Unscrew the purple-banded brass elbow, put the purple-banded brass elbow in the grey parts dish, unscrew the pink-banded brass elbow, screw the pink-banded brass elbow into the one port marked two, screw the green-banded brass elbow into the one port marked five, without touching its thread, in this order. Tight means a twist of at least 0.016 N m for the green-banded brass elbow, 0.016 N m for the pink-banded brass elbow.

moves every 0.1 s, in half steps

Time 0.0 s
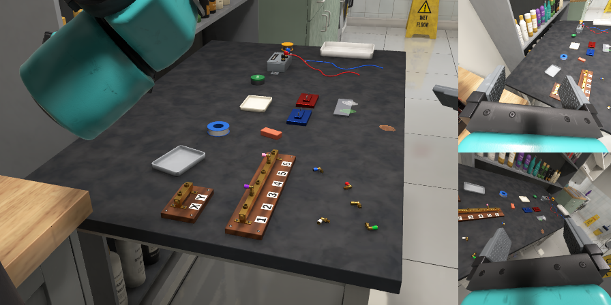C529 R582555418454513588564436542094 L460542395481521596594531512094

L500500500500500500460
L511510506495508503460
L527528518488520508460
L539544529481530514460
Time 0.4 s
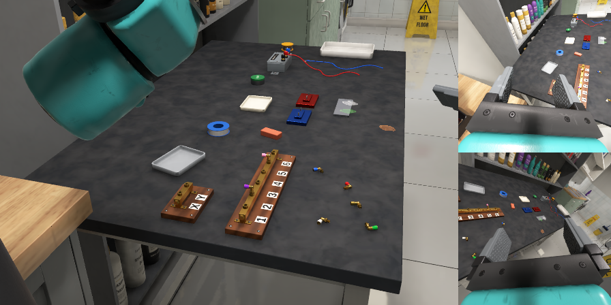C529 R582555418454513588564436542094 L462545397488524596594534504070

L546550534476538519460
L548552535473544523465
L548552533472546525500
L549550531474546525500
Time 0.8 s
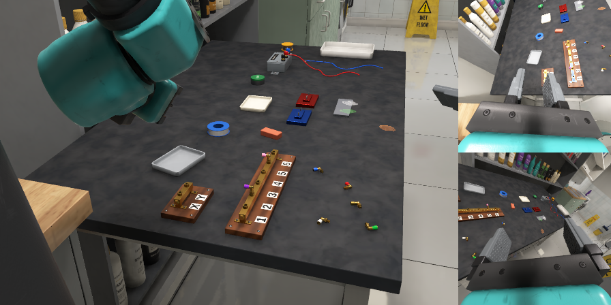C529 R582555418454513588564436542094 L474558405514545588580547463029

L546548532474546527500
L550552535468544524500
L557560539461540520500
L560566543457538518500
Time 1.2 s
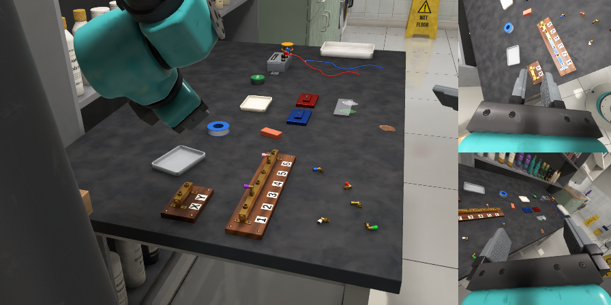C529 R582555418454513588564436542094 L486570413530569566554545429026

L562566544458538516500
L559560539463540521500
L550552533470542526500
L541550529475544532500
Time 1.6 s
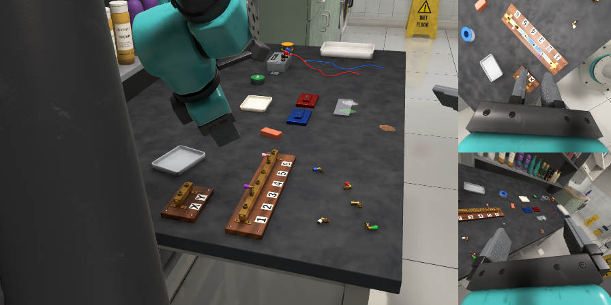C529 R582555418454513588564436542094 L496582420532586539527531409026

L535550526479544532500
L532556523479544534500
L528562520479542534500
L521564515481538533500
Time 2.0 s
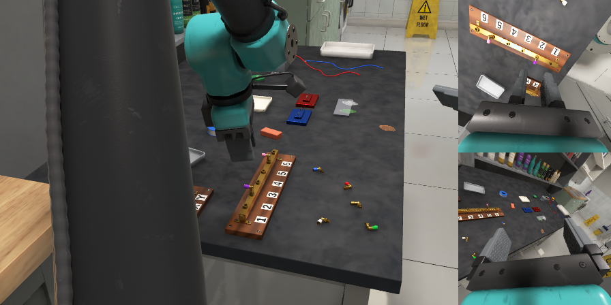C529 R582555418454513588564436542094 L504594425517597515488517402026

L512564509481532531500
L505556503483522523500
L504548503489512514500
L500530500494506507500
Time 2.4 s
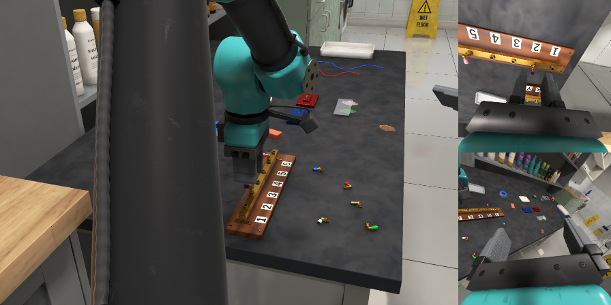C529 R582555418454513588564436542094 L506607427501600501469501405026

L500512500497502504500
hold
hold
L500502500
L506508501
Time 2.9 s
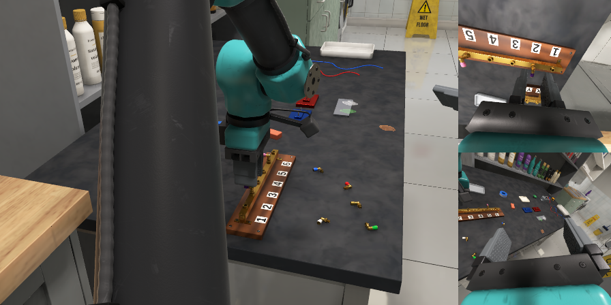C529 R582555418454513588564436542094 L506608427500600500468500405026

L509512504
L507514504
L502514500
L500514500
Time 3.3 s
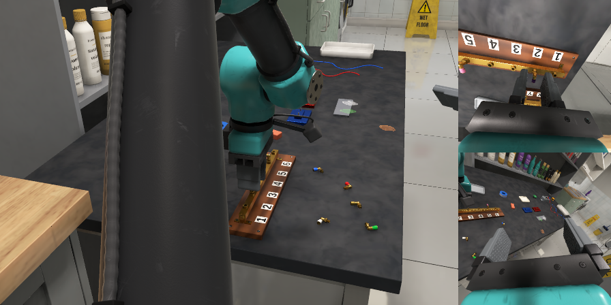C529 R582555418454513588564436542094 L507611427500600500468500405026

L500514500
L500514500
L500510500
L500506500
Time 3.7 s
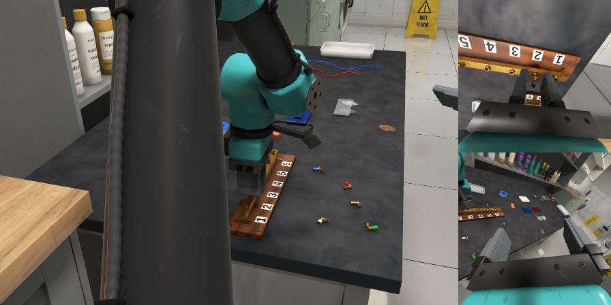C529 R582555418454513588564436542094 L507613427500600500468500405026

hold
hold
hold
L500500500500500500480
hold
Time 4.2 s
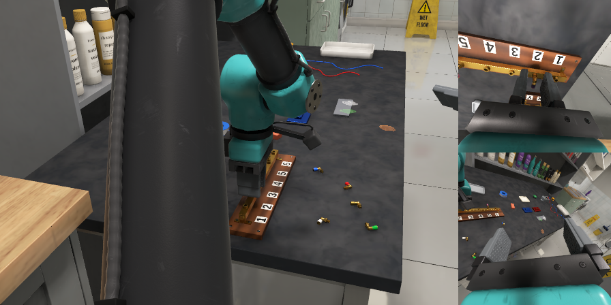C529 R582555418454513588564436542094 L507614427500600500468500405021

hold
hold
hold
hold
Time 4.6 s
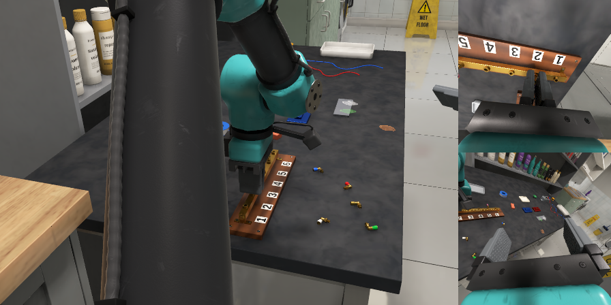C529 R582555418454513588564436542094 L507614427500600500468500405006

L500500500500486500497
L500500500500462500500
L500500500500436500500
L500500500500414500500
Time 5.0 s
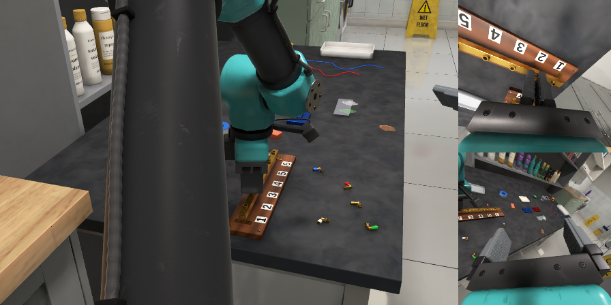C529 R582555418454513588564436542094 L507614427500600500495500400006

L500500500500404500505
L500500500500404500500
L500500500500424500500
L500500500500464500500
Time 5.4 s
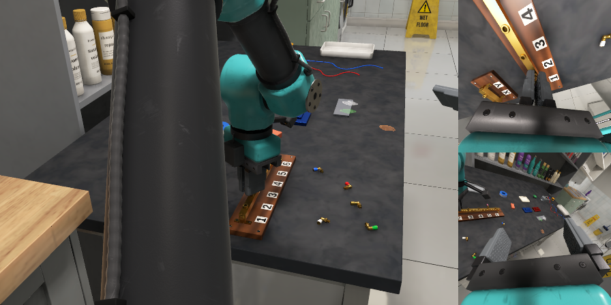C529 R582555418454513588564436542094 L507614427500600500557500418006

hold
hold
L500500500500500500500
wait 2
L500500500500504500527
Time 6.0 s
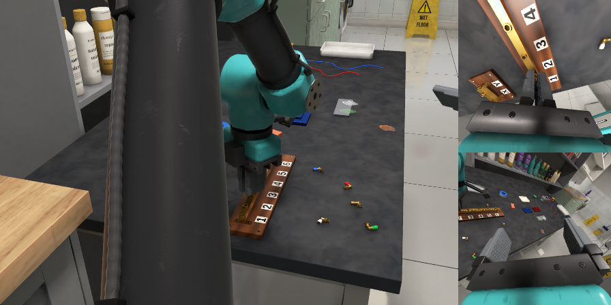C529 R582555418454513588564436542094 L507614427500600500561500420006

L500500500500510500500
L500500500500526500500
L500500500500546500500
L500500500500574500500
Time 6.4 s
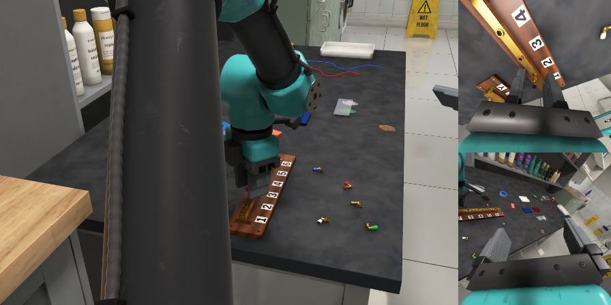C529 R582555418454513588564436542094 L507614427500600500543500410033

L500500500500594500500
L500500500500602500500
L500500500500606500500
L500500500500606500500
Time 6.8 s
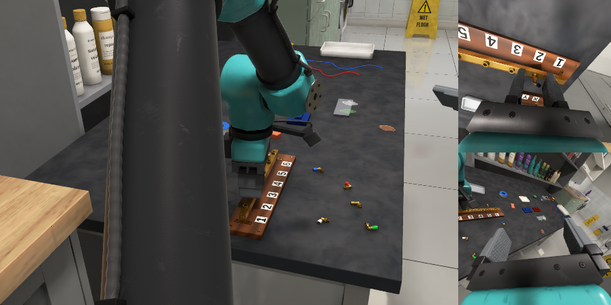C529 R582555418454513588564436542094 L507614427500600500480500402033

L500500500500606500500
L500500500500606500500
L500500500498604500500
L500500500498604500500
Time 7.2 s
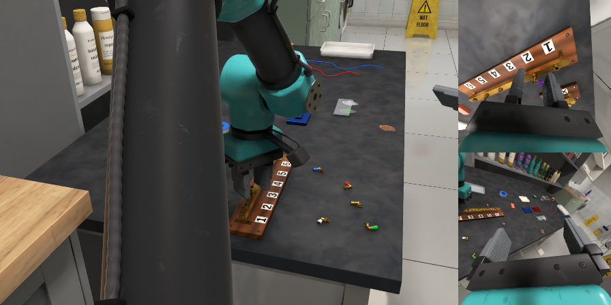C529 R582555418454513588564436542094 L507614427500600500411500454033

L500500500500606500500
L500500500500606500500
L500500500500606500500
L500500500500606500500
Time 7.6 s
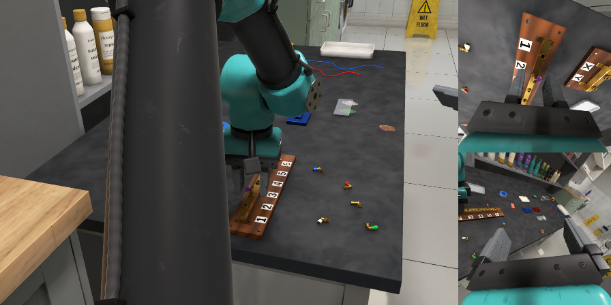C529 R582555418454513588564436542094 L507614427500600500405500532033

L500500500500604500500
L500500500500604500500
L500500500500606500500
L500500500500606500500
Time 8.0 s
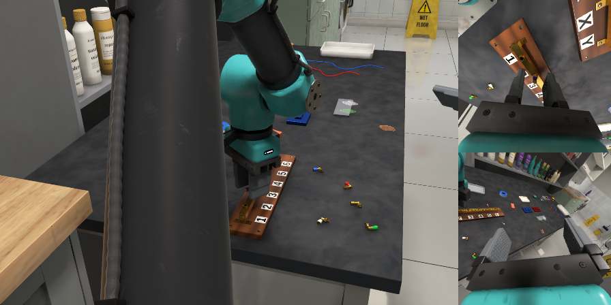C529 R582555418454513588564436542094 L507614427500600500457500590033

L500500500500604500500
L500500500500604500500
L500500500500606500500
L500500500500606500500
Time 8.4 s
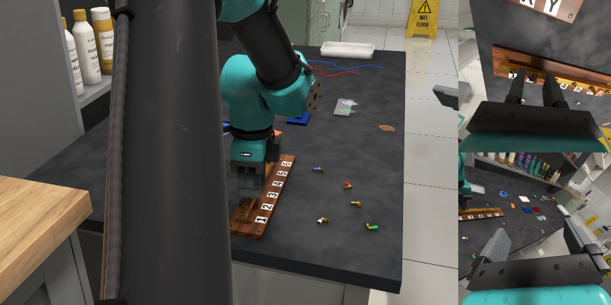C529 R582555418454513588564436542094 L507614427500600500534500594033

L500500500500604500500
L500500500500606500500
L500500502500606500500
L500500502500604500500
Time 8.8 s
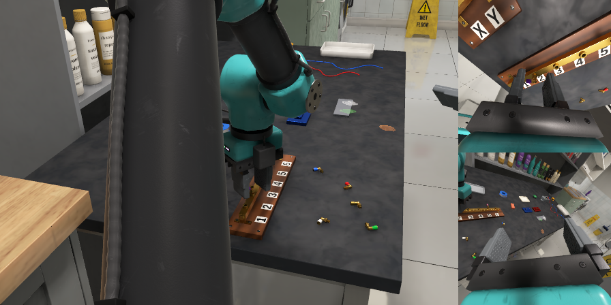C529 R582555418454513588564436542094 L507614427500600500586500550033

L500500500500604500500
L500500498500604500500
L500500500500574500500
L500500500500530500500
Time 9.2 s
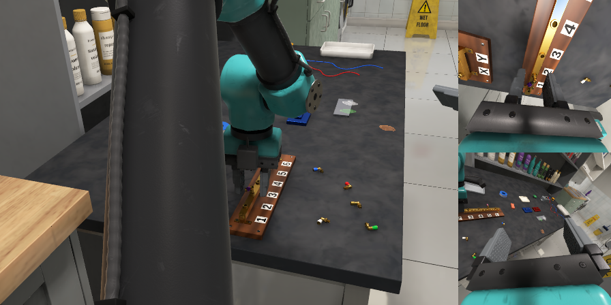C529 R582555418454513588564436542094 L507614427500600500597500477033

hold
hold
L500500500500500500473
hold
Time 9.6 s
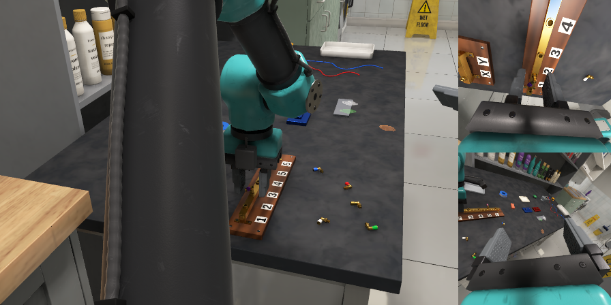C529 R582555418454513588564436542094 L507614427500600500596500471033

hold
hold
hold
hold
hold
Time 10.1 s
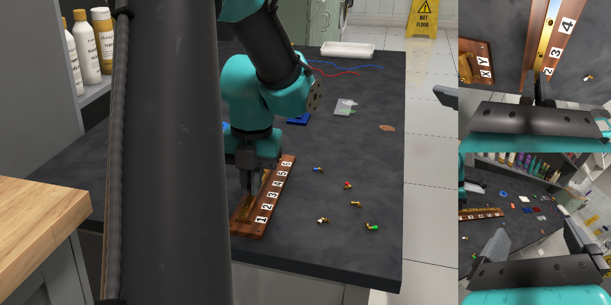C529 R582555418454513588564436542094 L507614427500600500596500471006

L500500500500482500497
L500500500500454500500
L500500502500428500500
L500500502500408500500
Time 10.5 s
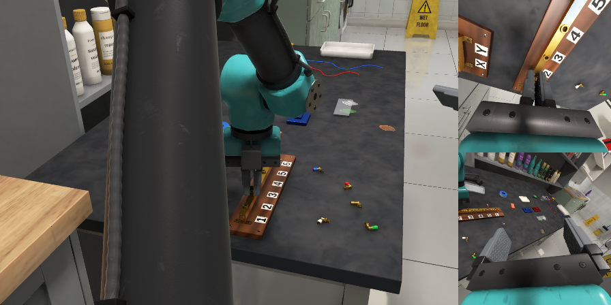C529 R582555418454513588564436542094 L507614427500600500600500493006

L500500502500396500505
L500500500502394500500
L500500500502396500500
L500500500500396500500
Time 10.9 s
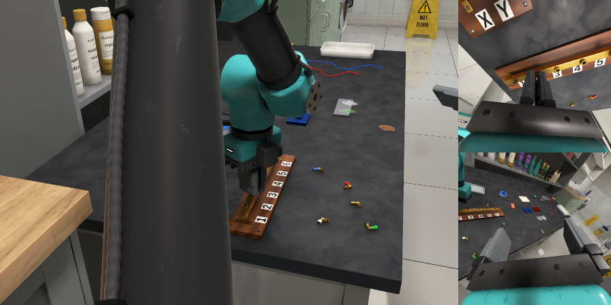C529 R582555418454513588564436542094 L507614427500600501570500571006

L500500500498394500500
L500500500500394500500
L500500500500394500500
L500500500500396500500
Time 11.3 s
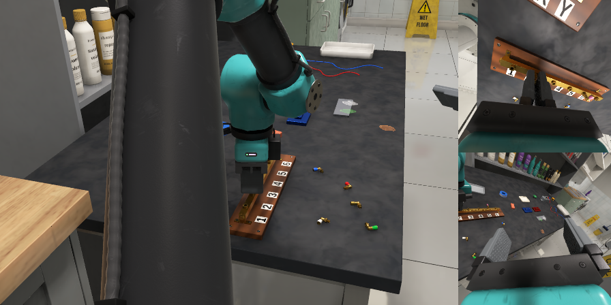C529 R582555418454513588564436542094 L507614427500600500497500600006

L500500500500396500500
L500500500500394500500
L500500500500396500500
L500500500500394500500
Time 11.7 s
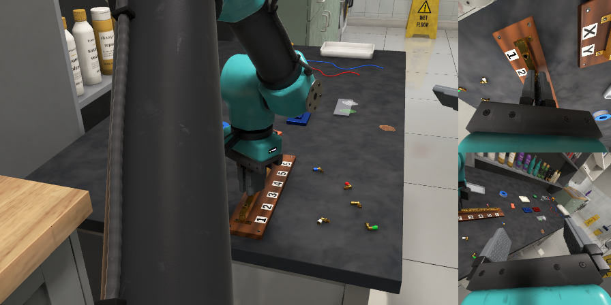C529 R582555418454513588564436542094 L507614427500600500434500575006

L500500500500394500500
L500500500500394500500
L500500500500394500500
L500500500500396500500
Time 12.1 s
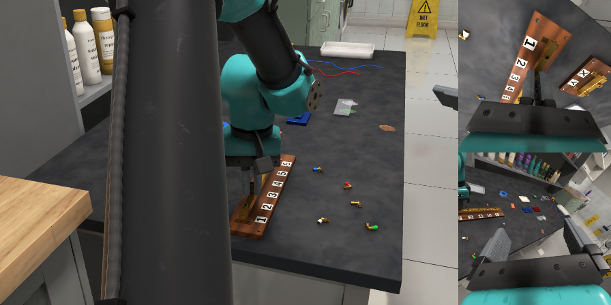C529 R582555418454513588564436542094 L507614427500600500400500505006

L500500500500396500500
L500500500500394500500
L500500500500394500500
L500500500502394500500
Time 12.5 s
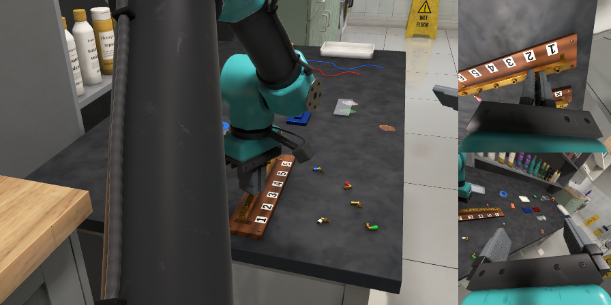C529 R582555418454513588564436542094 L507614427500600499433500426006

L500500500502394500500
L500500500500394500500
L500500500500396498500
L500500500502394500500
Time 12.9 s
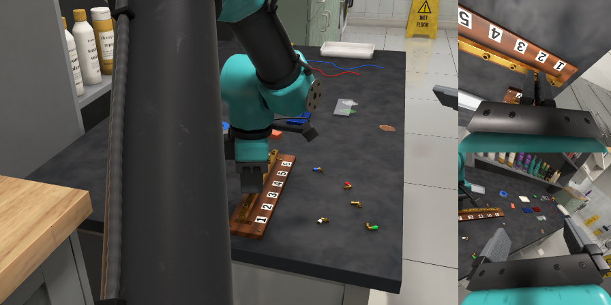C529 R582555418454513588564436542094 L507614427500600500506500400006

L500500500500394500500
L500500500500416500500
L500500500500458500500
L500500500500488500500
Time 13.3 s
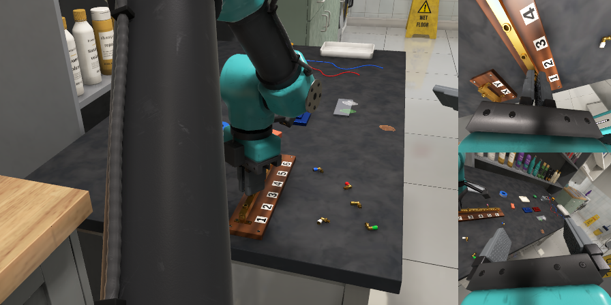C529 R582555418454513588564436542094 L507614427500600500559500419006

hold
hold
L500500500500504500527
L500500500500510500500
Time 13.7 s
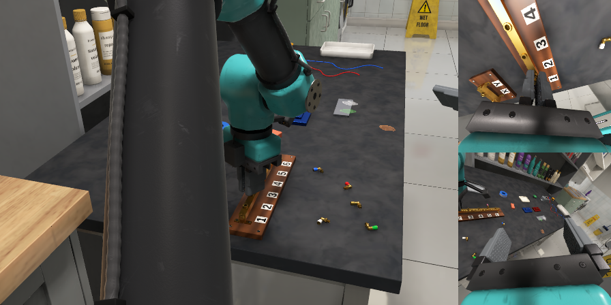C529 R582555418454513588564436542094 L507614427500600500561500420007

L500500500500526500500
L500500500500548500500
L500500500500574500500
L500500500500594500500
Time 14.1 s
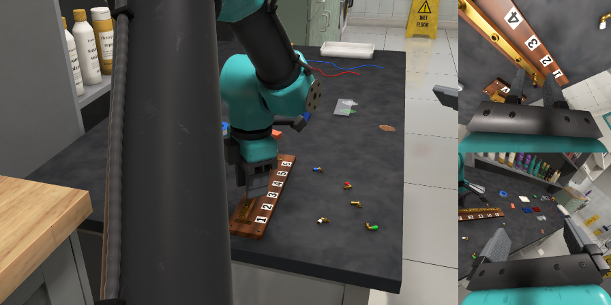C529 R582555418454513588564436542094 L507614427500600500529500404033

L500500500500604500500
L500500500500606500500
L500500500500606500500
L500500500500604500500
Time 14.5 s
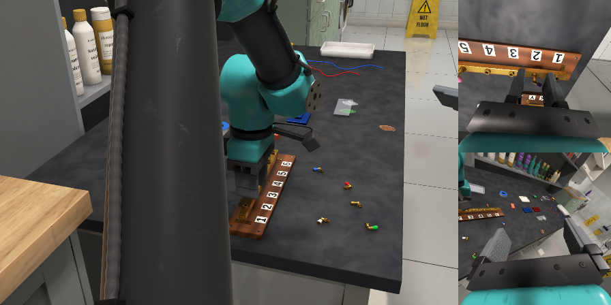C529 R582555418454513588564436542094 L507614427500600500452500412033

L500500500500606500500
L500500500500606500500
L500500500498606500500
L500500500498606500500
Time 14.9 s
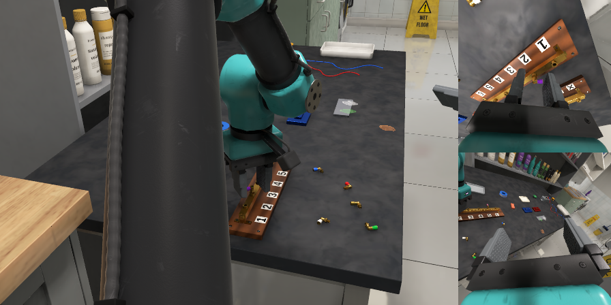C529 R582555418454513588564436542094 L507614427500600500407500464033

L500500500500604500500
L500500500500604500500
L500500500500606500500
L500500500500606500500
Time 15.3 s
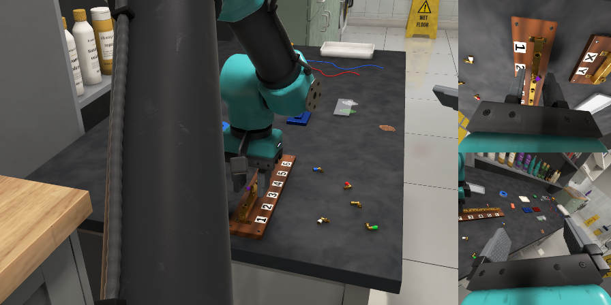C529 R582555418454513588564436542094 L507614427500600500413500549033

L500500500500606500500
L500500500500606500500
L500500500500604500500
L500500500500606500500
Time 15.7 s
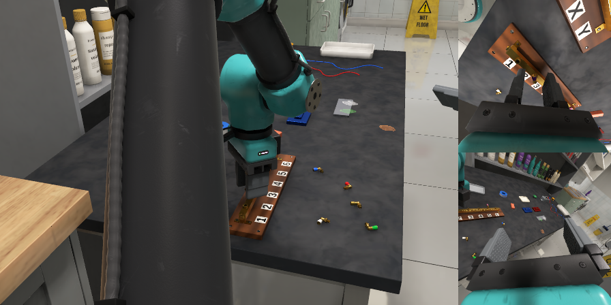C529 R582555418454513588564436542094 L507614427500600500475500597033

L500500500500606500500
L500500500500604500500
L500500500500606500500
L500500500500604500500
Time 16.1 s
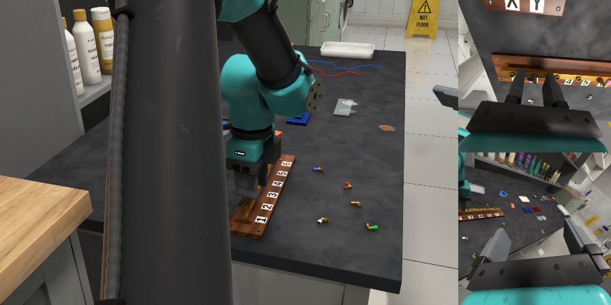C529 R582555418454513588564436542094 L507614427500600500552500586033

L500500500500604500500
L500500502500604500500
L500500502500606500500
L500500500500606500500
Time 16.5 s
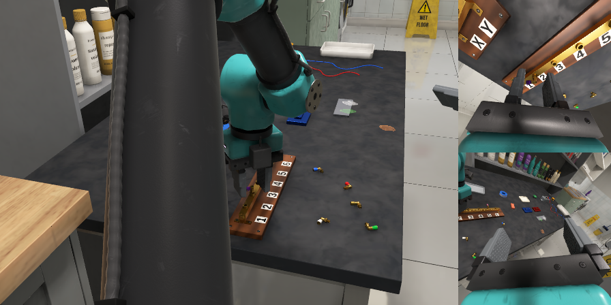C529 R582555418454513588564436542094 L507614427500600500594500533033

L500500498500604500500
L500500500500574500500
L500500500500530500500
L500500500500506500500
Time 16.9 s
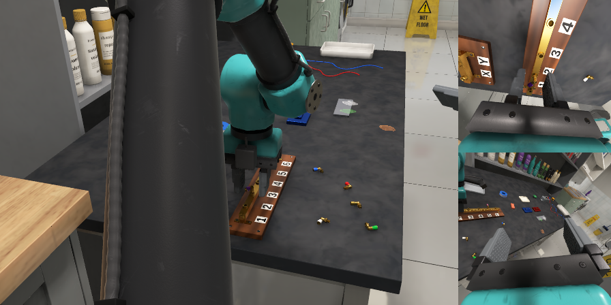C529 R582555418454513588564436542094 L507614427500600500596500471033

hold
L500500500500500500473
hold
hold
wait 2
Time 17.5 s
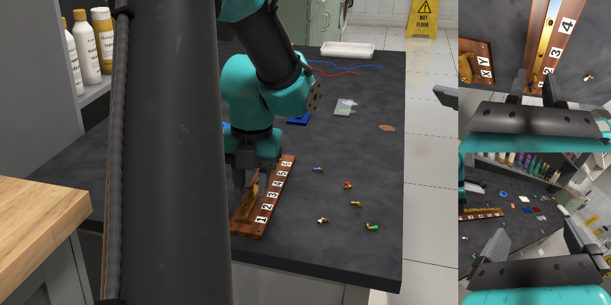C529 R582555418454513588564436542094 L507614427500600500596500470032

hold
hold
hold
hold
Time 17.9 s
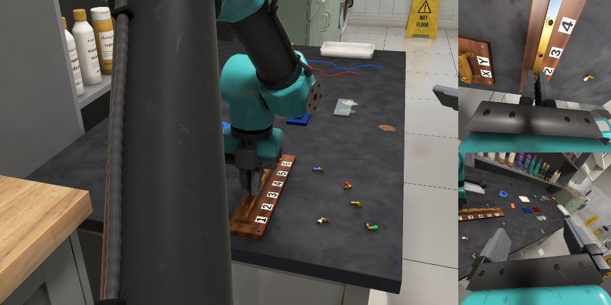C529 R582555418454513588564436542094 L507614427500600500596500470006

L500500502500480500500
L500500502500454500497
L500500502500428500500
L500500502500408500500
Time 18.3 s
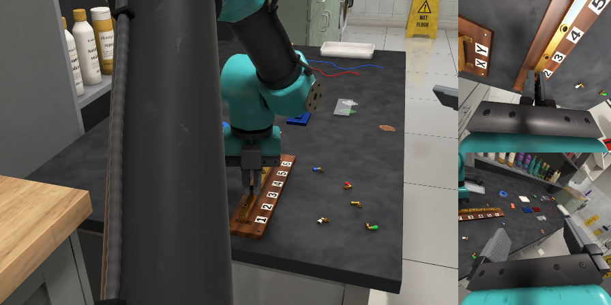C529 R582555418454513588564436542094 L507614427500600500600500501006

L500500502502396500500
L500500502502394500505
L500500502500394500500
L500500502500394500500
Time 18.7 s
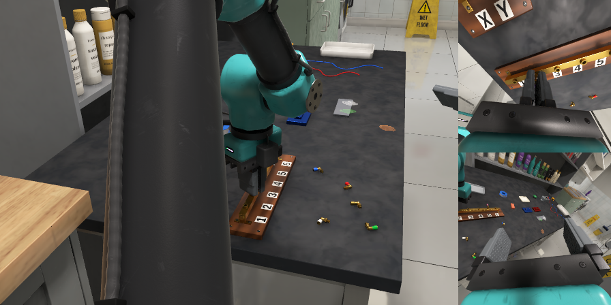C529 R582555418454513588564436542094 L507614427500600500570500571006

L500500502500394500500
L500500500500394500500
L498500500502394500500
L498500500500394500500
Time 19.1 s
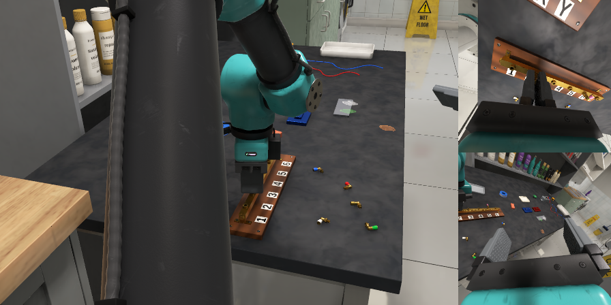C529 R582555418454513588564436542094 L507614427500600500498500600006

L498500500500394500500
L500500500500394502500
L500500500500396500500
L500500500500396500500
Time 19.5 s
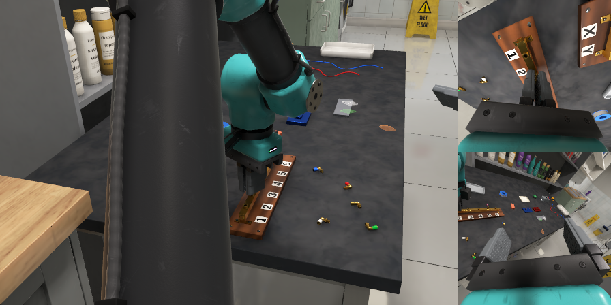C529 R582555418454513588564436542094 L507614427500600500427500568006

L498500500500396500500
L500500500500396500500
L500500500500394500500
L500500498500394500500
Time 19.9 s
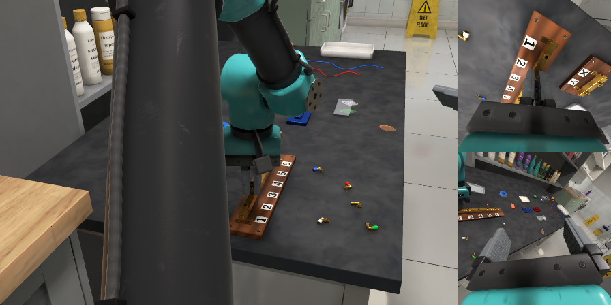C529 R582555418454513588564436542094 L507614427500600500400500497006

L500500498500394500500
L500500498500394500500
L500500500500396498500
L500500500500396498500
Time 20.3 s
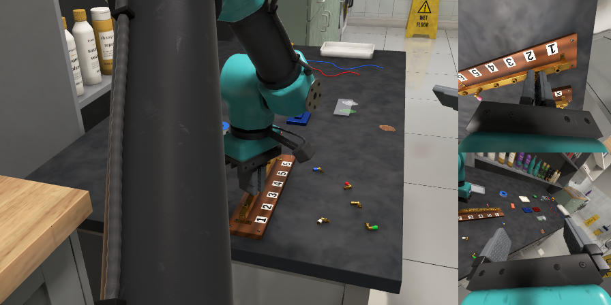C529 R582555418454513588564436542094 L507614427500600500433500426006

L500500500500394500500
L500500500500394500500
L500500500500396500500
L502500500500396500500
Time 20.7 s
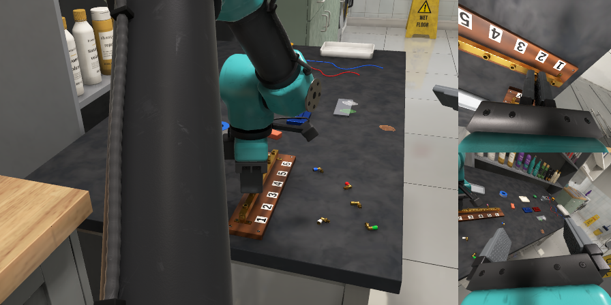C529 R582555418454513588564436542094 L507614427500600500505500400006

L502500500500394500500
L502500500500414500500
L500500500500456500500
hold
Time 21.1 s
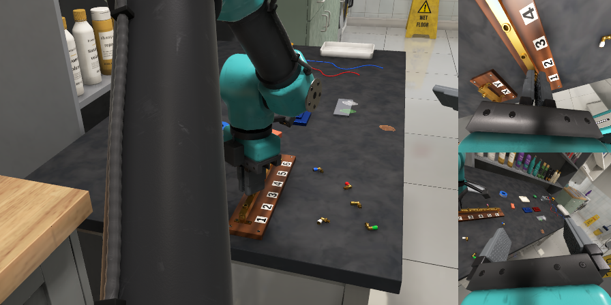C529 R582555418454513588564436542094 L507614427500600500560500420006

hold
L502500500500504500527
L502500500502510500500
L500500500500528500500
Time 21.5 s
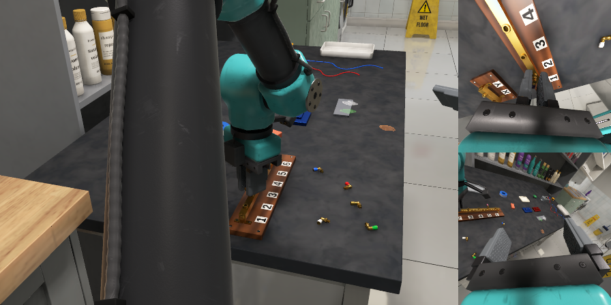C529 R582555418454513588564436542094 L507614427500600500559500419012

L498500500500548500500
L500500500500572500500
L500500500500594500500
L500500502500604500500
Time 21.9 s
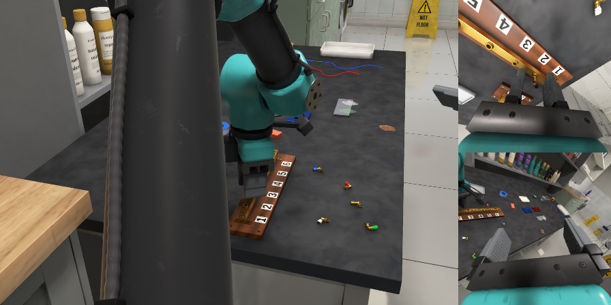C529 R582555418454513588564436542094 L507614427500600500510500400033

L500500500500606500500
L500500500500606500500
L500500500500606500500
L500500500500604500500
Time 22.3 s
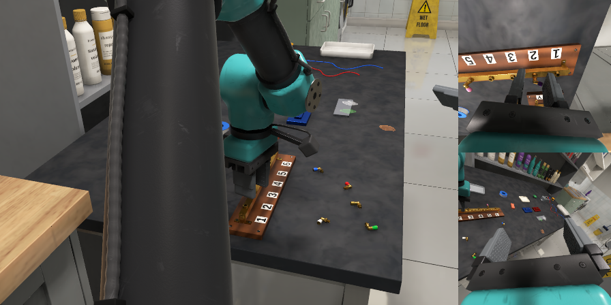C529 R582555418454513588564436542094 L507614427500600500443500418033

L500500500500606500500
L500500500500606500500
L500500500500606500500
L500500500500604500500
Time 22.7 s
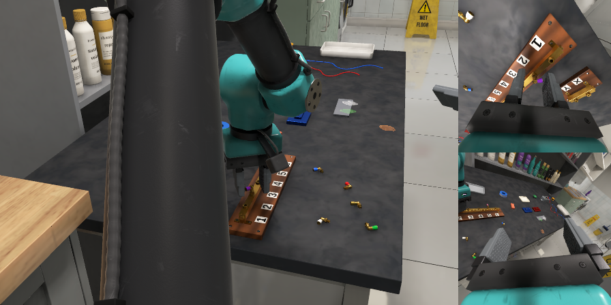C529 R582555418454513588564436542094 L507614427500600500400500493033

L500500500500606500500
L500500500500606502500
L500500500500604502500
L500500500500606500500
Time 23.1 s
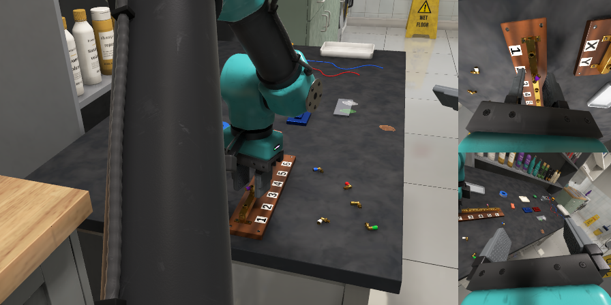C529 R582555418454513588564436542094 L507614427500600500425500566033

L500500500500606500500
L500500500500606500500
L500500500500606500500
L500500500500606500500
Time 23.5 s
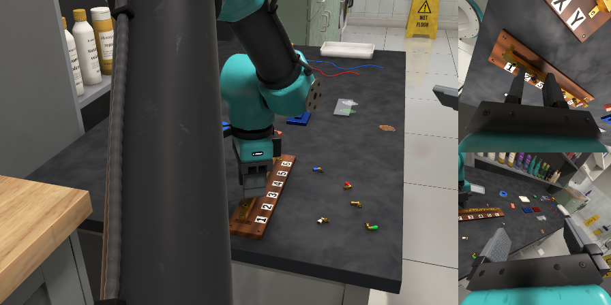C529 R582555418454513588564436542094 L507614427500600500485500599033

L500500500500604500500
L500500500500604500500
L500500500500606500500
L500500500500606500500
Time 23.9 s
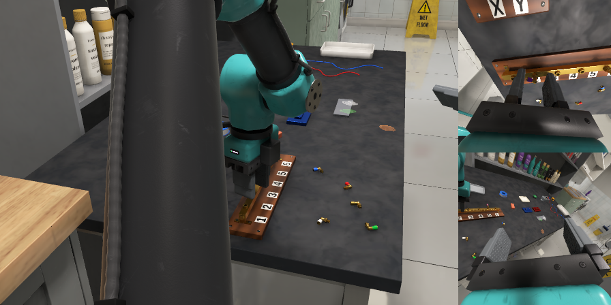C529 R582555418454513588564436542094 L507614427500600500568500573033

L500500500500606500500
L500500500500606500500
L500500500500604500500
L500500500500604500500
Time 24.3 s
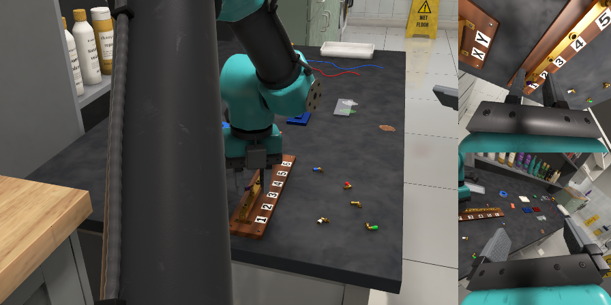C529 R582555418454513588564436542094 L507614427500600500600500503033

L500500500500574500500
L500500500500530500500
hold
L500500500500500500500
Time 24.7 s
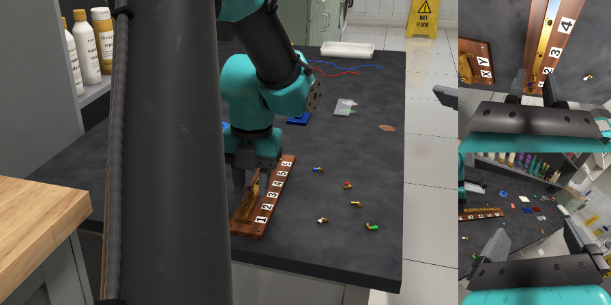C529 R582555418454513588564436542094 L507614427500600500595500470033

L500500500500500500467
hold
hold
hold
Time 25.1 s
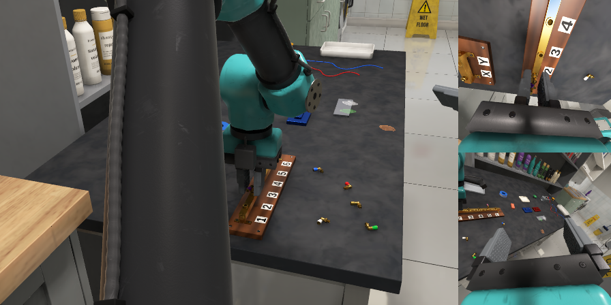C529 R582555418454513588564436542094 L507614427500600500595500470011

hold
hold
hold
L500500502500480500500
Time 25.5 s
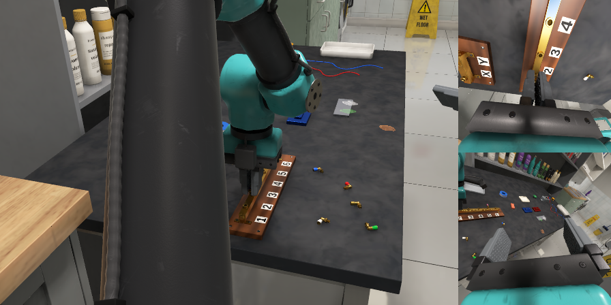C529 R582555418454513588564436542094 L507614427500600500596500472006

L500500502500454500500
L500500502500428500500
L500500502502408500500
L500500502502398500500
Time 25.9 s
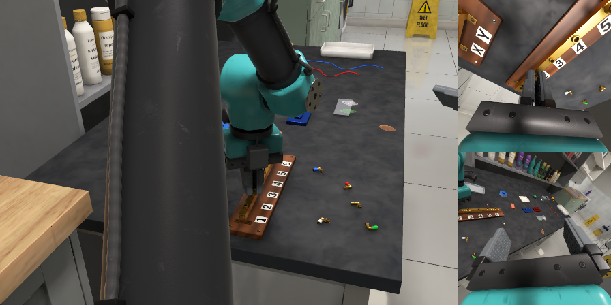C529 R582555418454513588564436542094 L507614427500600500596500529006

L500500502500396500500
L500500502500394500500
L500500502500396500500
L500500500500396500500
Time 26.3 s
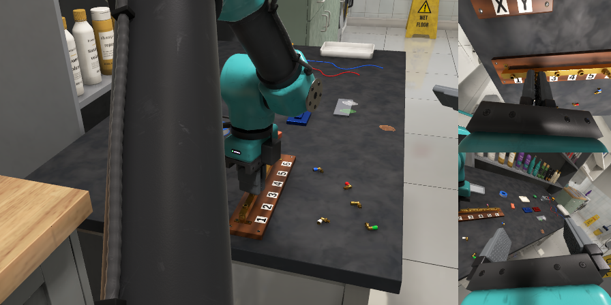C529 R582555418454513588564436542094 L507614427500600500548500588006

L500500500500396500500
L498500500500396500500
L498500500500396500500
L498500500500396500500
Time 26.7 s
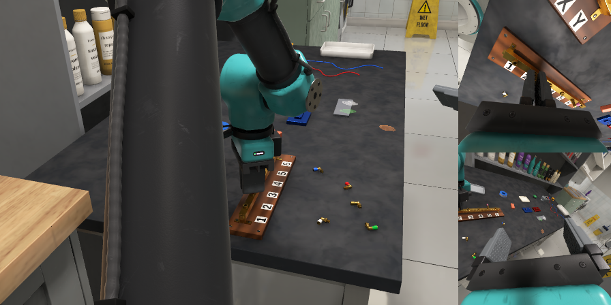C529 R582555418454513588564436542094 L507614427500600500471500596006

L500500500500396502500
L500500500500396500500
L500500500500396500500
L498500500500396500500
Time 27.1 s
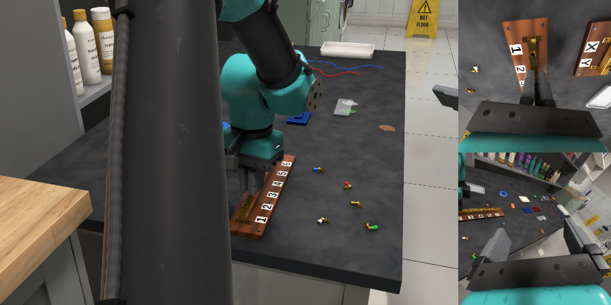C529 R582555418454513588564436542094 L507614427500600500412500548006

L500500500500396500500
L500500500500396500500
L500500500500396500500
L500500498500396500500
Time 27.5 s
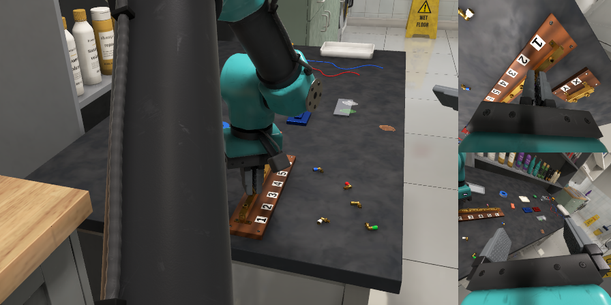C529 R582555418454513588564436542094 L507614427500600500404500471006

L500500498500396500500
L500500500500396500500
L500500500500396500500
L500500500500398500500
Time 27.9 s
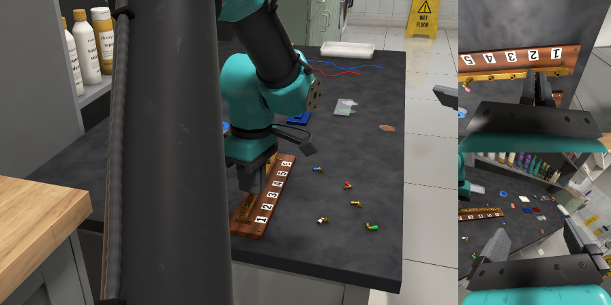C529 R582555418454513588564436542094 L507613427500600500444500417006

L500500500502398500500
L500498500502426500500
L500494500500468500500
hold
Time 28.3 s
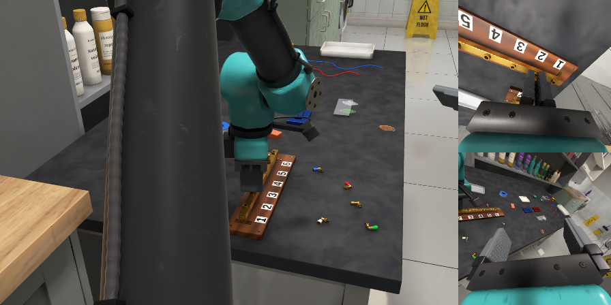C529 R582555418454513588564436542094 L507613427500600500493500400006

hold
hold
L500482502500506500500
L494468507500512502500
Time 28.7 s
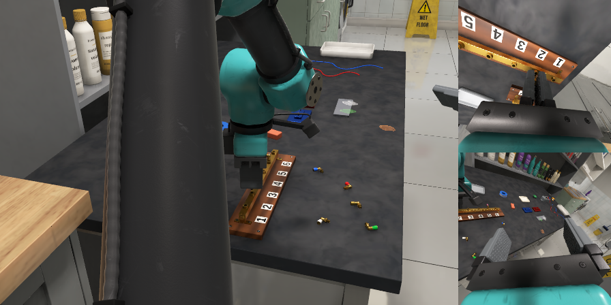C529 R582555418454513588564436542094 L507610428500600500490500400006

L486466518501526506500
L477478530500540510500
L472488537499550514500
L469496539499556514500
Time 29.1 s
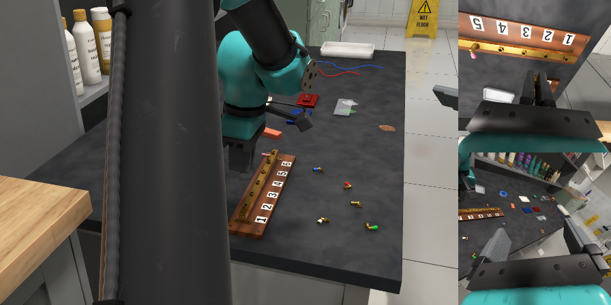C529 R582555418454513588564436542094 L502606434492600501460498409006

L469498539499558514500
L472500537501558515500
L474502535501558516500
L475500534501558515500
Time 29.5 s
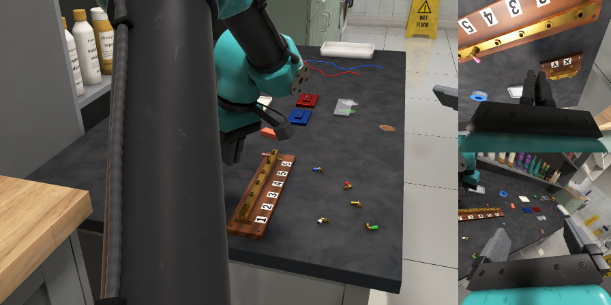C529 R582555418454513588564436542094 L496606442482598507425491435006

L475500532499558514500
L475500532499558514500
L475502530501558515500
L475500530501558515500
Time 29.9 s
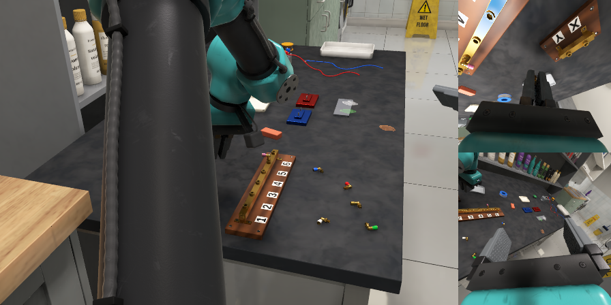C529 R582555418454513588564436542094 L490606449477596516405482473006

L475500530501558515500
L475500530501558515500
L475500530499558514500
L477500530499556514500
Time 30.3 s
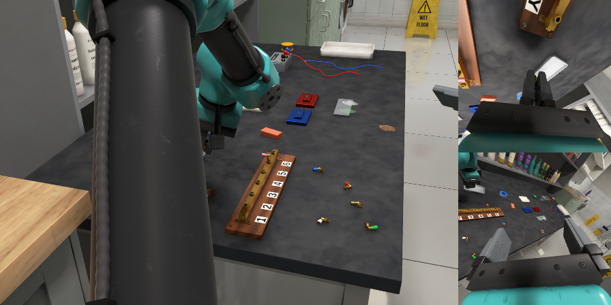C529 R582555418454513588564436542094 L485606455476594526406471516006

L475502532501558515500
L473500529501558515500
L473500529501558515500
L473500531499558514500
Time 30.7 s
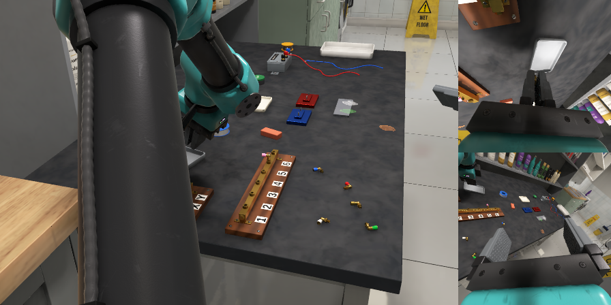C529 R582555418454513588564436542094 L479606462479591536425461554006

L473500533499558514500
L470500535501556515500
L470504537501558515500
L470512537499558514500
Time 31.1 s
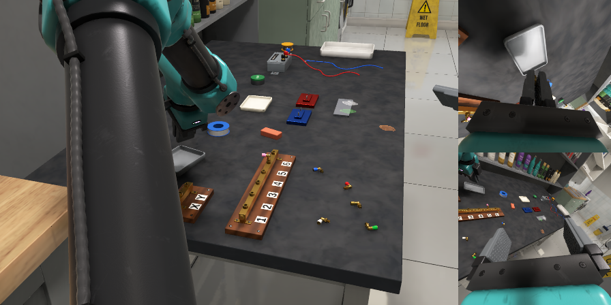C529 R582555418454513588564436542094 L473607470487589544460455580006

L475522530500550512500
L483530523500544510500
L489534512500532508500
L495530503501520506500
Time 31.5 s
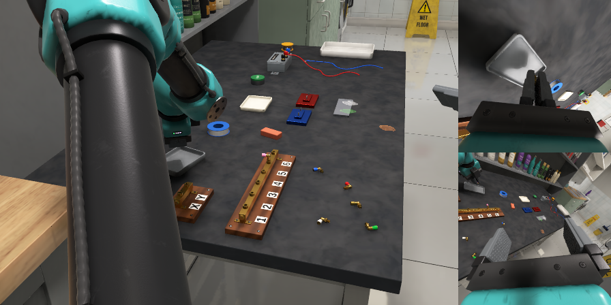C529 R582555418454513588564436542094 L469613474494589546485454587006

L500516500501510504500
hold
L500502500
hold
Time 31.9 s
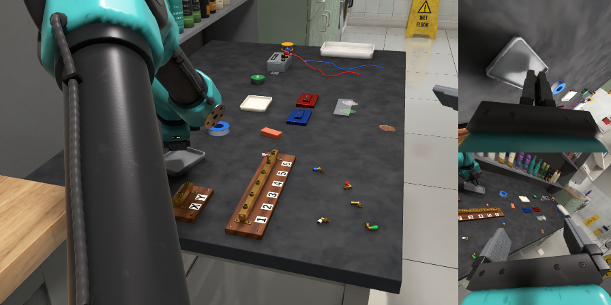C529 R582555418454513588564436542094 L469615474494588547490453588006

hold
hold
L500508500500502498500
L500518500
L498522500
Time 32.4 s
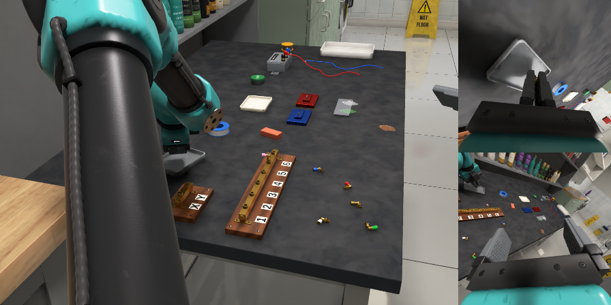C529 R582555418454513588564436542094 L469618474495588547490453588006

L500518500
L500512500
L500510500
hold
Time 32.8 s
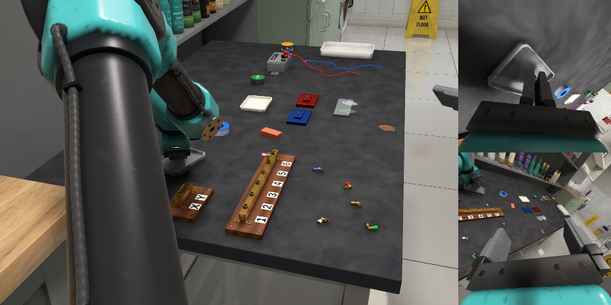C529 R582555418454513588564436542094 L469620474495588547490453588006

hold
hold
L500500500500500500520
hold
hold
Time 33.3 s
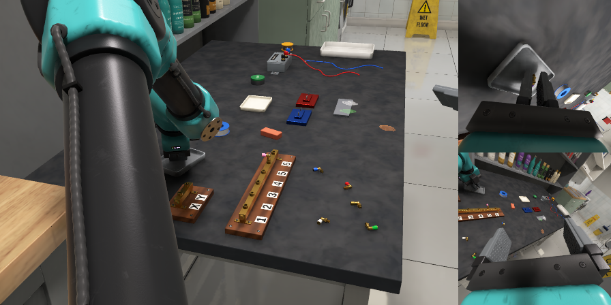C529 R582555418454513588564436542094 L469620474495588547490453588012

hold
hold
hold
L502484500498500500500
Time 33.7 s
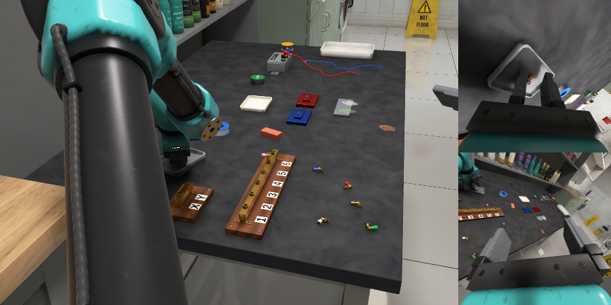C529 R582555418454513588564436542094 L469620474495588547490453588026

L502458500496502499500
L509434498494506501500
L522422490485512503500
L551434480479518504500
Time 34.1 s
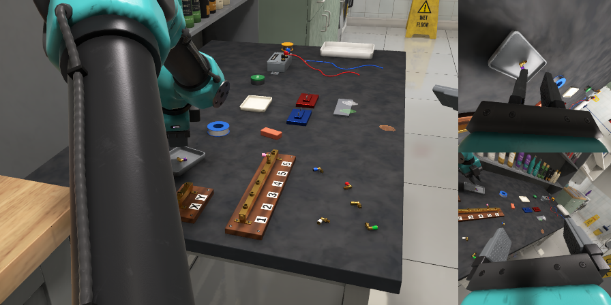C529 R582555418454513588564436542094 L471608473497591542495458591026

L582464468473522503500
L600490462471526502500
L609500459469528504500
L607502459469526504500
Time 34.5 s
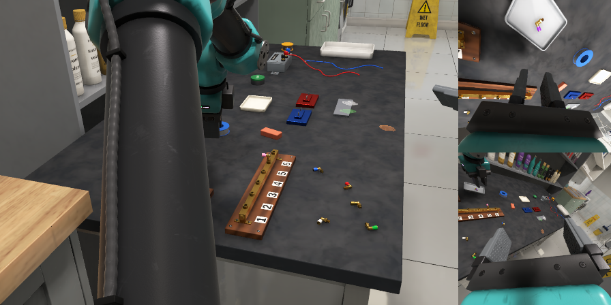C529 R582555418454513588564436542094 L491603465501597523513477596026

L604500460469524504500
L598504463473522503500
L587512467479518502500
L563522474485512501500
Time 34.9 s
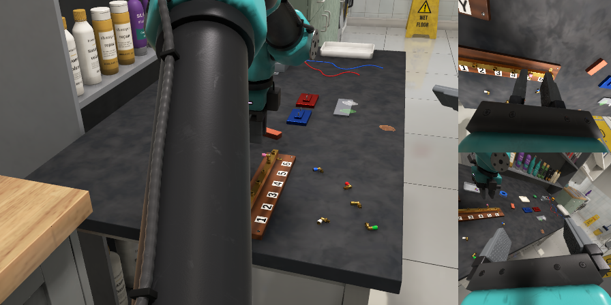C529 R582555418454513588564436542094 L512604457501600504529496596026

L533530487492508500500
L513528495496504501500
hold
hold
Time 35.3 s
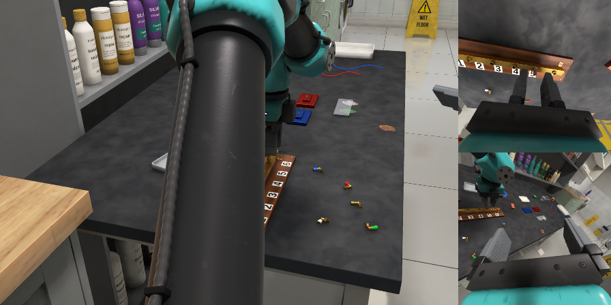C529 R582555418454513588564436542094 L517609455500600500533500595026

hold
hold
L500508502
L500516502
L500520500
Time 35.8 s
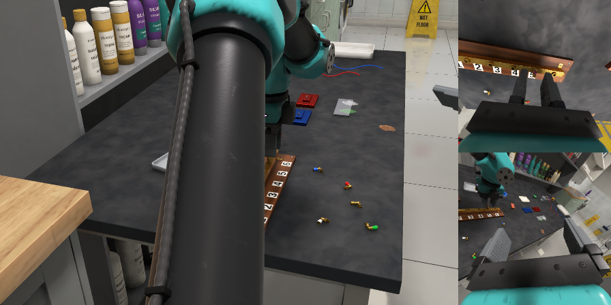C529 R582555418454513588564436542094 L517610456500600500532500595026

L500518500
L500516500
L500510500
L500504500
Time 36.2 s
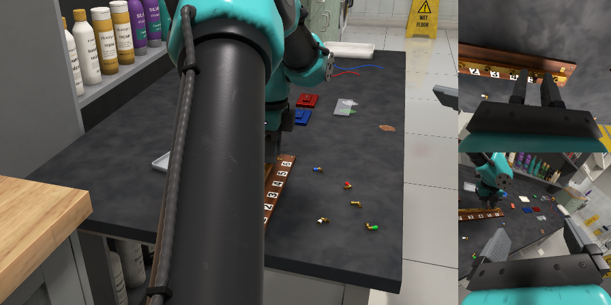C529 R582555418454513588564436542094 L517614455500600500532500595026

L500502500
hold
hold
L500500500500500500480
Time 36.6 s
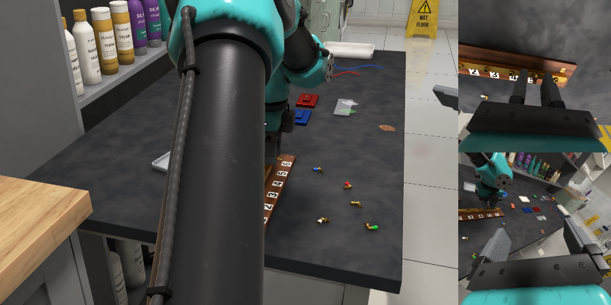C529 R582555418454513588564436542094 L517614455500600500532500595026

hold
hold
hold
hold
hold
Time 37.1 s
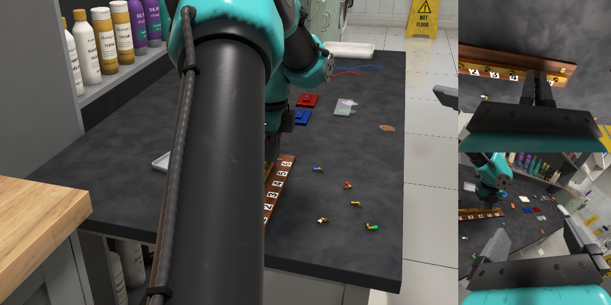C529 R582555418454513588564436542094 L517614455500600500532500595006

L500498500500496500497
L500498500500474500500
L500498500500446500500
L500498500500422500500
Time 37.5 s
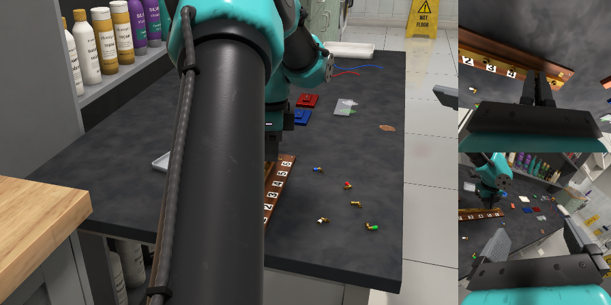C529 R582555418454513588564436542094 L517614455500600500505500600006

L500498500500406500505
L500498500500400500500
L500498500502398500500
L500498502502398500500
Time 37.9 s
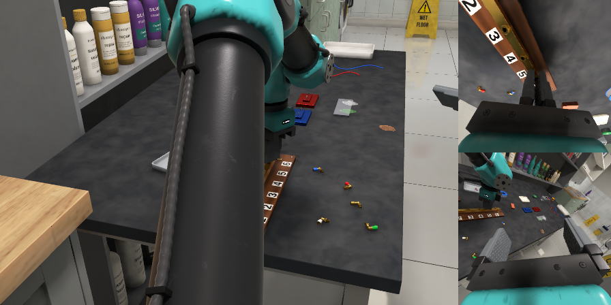C529 R582555418454513588564436542094 L517614455500600500443500582006

L500498502500398500500
L500500502500398500500
L500498502500398500500
L500498502502398500500
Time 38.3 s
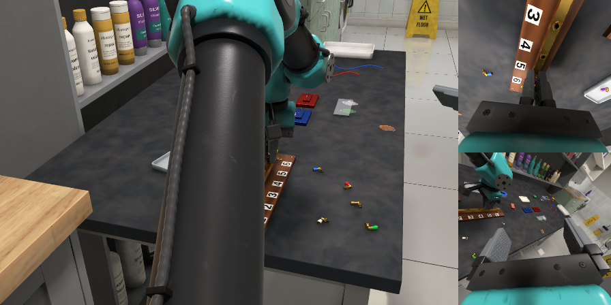C529 R582555418454513588564436542094 L517614455500600500400500510006

L500498502502398500500
L500500502500398500500
L500500502500398500500
L500500502502398500500
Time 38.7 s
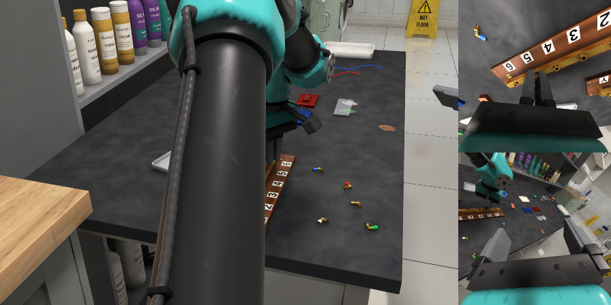C529 R582555418454513588564436542094 L517614455499600500422499438006

L500500502502396500500
L498500502500392500500
L498500502500394500500
L498500502502394500500
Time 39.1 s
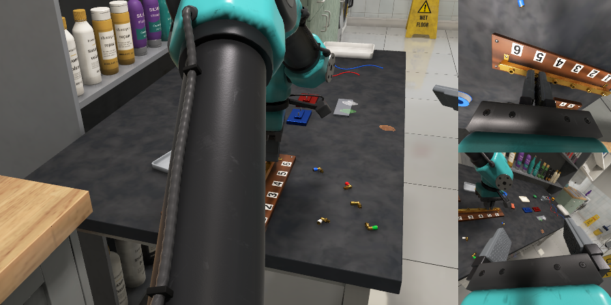C529 R582555418454513588564436542094 L517614455500600499481499402006

L498500502502394500500
L498500500500392500500
L498500500500392500500
L498500500500412500500
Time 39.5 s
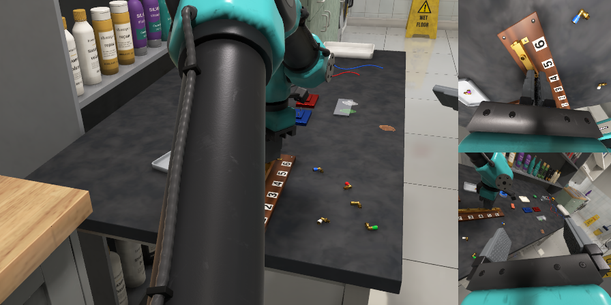C529 R582555418454513588564436542094 L517614455500600500557500418006

L498500500500456500500
L498500500500488500500
hold
hold
L498500500500504502527
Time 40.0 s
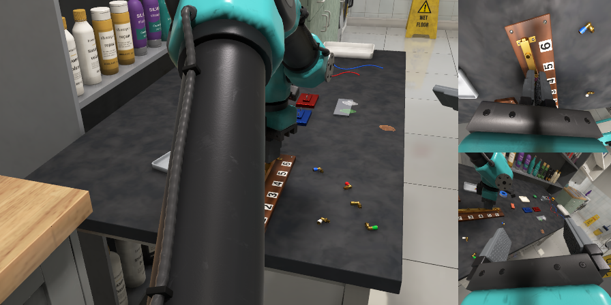C529 R582555418454513588564436542094 L517614455500600500573500431006

L500500500500510502500
L500500500500528500500
L500500500500548500500
L500500500500574500500
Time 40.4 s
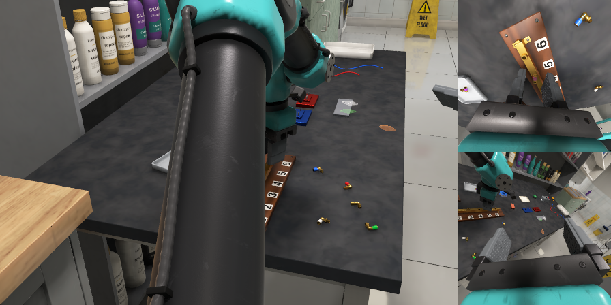C529 R582555418454513588564436542094 L517614456499600500557500418033

L500500500500594500500
L500500500500604500500
L500500500498606500500
L500500500498606500500
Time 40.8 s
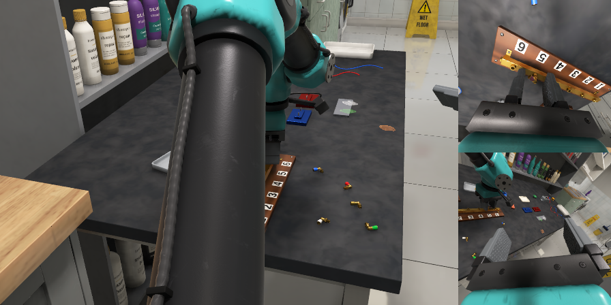C529 R582555418454513588564436542094 L517614456499600500487500401033

L500500500500606500500
L500500500500606500500
L500500500500606500500
L500500500500606500500
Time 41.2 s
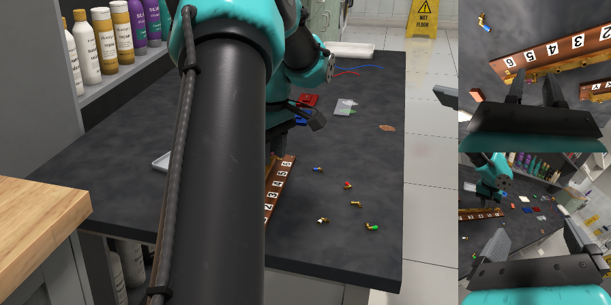C529 R582555418454513588564436542094 L517614456500600500420500441033

L500500500500606500500
L500502500498606500500
L500500500498606500500
L500500500500606500500
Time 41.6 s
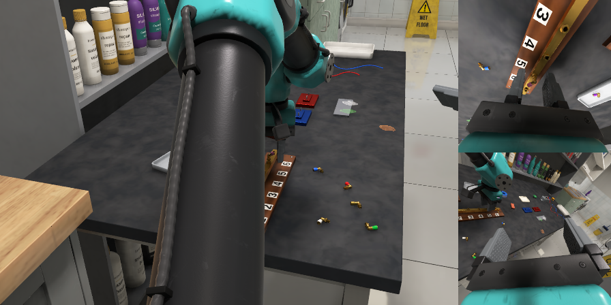C529 R582555418454513588564436542094 L517614456500600500401500516033

L500500500500606500500
L500500500500606500500
L500500500500606500500
L500500500500606500500
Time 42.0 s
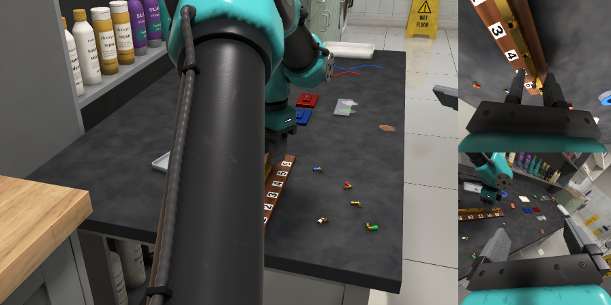C529 R582555418454513588564436542094 L517614456500600500443500582033

L500500500500604500500
L500500500500604500500
L500500500500606500500
L500500500500604500500
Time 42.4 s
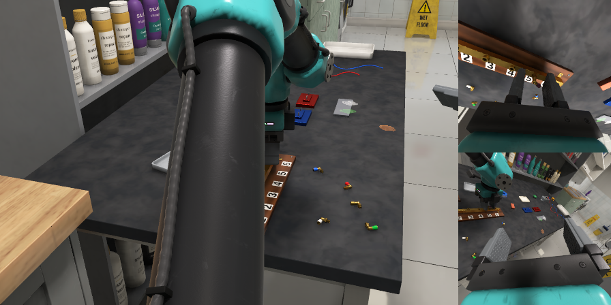C529 R582555418454513588564436542094 L517614455500600500518500598033

L500500500500606500500
L500500500500606500500
L500500500500606500500
L500498500500606500500
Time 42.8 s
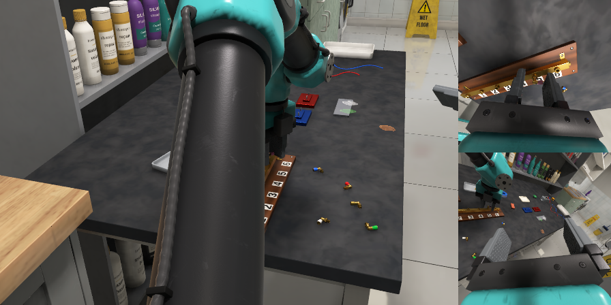C529 R582555418454513588564436542094 L517614455500600500583500555033

L500500500500604500500
L500500500500602500500
L500500500500574500500
L500500500500532500500
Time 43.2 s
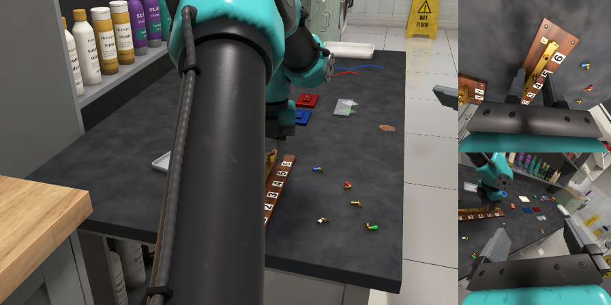C529 R582555418454513588564436542094 L517614455500600500599500489033

hold
hold
L500500500500498500473
hold
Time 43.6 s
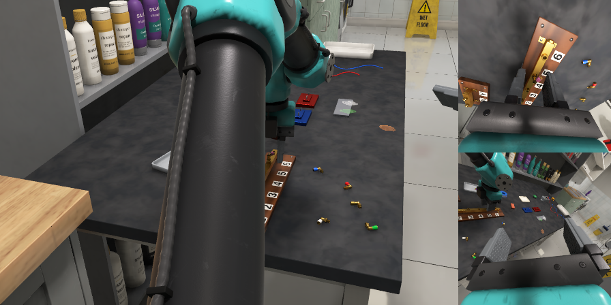C529 R582555418454513588564436542094 L517614455500600500599500486031

L500500500500500500500
hold
hold
hold
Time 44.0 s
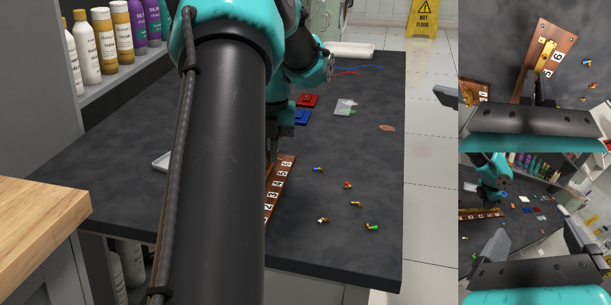C529 R582555418454513588564436542094 L517614455500600500599500486006

hold
L500500500500482500497
L500500500500454500500
L500500500500428500500
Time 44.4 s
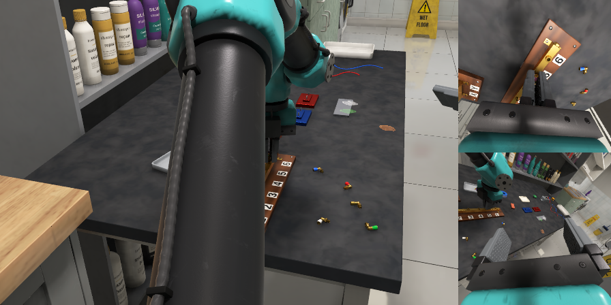C529 R582555418454513588564436542094 L517614455500600500600500509006

L500500500500408500500
L500500500500398500505
L500500500500396500500
L500500500500394500500
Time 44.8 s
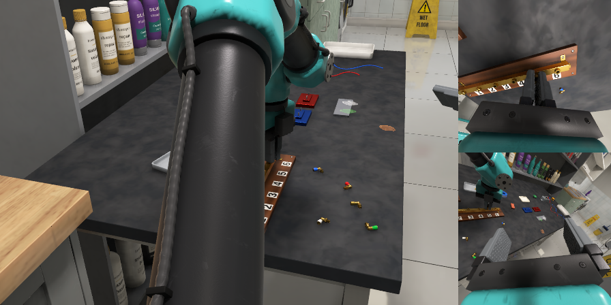C529 R582555418454513588564436542094 L517614455500600500565500576006

L500500500500394500500
L500500500500394500500
L500500500500396500500
L500500500500396500500
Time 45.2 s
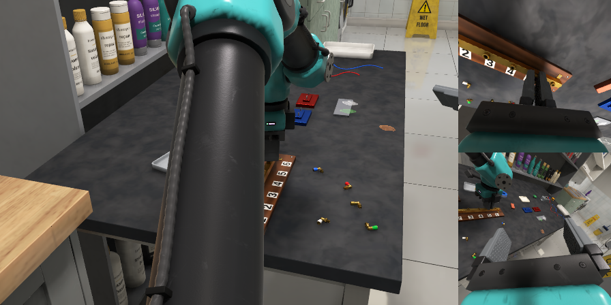C529 R582555418454513588564436542094 L517614455500600500492500600006

L502500500500396500500
L502500500500394500500
L500500502500396500500
L500500502500396500500
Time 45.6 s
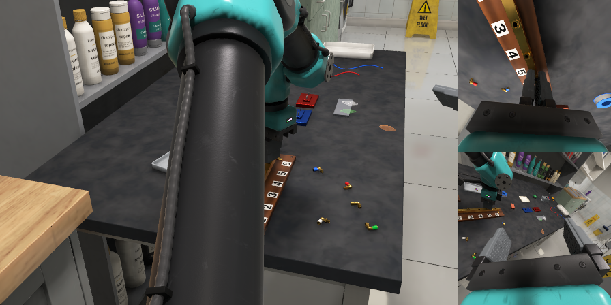C529 R582555418454513588564436542094 L517614455500600500430500571006

L500500502502394500500
L500500502502394500500
L500500502500396500500
L500500502500396500500
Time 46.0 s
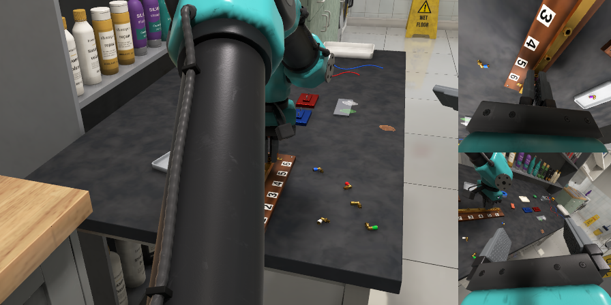C529 R582555418454513588564436542094 L517614455500600500401500490006

L500500502502394500500
L500500502502396500500
L500500502500396500500
L500500502500394500500
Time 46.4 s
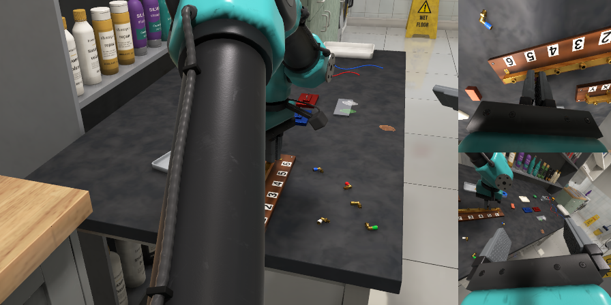C529 R582555418454513588564436542094 L517614455500600500437499422006

L500500502502394500500
L500500502502394500500
L500500502502396500500
L500500500500396500500
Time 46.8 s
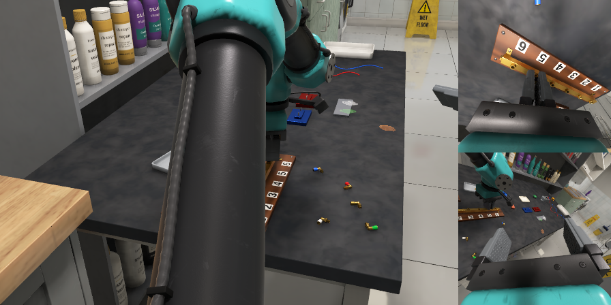C529 R582555418454513588564436542094 L517614455499600500512500401006

L500500500500394500500
L500500500500394500500
L500500500502414500500
L500500500502456500500
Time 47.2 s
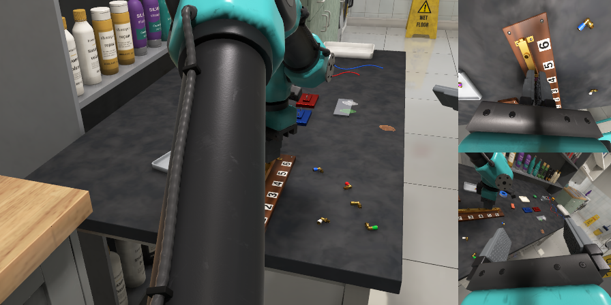C529 R582555418454513588564436542094 L517614455500600500569500427006

L500500500500488500500
hold
hold
L500500500500504500527
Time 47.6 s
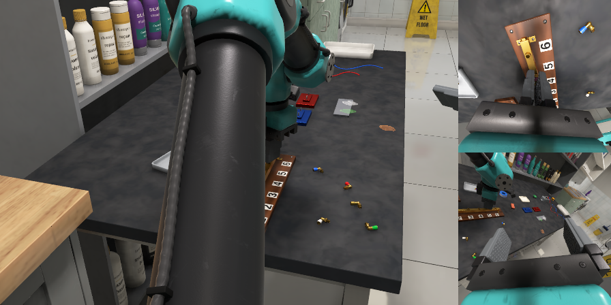C529 R582555418454513588564436542094 L517614455500600500572500431006

L500500500500510500500
L500500500500528500500
L500500500500548500500
L500500500500574500500
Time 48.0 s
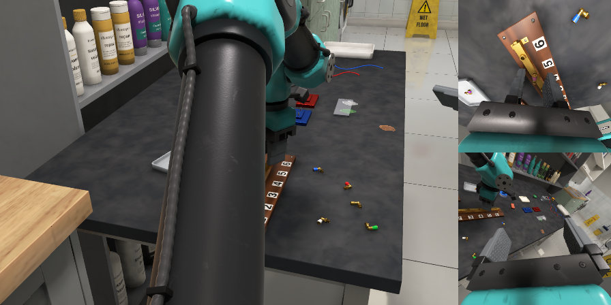C529 R582555418454513588564436542094 L517614455500600500551500414033

L500500500500594500500
L500500500500604500500
L500500500500606500500
L500500500498606500500
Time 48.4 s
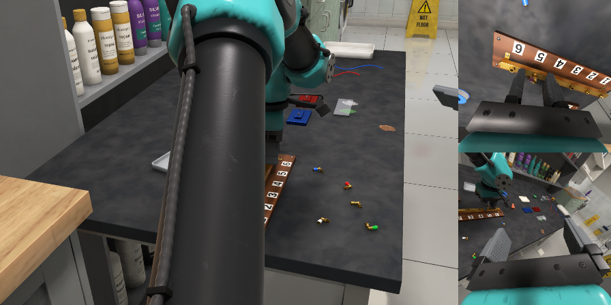C529 R582555418454513588564436542094 L517614455500600500485500401033

L500500500498604500500
L500500500500606500500
L500500500500606500500
L500500500500604500500
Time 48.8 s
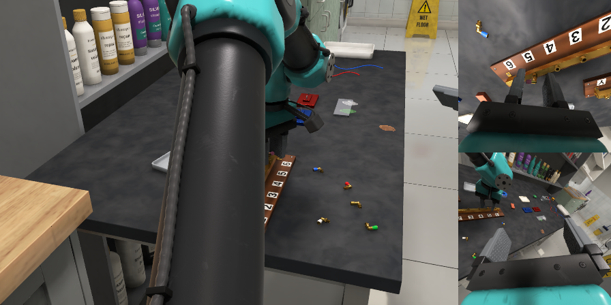C529 R582555418454513588564436542094 L517614455500600500414500449033

L500500500500606500500
L500500500500606500500
L500500500500606500500
L500500500500604500500
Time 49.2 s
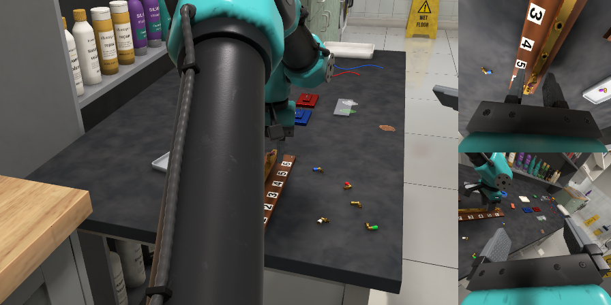C529 R582555418454513588564436542094 L517614455500600501401500516033

L500500500500606500500
L500500500500606500500
L500500500500604500500
L500500500500604500500
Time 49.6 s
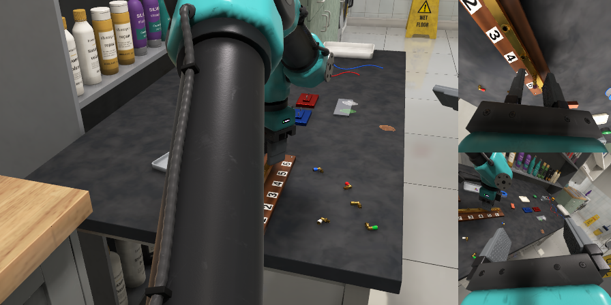C529 R582555418454513588564436542094 L517614455501600500451500587033

L500500500500604500500
L500500500500606500500
L500500500500606502500
L500500500500606502500
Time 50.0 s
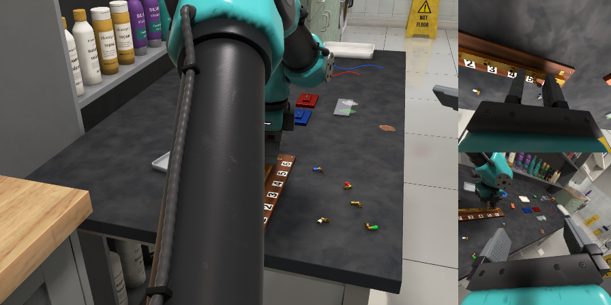C529 R582555418454513588564436542094 L517614455500600500519500598033

L500500500500606500500
L500500500500606500500
L500500500500606500500
L500500500500604500500
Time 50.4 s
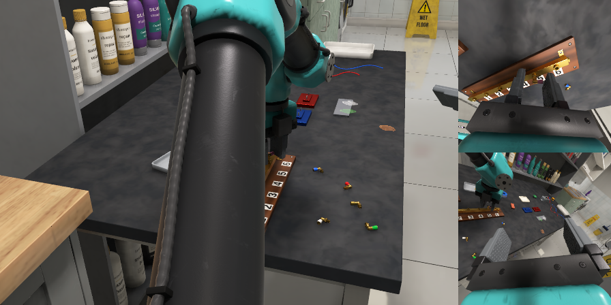C529 R582555418454513588564436542094 L517614455500600500589500546033

L500500500500604500500
L500500500500602500500
L500500500500572500500
L500500500500532500500
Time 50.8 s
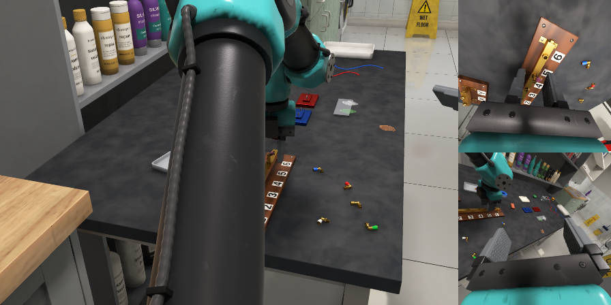C529 R582555418454513588564436542094 L517614455500600500599500487033

hold
hold
L500500500498500500473
hold
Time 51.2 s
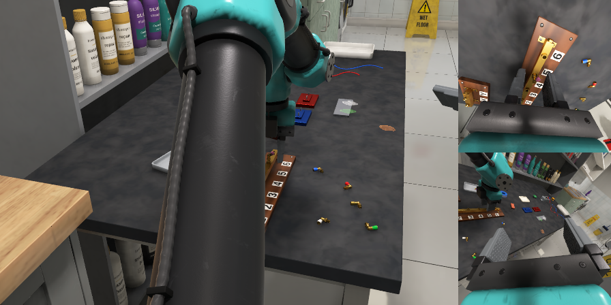C529 R582555418454513588564436542094 L517614455500600499599500485033

hold
hold
hold
hold
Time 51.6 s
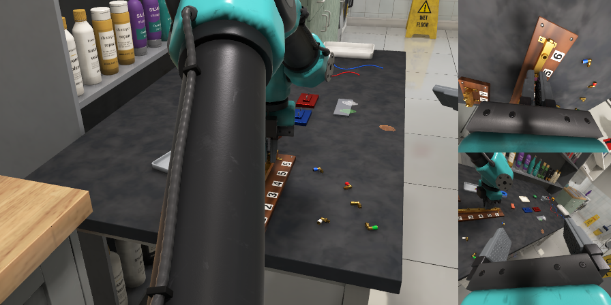C529 R582555418454513588564436542094 L517614455500600499599500485006

L500500500502492500500
L500500500502468500497
L500498500500440500500
L500498500500416500500
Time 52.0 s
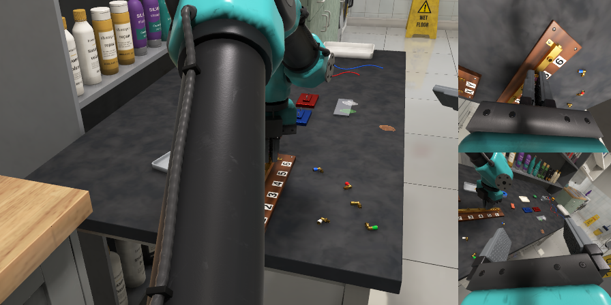C529 R582555418454513588564436542094 L517614455500600500600500509006

L500498500500402500500
L500498500500396500505
L500498500500394500500
L500498500500396500500
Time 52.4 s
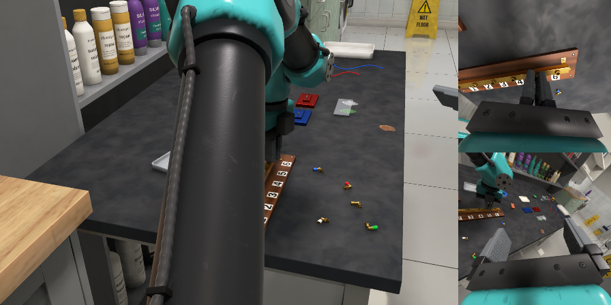C529 R582555418454513588564436542094 L517614455500600500558500582006

L500498500500396500500
L500498500500396500500
L500498500500394500500
L500498500500394500500
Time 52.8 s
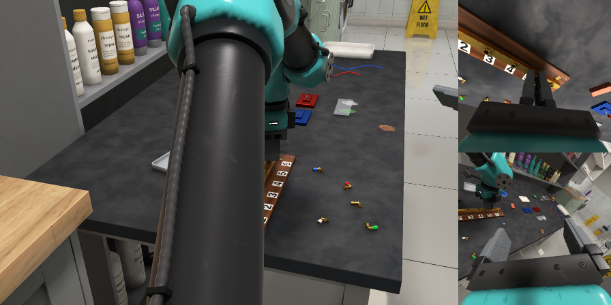C529 R582555418454513588564436542094 L517614455500600500482500598006

L500500500500394500500
L500498500500394500500
L500498500500396500500
L500498500500394500500
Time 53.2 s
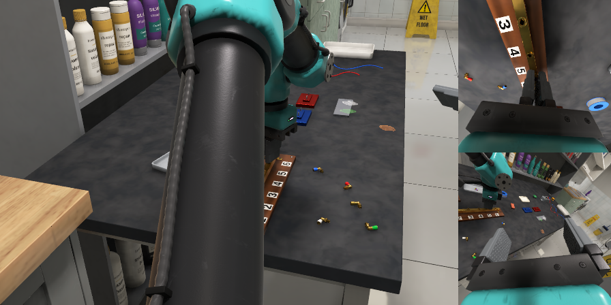C529 R582555418454513588564436542094 L517614455500600500417500556006

L500498500500396500500
L500498502500396500500
L500500502500396500500
L500500500500394500500
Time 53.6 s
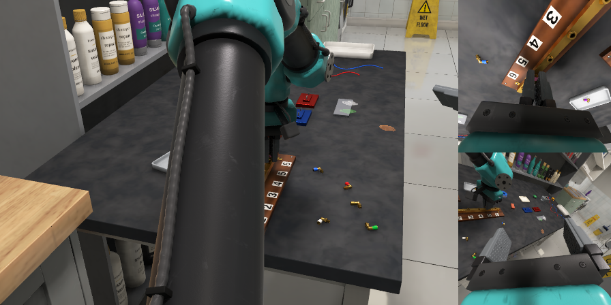C529 R582555418454513588564436542094 L517614455500600500402500481006

L500498500502394500500
L500498500500394500500
L500500500500396500500
L500500500500396500500
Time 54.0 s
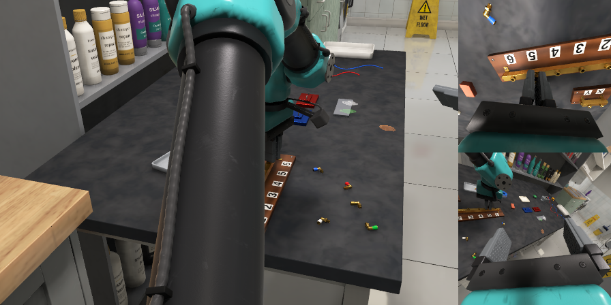C529 R582555418454513588564436542094 L517614455500600500445500417006

L500500500500394500500
L500500500500394500500
L500500500500394500500
L500500500500396500500
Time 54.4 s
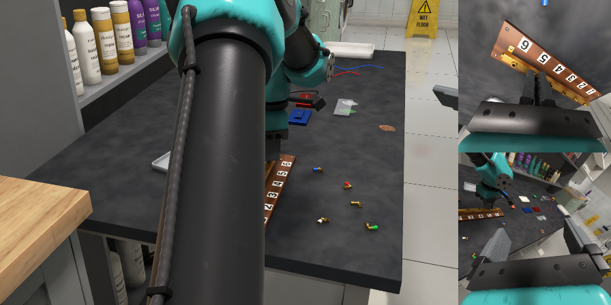C529 R582555418454513588564436542094 L517614455500600500511500401006

L500500500500394500500
L500500500500400500500
L500500500500434500500
L500500500500474500500
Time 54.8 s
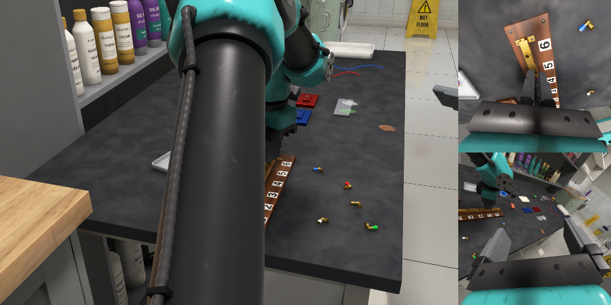C529 R582555418454513588564436542094 L517614455500600499572500430006

hold
hold
L500500500500504500527
L500500500500510500500
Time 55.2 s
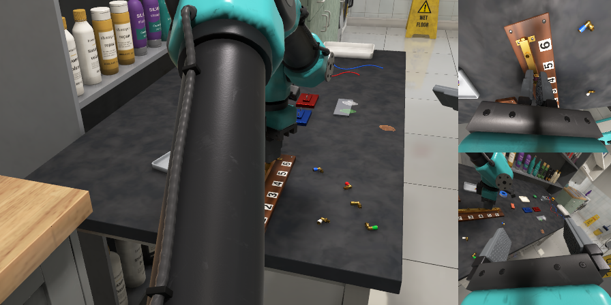C529 R582555418454513588564436542094 L517614455500600499571500429014

L500500500500528500500
L500500500500548500500
L500500502500572500500
L500498502500590500500
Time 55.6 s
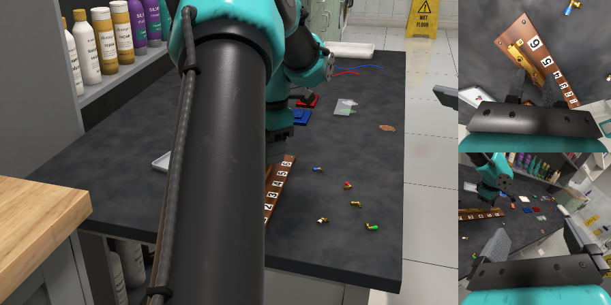C529 R582555418454513588564436542094 L517614456500600500535500406033

L500500500500598500500
L500500500500602500500
L500500500500602500500
L500500500500600500500
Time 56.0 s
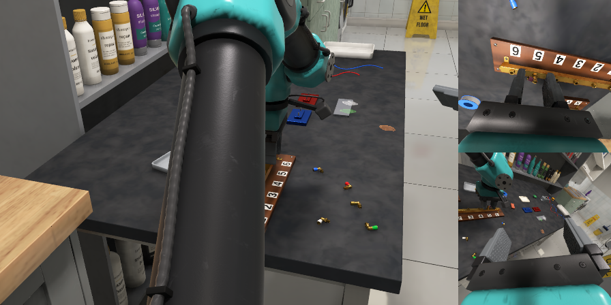C529 R582555418454513588564436542094 L517614456500600500461500408033

L500500500500602500500
L500500500500602500500
L500500500500600500500
L500500500500600500500
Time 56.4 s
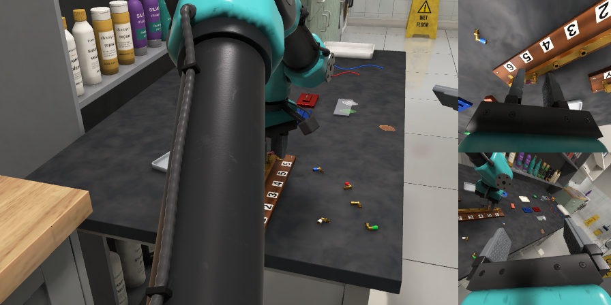C529 R582555418454513588564436542094 L517614456500600501408500461033

L500500500498600500500
L500500500498596500500
L500500500500558500500
L500500500500520500500
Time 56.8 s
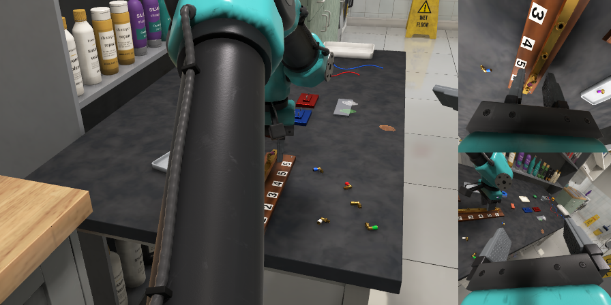C529 R582555418454513588564436542094 L517614456500600500401500513033

hold
hold
L500500500502500500467
hold
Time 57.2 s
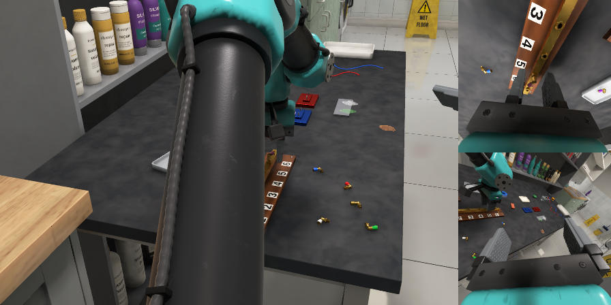C529 R582555418454513588564436542094 L517614456500600501401500515027

hold
hold
hold
hold
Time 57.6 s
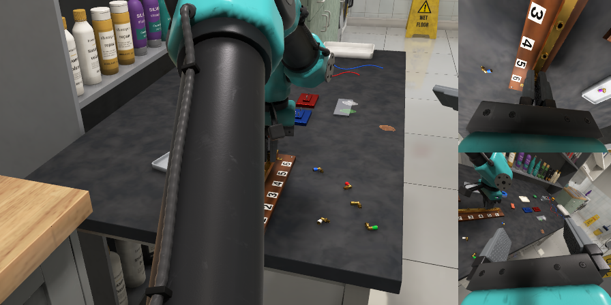C529 R582555418454513588564436542094 L517614456500600501401500515006

L500500500498494500500
L500500500498472500500
L500500500500448500500
L500500500500426500500
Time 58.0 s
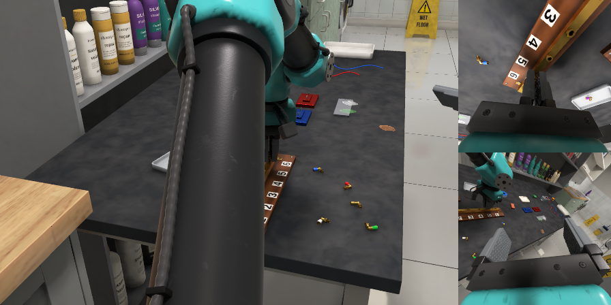C529 R582555418454513588564436542094 L517614456500600500401500487006

L500500500500414500500
L500500500500408500500
L500500500500408500500
L500500500500406500500
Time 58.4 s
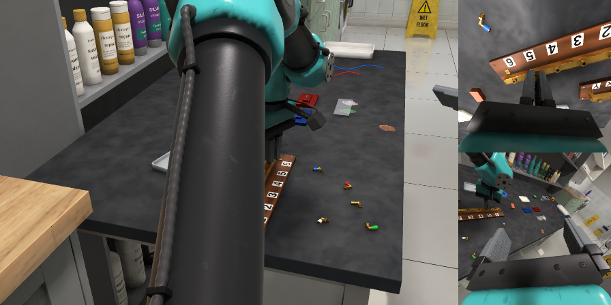C529 R582555418454513588564436542094 L517614456500600500432500427006

L500500500500406500500
L502500500500408500500
L502500500500414500500
L502498500502446500500
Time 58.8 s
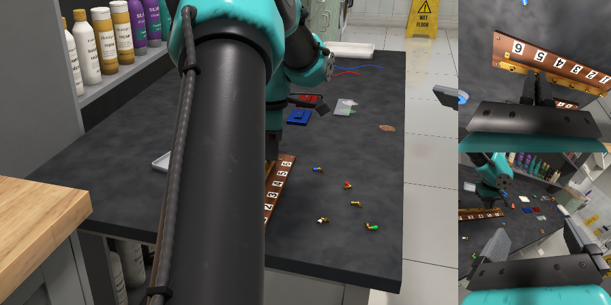C529 R582555418454513588564436542094 L517614455500600500490500401006

L500494500
L500494500500498500500
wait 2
L500500500
L500498500
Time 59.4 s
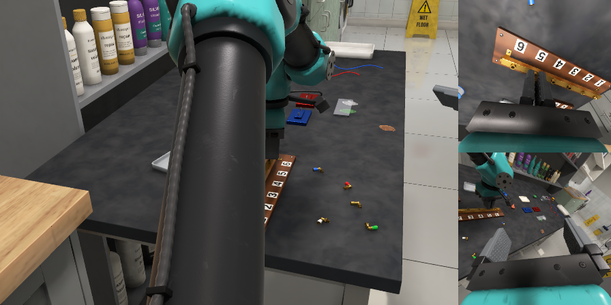C529 R582555418454513588564436542094 L517613455499600500493500400006

L499484496
L495468487
L488472461
L479484436
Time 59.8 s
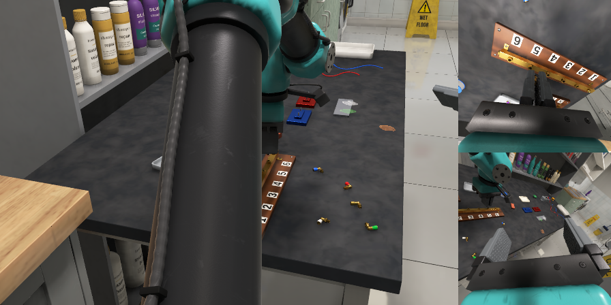C529 R582555418454513588564436542094 L516608452499600500493500400006

L472494419
L469498414
L472502419500500498500
L478504430
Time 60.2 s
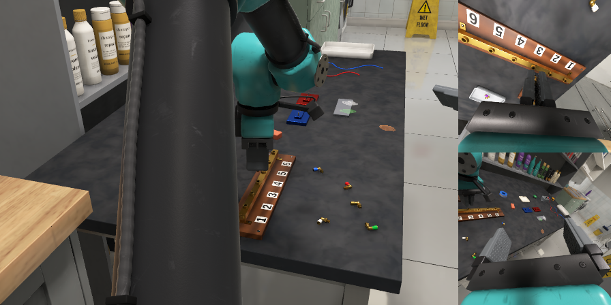C529 R582555418454513588564436543094 L509608434500600501493501400006

L485514454
L491522476498500500500
L498518491
hold
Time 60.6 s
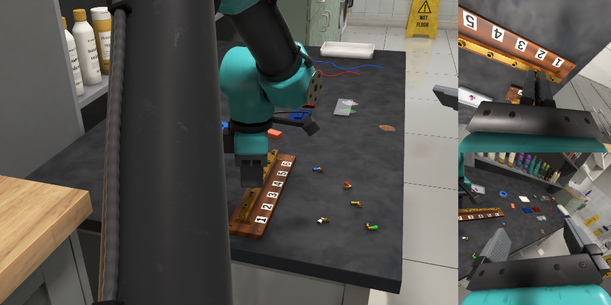C529 R582555418454513588564436542094 L507611427500600500493500400006

L500500500
hold
hold
L498504502
L498508502
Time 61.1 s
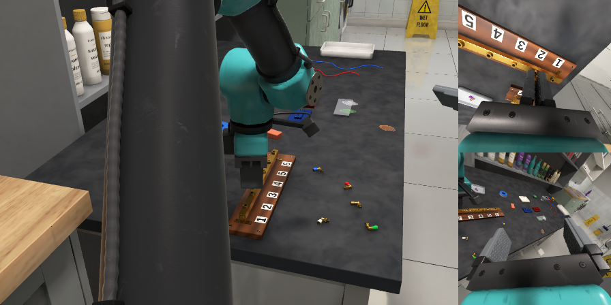C529 R582555418454513588564436542094 L507612427500600500493500400006

L500510500
L500508500
L500506500
L500506500
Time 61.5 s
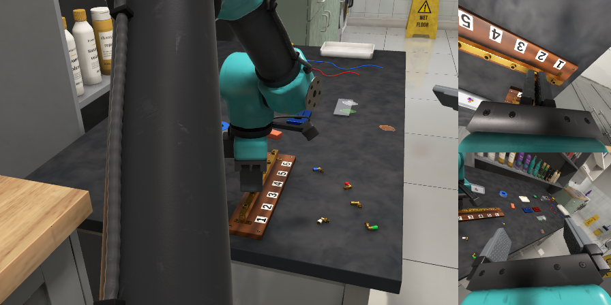C529 R582555418454513588564436542094 L507613427500600500493500400006

hold
hold
hold
L500500500500526502500
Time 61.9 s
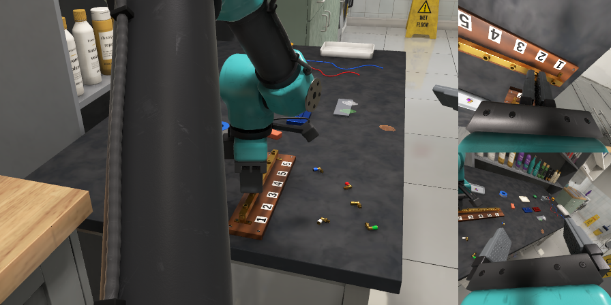C529 R582555418454513588564436542094 L507614427500600500491500400006

L500500500502556500500
L500500500500580500500
L500500500500594500500
L500500500500602500500
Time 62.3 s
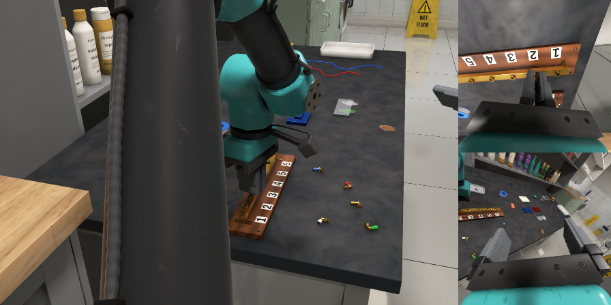C529 R582555418454513588564436542094 L507614427500600500441500419006

L500500500500604500500
L500500500500604502500
L500500500500604502500
L500500500500604500500
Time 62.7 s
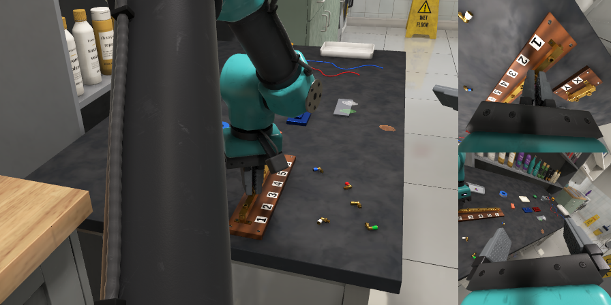C529 R582555418454513588564436542094 L507614427500600500400500494006

L500500500500604500500
L500500500500604500500
L500500500500604500500
L498500500500604500500
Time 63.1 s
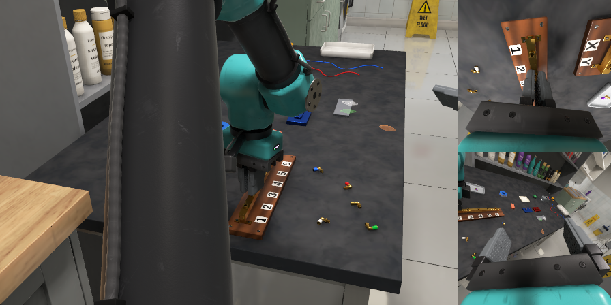C529 R582555418454513588564436542094 L507614427501600500425500566006

L498500500500604502500
L498500500500604502500
L498500500500604500500
L498500500500604500500
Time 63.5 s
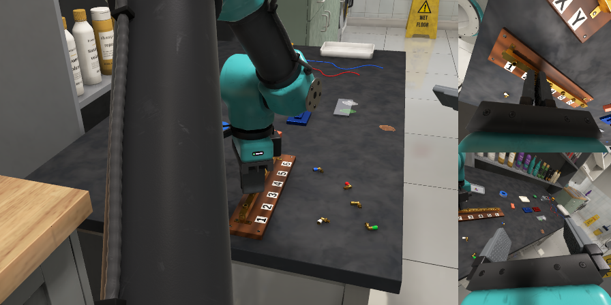C529 R582555418454513588564436542094 L507614427501600500484500599006

L498500500500604502500
L498500502500604502500
L498500502500604500500
L498500502500604500500
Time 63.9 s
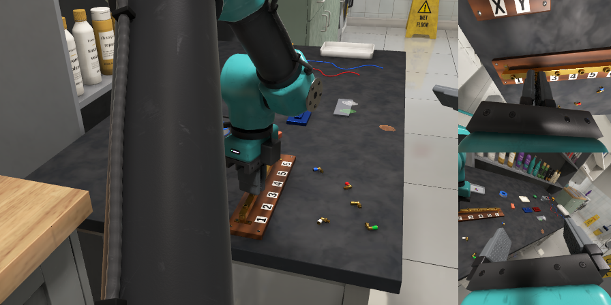C529 R582555418454513588564436542094 L507614427500600499559500581006

L498500502500602500500
L498500502500604500500
L498500502500604500500
L500500502502604500500
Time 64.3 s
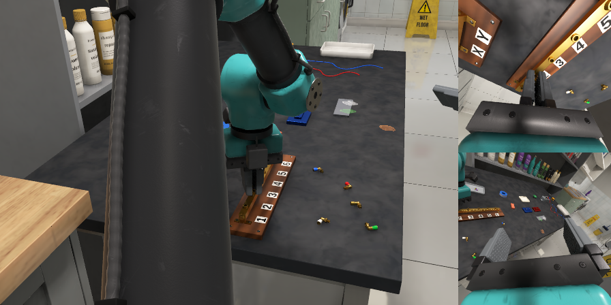C529 R582555418454513588564436542094 L507614427500600499600500507006

L500500502502598500500
L500496502500560500500
L500494502500522500500
L500492502
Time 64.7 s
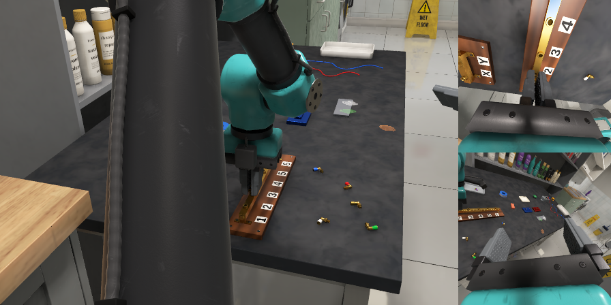C529 R582555418454513588564436542094 L507614427500600500595500470006

hold
hold
L500496502500496500528
L500498502500490500500
L500500500500474500500
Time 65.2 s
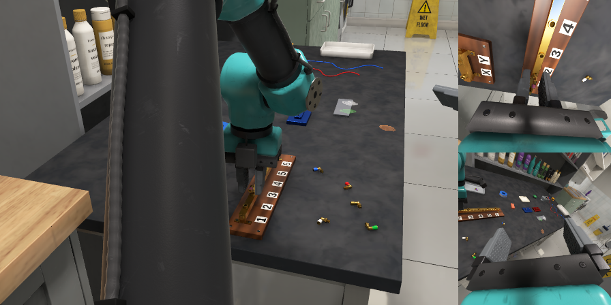C529 R582555418454513588564436542094 L507613427500600500597500476023

L500502500500452500500
L500502500500426500500
L500500500500406500500
L500500498500396500500
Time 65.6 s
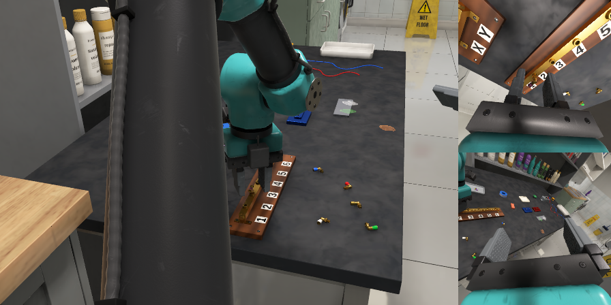C529 R582555418454513588564436542094 L507613427500600500594500534034

L500500500500394500500
L500500500500394500500
L500500500500396500500
L500500500500394500500
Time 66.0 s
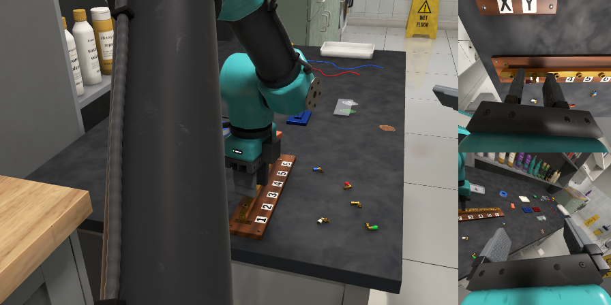C529 R582555418454513588564436542094 L507613427500600500541500591034

L500500500500394500500
L500500500500396500500
L500500500500394500500
L500500500500394500500
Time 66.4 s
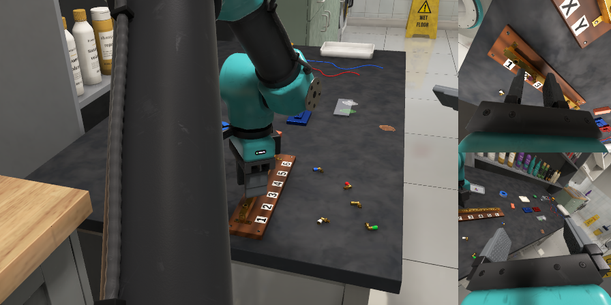C529 R582555418454513588564436542094 L507613427500600500473500596034

L500500500500394500500
L500500500500394500500
L500500500500394500500
L500500500500396500500
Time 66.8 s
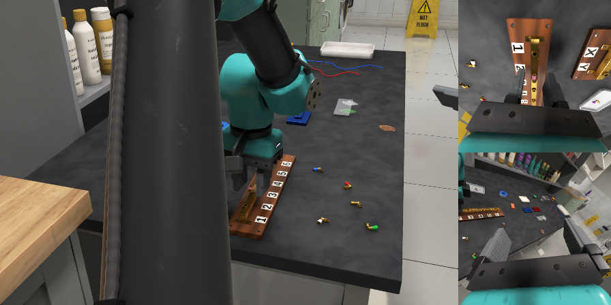C529 R582555418454513588564436542094 L507613427500600500408500539034

L500500500500396500500
L500500500500394500500
L500500500500394500500
L500500500500394500500
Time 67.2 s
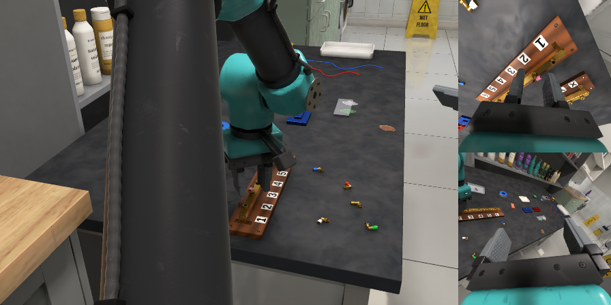C529 R582555418454513588564436542094 L507613427500600500408500462034

L500500500500396500500
L500500500500396500500
L500500500500394500500
L500500500500394500500
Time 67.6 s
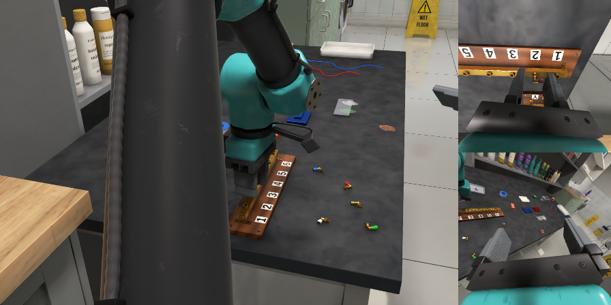C529 R582555418454513588564436542094 L507613427500600500463500407034

L500500500500396500500
L500500500500396500500
L500500500500394500500
L500502500500396500500
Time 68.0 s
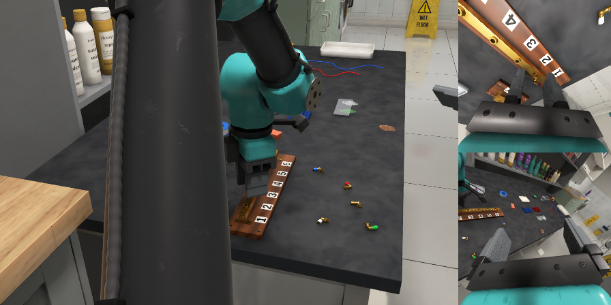C529 R582555418454513588564436542094 L507613427500600500540500408034

L500502500500426500500
L500500500500468500500
hold
hold
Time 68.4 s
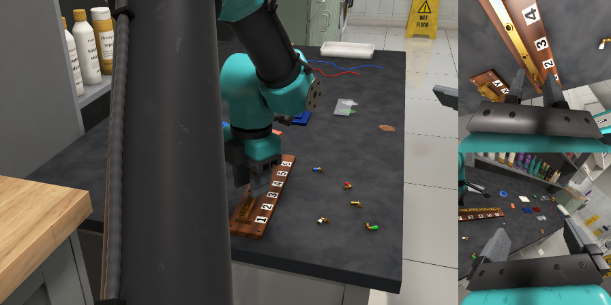C529 R582555418454513588564436542094 L507613427500600500561500421034

L500500500500502500472
hold
hold
L500500500
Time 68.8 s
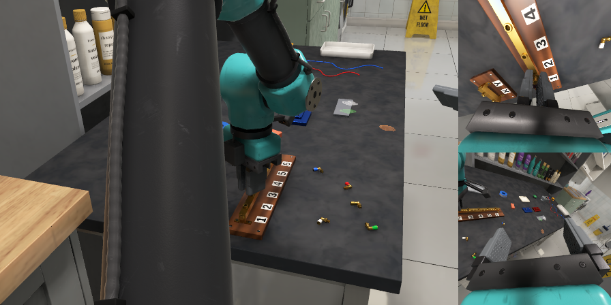C529 R582555418454513588564436542094 L507613427500600500560500420007

hold
hold
hold
L500500500500518500497
L500500500500546500500
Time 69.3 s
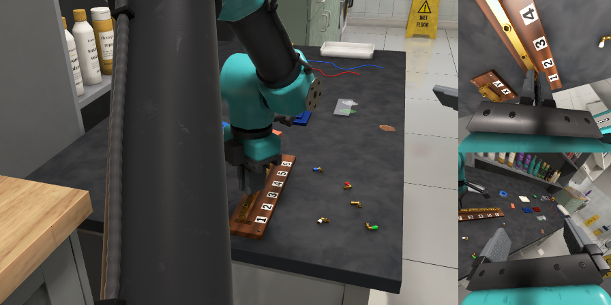C529 R582555418454513588564436542094 L507613427500600500556500417006

L500500500500572500500
L500500500500592500500
L500500500500602500505
L500500500500606500500
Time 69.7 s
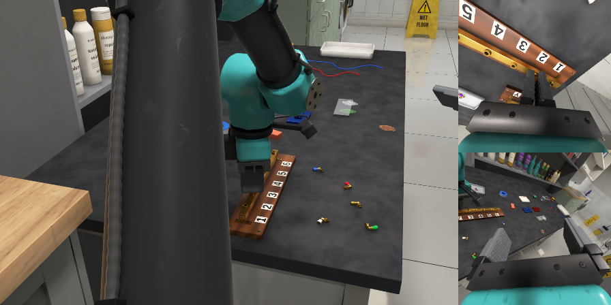C529 R582555418454513588564436542094 L507613427500600500495500400006

L500500500500606500500
L500500502500604500500
L500500502500604500500
L500500502500606500500
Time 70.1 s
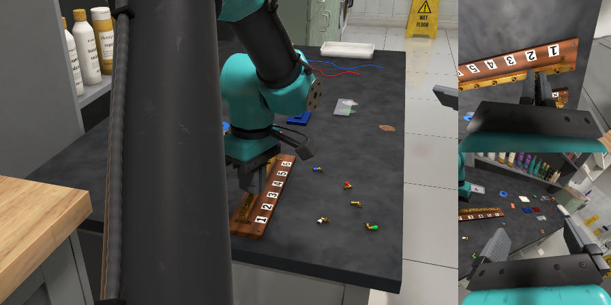C529 R582555418454513588564436542094 L507613427500600500432500427006

L500500502500606500500
L500500502500604500500
L500500502500604500500
L500500502500606500500
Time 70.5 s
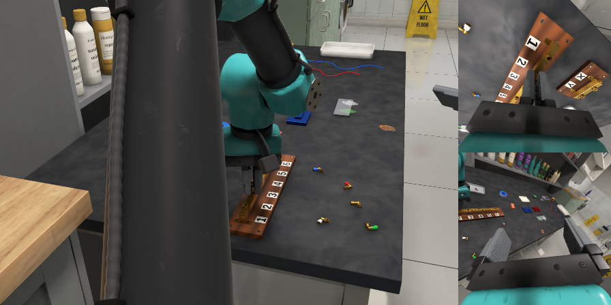C529 R582555418454513588564436542094 L507613427500600500400500507006

L500500500500606500500
L500500500500604500500
L500500500500604500500
L500500500500606500500
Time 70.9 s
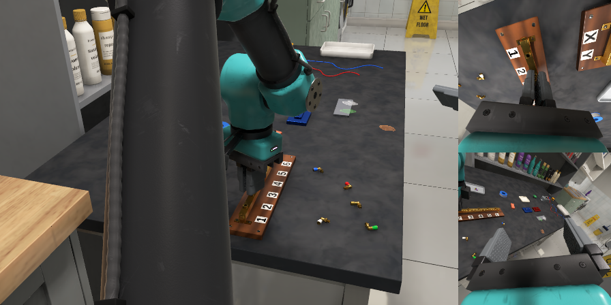C529 R582555418454513588564436542094 L507613427500600500435500576006

L500500500500606500500
L500500500500606500500
L500500500500604500500
L500500500500606500500
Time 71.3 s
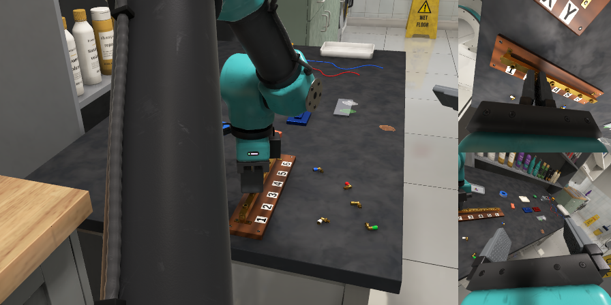C529 R582555418454513588564436542094 L507613427500600500509500600006

L500500500500604500500
L500500500500604500500
L500500500500606500500
L500500500500606500500
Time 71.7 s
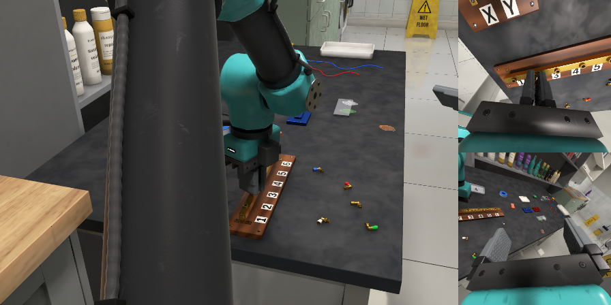C529 R582555418454513588564436542094 L507613427500600500578500563006

L500500500500606500500
L500500500500604500500
L500500500500604500500
L500500500500586500500
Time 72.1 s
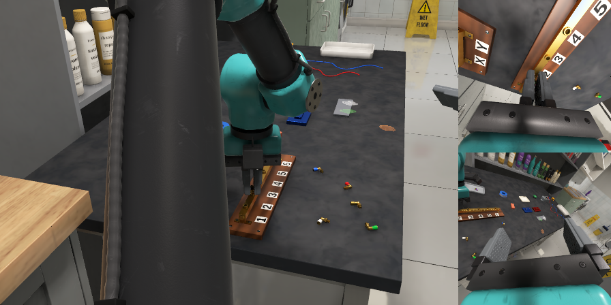C529 R582555418454513588564436542094 L507613427500600500600500499006

L500500500500546500500
hold
hold
L500500500500496500527
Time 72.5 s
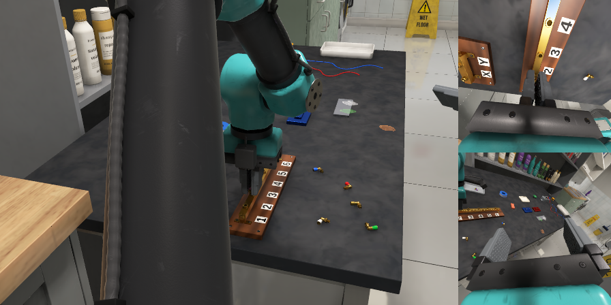C529 R582555418454513588564436542094 L507613427500600500595500470006

L500500500500490500500
L500500500500472500500
L500500500500452500500
L500500500500428500500
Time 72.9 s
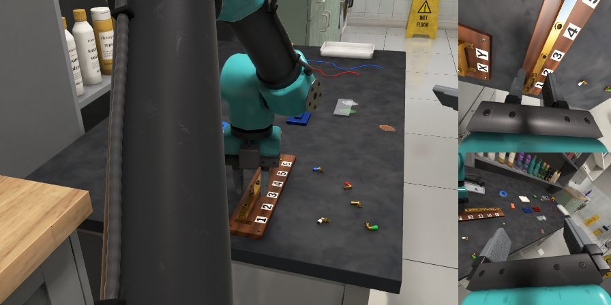C529 R582555418454513588564436542094 L507613427500600500599500490033

L500500500500406500500
L500500500500396500500
L500500500500394500500
L500500500500396500500
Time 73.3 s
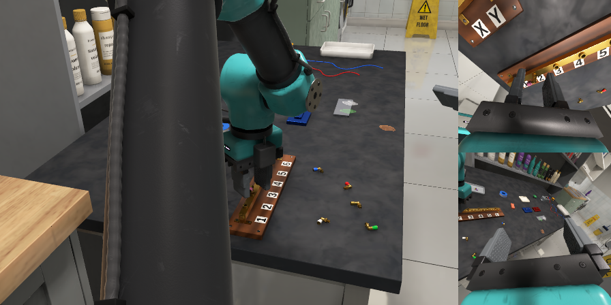C529 R582555418454513588564436542094 L507613427500600500585500552033

L500500500500396500500
L500500500500394500500
L500500500500394500500
L500500500500394500500
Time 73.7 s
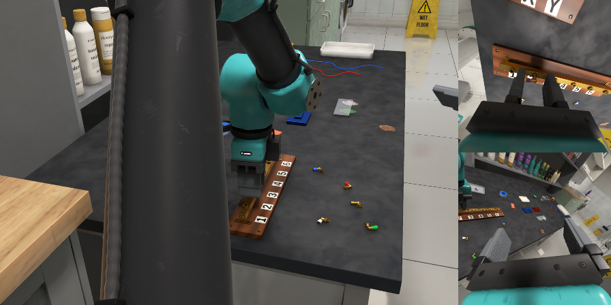C529 R582555418454513588564436542094 L507613427500600500523500597033

L500500500500394500500
L500500500500396500500
L500500500500396500500
L500500500500396500500
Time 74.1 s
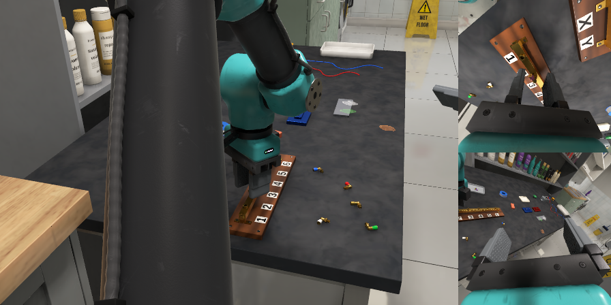C529 R582555418454513588564436542094 L507613427500600500446500584033

L500500500500394500500
L500500500500394500500
L500500500500396500500
L500500502500396500500
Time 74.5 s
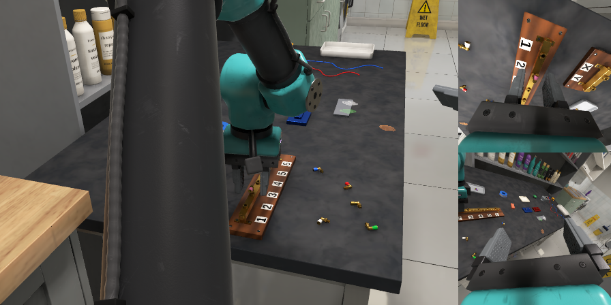C529 R582555418454513588564436542094 L507613427500600500401500510033

L500500502500396500500
L500502500500396500500
L500502498500394500500
L500500500500394500500
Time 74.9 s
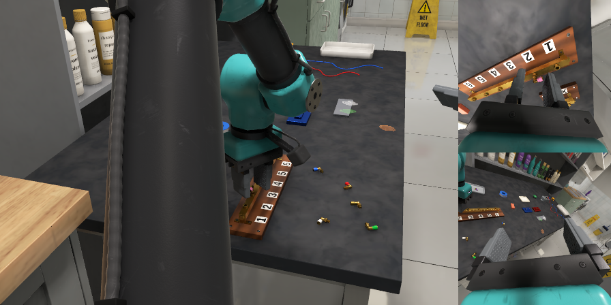C529 R582555418454513588564436542094 L507614427500600500417500444033

L500498500502394500500
L500500500502396500500
L500500500500396500500
L500500500500394500500
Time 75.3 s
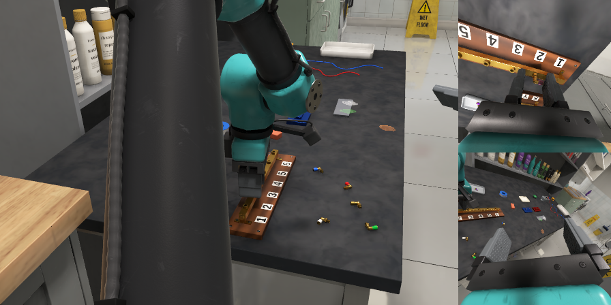C529 R582555418454513588564436542094 L507614427500600500491500400033

L500500500500394500500
L500500500500396500500
L500500500500426500500
L500500500500468500500
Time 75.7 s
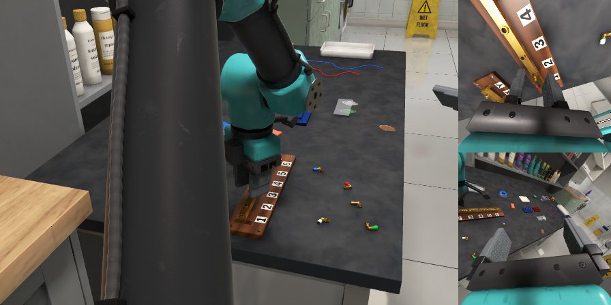C529 R582555418454513588564436542094 L507613427500600500555500416033

hold
hold
L500500500500502500473
hold
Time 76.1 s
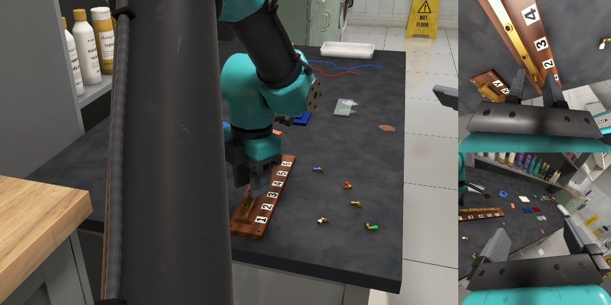C529 R582555418454513588564436542094 L507613427500600500560500420033

hold
hold
hold
hold
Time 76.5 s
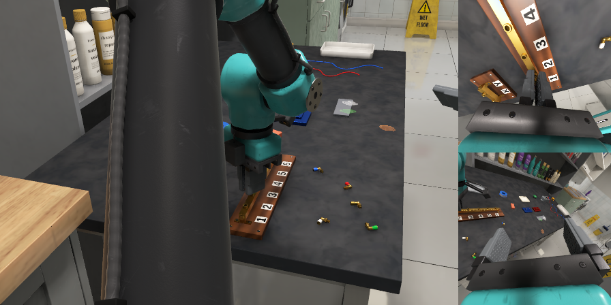C529 R582555418454513588564436542094 L507613427500600500560500420006

L500500500500508500500
L500500500500532500497
L498500500500558500500
L498500500500582500500
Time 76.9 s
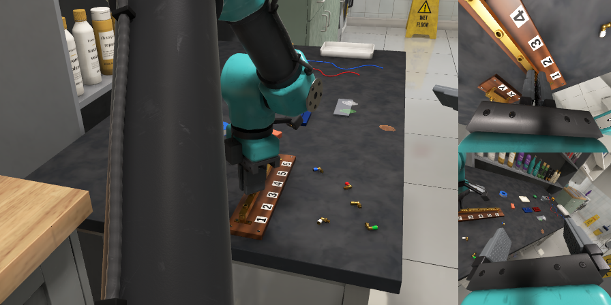C529 R582555418454513588564436542094 L507613427500600500540500408006

L498500500500598500500
L500500500500606500500
L500500502500606500505
L500500502500606500500
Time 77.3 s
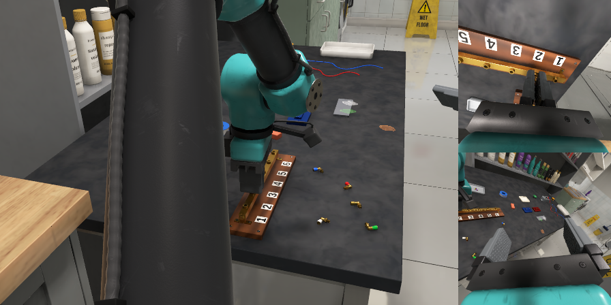C529 R582555418454513588564436542094 L507613427500600500465500406006

L498500502500604500500
L498500502500604500500
L500500502500606500500
L500500502500606500500
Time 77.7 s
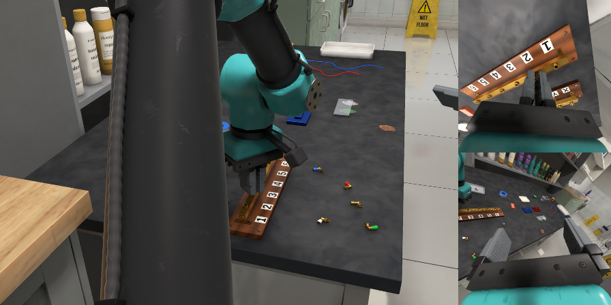C529 R582555418454513588564436542094 L507613427500600500409500459006

L500500502500604500500
L500500502500604500500
L500500502500604500500
L500500502500606500500
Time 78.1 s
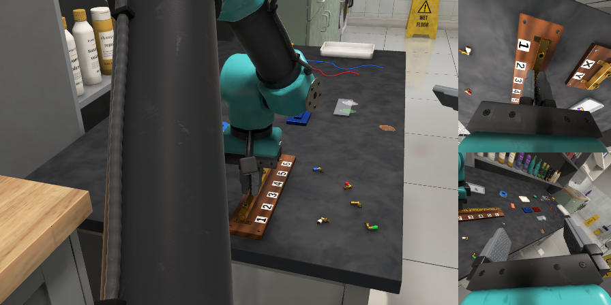C529 R582555418454513588564436542094 L507614427500600500407500536006

L500500502500606500500
L500500502500606500500
L500500502500604500500
L500500500500606500500
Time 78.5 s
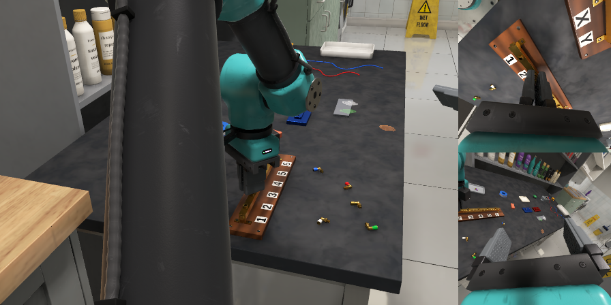C529 R582555418454513588564436542094 L507614427500600499452500588006

L500500500500606498500
L500500500500606500500
L500500500500606500500
L500500500500604500500
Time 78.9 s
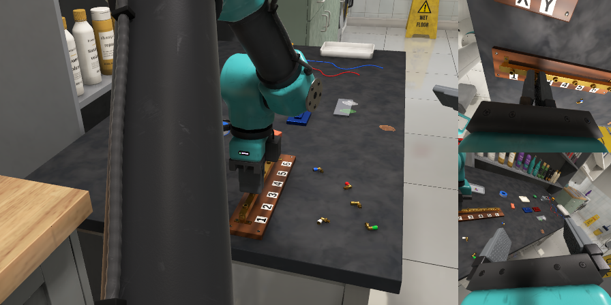C529 R582555418454513588564436542094 L507614427500600500539500592006

L500500500500604500500
L500500500500606500500
L500500500500606500500
L500500500500606500500
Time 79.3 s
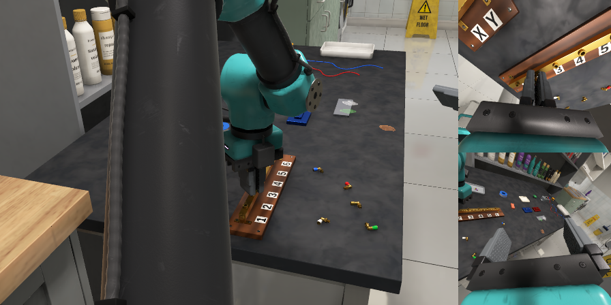C529 R582555418454513588564436542094 L507614427500600500593500538006

L500500500500606500500
L500500500500600500500
L500500500500564500500
L500500500500526500500
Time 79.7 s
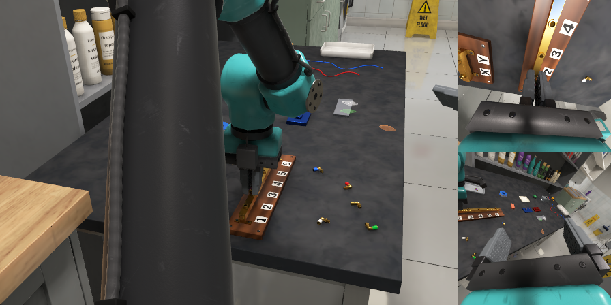C529 R582555418454513588564436542094 L507614427500600500596501471006

hold
hold
L500500500500496500527
L500500500500488500500
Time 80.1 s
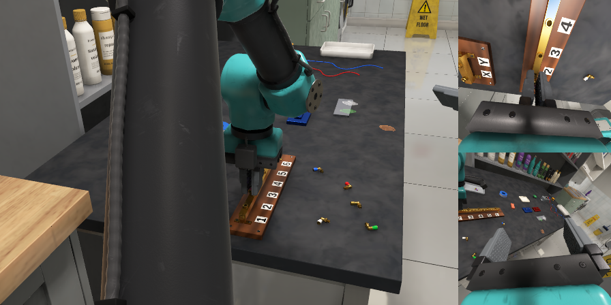C529 R582555418454513588564436542094 L507614427500600500595501470011

L500500500500472500500
L500500500500454500500
L500500500500428500500
L500500500500408500500
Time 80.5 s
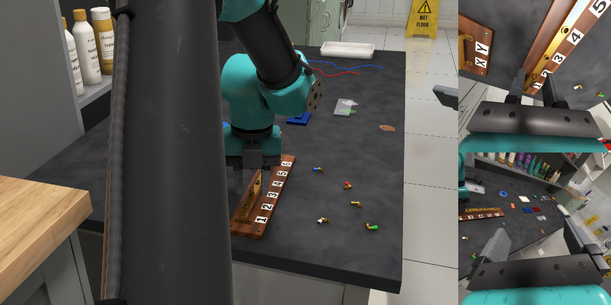C529 R582555418454513588564436542094 L507614427500600500600500496033

L500500500500400500500
L500502500500400500500
L500502500500400500500
L500500500500400500500
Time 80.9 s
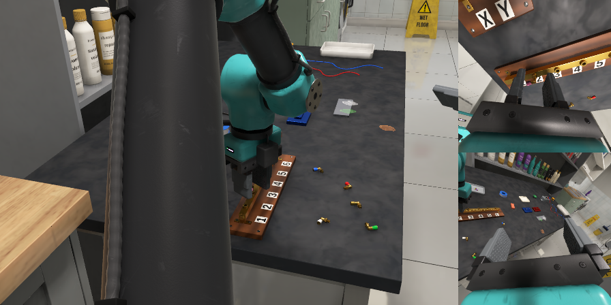C529 R582555418454513588564436542094 L507614427500600500569500572033

L500498500500400500500
L500500500500398500500
L500500500500400500500
L500500500500400500500
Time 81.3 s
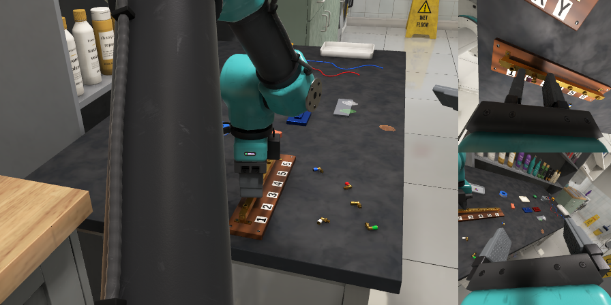C529 R582555418454513588564436542094 L507614427500600500510500600033

L500500500500398500500
L500500500500406500500
L500500500500442500500
L500500500500478500500
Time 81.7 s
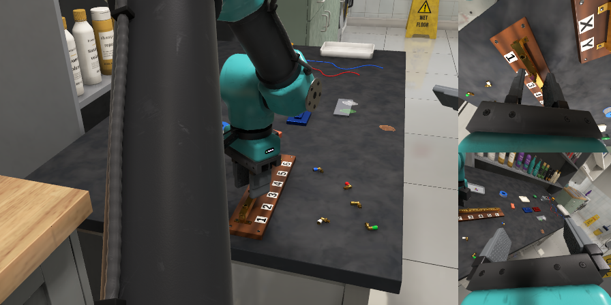C529 R582555418454513588564436542094 L507614427500600500441500581033

hold
hold
L500500500500502500473
hold
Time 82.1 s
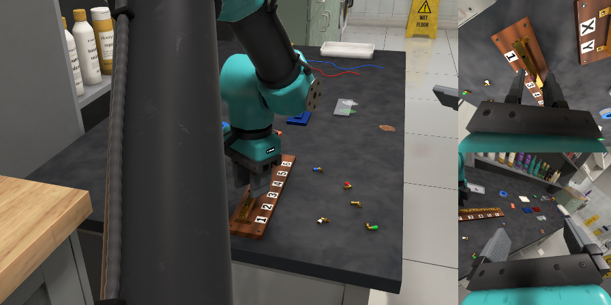C529 R582555418454513588564436542094 L507614427500600500440500580032

hold
hold
hold
hold
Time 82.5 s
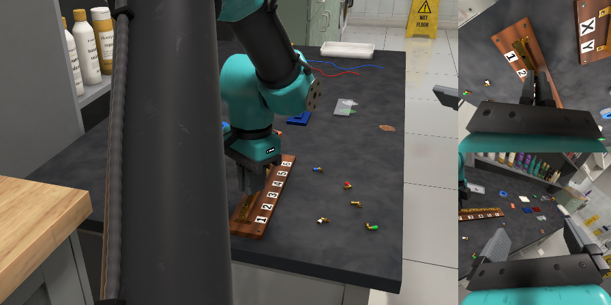C529 R582555418454513588564436542094 L507614427500600500440500580006

L500500500500504500500
L500500500500526500497
L500500500500552500500
L500500500500574500500
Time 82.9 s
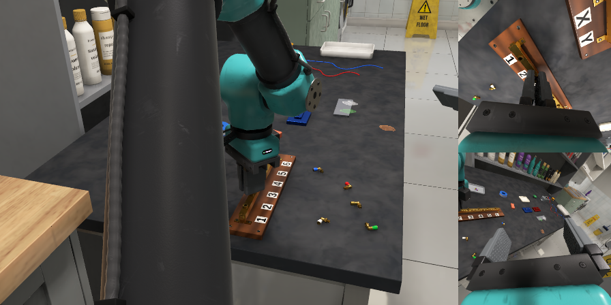C529 R582555418454513588564436542094 L507614427500600500457500590006

L500500500500584500500
L500500500500566500500
L500500500500546500505
L500500500500536500500
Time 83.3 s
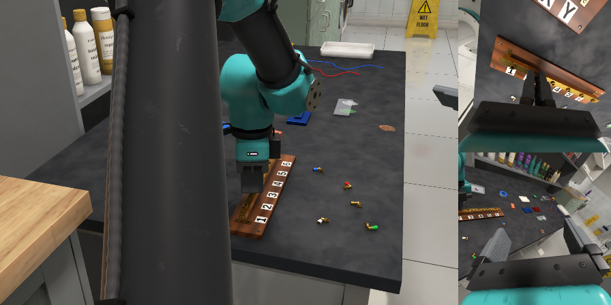C529 R582555418454513588564436542094 L507614427500600500506500600006

L500500500500534500500
L500500502500534500500
L500500500500492500500
hold
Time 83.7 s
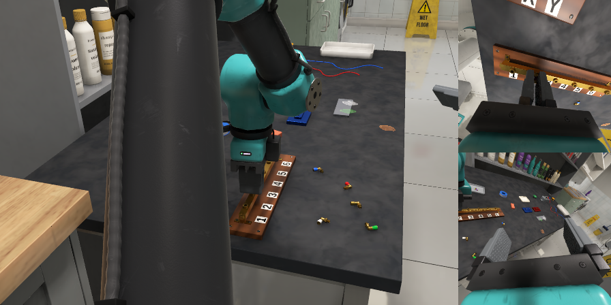C529 R582555418454513588564436542094 L507614427500600499523501597007

hold
hold
hold
L500500500500502500522
hold
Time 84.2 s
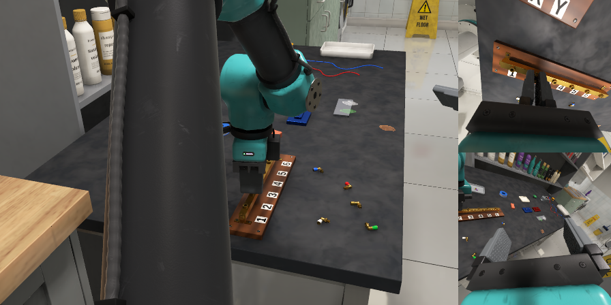C529 R582555418454513588564436542094 L507614427500600500515500599011

hold
hold
hold
hold
L502494500
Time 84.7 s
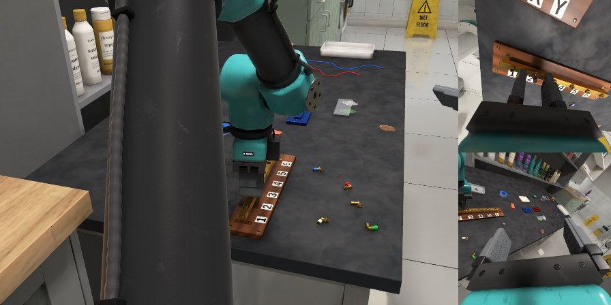C529 R582555418454513588564436542094 L507614427500600500515500599028

L509474498504504503500
L522456494507514508500
L545462489516528513500
L564478485523538519500
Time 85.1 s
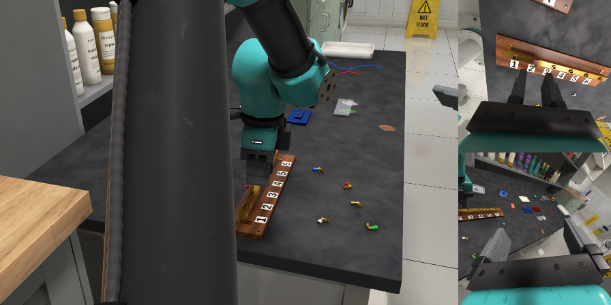C529 R582555418454513588564436542094 L512607426495600506526496596028

L573488483526544524500
L571494482526548524500
L569496484526548524500
L567496483526548524500
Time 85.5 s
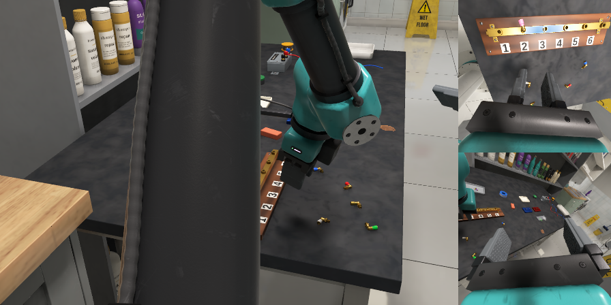C529 R582555418454513588564436542094 L527605422483594529559486580028

L567496483526548522500
L565496483526548522500
L565498483526548524500
L567500481526548524500
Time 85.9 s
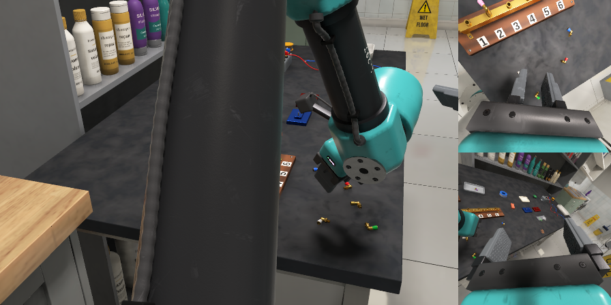C529 R582555418454513588564436542094 L542604418482583552585487551028

L570508480526548522500
L563522482526546522500
L548542487523542519500
L528554494519534516500
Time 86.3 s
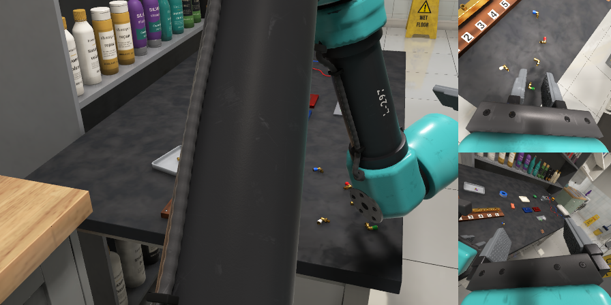C529 R582555418454513588564436542094 L555608414490569572598496517028

L511552498512522511500
L502540500507512506500
L498520502
L500508500
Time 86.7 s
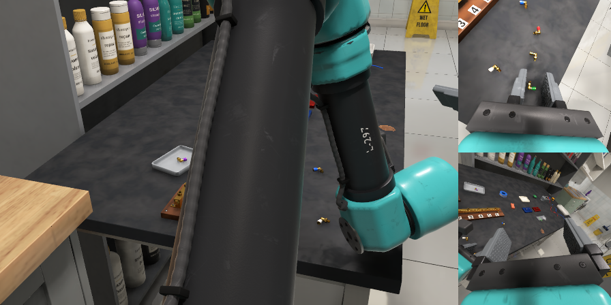C529 R582555418454513588564436542094 L556617414495564577600501506028

hold
hold
hold
L498504498500494500500
L497508495500490498500
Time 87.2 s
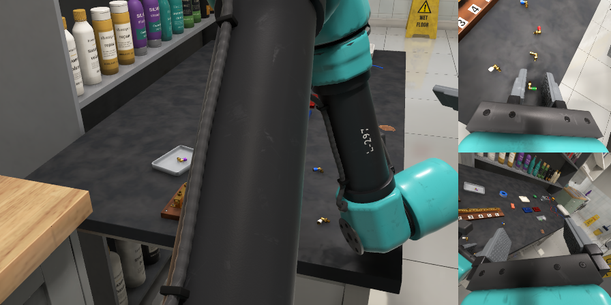C529 R582555418454513588564436542094 L556617414494564576600500508028

L499512496
L500512500
L500510500
L500508500
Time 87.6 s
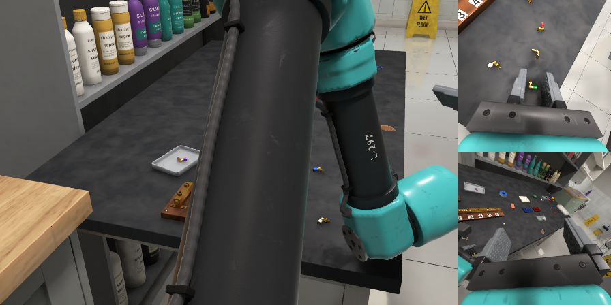C529 R582555418454513588564436542094 L556619413492564576599500511028

L500506500
L500506500
L500504500
L500504500
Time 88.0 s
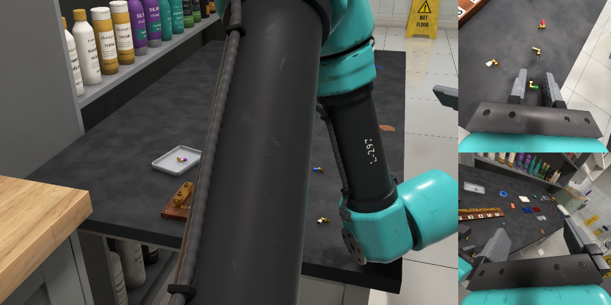C529 R582555418454513588564436542094 L556621413492564576599500511028

L500504500
L500504500
L500506500
L500500500
hold
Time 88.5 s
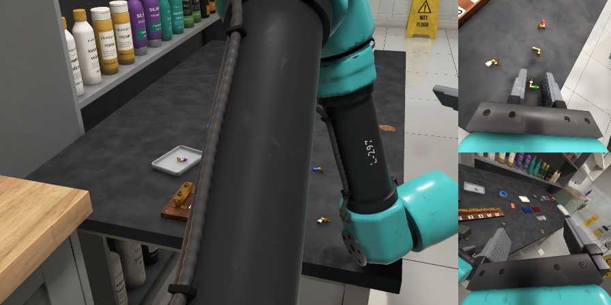C529 R582555418454513588564436542094 L556621413492564576599500511028

hold
hold
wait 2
L500500500500498500472
hold
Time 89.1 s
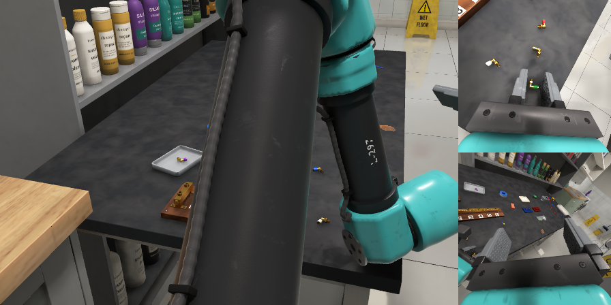C529 R582555418454513588564436542094 L556621413491564576599500511021

hold
hold
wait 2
L498494502
L494478501503496496500
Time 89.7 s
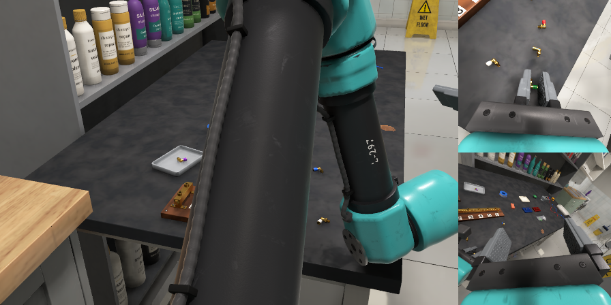C529 R582555418454513588564436542094 L556621413491564576599500512016

L487464501504488491500
L477464503505476485500
L468468506507466477500
L462468504510458471500
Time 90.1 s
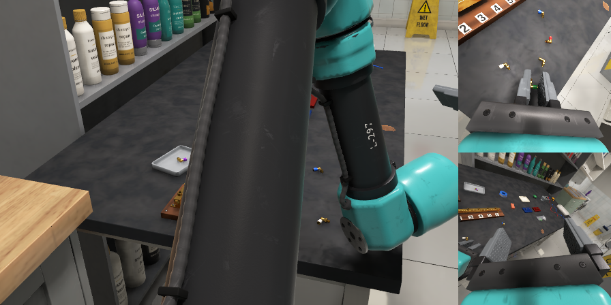C529 R582555418454513588564436542094 L551613414486562577595487528016

L460472504510454471500
L460476504510452471500
L463478502510452469500
L463478500512452470500
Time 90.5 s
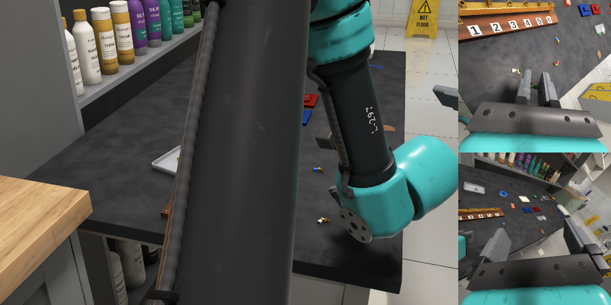C529 R582555418454513588564436542094 L543608415473561575574464556016

L465480501514452470500
L467484501516452471500
L467486501516454473500
L469486504518454473500
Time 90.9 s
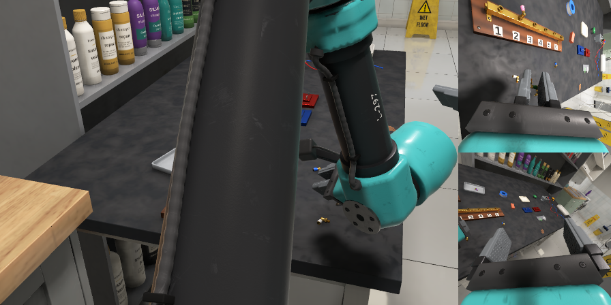C529 R582555418454513588564436542094 L535604415461560570540443572016

L473486504520454473500
L474486507520452473500
L476488507522454474500
L478490510524454474500
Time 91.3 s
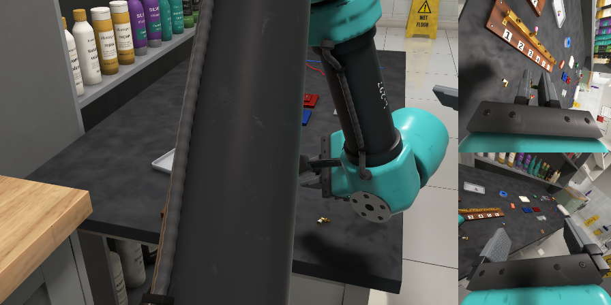C529 R582555418454513588564436542094 L529601416449559563501428569016

L481494510523454476500
L483494515523454476500
L485494515525454477500
L486496518527456477500
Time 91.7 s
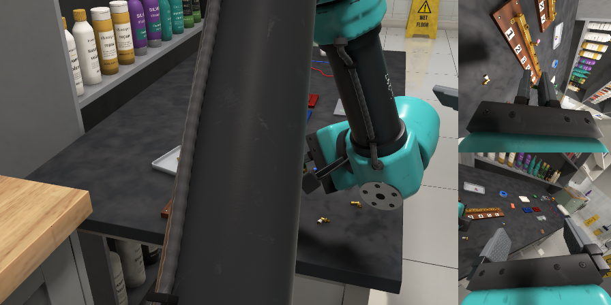C529 R582555418454513588564436542094 L526600419441559555470420552016

L488498518527456477500
L488498520527456477500
L491498523527454477500
L493500523529456479500
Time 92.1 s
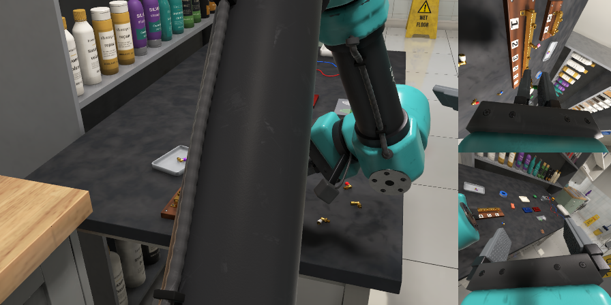C529 R582555418454513588564436542094 L523599424433560545440421516016

L497502526531456480500
L496504528529454479500
L496502528528454481500
L498504528530456482500
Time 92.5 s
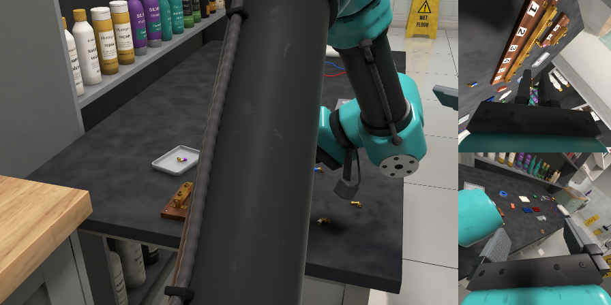C529 R582555418454513588564436542094 L522600429429561534431432476016

L500504531530456482500
L499502533530456482500
L499502535530456482500
L497504536530456482500
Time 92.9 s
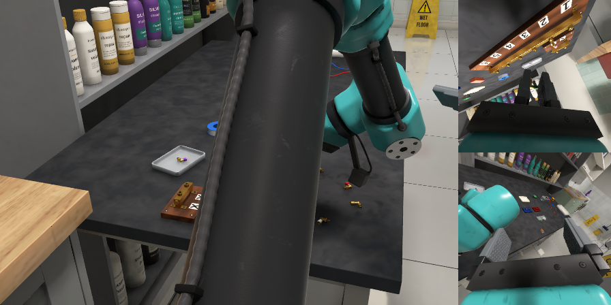C529 R582555418454513588564436542094 L522600436428565524437452439016

L497504536530456484500
L497502536530454484500
L498504538530454484500
L496504540530456484500
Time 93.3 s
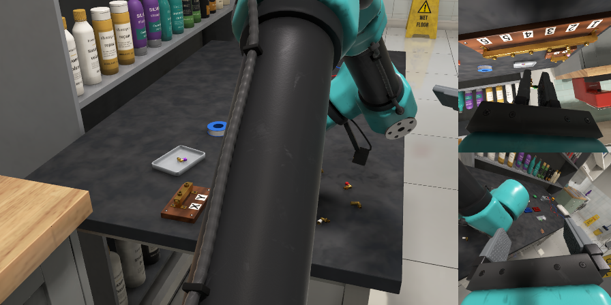C529 R582555418454513588564436542094 L521601445430570514458476412016

L494506540528456483500
L495506536526460485500
L496512530520468490500
L498516520514476493500
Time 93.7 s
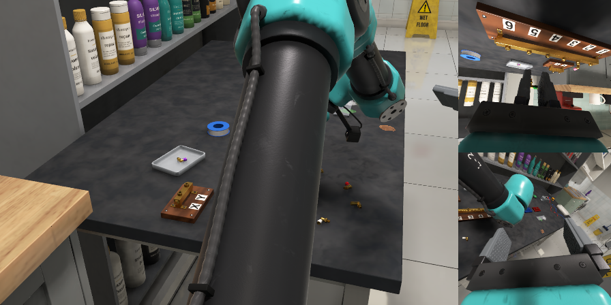C529 R582555418454513588564436542094 L520603452434575507485496401016

L498518512509482494500
L499510506
hold
hold
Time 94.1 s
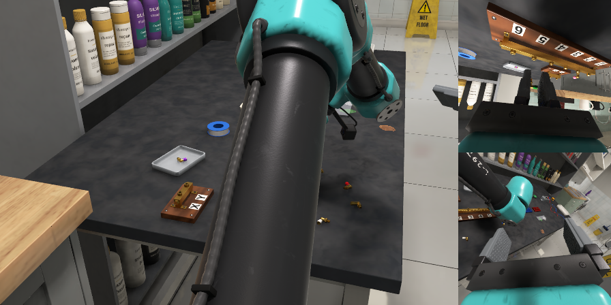C529 R582555418454513588564436542094 L520605454436576505493501400016

L500510498
L500524498498500500500
L498530500
L500528500
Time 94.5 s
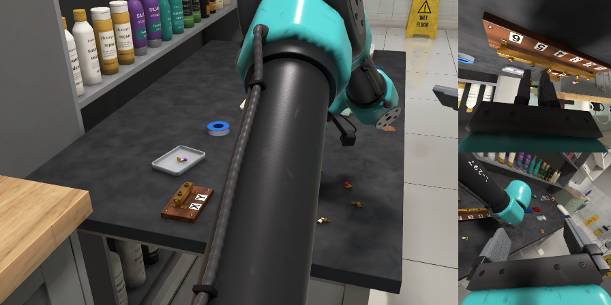C529 R582555418454513588564436542094 L519610454436577504493500400016

L500524500
L500520500
L500512500
L502508500
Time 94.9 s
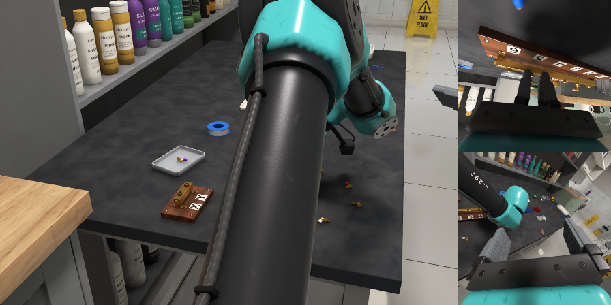C529 R582555418454513588564436542094 L520614454436577504493500400016

L500506500
L500506500
L500504500
L500504500500502500500
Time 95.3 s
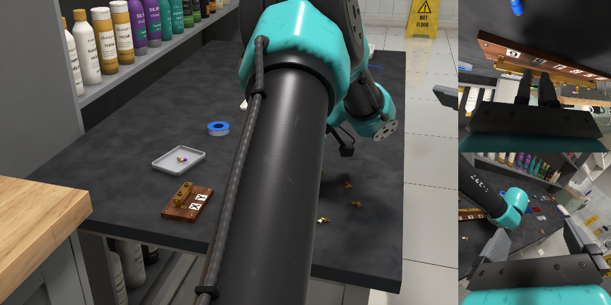C529 R582555418454513588564436542094 L520615454436577504493500400016

L500502498500516500500
L499500496500530500500
L499500496500538500500
L499500496498536500500
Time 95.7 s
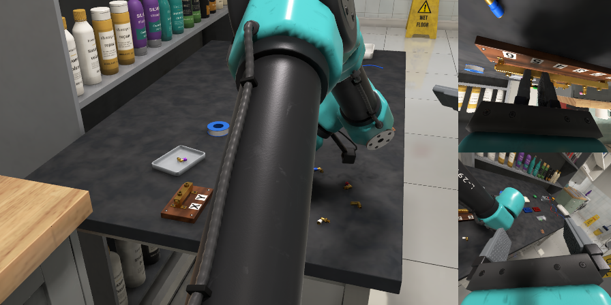C529 R582555418454513588564436542094 L519615453438576517474500403016

L498500498498522500500
hold
hold
L502500498500500500521
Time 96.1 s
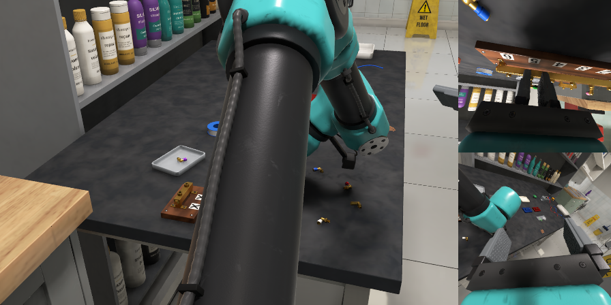C529 R582555418454513588564436542094 L519615453440577523465500406016

hold
L500500500
hold
L500500500498500498500
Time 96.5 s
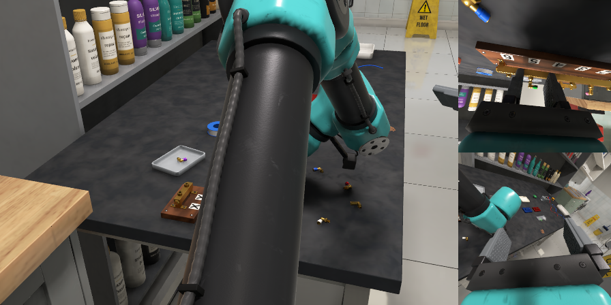C529 R582555418454513588564436542094 L519615453440577523465500406037

L500496500496500491500
L500490500493500482500
L502488500491500474500
L502488500490500469500
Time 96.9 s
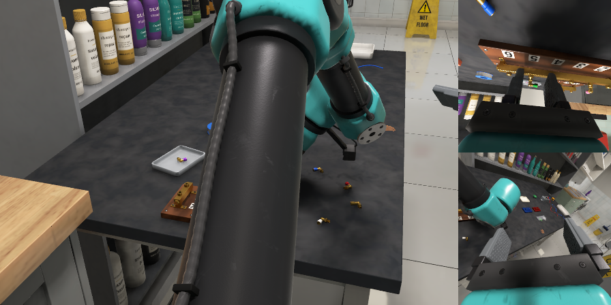C529 R582555418454513588564436542094 L519614453447583520464500407037

L498492502488500469500
L495494503486500469500
L494496507487500467500
L492498509487500467500
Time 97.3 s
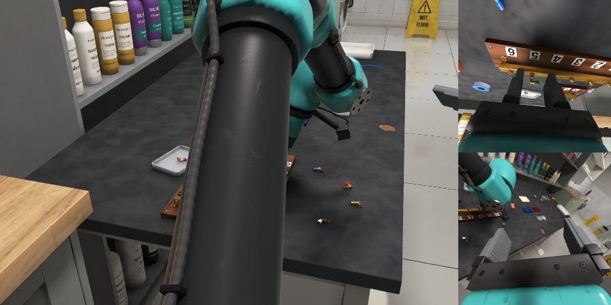C529 R582555418454513588564436542094 L519612454472595511464500407037

L490502508488498469500
L492504507488500469500
L495506503490500471500
L498506502492496478500
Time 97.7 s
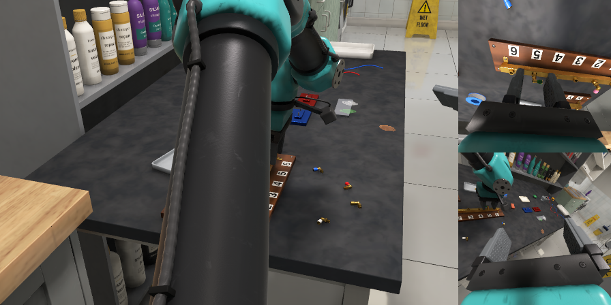C529 R582555418454513588564436542094 L517613455494600502465500406037

L500504502497474487500
L498502502499446496500
L500500500500426500500
L500498500500412500500
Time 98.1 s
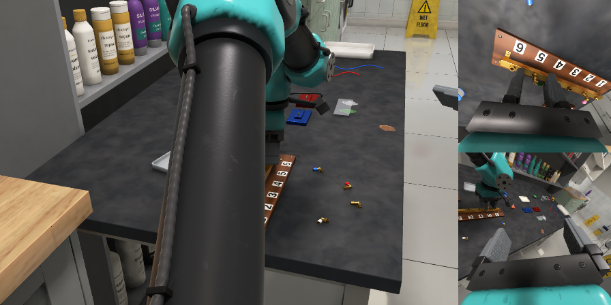C529 R582555418454513588564436542094 L517614455500600500492500400037

L500498500500408500500
L500500500500412500500
L500500500500446500500
L500500500500482500500
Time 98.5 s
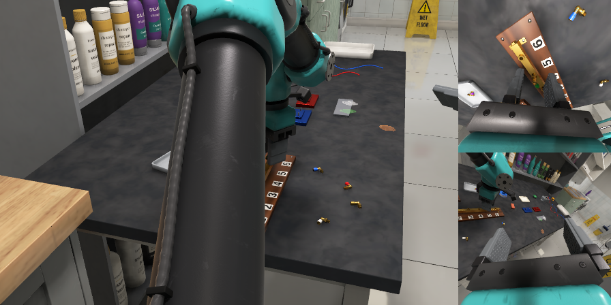C529 R582555418454513588564436542094 L517613455500600500555500416037

hold
hold
L500500500500500500469
hold
hold
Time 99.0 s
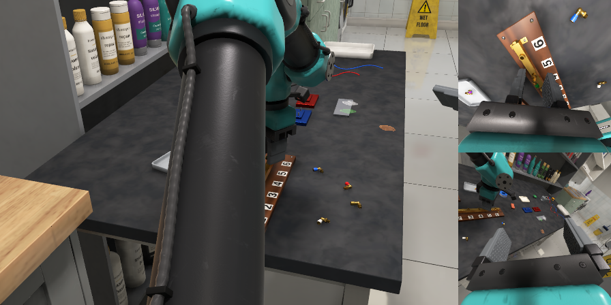C529 R582555418454513588564436542094 L517613455500600500556500417027

hold
hold
hold
hold
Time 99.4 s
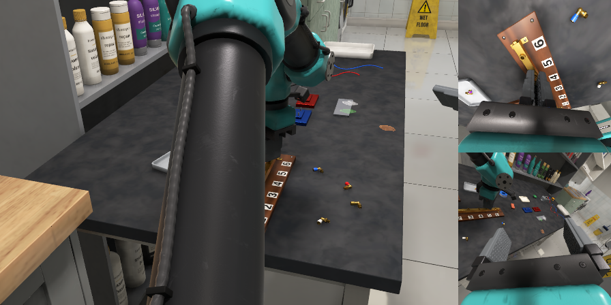C529 R582555418454513588564436542094 L517613455500600500556500417006

hold
L500500498500504500497
L500502498500518500500
L500502498502536500500
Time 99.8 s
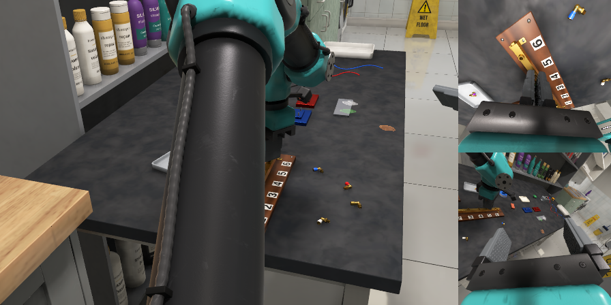C529 R582555418454513588564436542094 L517613455500600500548500412006

L500502498500564500500
L500502498500590500500
L500502498500602500505
L500502498498604500500
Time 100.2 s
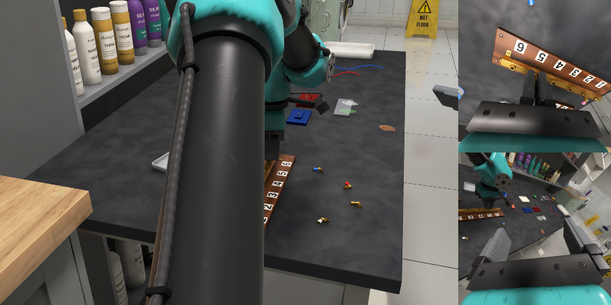C529 R582555418454513588564436542094 L517613455500600501483501401006

L500502500498604500500
L500502500498602500500
L500502500500604500500
L500502500500604500500
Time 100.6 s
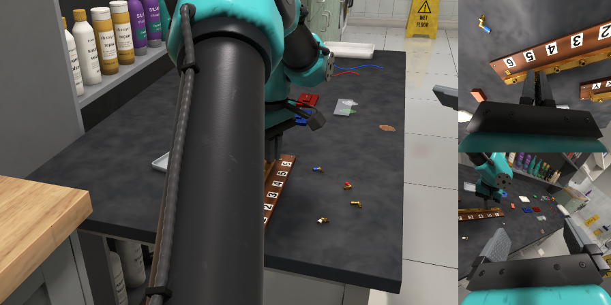C529 R582555418454513588564436542094 L517613455500600500419501442006

L500502500500602500500
L500502500500602500500
L500502500500604500500
L502502500500604500500
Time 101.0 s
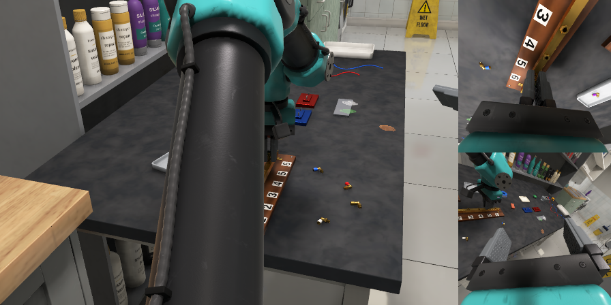C529 R582555418454513588564436542094 L517613455501600500401500516006

L502502500500602500500
L502502500500602500500
L500502500500604500500
L500502498500604500500
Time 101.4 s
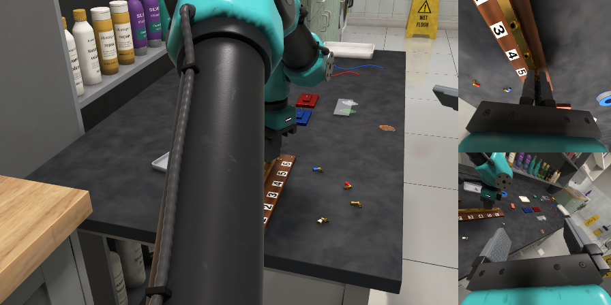C529 R582555418454513588564436542094 L517613455501600500440500580006

L502502498500602500500
L502502498500604502500
L502502498500604502500
L502502498498602500500
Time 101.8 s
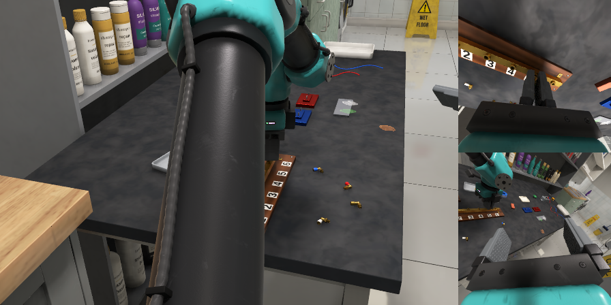C529 R582555418454513588564436542094 L517613455500600500514500599006

L502502498498604500500
L502502498500604500500
L502502498500604500500
L502502498498602500500
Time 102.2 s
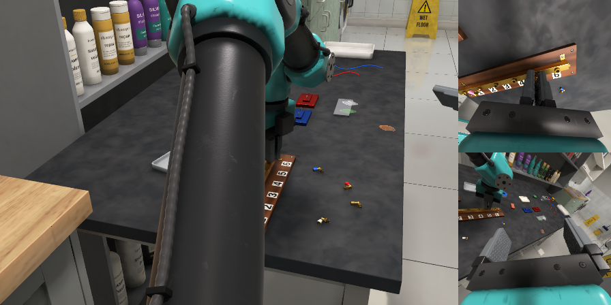C529 R582555418454513588564436542094 L517613455499600500580500560006

L502502498498602500500
L502502498500602500500
L500502498500602500500
L500502498500572500500
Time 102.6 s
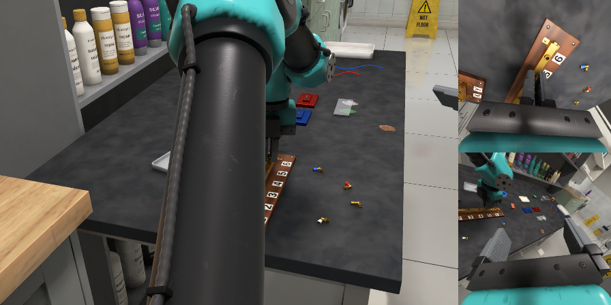C529 R582555418454513588564436542094 L517614455499600500600501490006

L500502498498530500500
hold
hold
L500500500500500500500
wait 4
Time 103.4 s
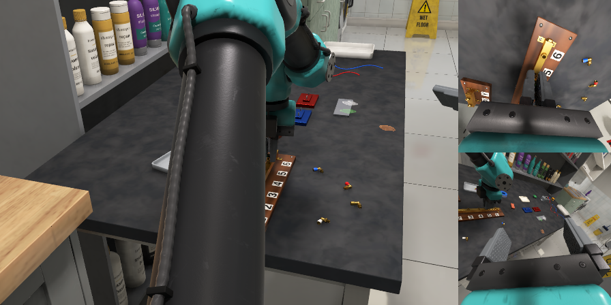C529 R582555418454513588564436542094 L517614455499600500599501483006

L500500500500496500527
L500500500500490500500
L500500500500472498500
L500500500500452500500
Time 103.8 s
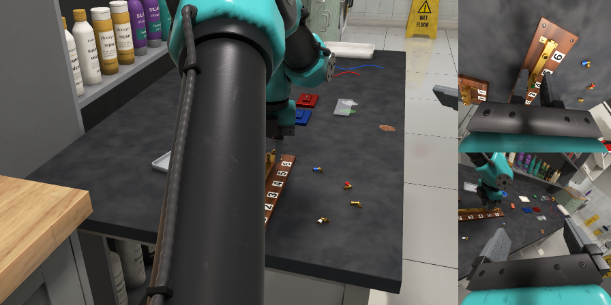C529 R582555418454513588564436542094 L517614455500600500600500493028

L500500500500426500500
L502500500502406500500
L500500500502396500500
L500500500500394500500
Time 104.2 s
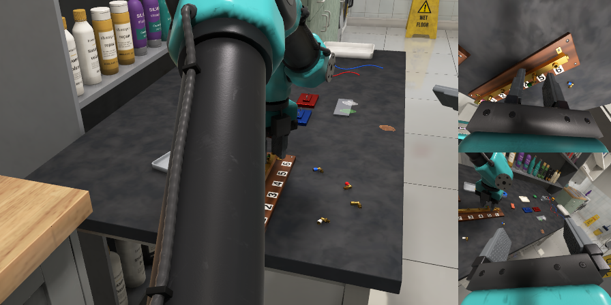C529 R582555418454513588564436542094 L517614455500600500583500556033

L500500500500394500500
L500500500500394500500
L500500500500394500500
L500500500500396500500
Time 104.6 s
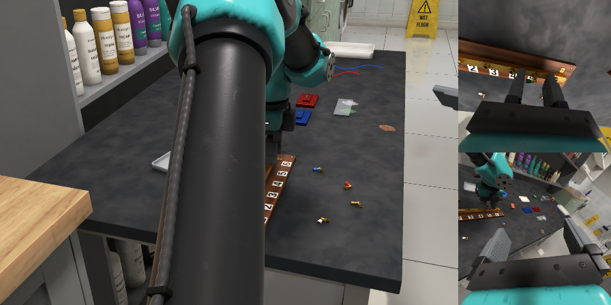C529 R582555418454513588564436542094 L517614455500600500518500598033

L500500500500396500500
L500500500500396500500
L500500500500394500500
L500500500500394500500
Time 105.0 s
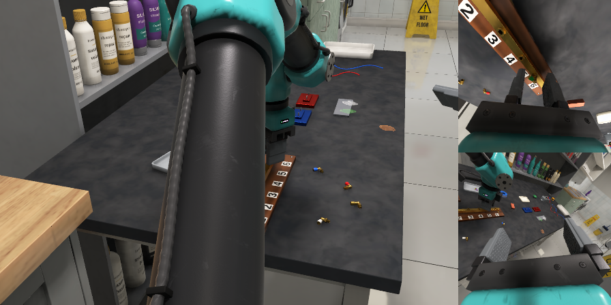C529 R582555418454513588564436542094 L517614455500600500443500582033

L500500500500394500500
L500500500500396500500
L500500500500394500500
L500500500500394500500
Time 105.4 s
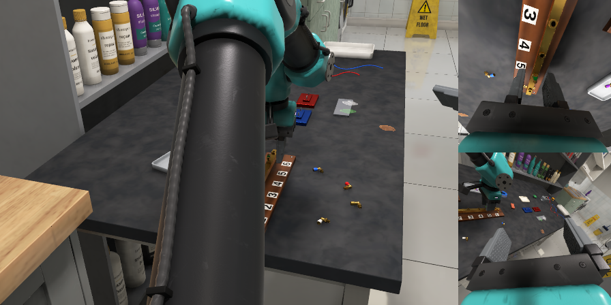C529 R582555418454513588564436542094 L517614455500600500401500516033

L500500500500396500500
L500500500500394500500
L500500500500394500500
L500500500502396500500
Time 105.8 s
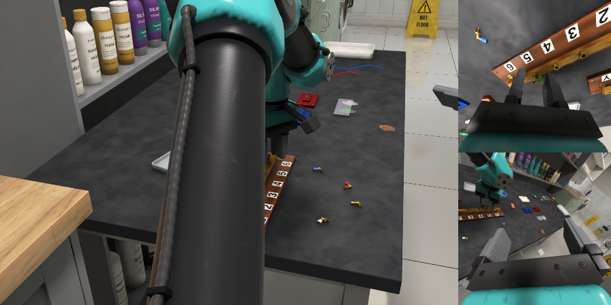C529 R582555418454513588564436542094 L517614455500600500414500449033

L500500500502394500500
L500500500500394500500
L500500500500394500500
L500500500500396500500
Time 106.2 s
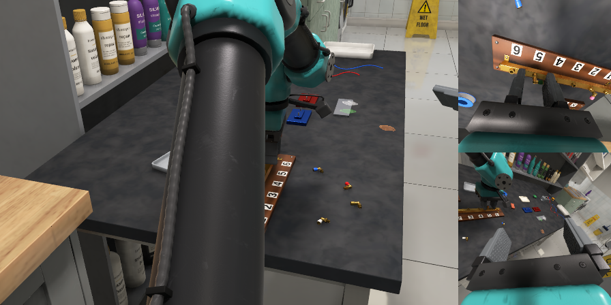C529 R582555418454513588564436542094 L517614455500600500486500401033

L500500500500396500500
L500500500500394500500
L500500500500396500500
L500500500500426500500
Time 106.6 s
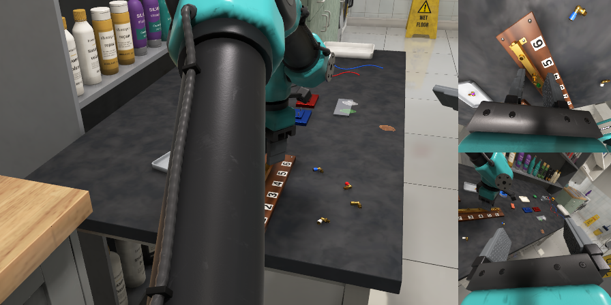C529 R582555418454513588564436542094 L517614455500600500560500420033

L500500500500468500500
L500500500
hold
L500500500500500500473
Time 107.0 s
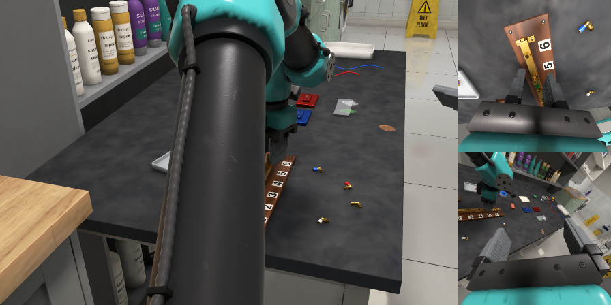C529 R582555418454513588564436542094 L517614455500600500571500430033

hold
hold
hold
hold
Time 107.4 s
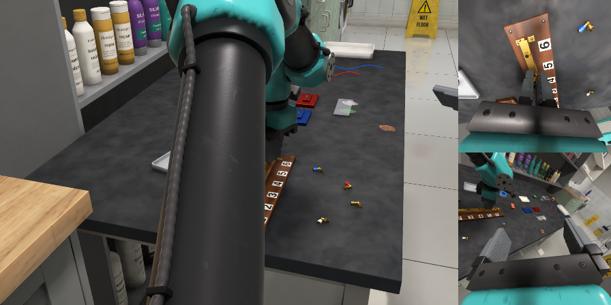C529 R582555418454513588564436542094 L517614455500600500571500430007

hold
L500500500500502500500
L500500500500520500497
L500500500500546500500
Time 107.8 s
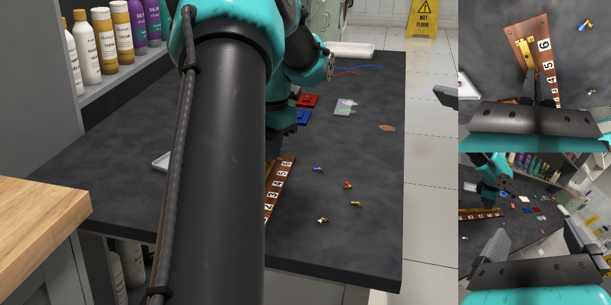C529 R582555418454513588564436542094 L517614455500600500567500426006

L500500500500572500500
L500500500500592500500
L500500500500602500505
L500500500500604500500
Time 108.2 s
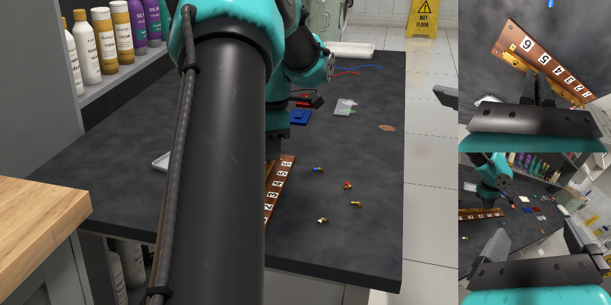C529 R582555418454513588564436542094 L517614455500600500509500400006

L500500500500606500500
L500500500500604500500
L500500500500604500500
L500500500500606500500
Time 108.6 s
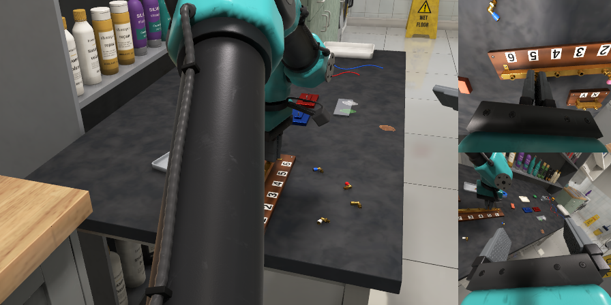C529 R582555418454513588564436542094 L517614455500600501435500424006

L500500500498606500500
L502500500498606500500
L502500500500606500500
L502500500500606500500
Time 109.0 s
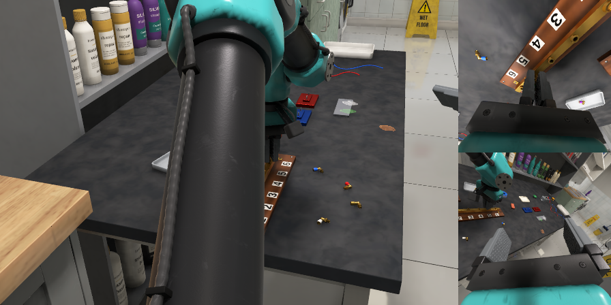C529 R582555418454513588564436542094 L517614455500600500400500493006

L500500500500606500500
L502500500500606500500
L502500500500606500500
L502500500500606500500
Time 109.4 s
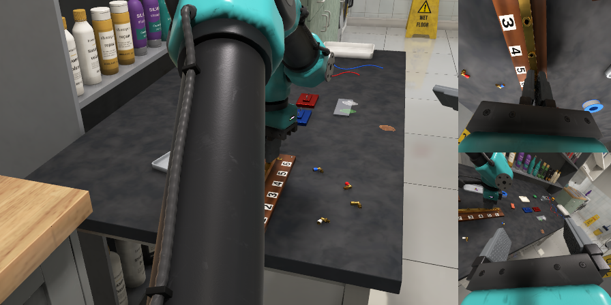C529 R582555418454513588564436542094 L517614455500600500419500559006

L502500500500604500500
L502500500500604500500
L502500500500606500500
L502500500500606500500
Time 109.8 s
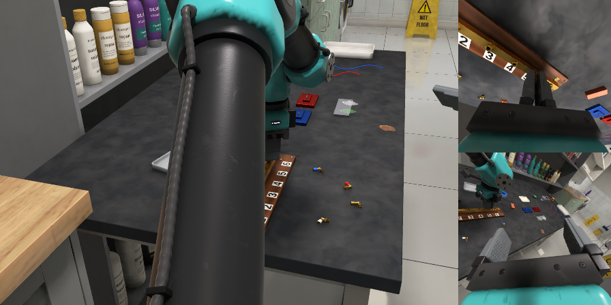C529 R582555418454513588564436542094 L517614455500600500495500600006

L502500500498606500500
L502500500498606500500
L502500500500604498500
L502500500500606498500
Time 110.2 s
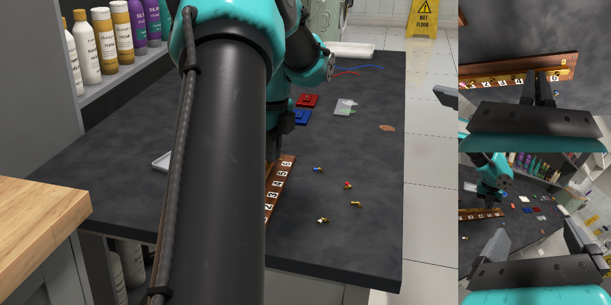C529 R582555418454513588564436542094 L517614455499600499560501580006

L502500498500606500500
L502500498500606500500
L502500500500604500500
L500500500498584500500
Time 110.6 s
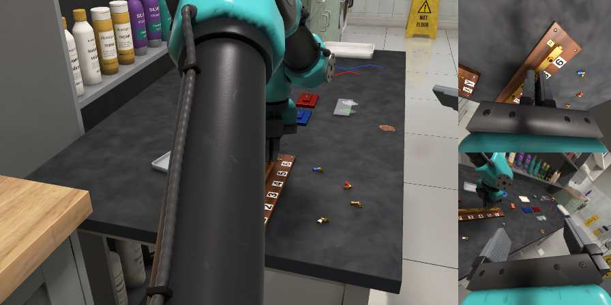C529 R582555418454513588564436542094 L517614455499600500600501503006

L500500500500544500500
hold
hold
L502500500500496498527
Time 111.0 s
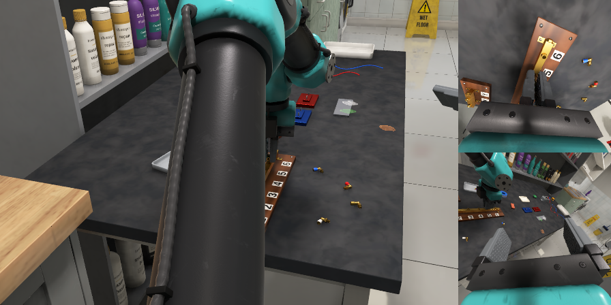C529 R582555418454513588564436542094 L517614455499600500599501484006

L500500500500490498500
L500500500500474500500
L500500500500452500500
L500500498500426500500
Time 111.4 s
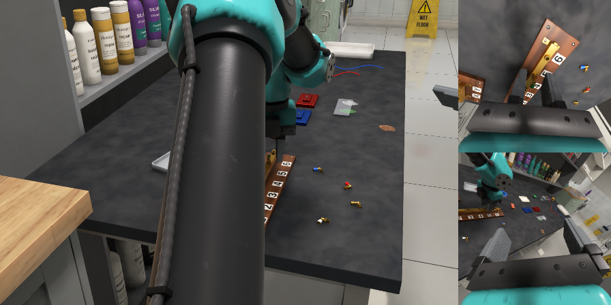C529 R582555418454513588564436542094 L517614455500600500600500504033

L500500500500406500500
L500500500500398500500
L500502500500396500500
L500500500500394500500
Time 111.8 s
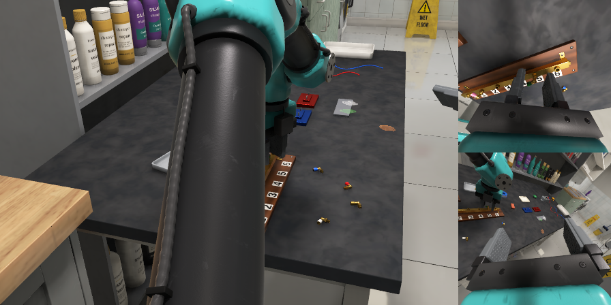C529 R582555418454513588564436542094 L517614455500600500571500570033

L500500500500392500500
L500500500500394500500
L500500500500394500500
L500500500500396500500
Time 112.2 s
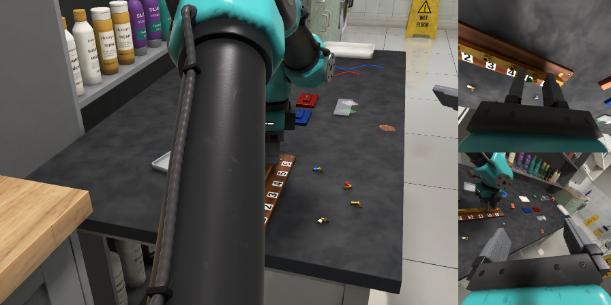C529 R582555418454513588564436542094 L517614455500600500499500600033

L500500500500394500500
L500500500500394500500
L500500500500396500500
L500500500500394500500
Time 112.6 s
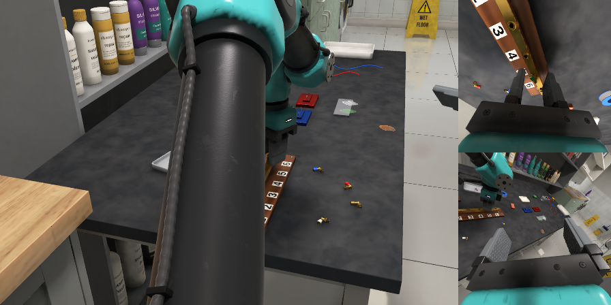C529 R582555418454513588564436542094 L517614455500600500428500569033

L500500500500394500500
L500500500500396500500
L500500500500396500500
L500500500500394500500
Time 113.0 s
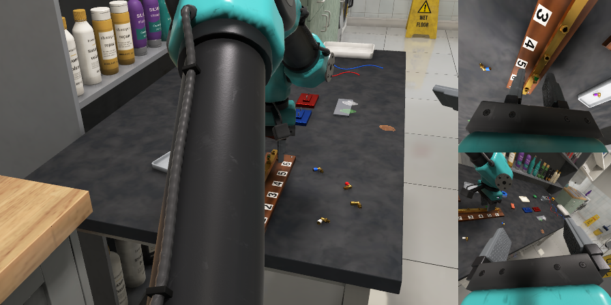C529 R582555418454513588564436542094 L517614455500600500400500497033

L500500500500394500500
L500500500500394500500
L500500500500396500500
L500500500502396500500
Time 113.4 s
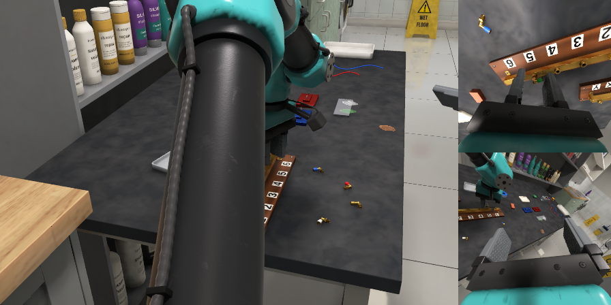C529 R582555418454513588564436542094 L517614455500600500432500426033

L500500500502394500500
L500500500500394500500
L500500500500394500500
L500500500500394500500
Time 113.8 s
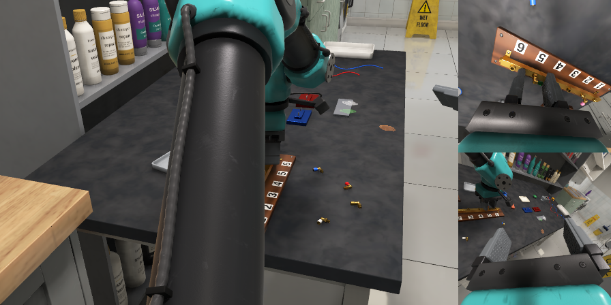C529 R582555418454513588564436542094 L517614455500600500496500400033

L500500500500396500500
L500500500500396500500
L500500500500426500500
L500500500500468500500
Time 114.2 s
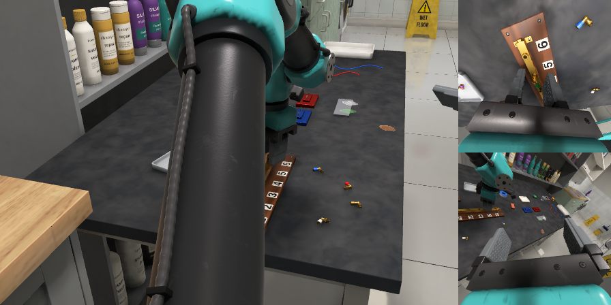C529 R582555418454513588564436542094 L517614455500600500569500427033

hold
hold
L500500500500502500473
hold
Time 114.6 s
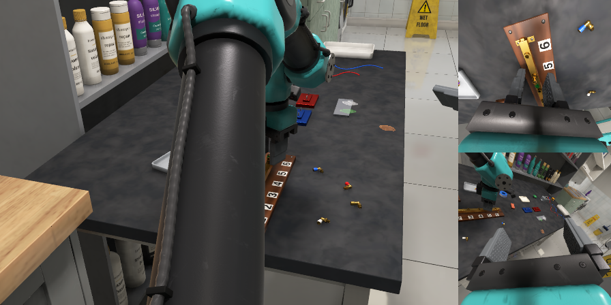C529 R582555418454513588564436542094 L517614455500600500571500429033

hold
hold
hold
hold
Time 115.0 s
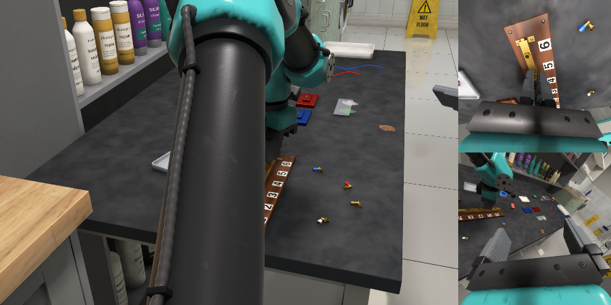C529 R582555418454513588564436542094 L517614455500600500571500429006

L500500500500508500500
L500500500500532500497
L500500500500558500500
L500500500500582500500
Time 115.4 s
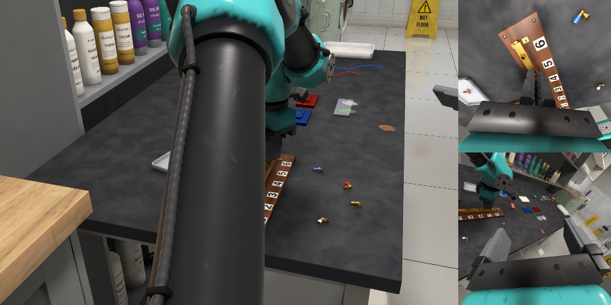C529 R582555418454513588564436542094 L517614455500600500558500419006

L500500500500600500500
L502500500500604500505
L502500500500606500500
L500500500500606500500
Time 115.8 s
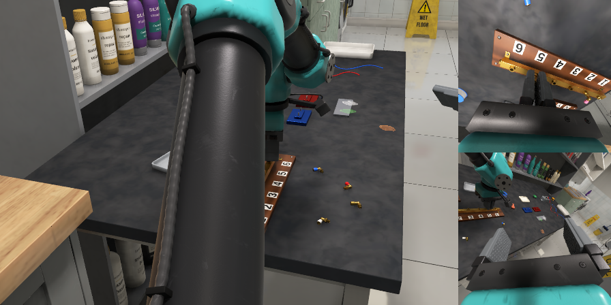C529 R582555418454513588564436542094 L517614455500600500488500401006

L500500500498606500500
L500500500498606500500
L502500500500606500500
L502500500500606500500
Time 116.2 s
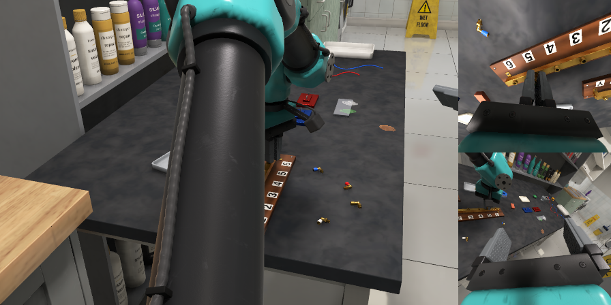C529 R582555418454513588564436542094 L517614455500600500421500439006

L502500500500606500500
L500500500500606500500
L500500500500606500500
L502500500498606500500
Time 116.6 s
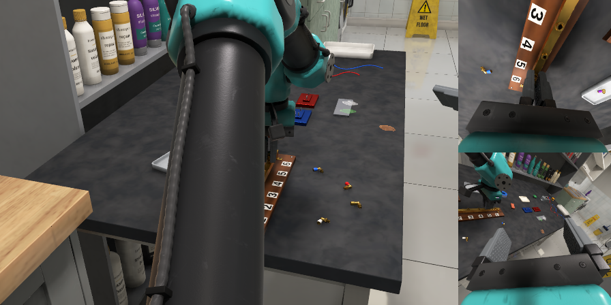C529 R582555418454513588564436542094 L517614455500600500401500515006

L502500500498606500500
L502500500500606500500
L502500500500606500500
L502500500500606500500
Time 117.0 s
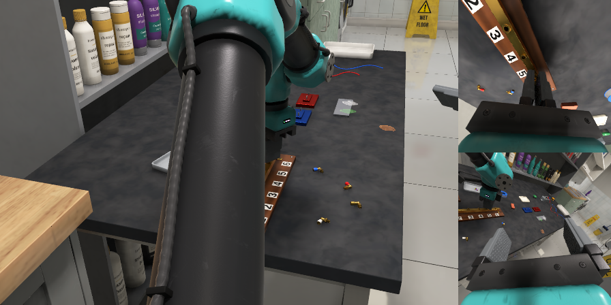C529 R582555418454513588564436542094 L517614455500600500441500581006

L502500500500606500500
L502500500500606500500
L502500500500606498500
L502500500500606498500
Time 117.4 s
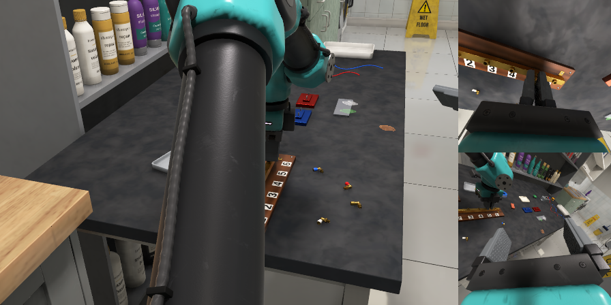C529 R582555418454513588564436542094 L517614455500600500527500596006

L502500500500606500500
L502500500500606500500
L502500500500606500500
L500500500500606500500
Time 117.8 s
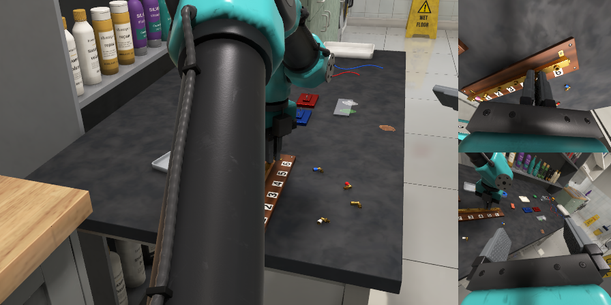C529 R582555418454513588564436542094 L517614455500600500588500547006

L500500500500596500500
L502500500500566500500
L502500500500538500500
L500500500500528500500
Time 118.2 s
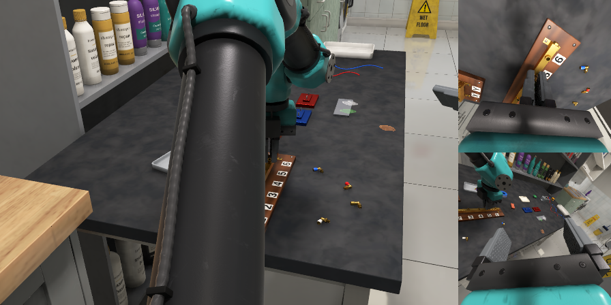C529 R582555418454513588564436542094 L517614455499600500600501497006

L500500500500526500500
L500500500500526500500
L500500500500500500500
hold
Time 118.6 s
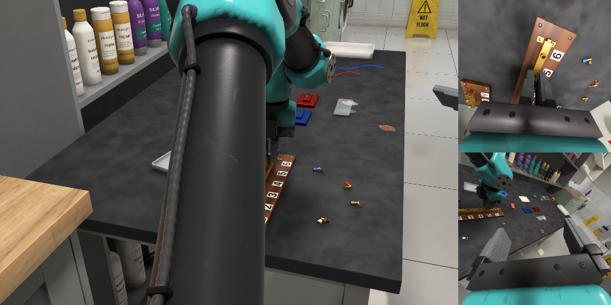C529 R582555418454513588564436542094 L517614455499600500598501482007

hold
hold
hold
L500500500500500500520
hold
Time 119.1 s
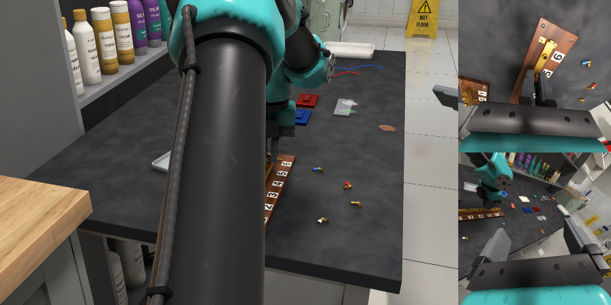C529 R582555418454513588564436542094 L517614455499600500599501488012

hold
hold
hold
L500488500
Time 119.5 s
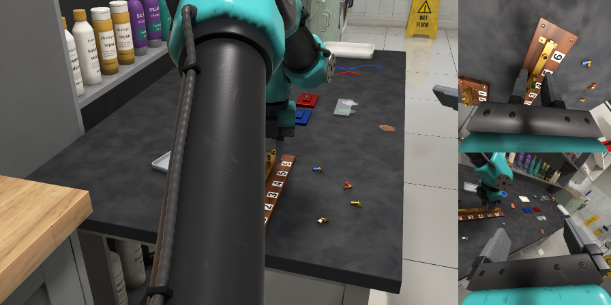C529 R582555418454513588564436542094 L517614455499600500599501487026

L500468500
L499446496508500500500
L498432489521500496500
L496422479536500495500
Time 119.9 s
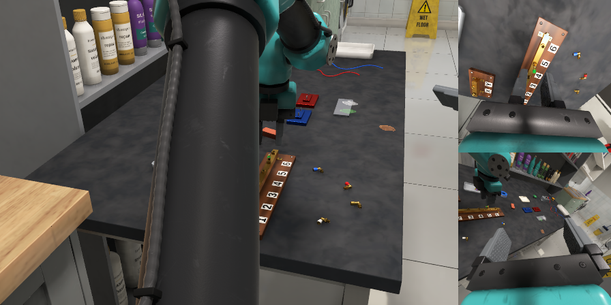C529 R582555418454513588564436542094 L516601454501599511599500488026

L494420468544500495500
L496426460544500495500
L496442462536500495500
L497454465529500496500
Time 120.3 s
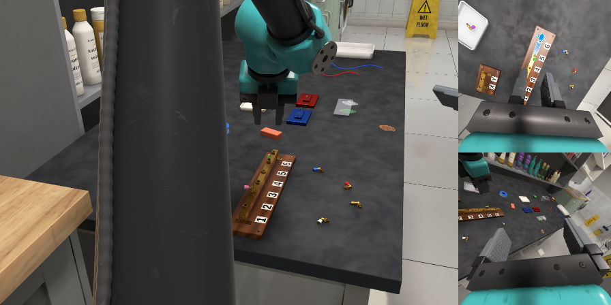C529 R582555418454513588564436543094 L515587446504592540599501488026

L497458467523500497500
L498466471517502497500
L497480483511502498500
hold
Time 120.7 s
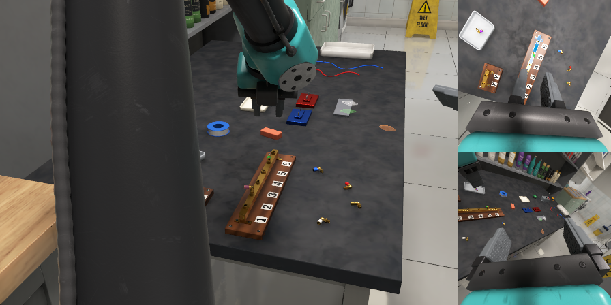C529 R582555418454513588564436542094 L515581441505586550599501487026

hold
L500500500
hold
hold
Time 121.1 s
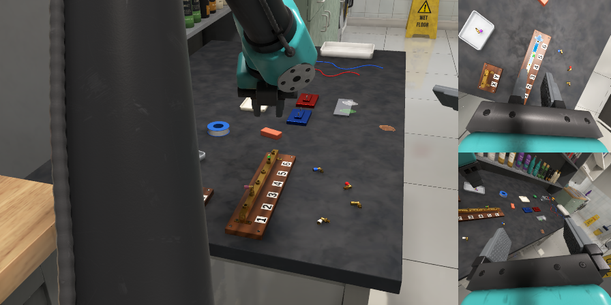C529 R582555418454513588564436542094 L515581441506586550599501487026

hold
hold
hold
hold
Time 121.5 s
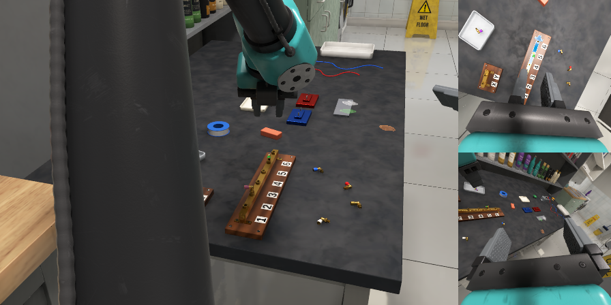C529 R582555418454513588564436542094 L515581441506586550599501487026

done
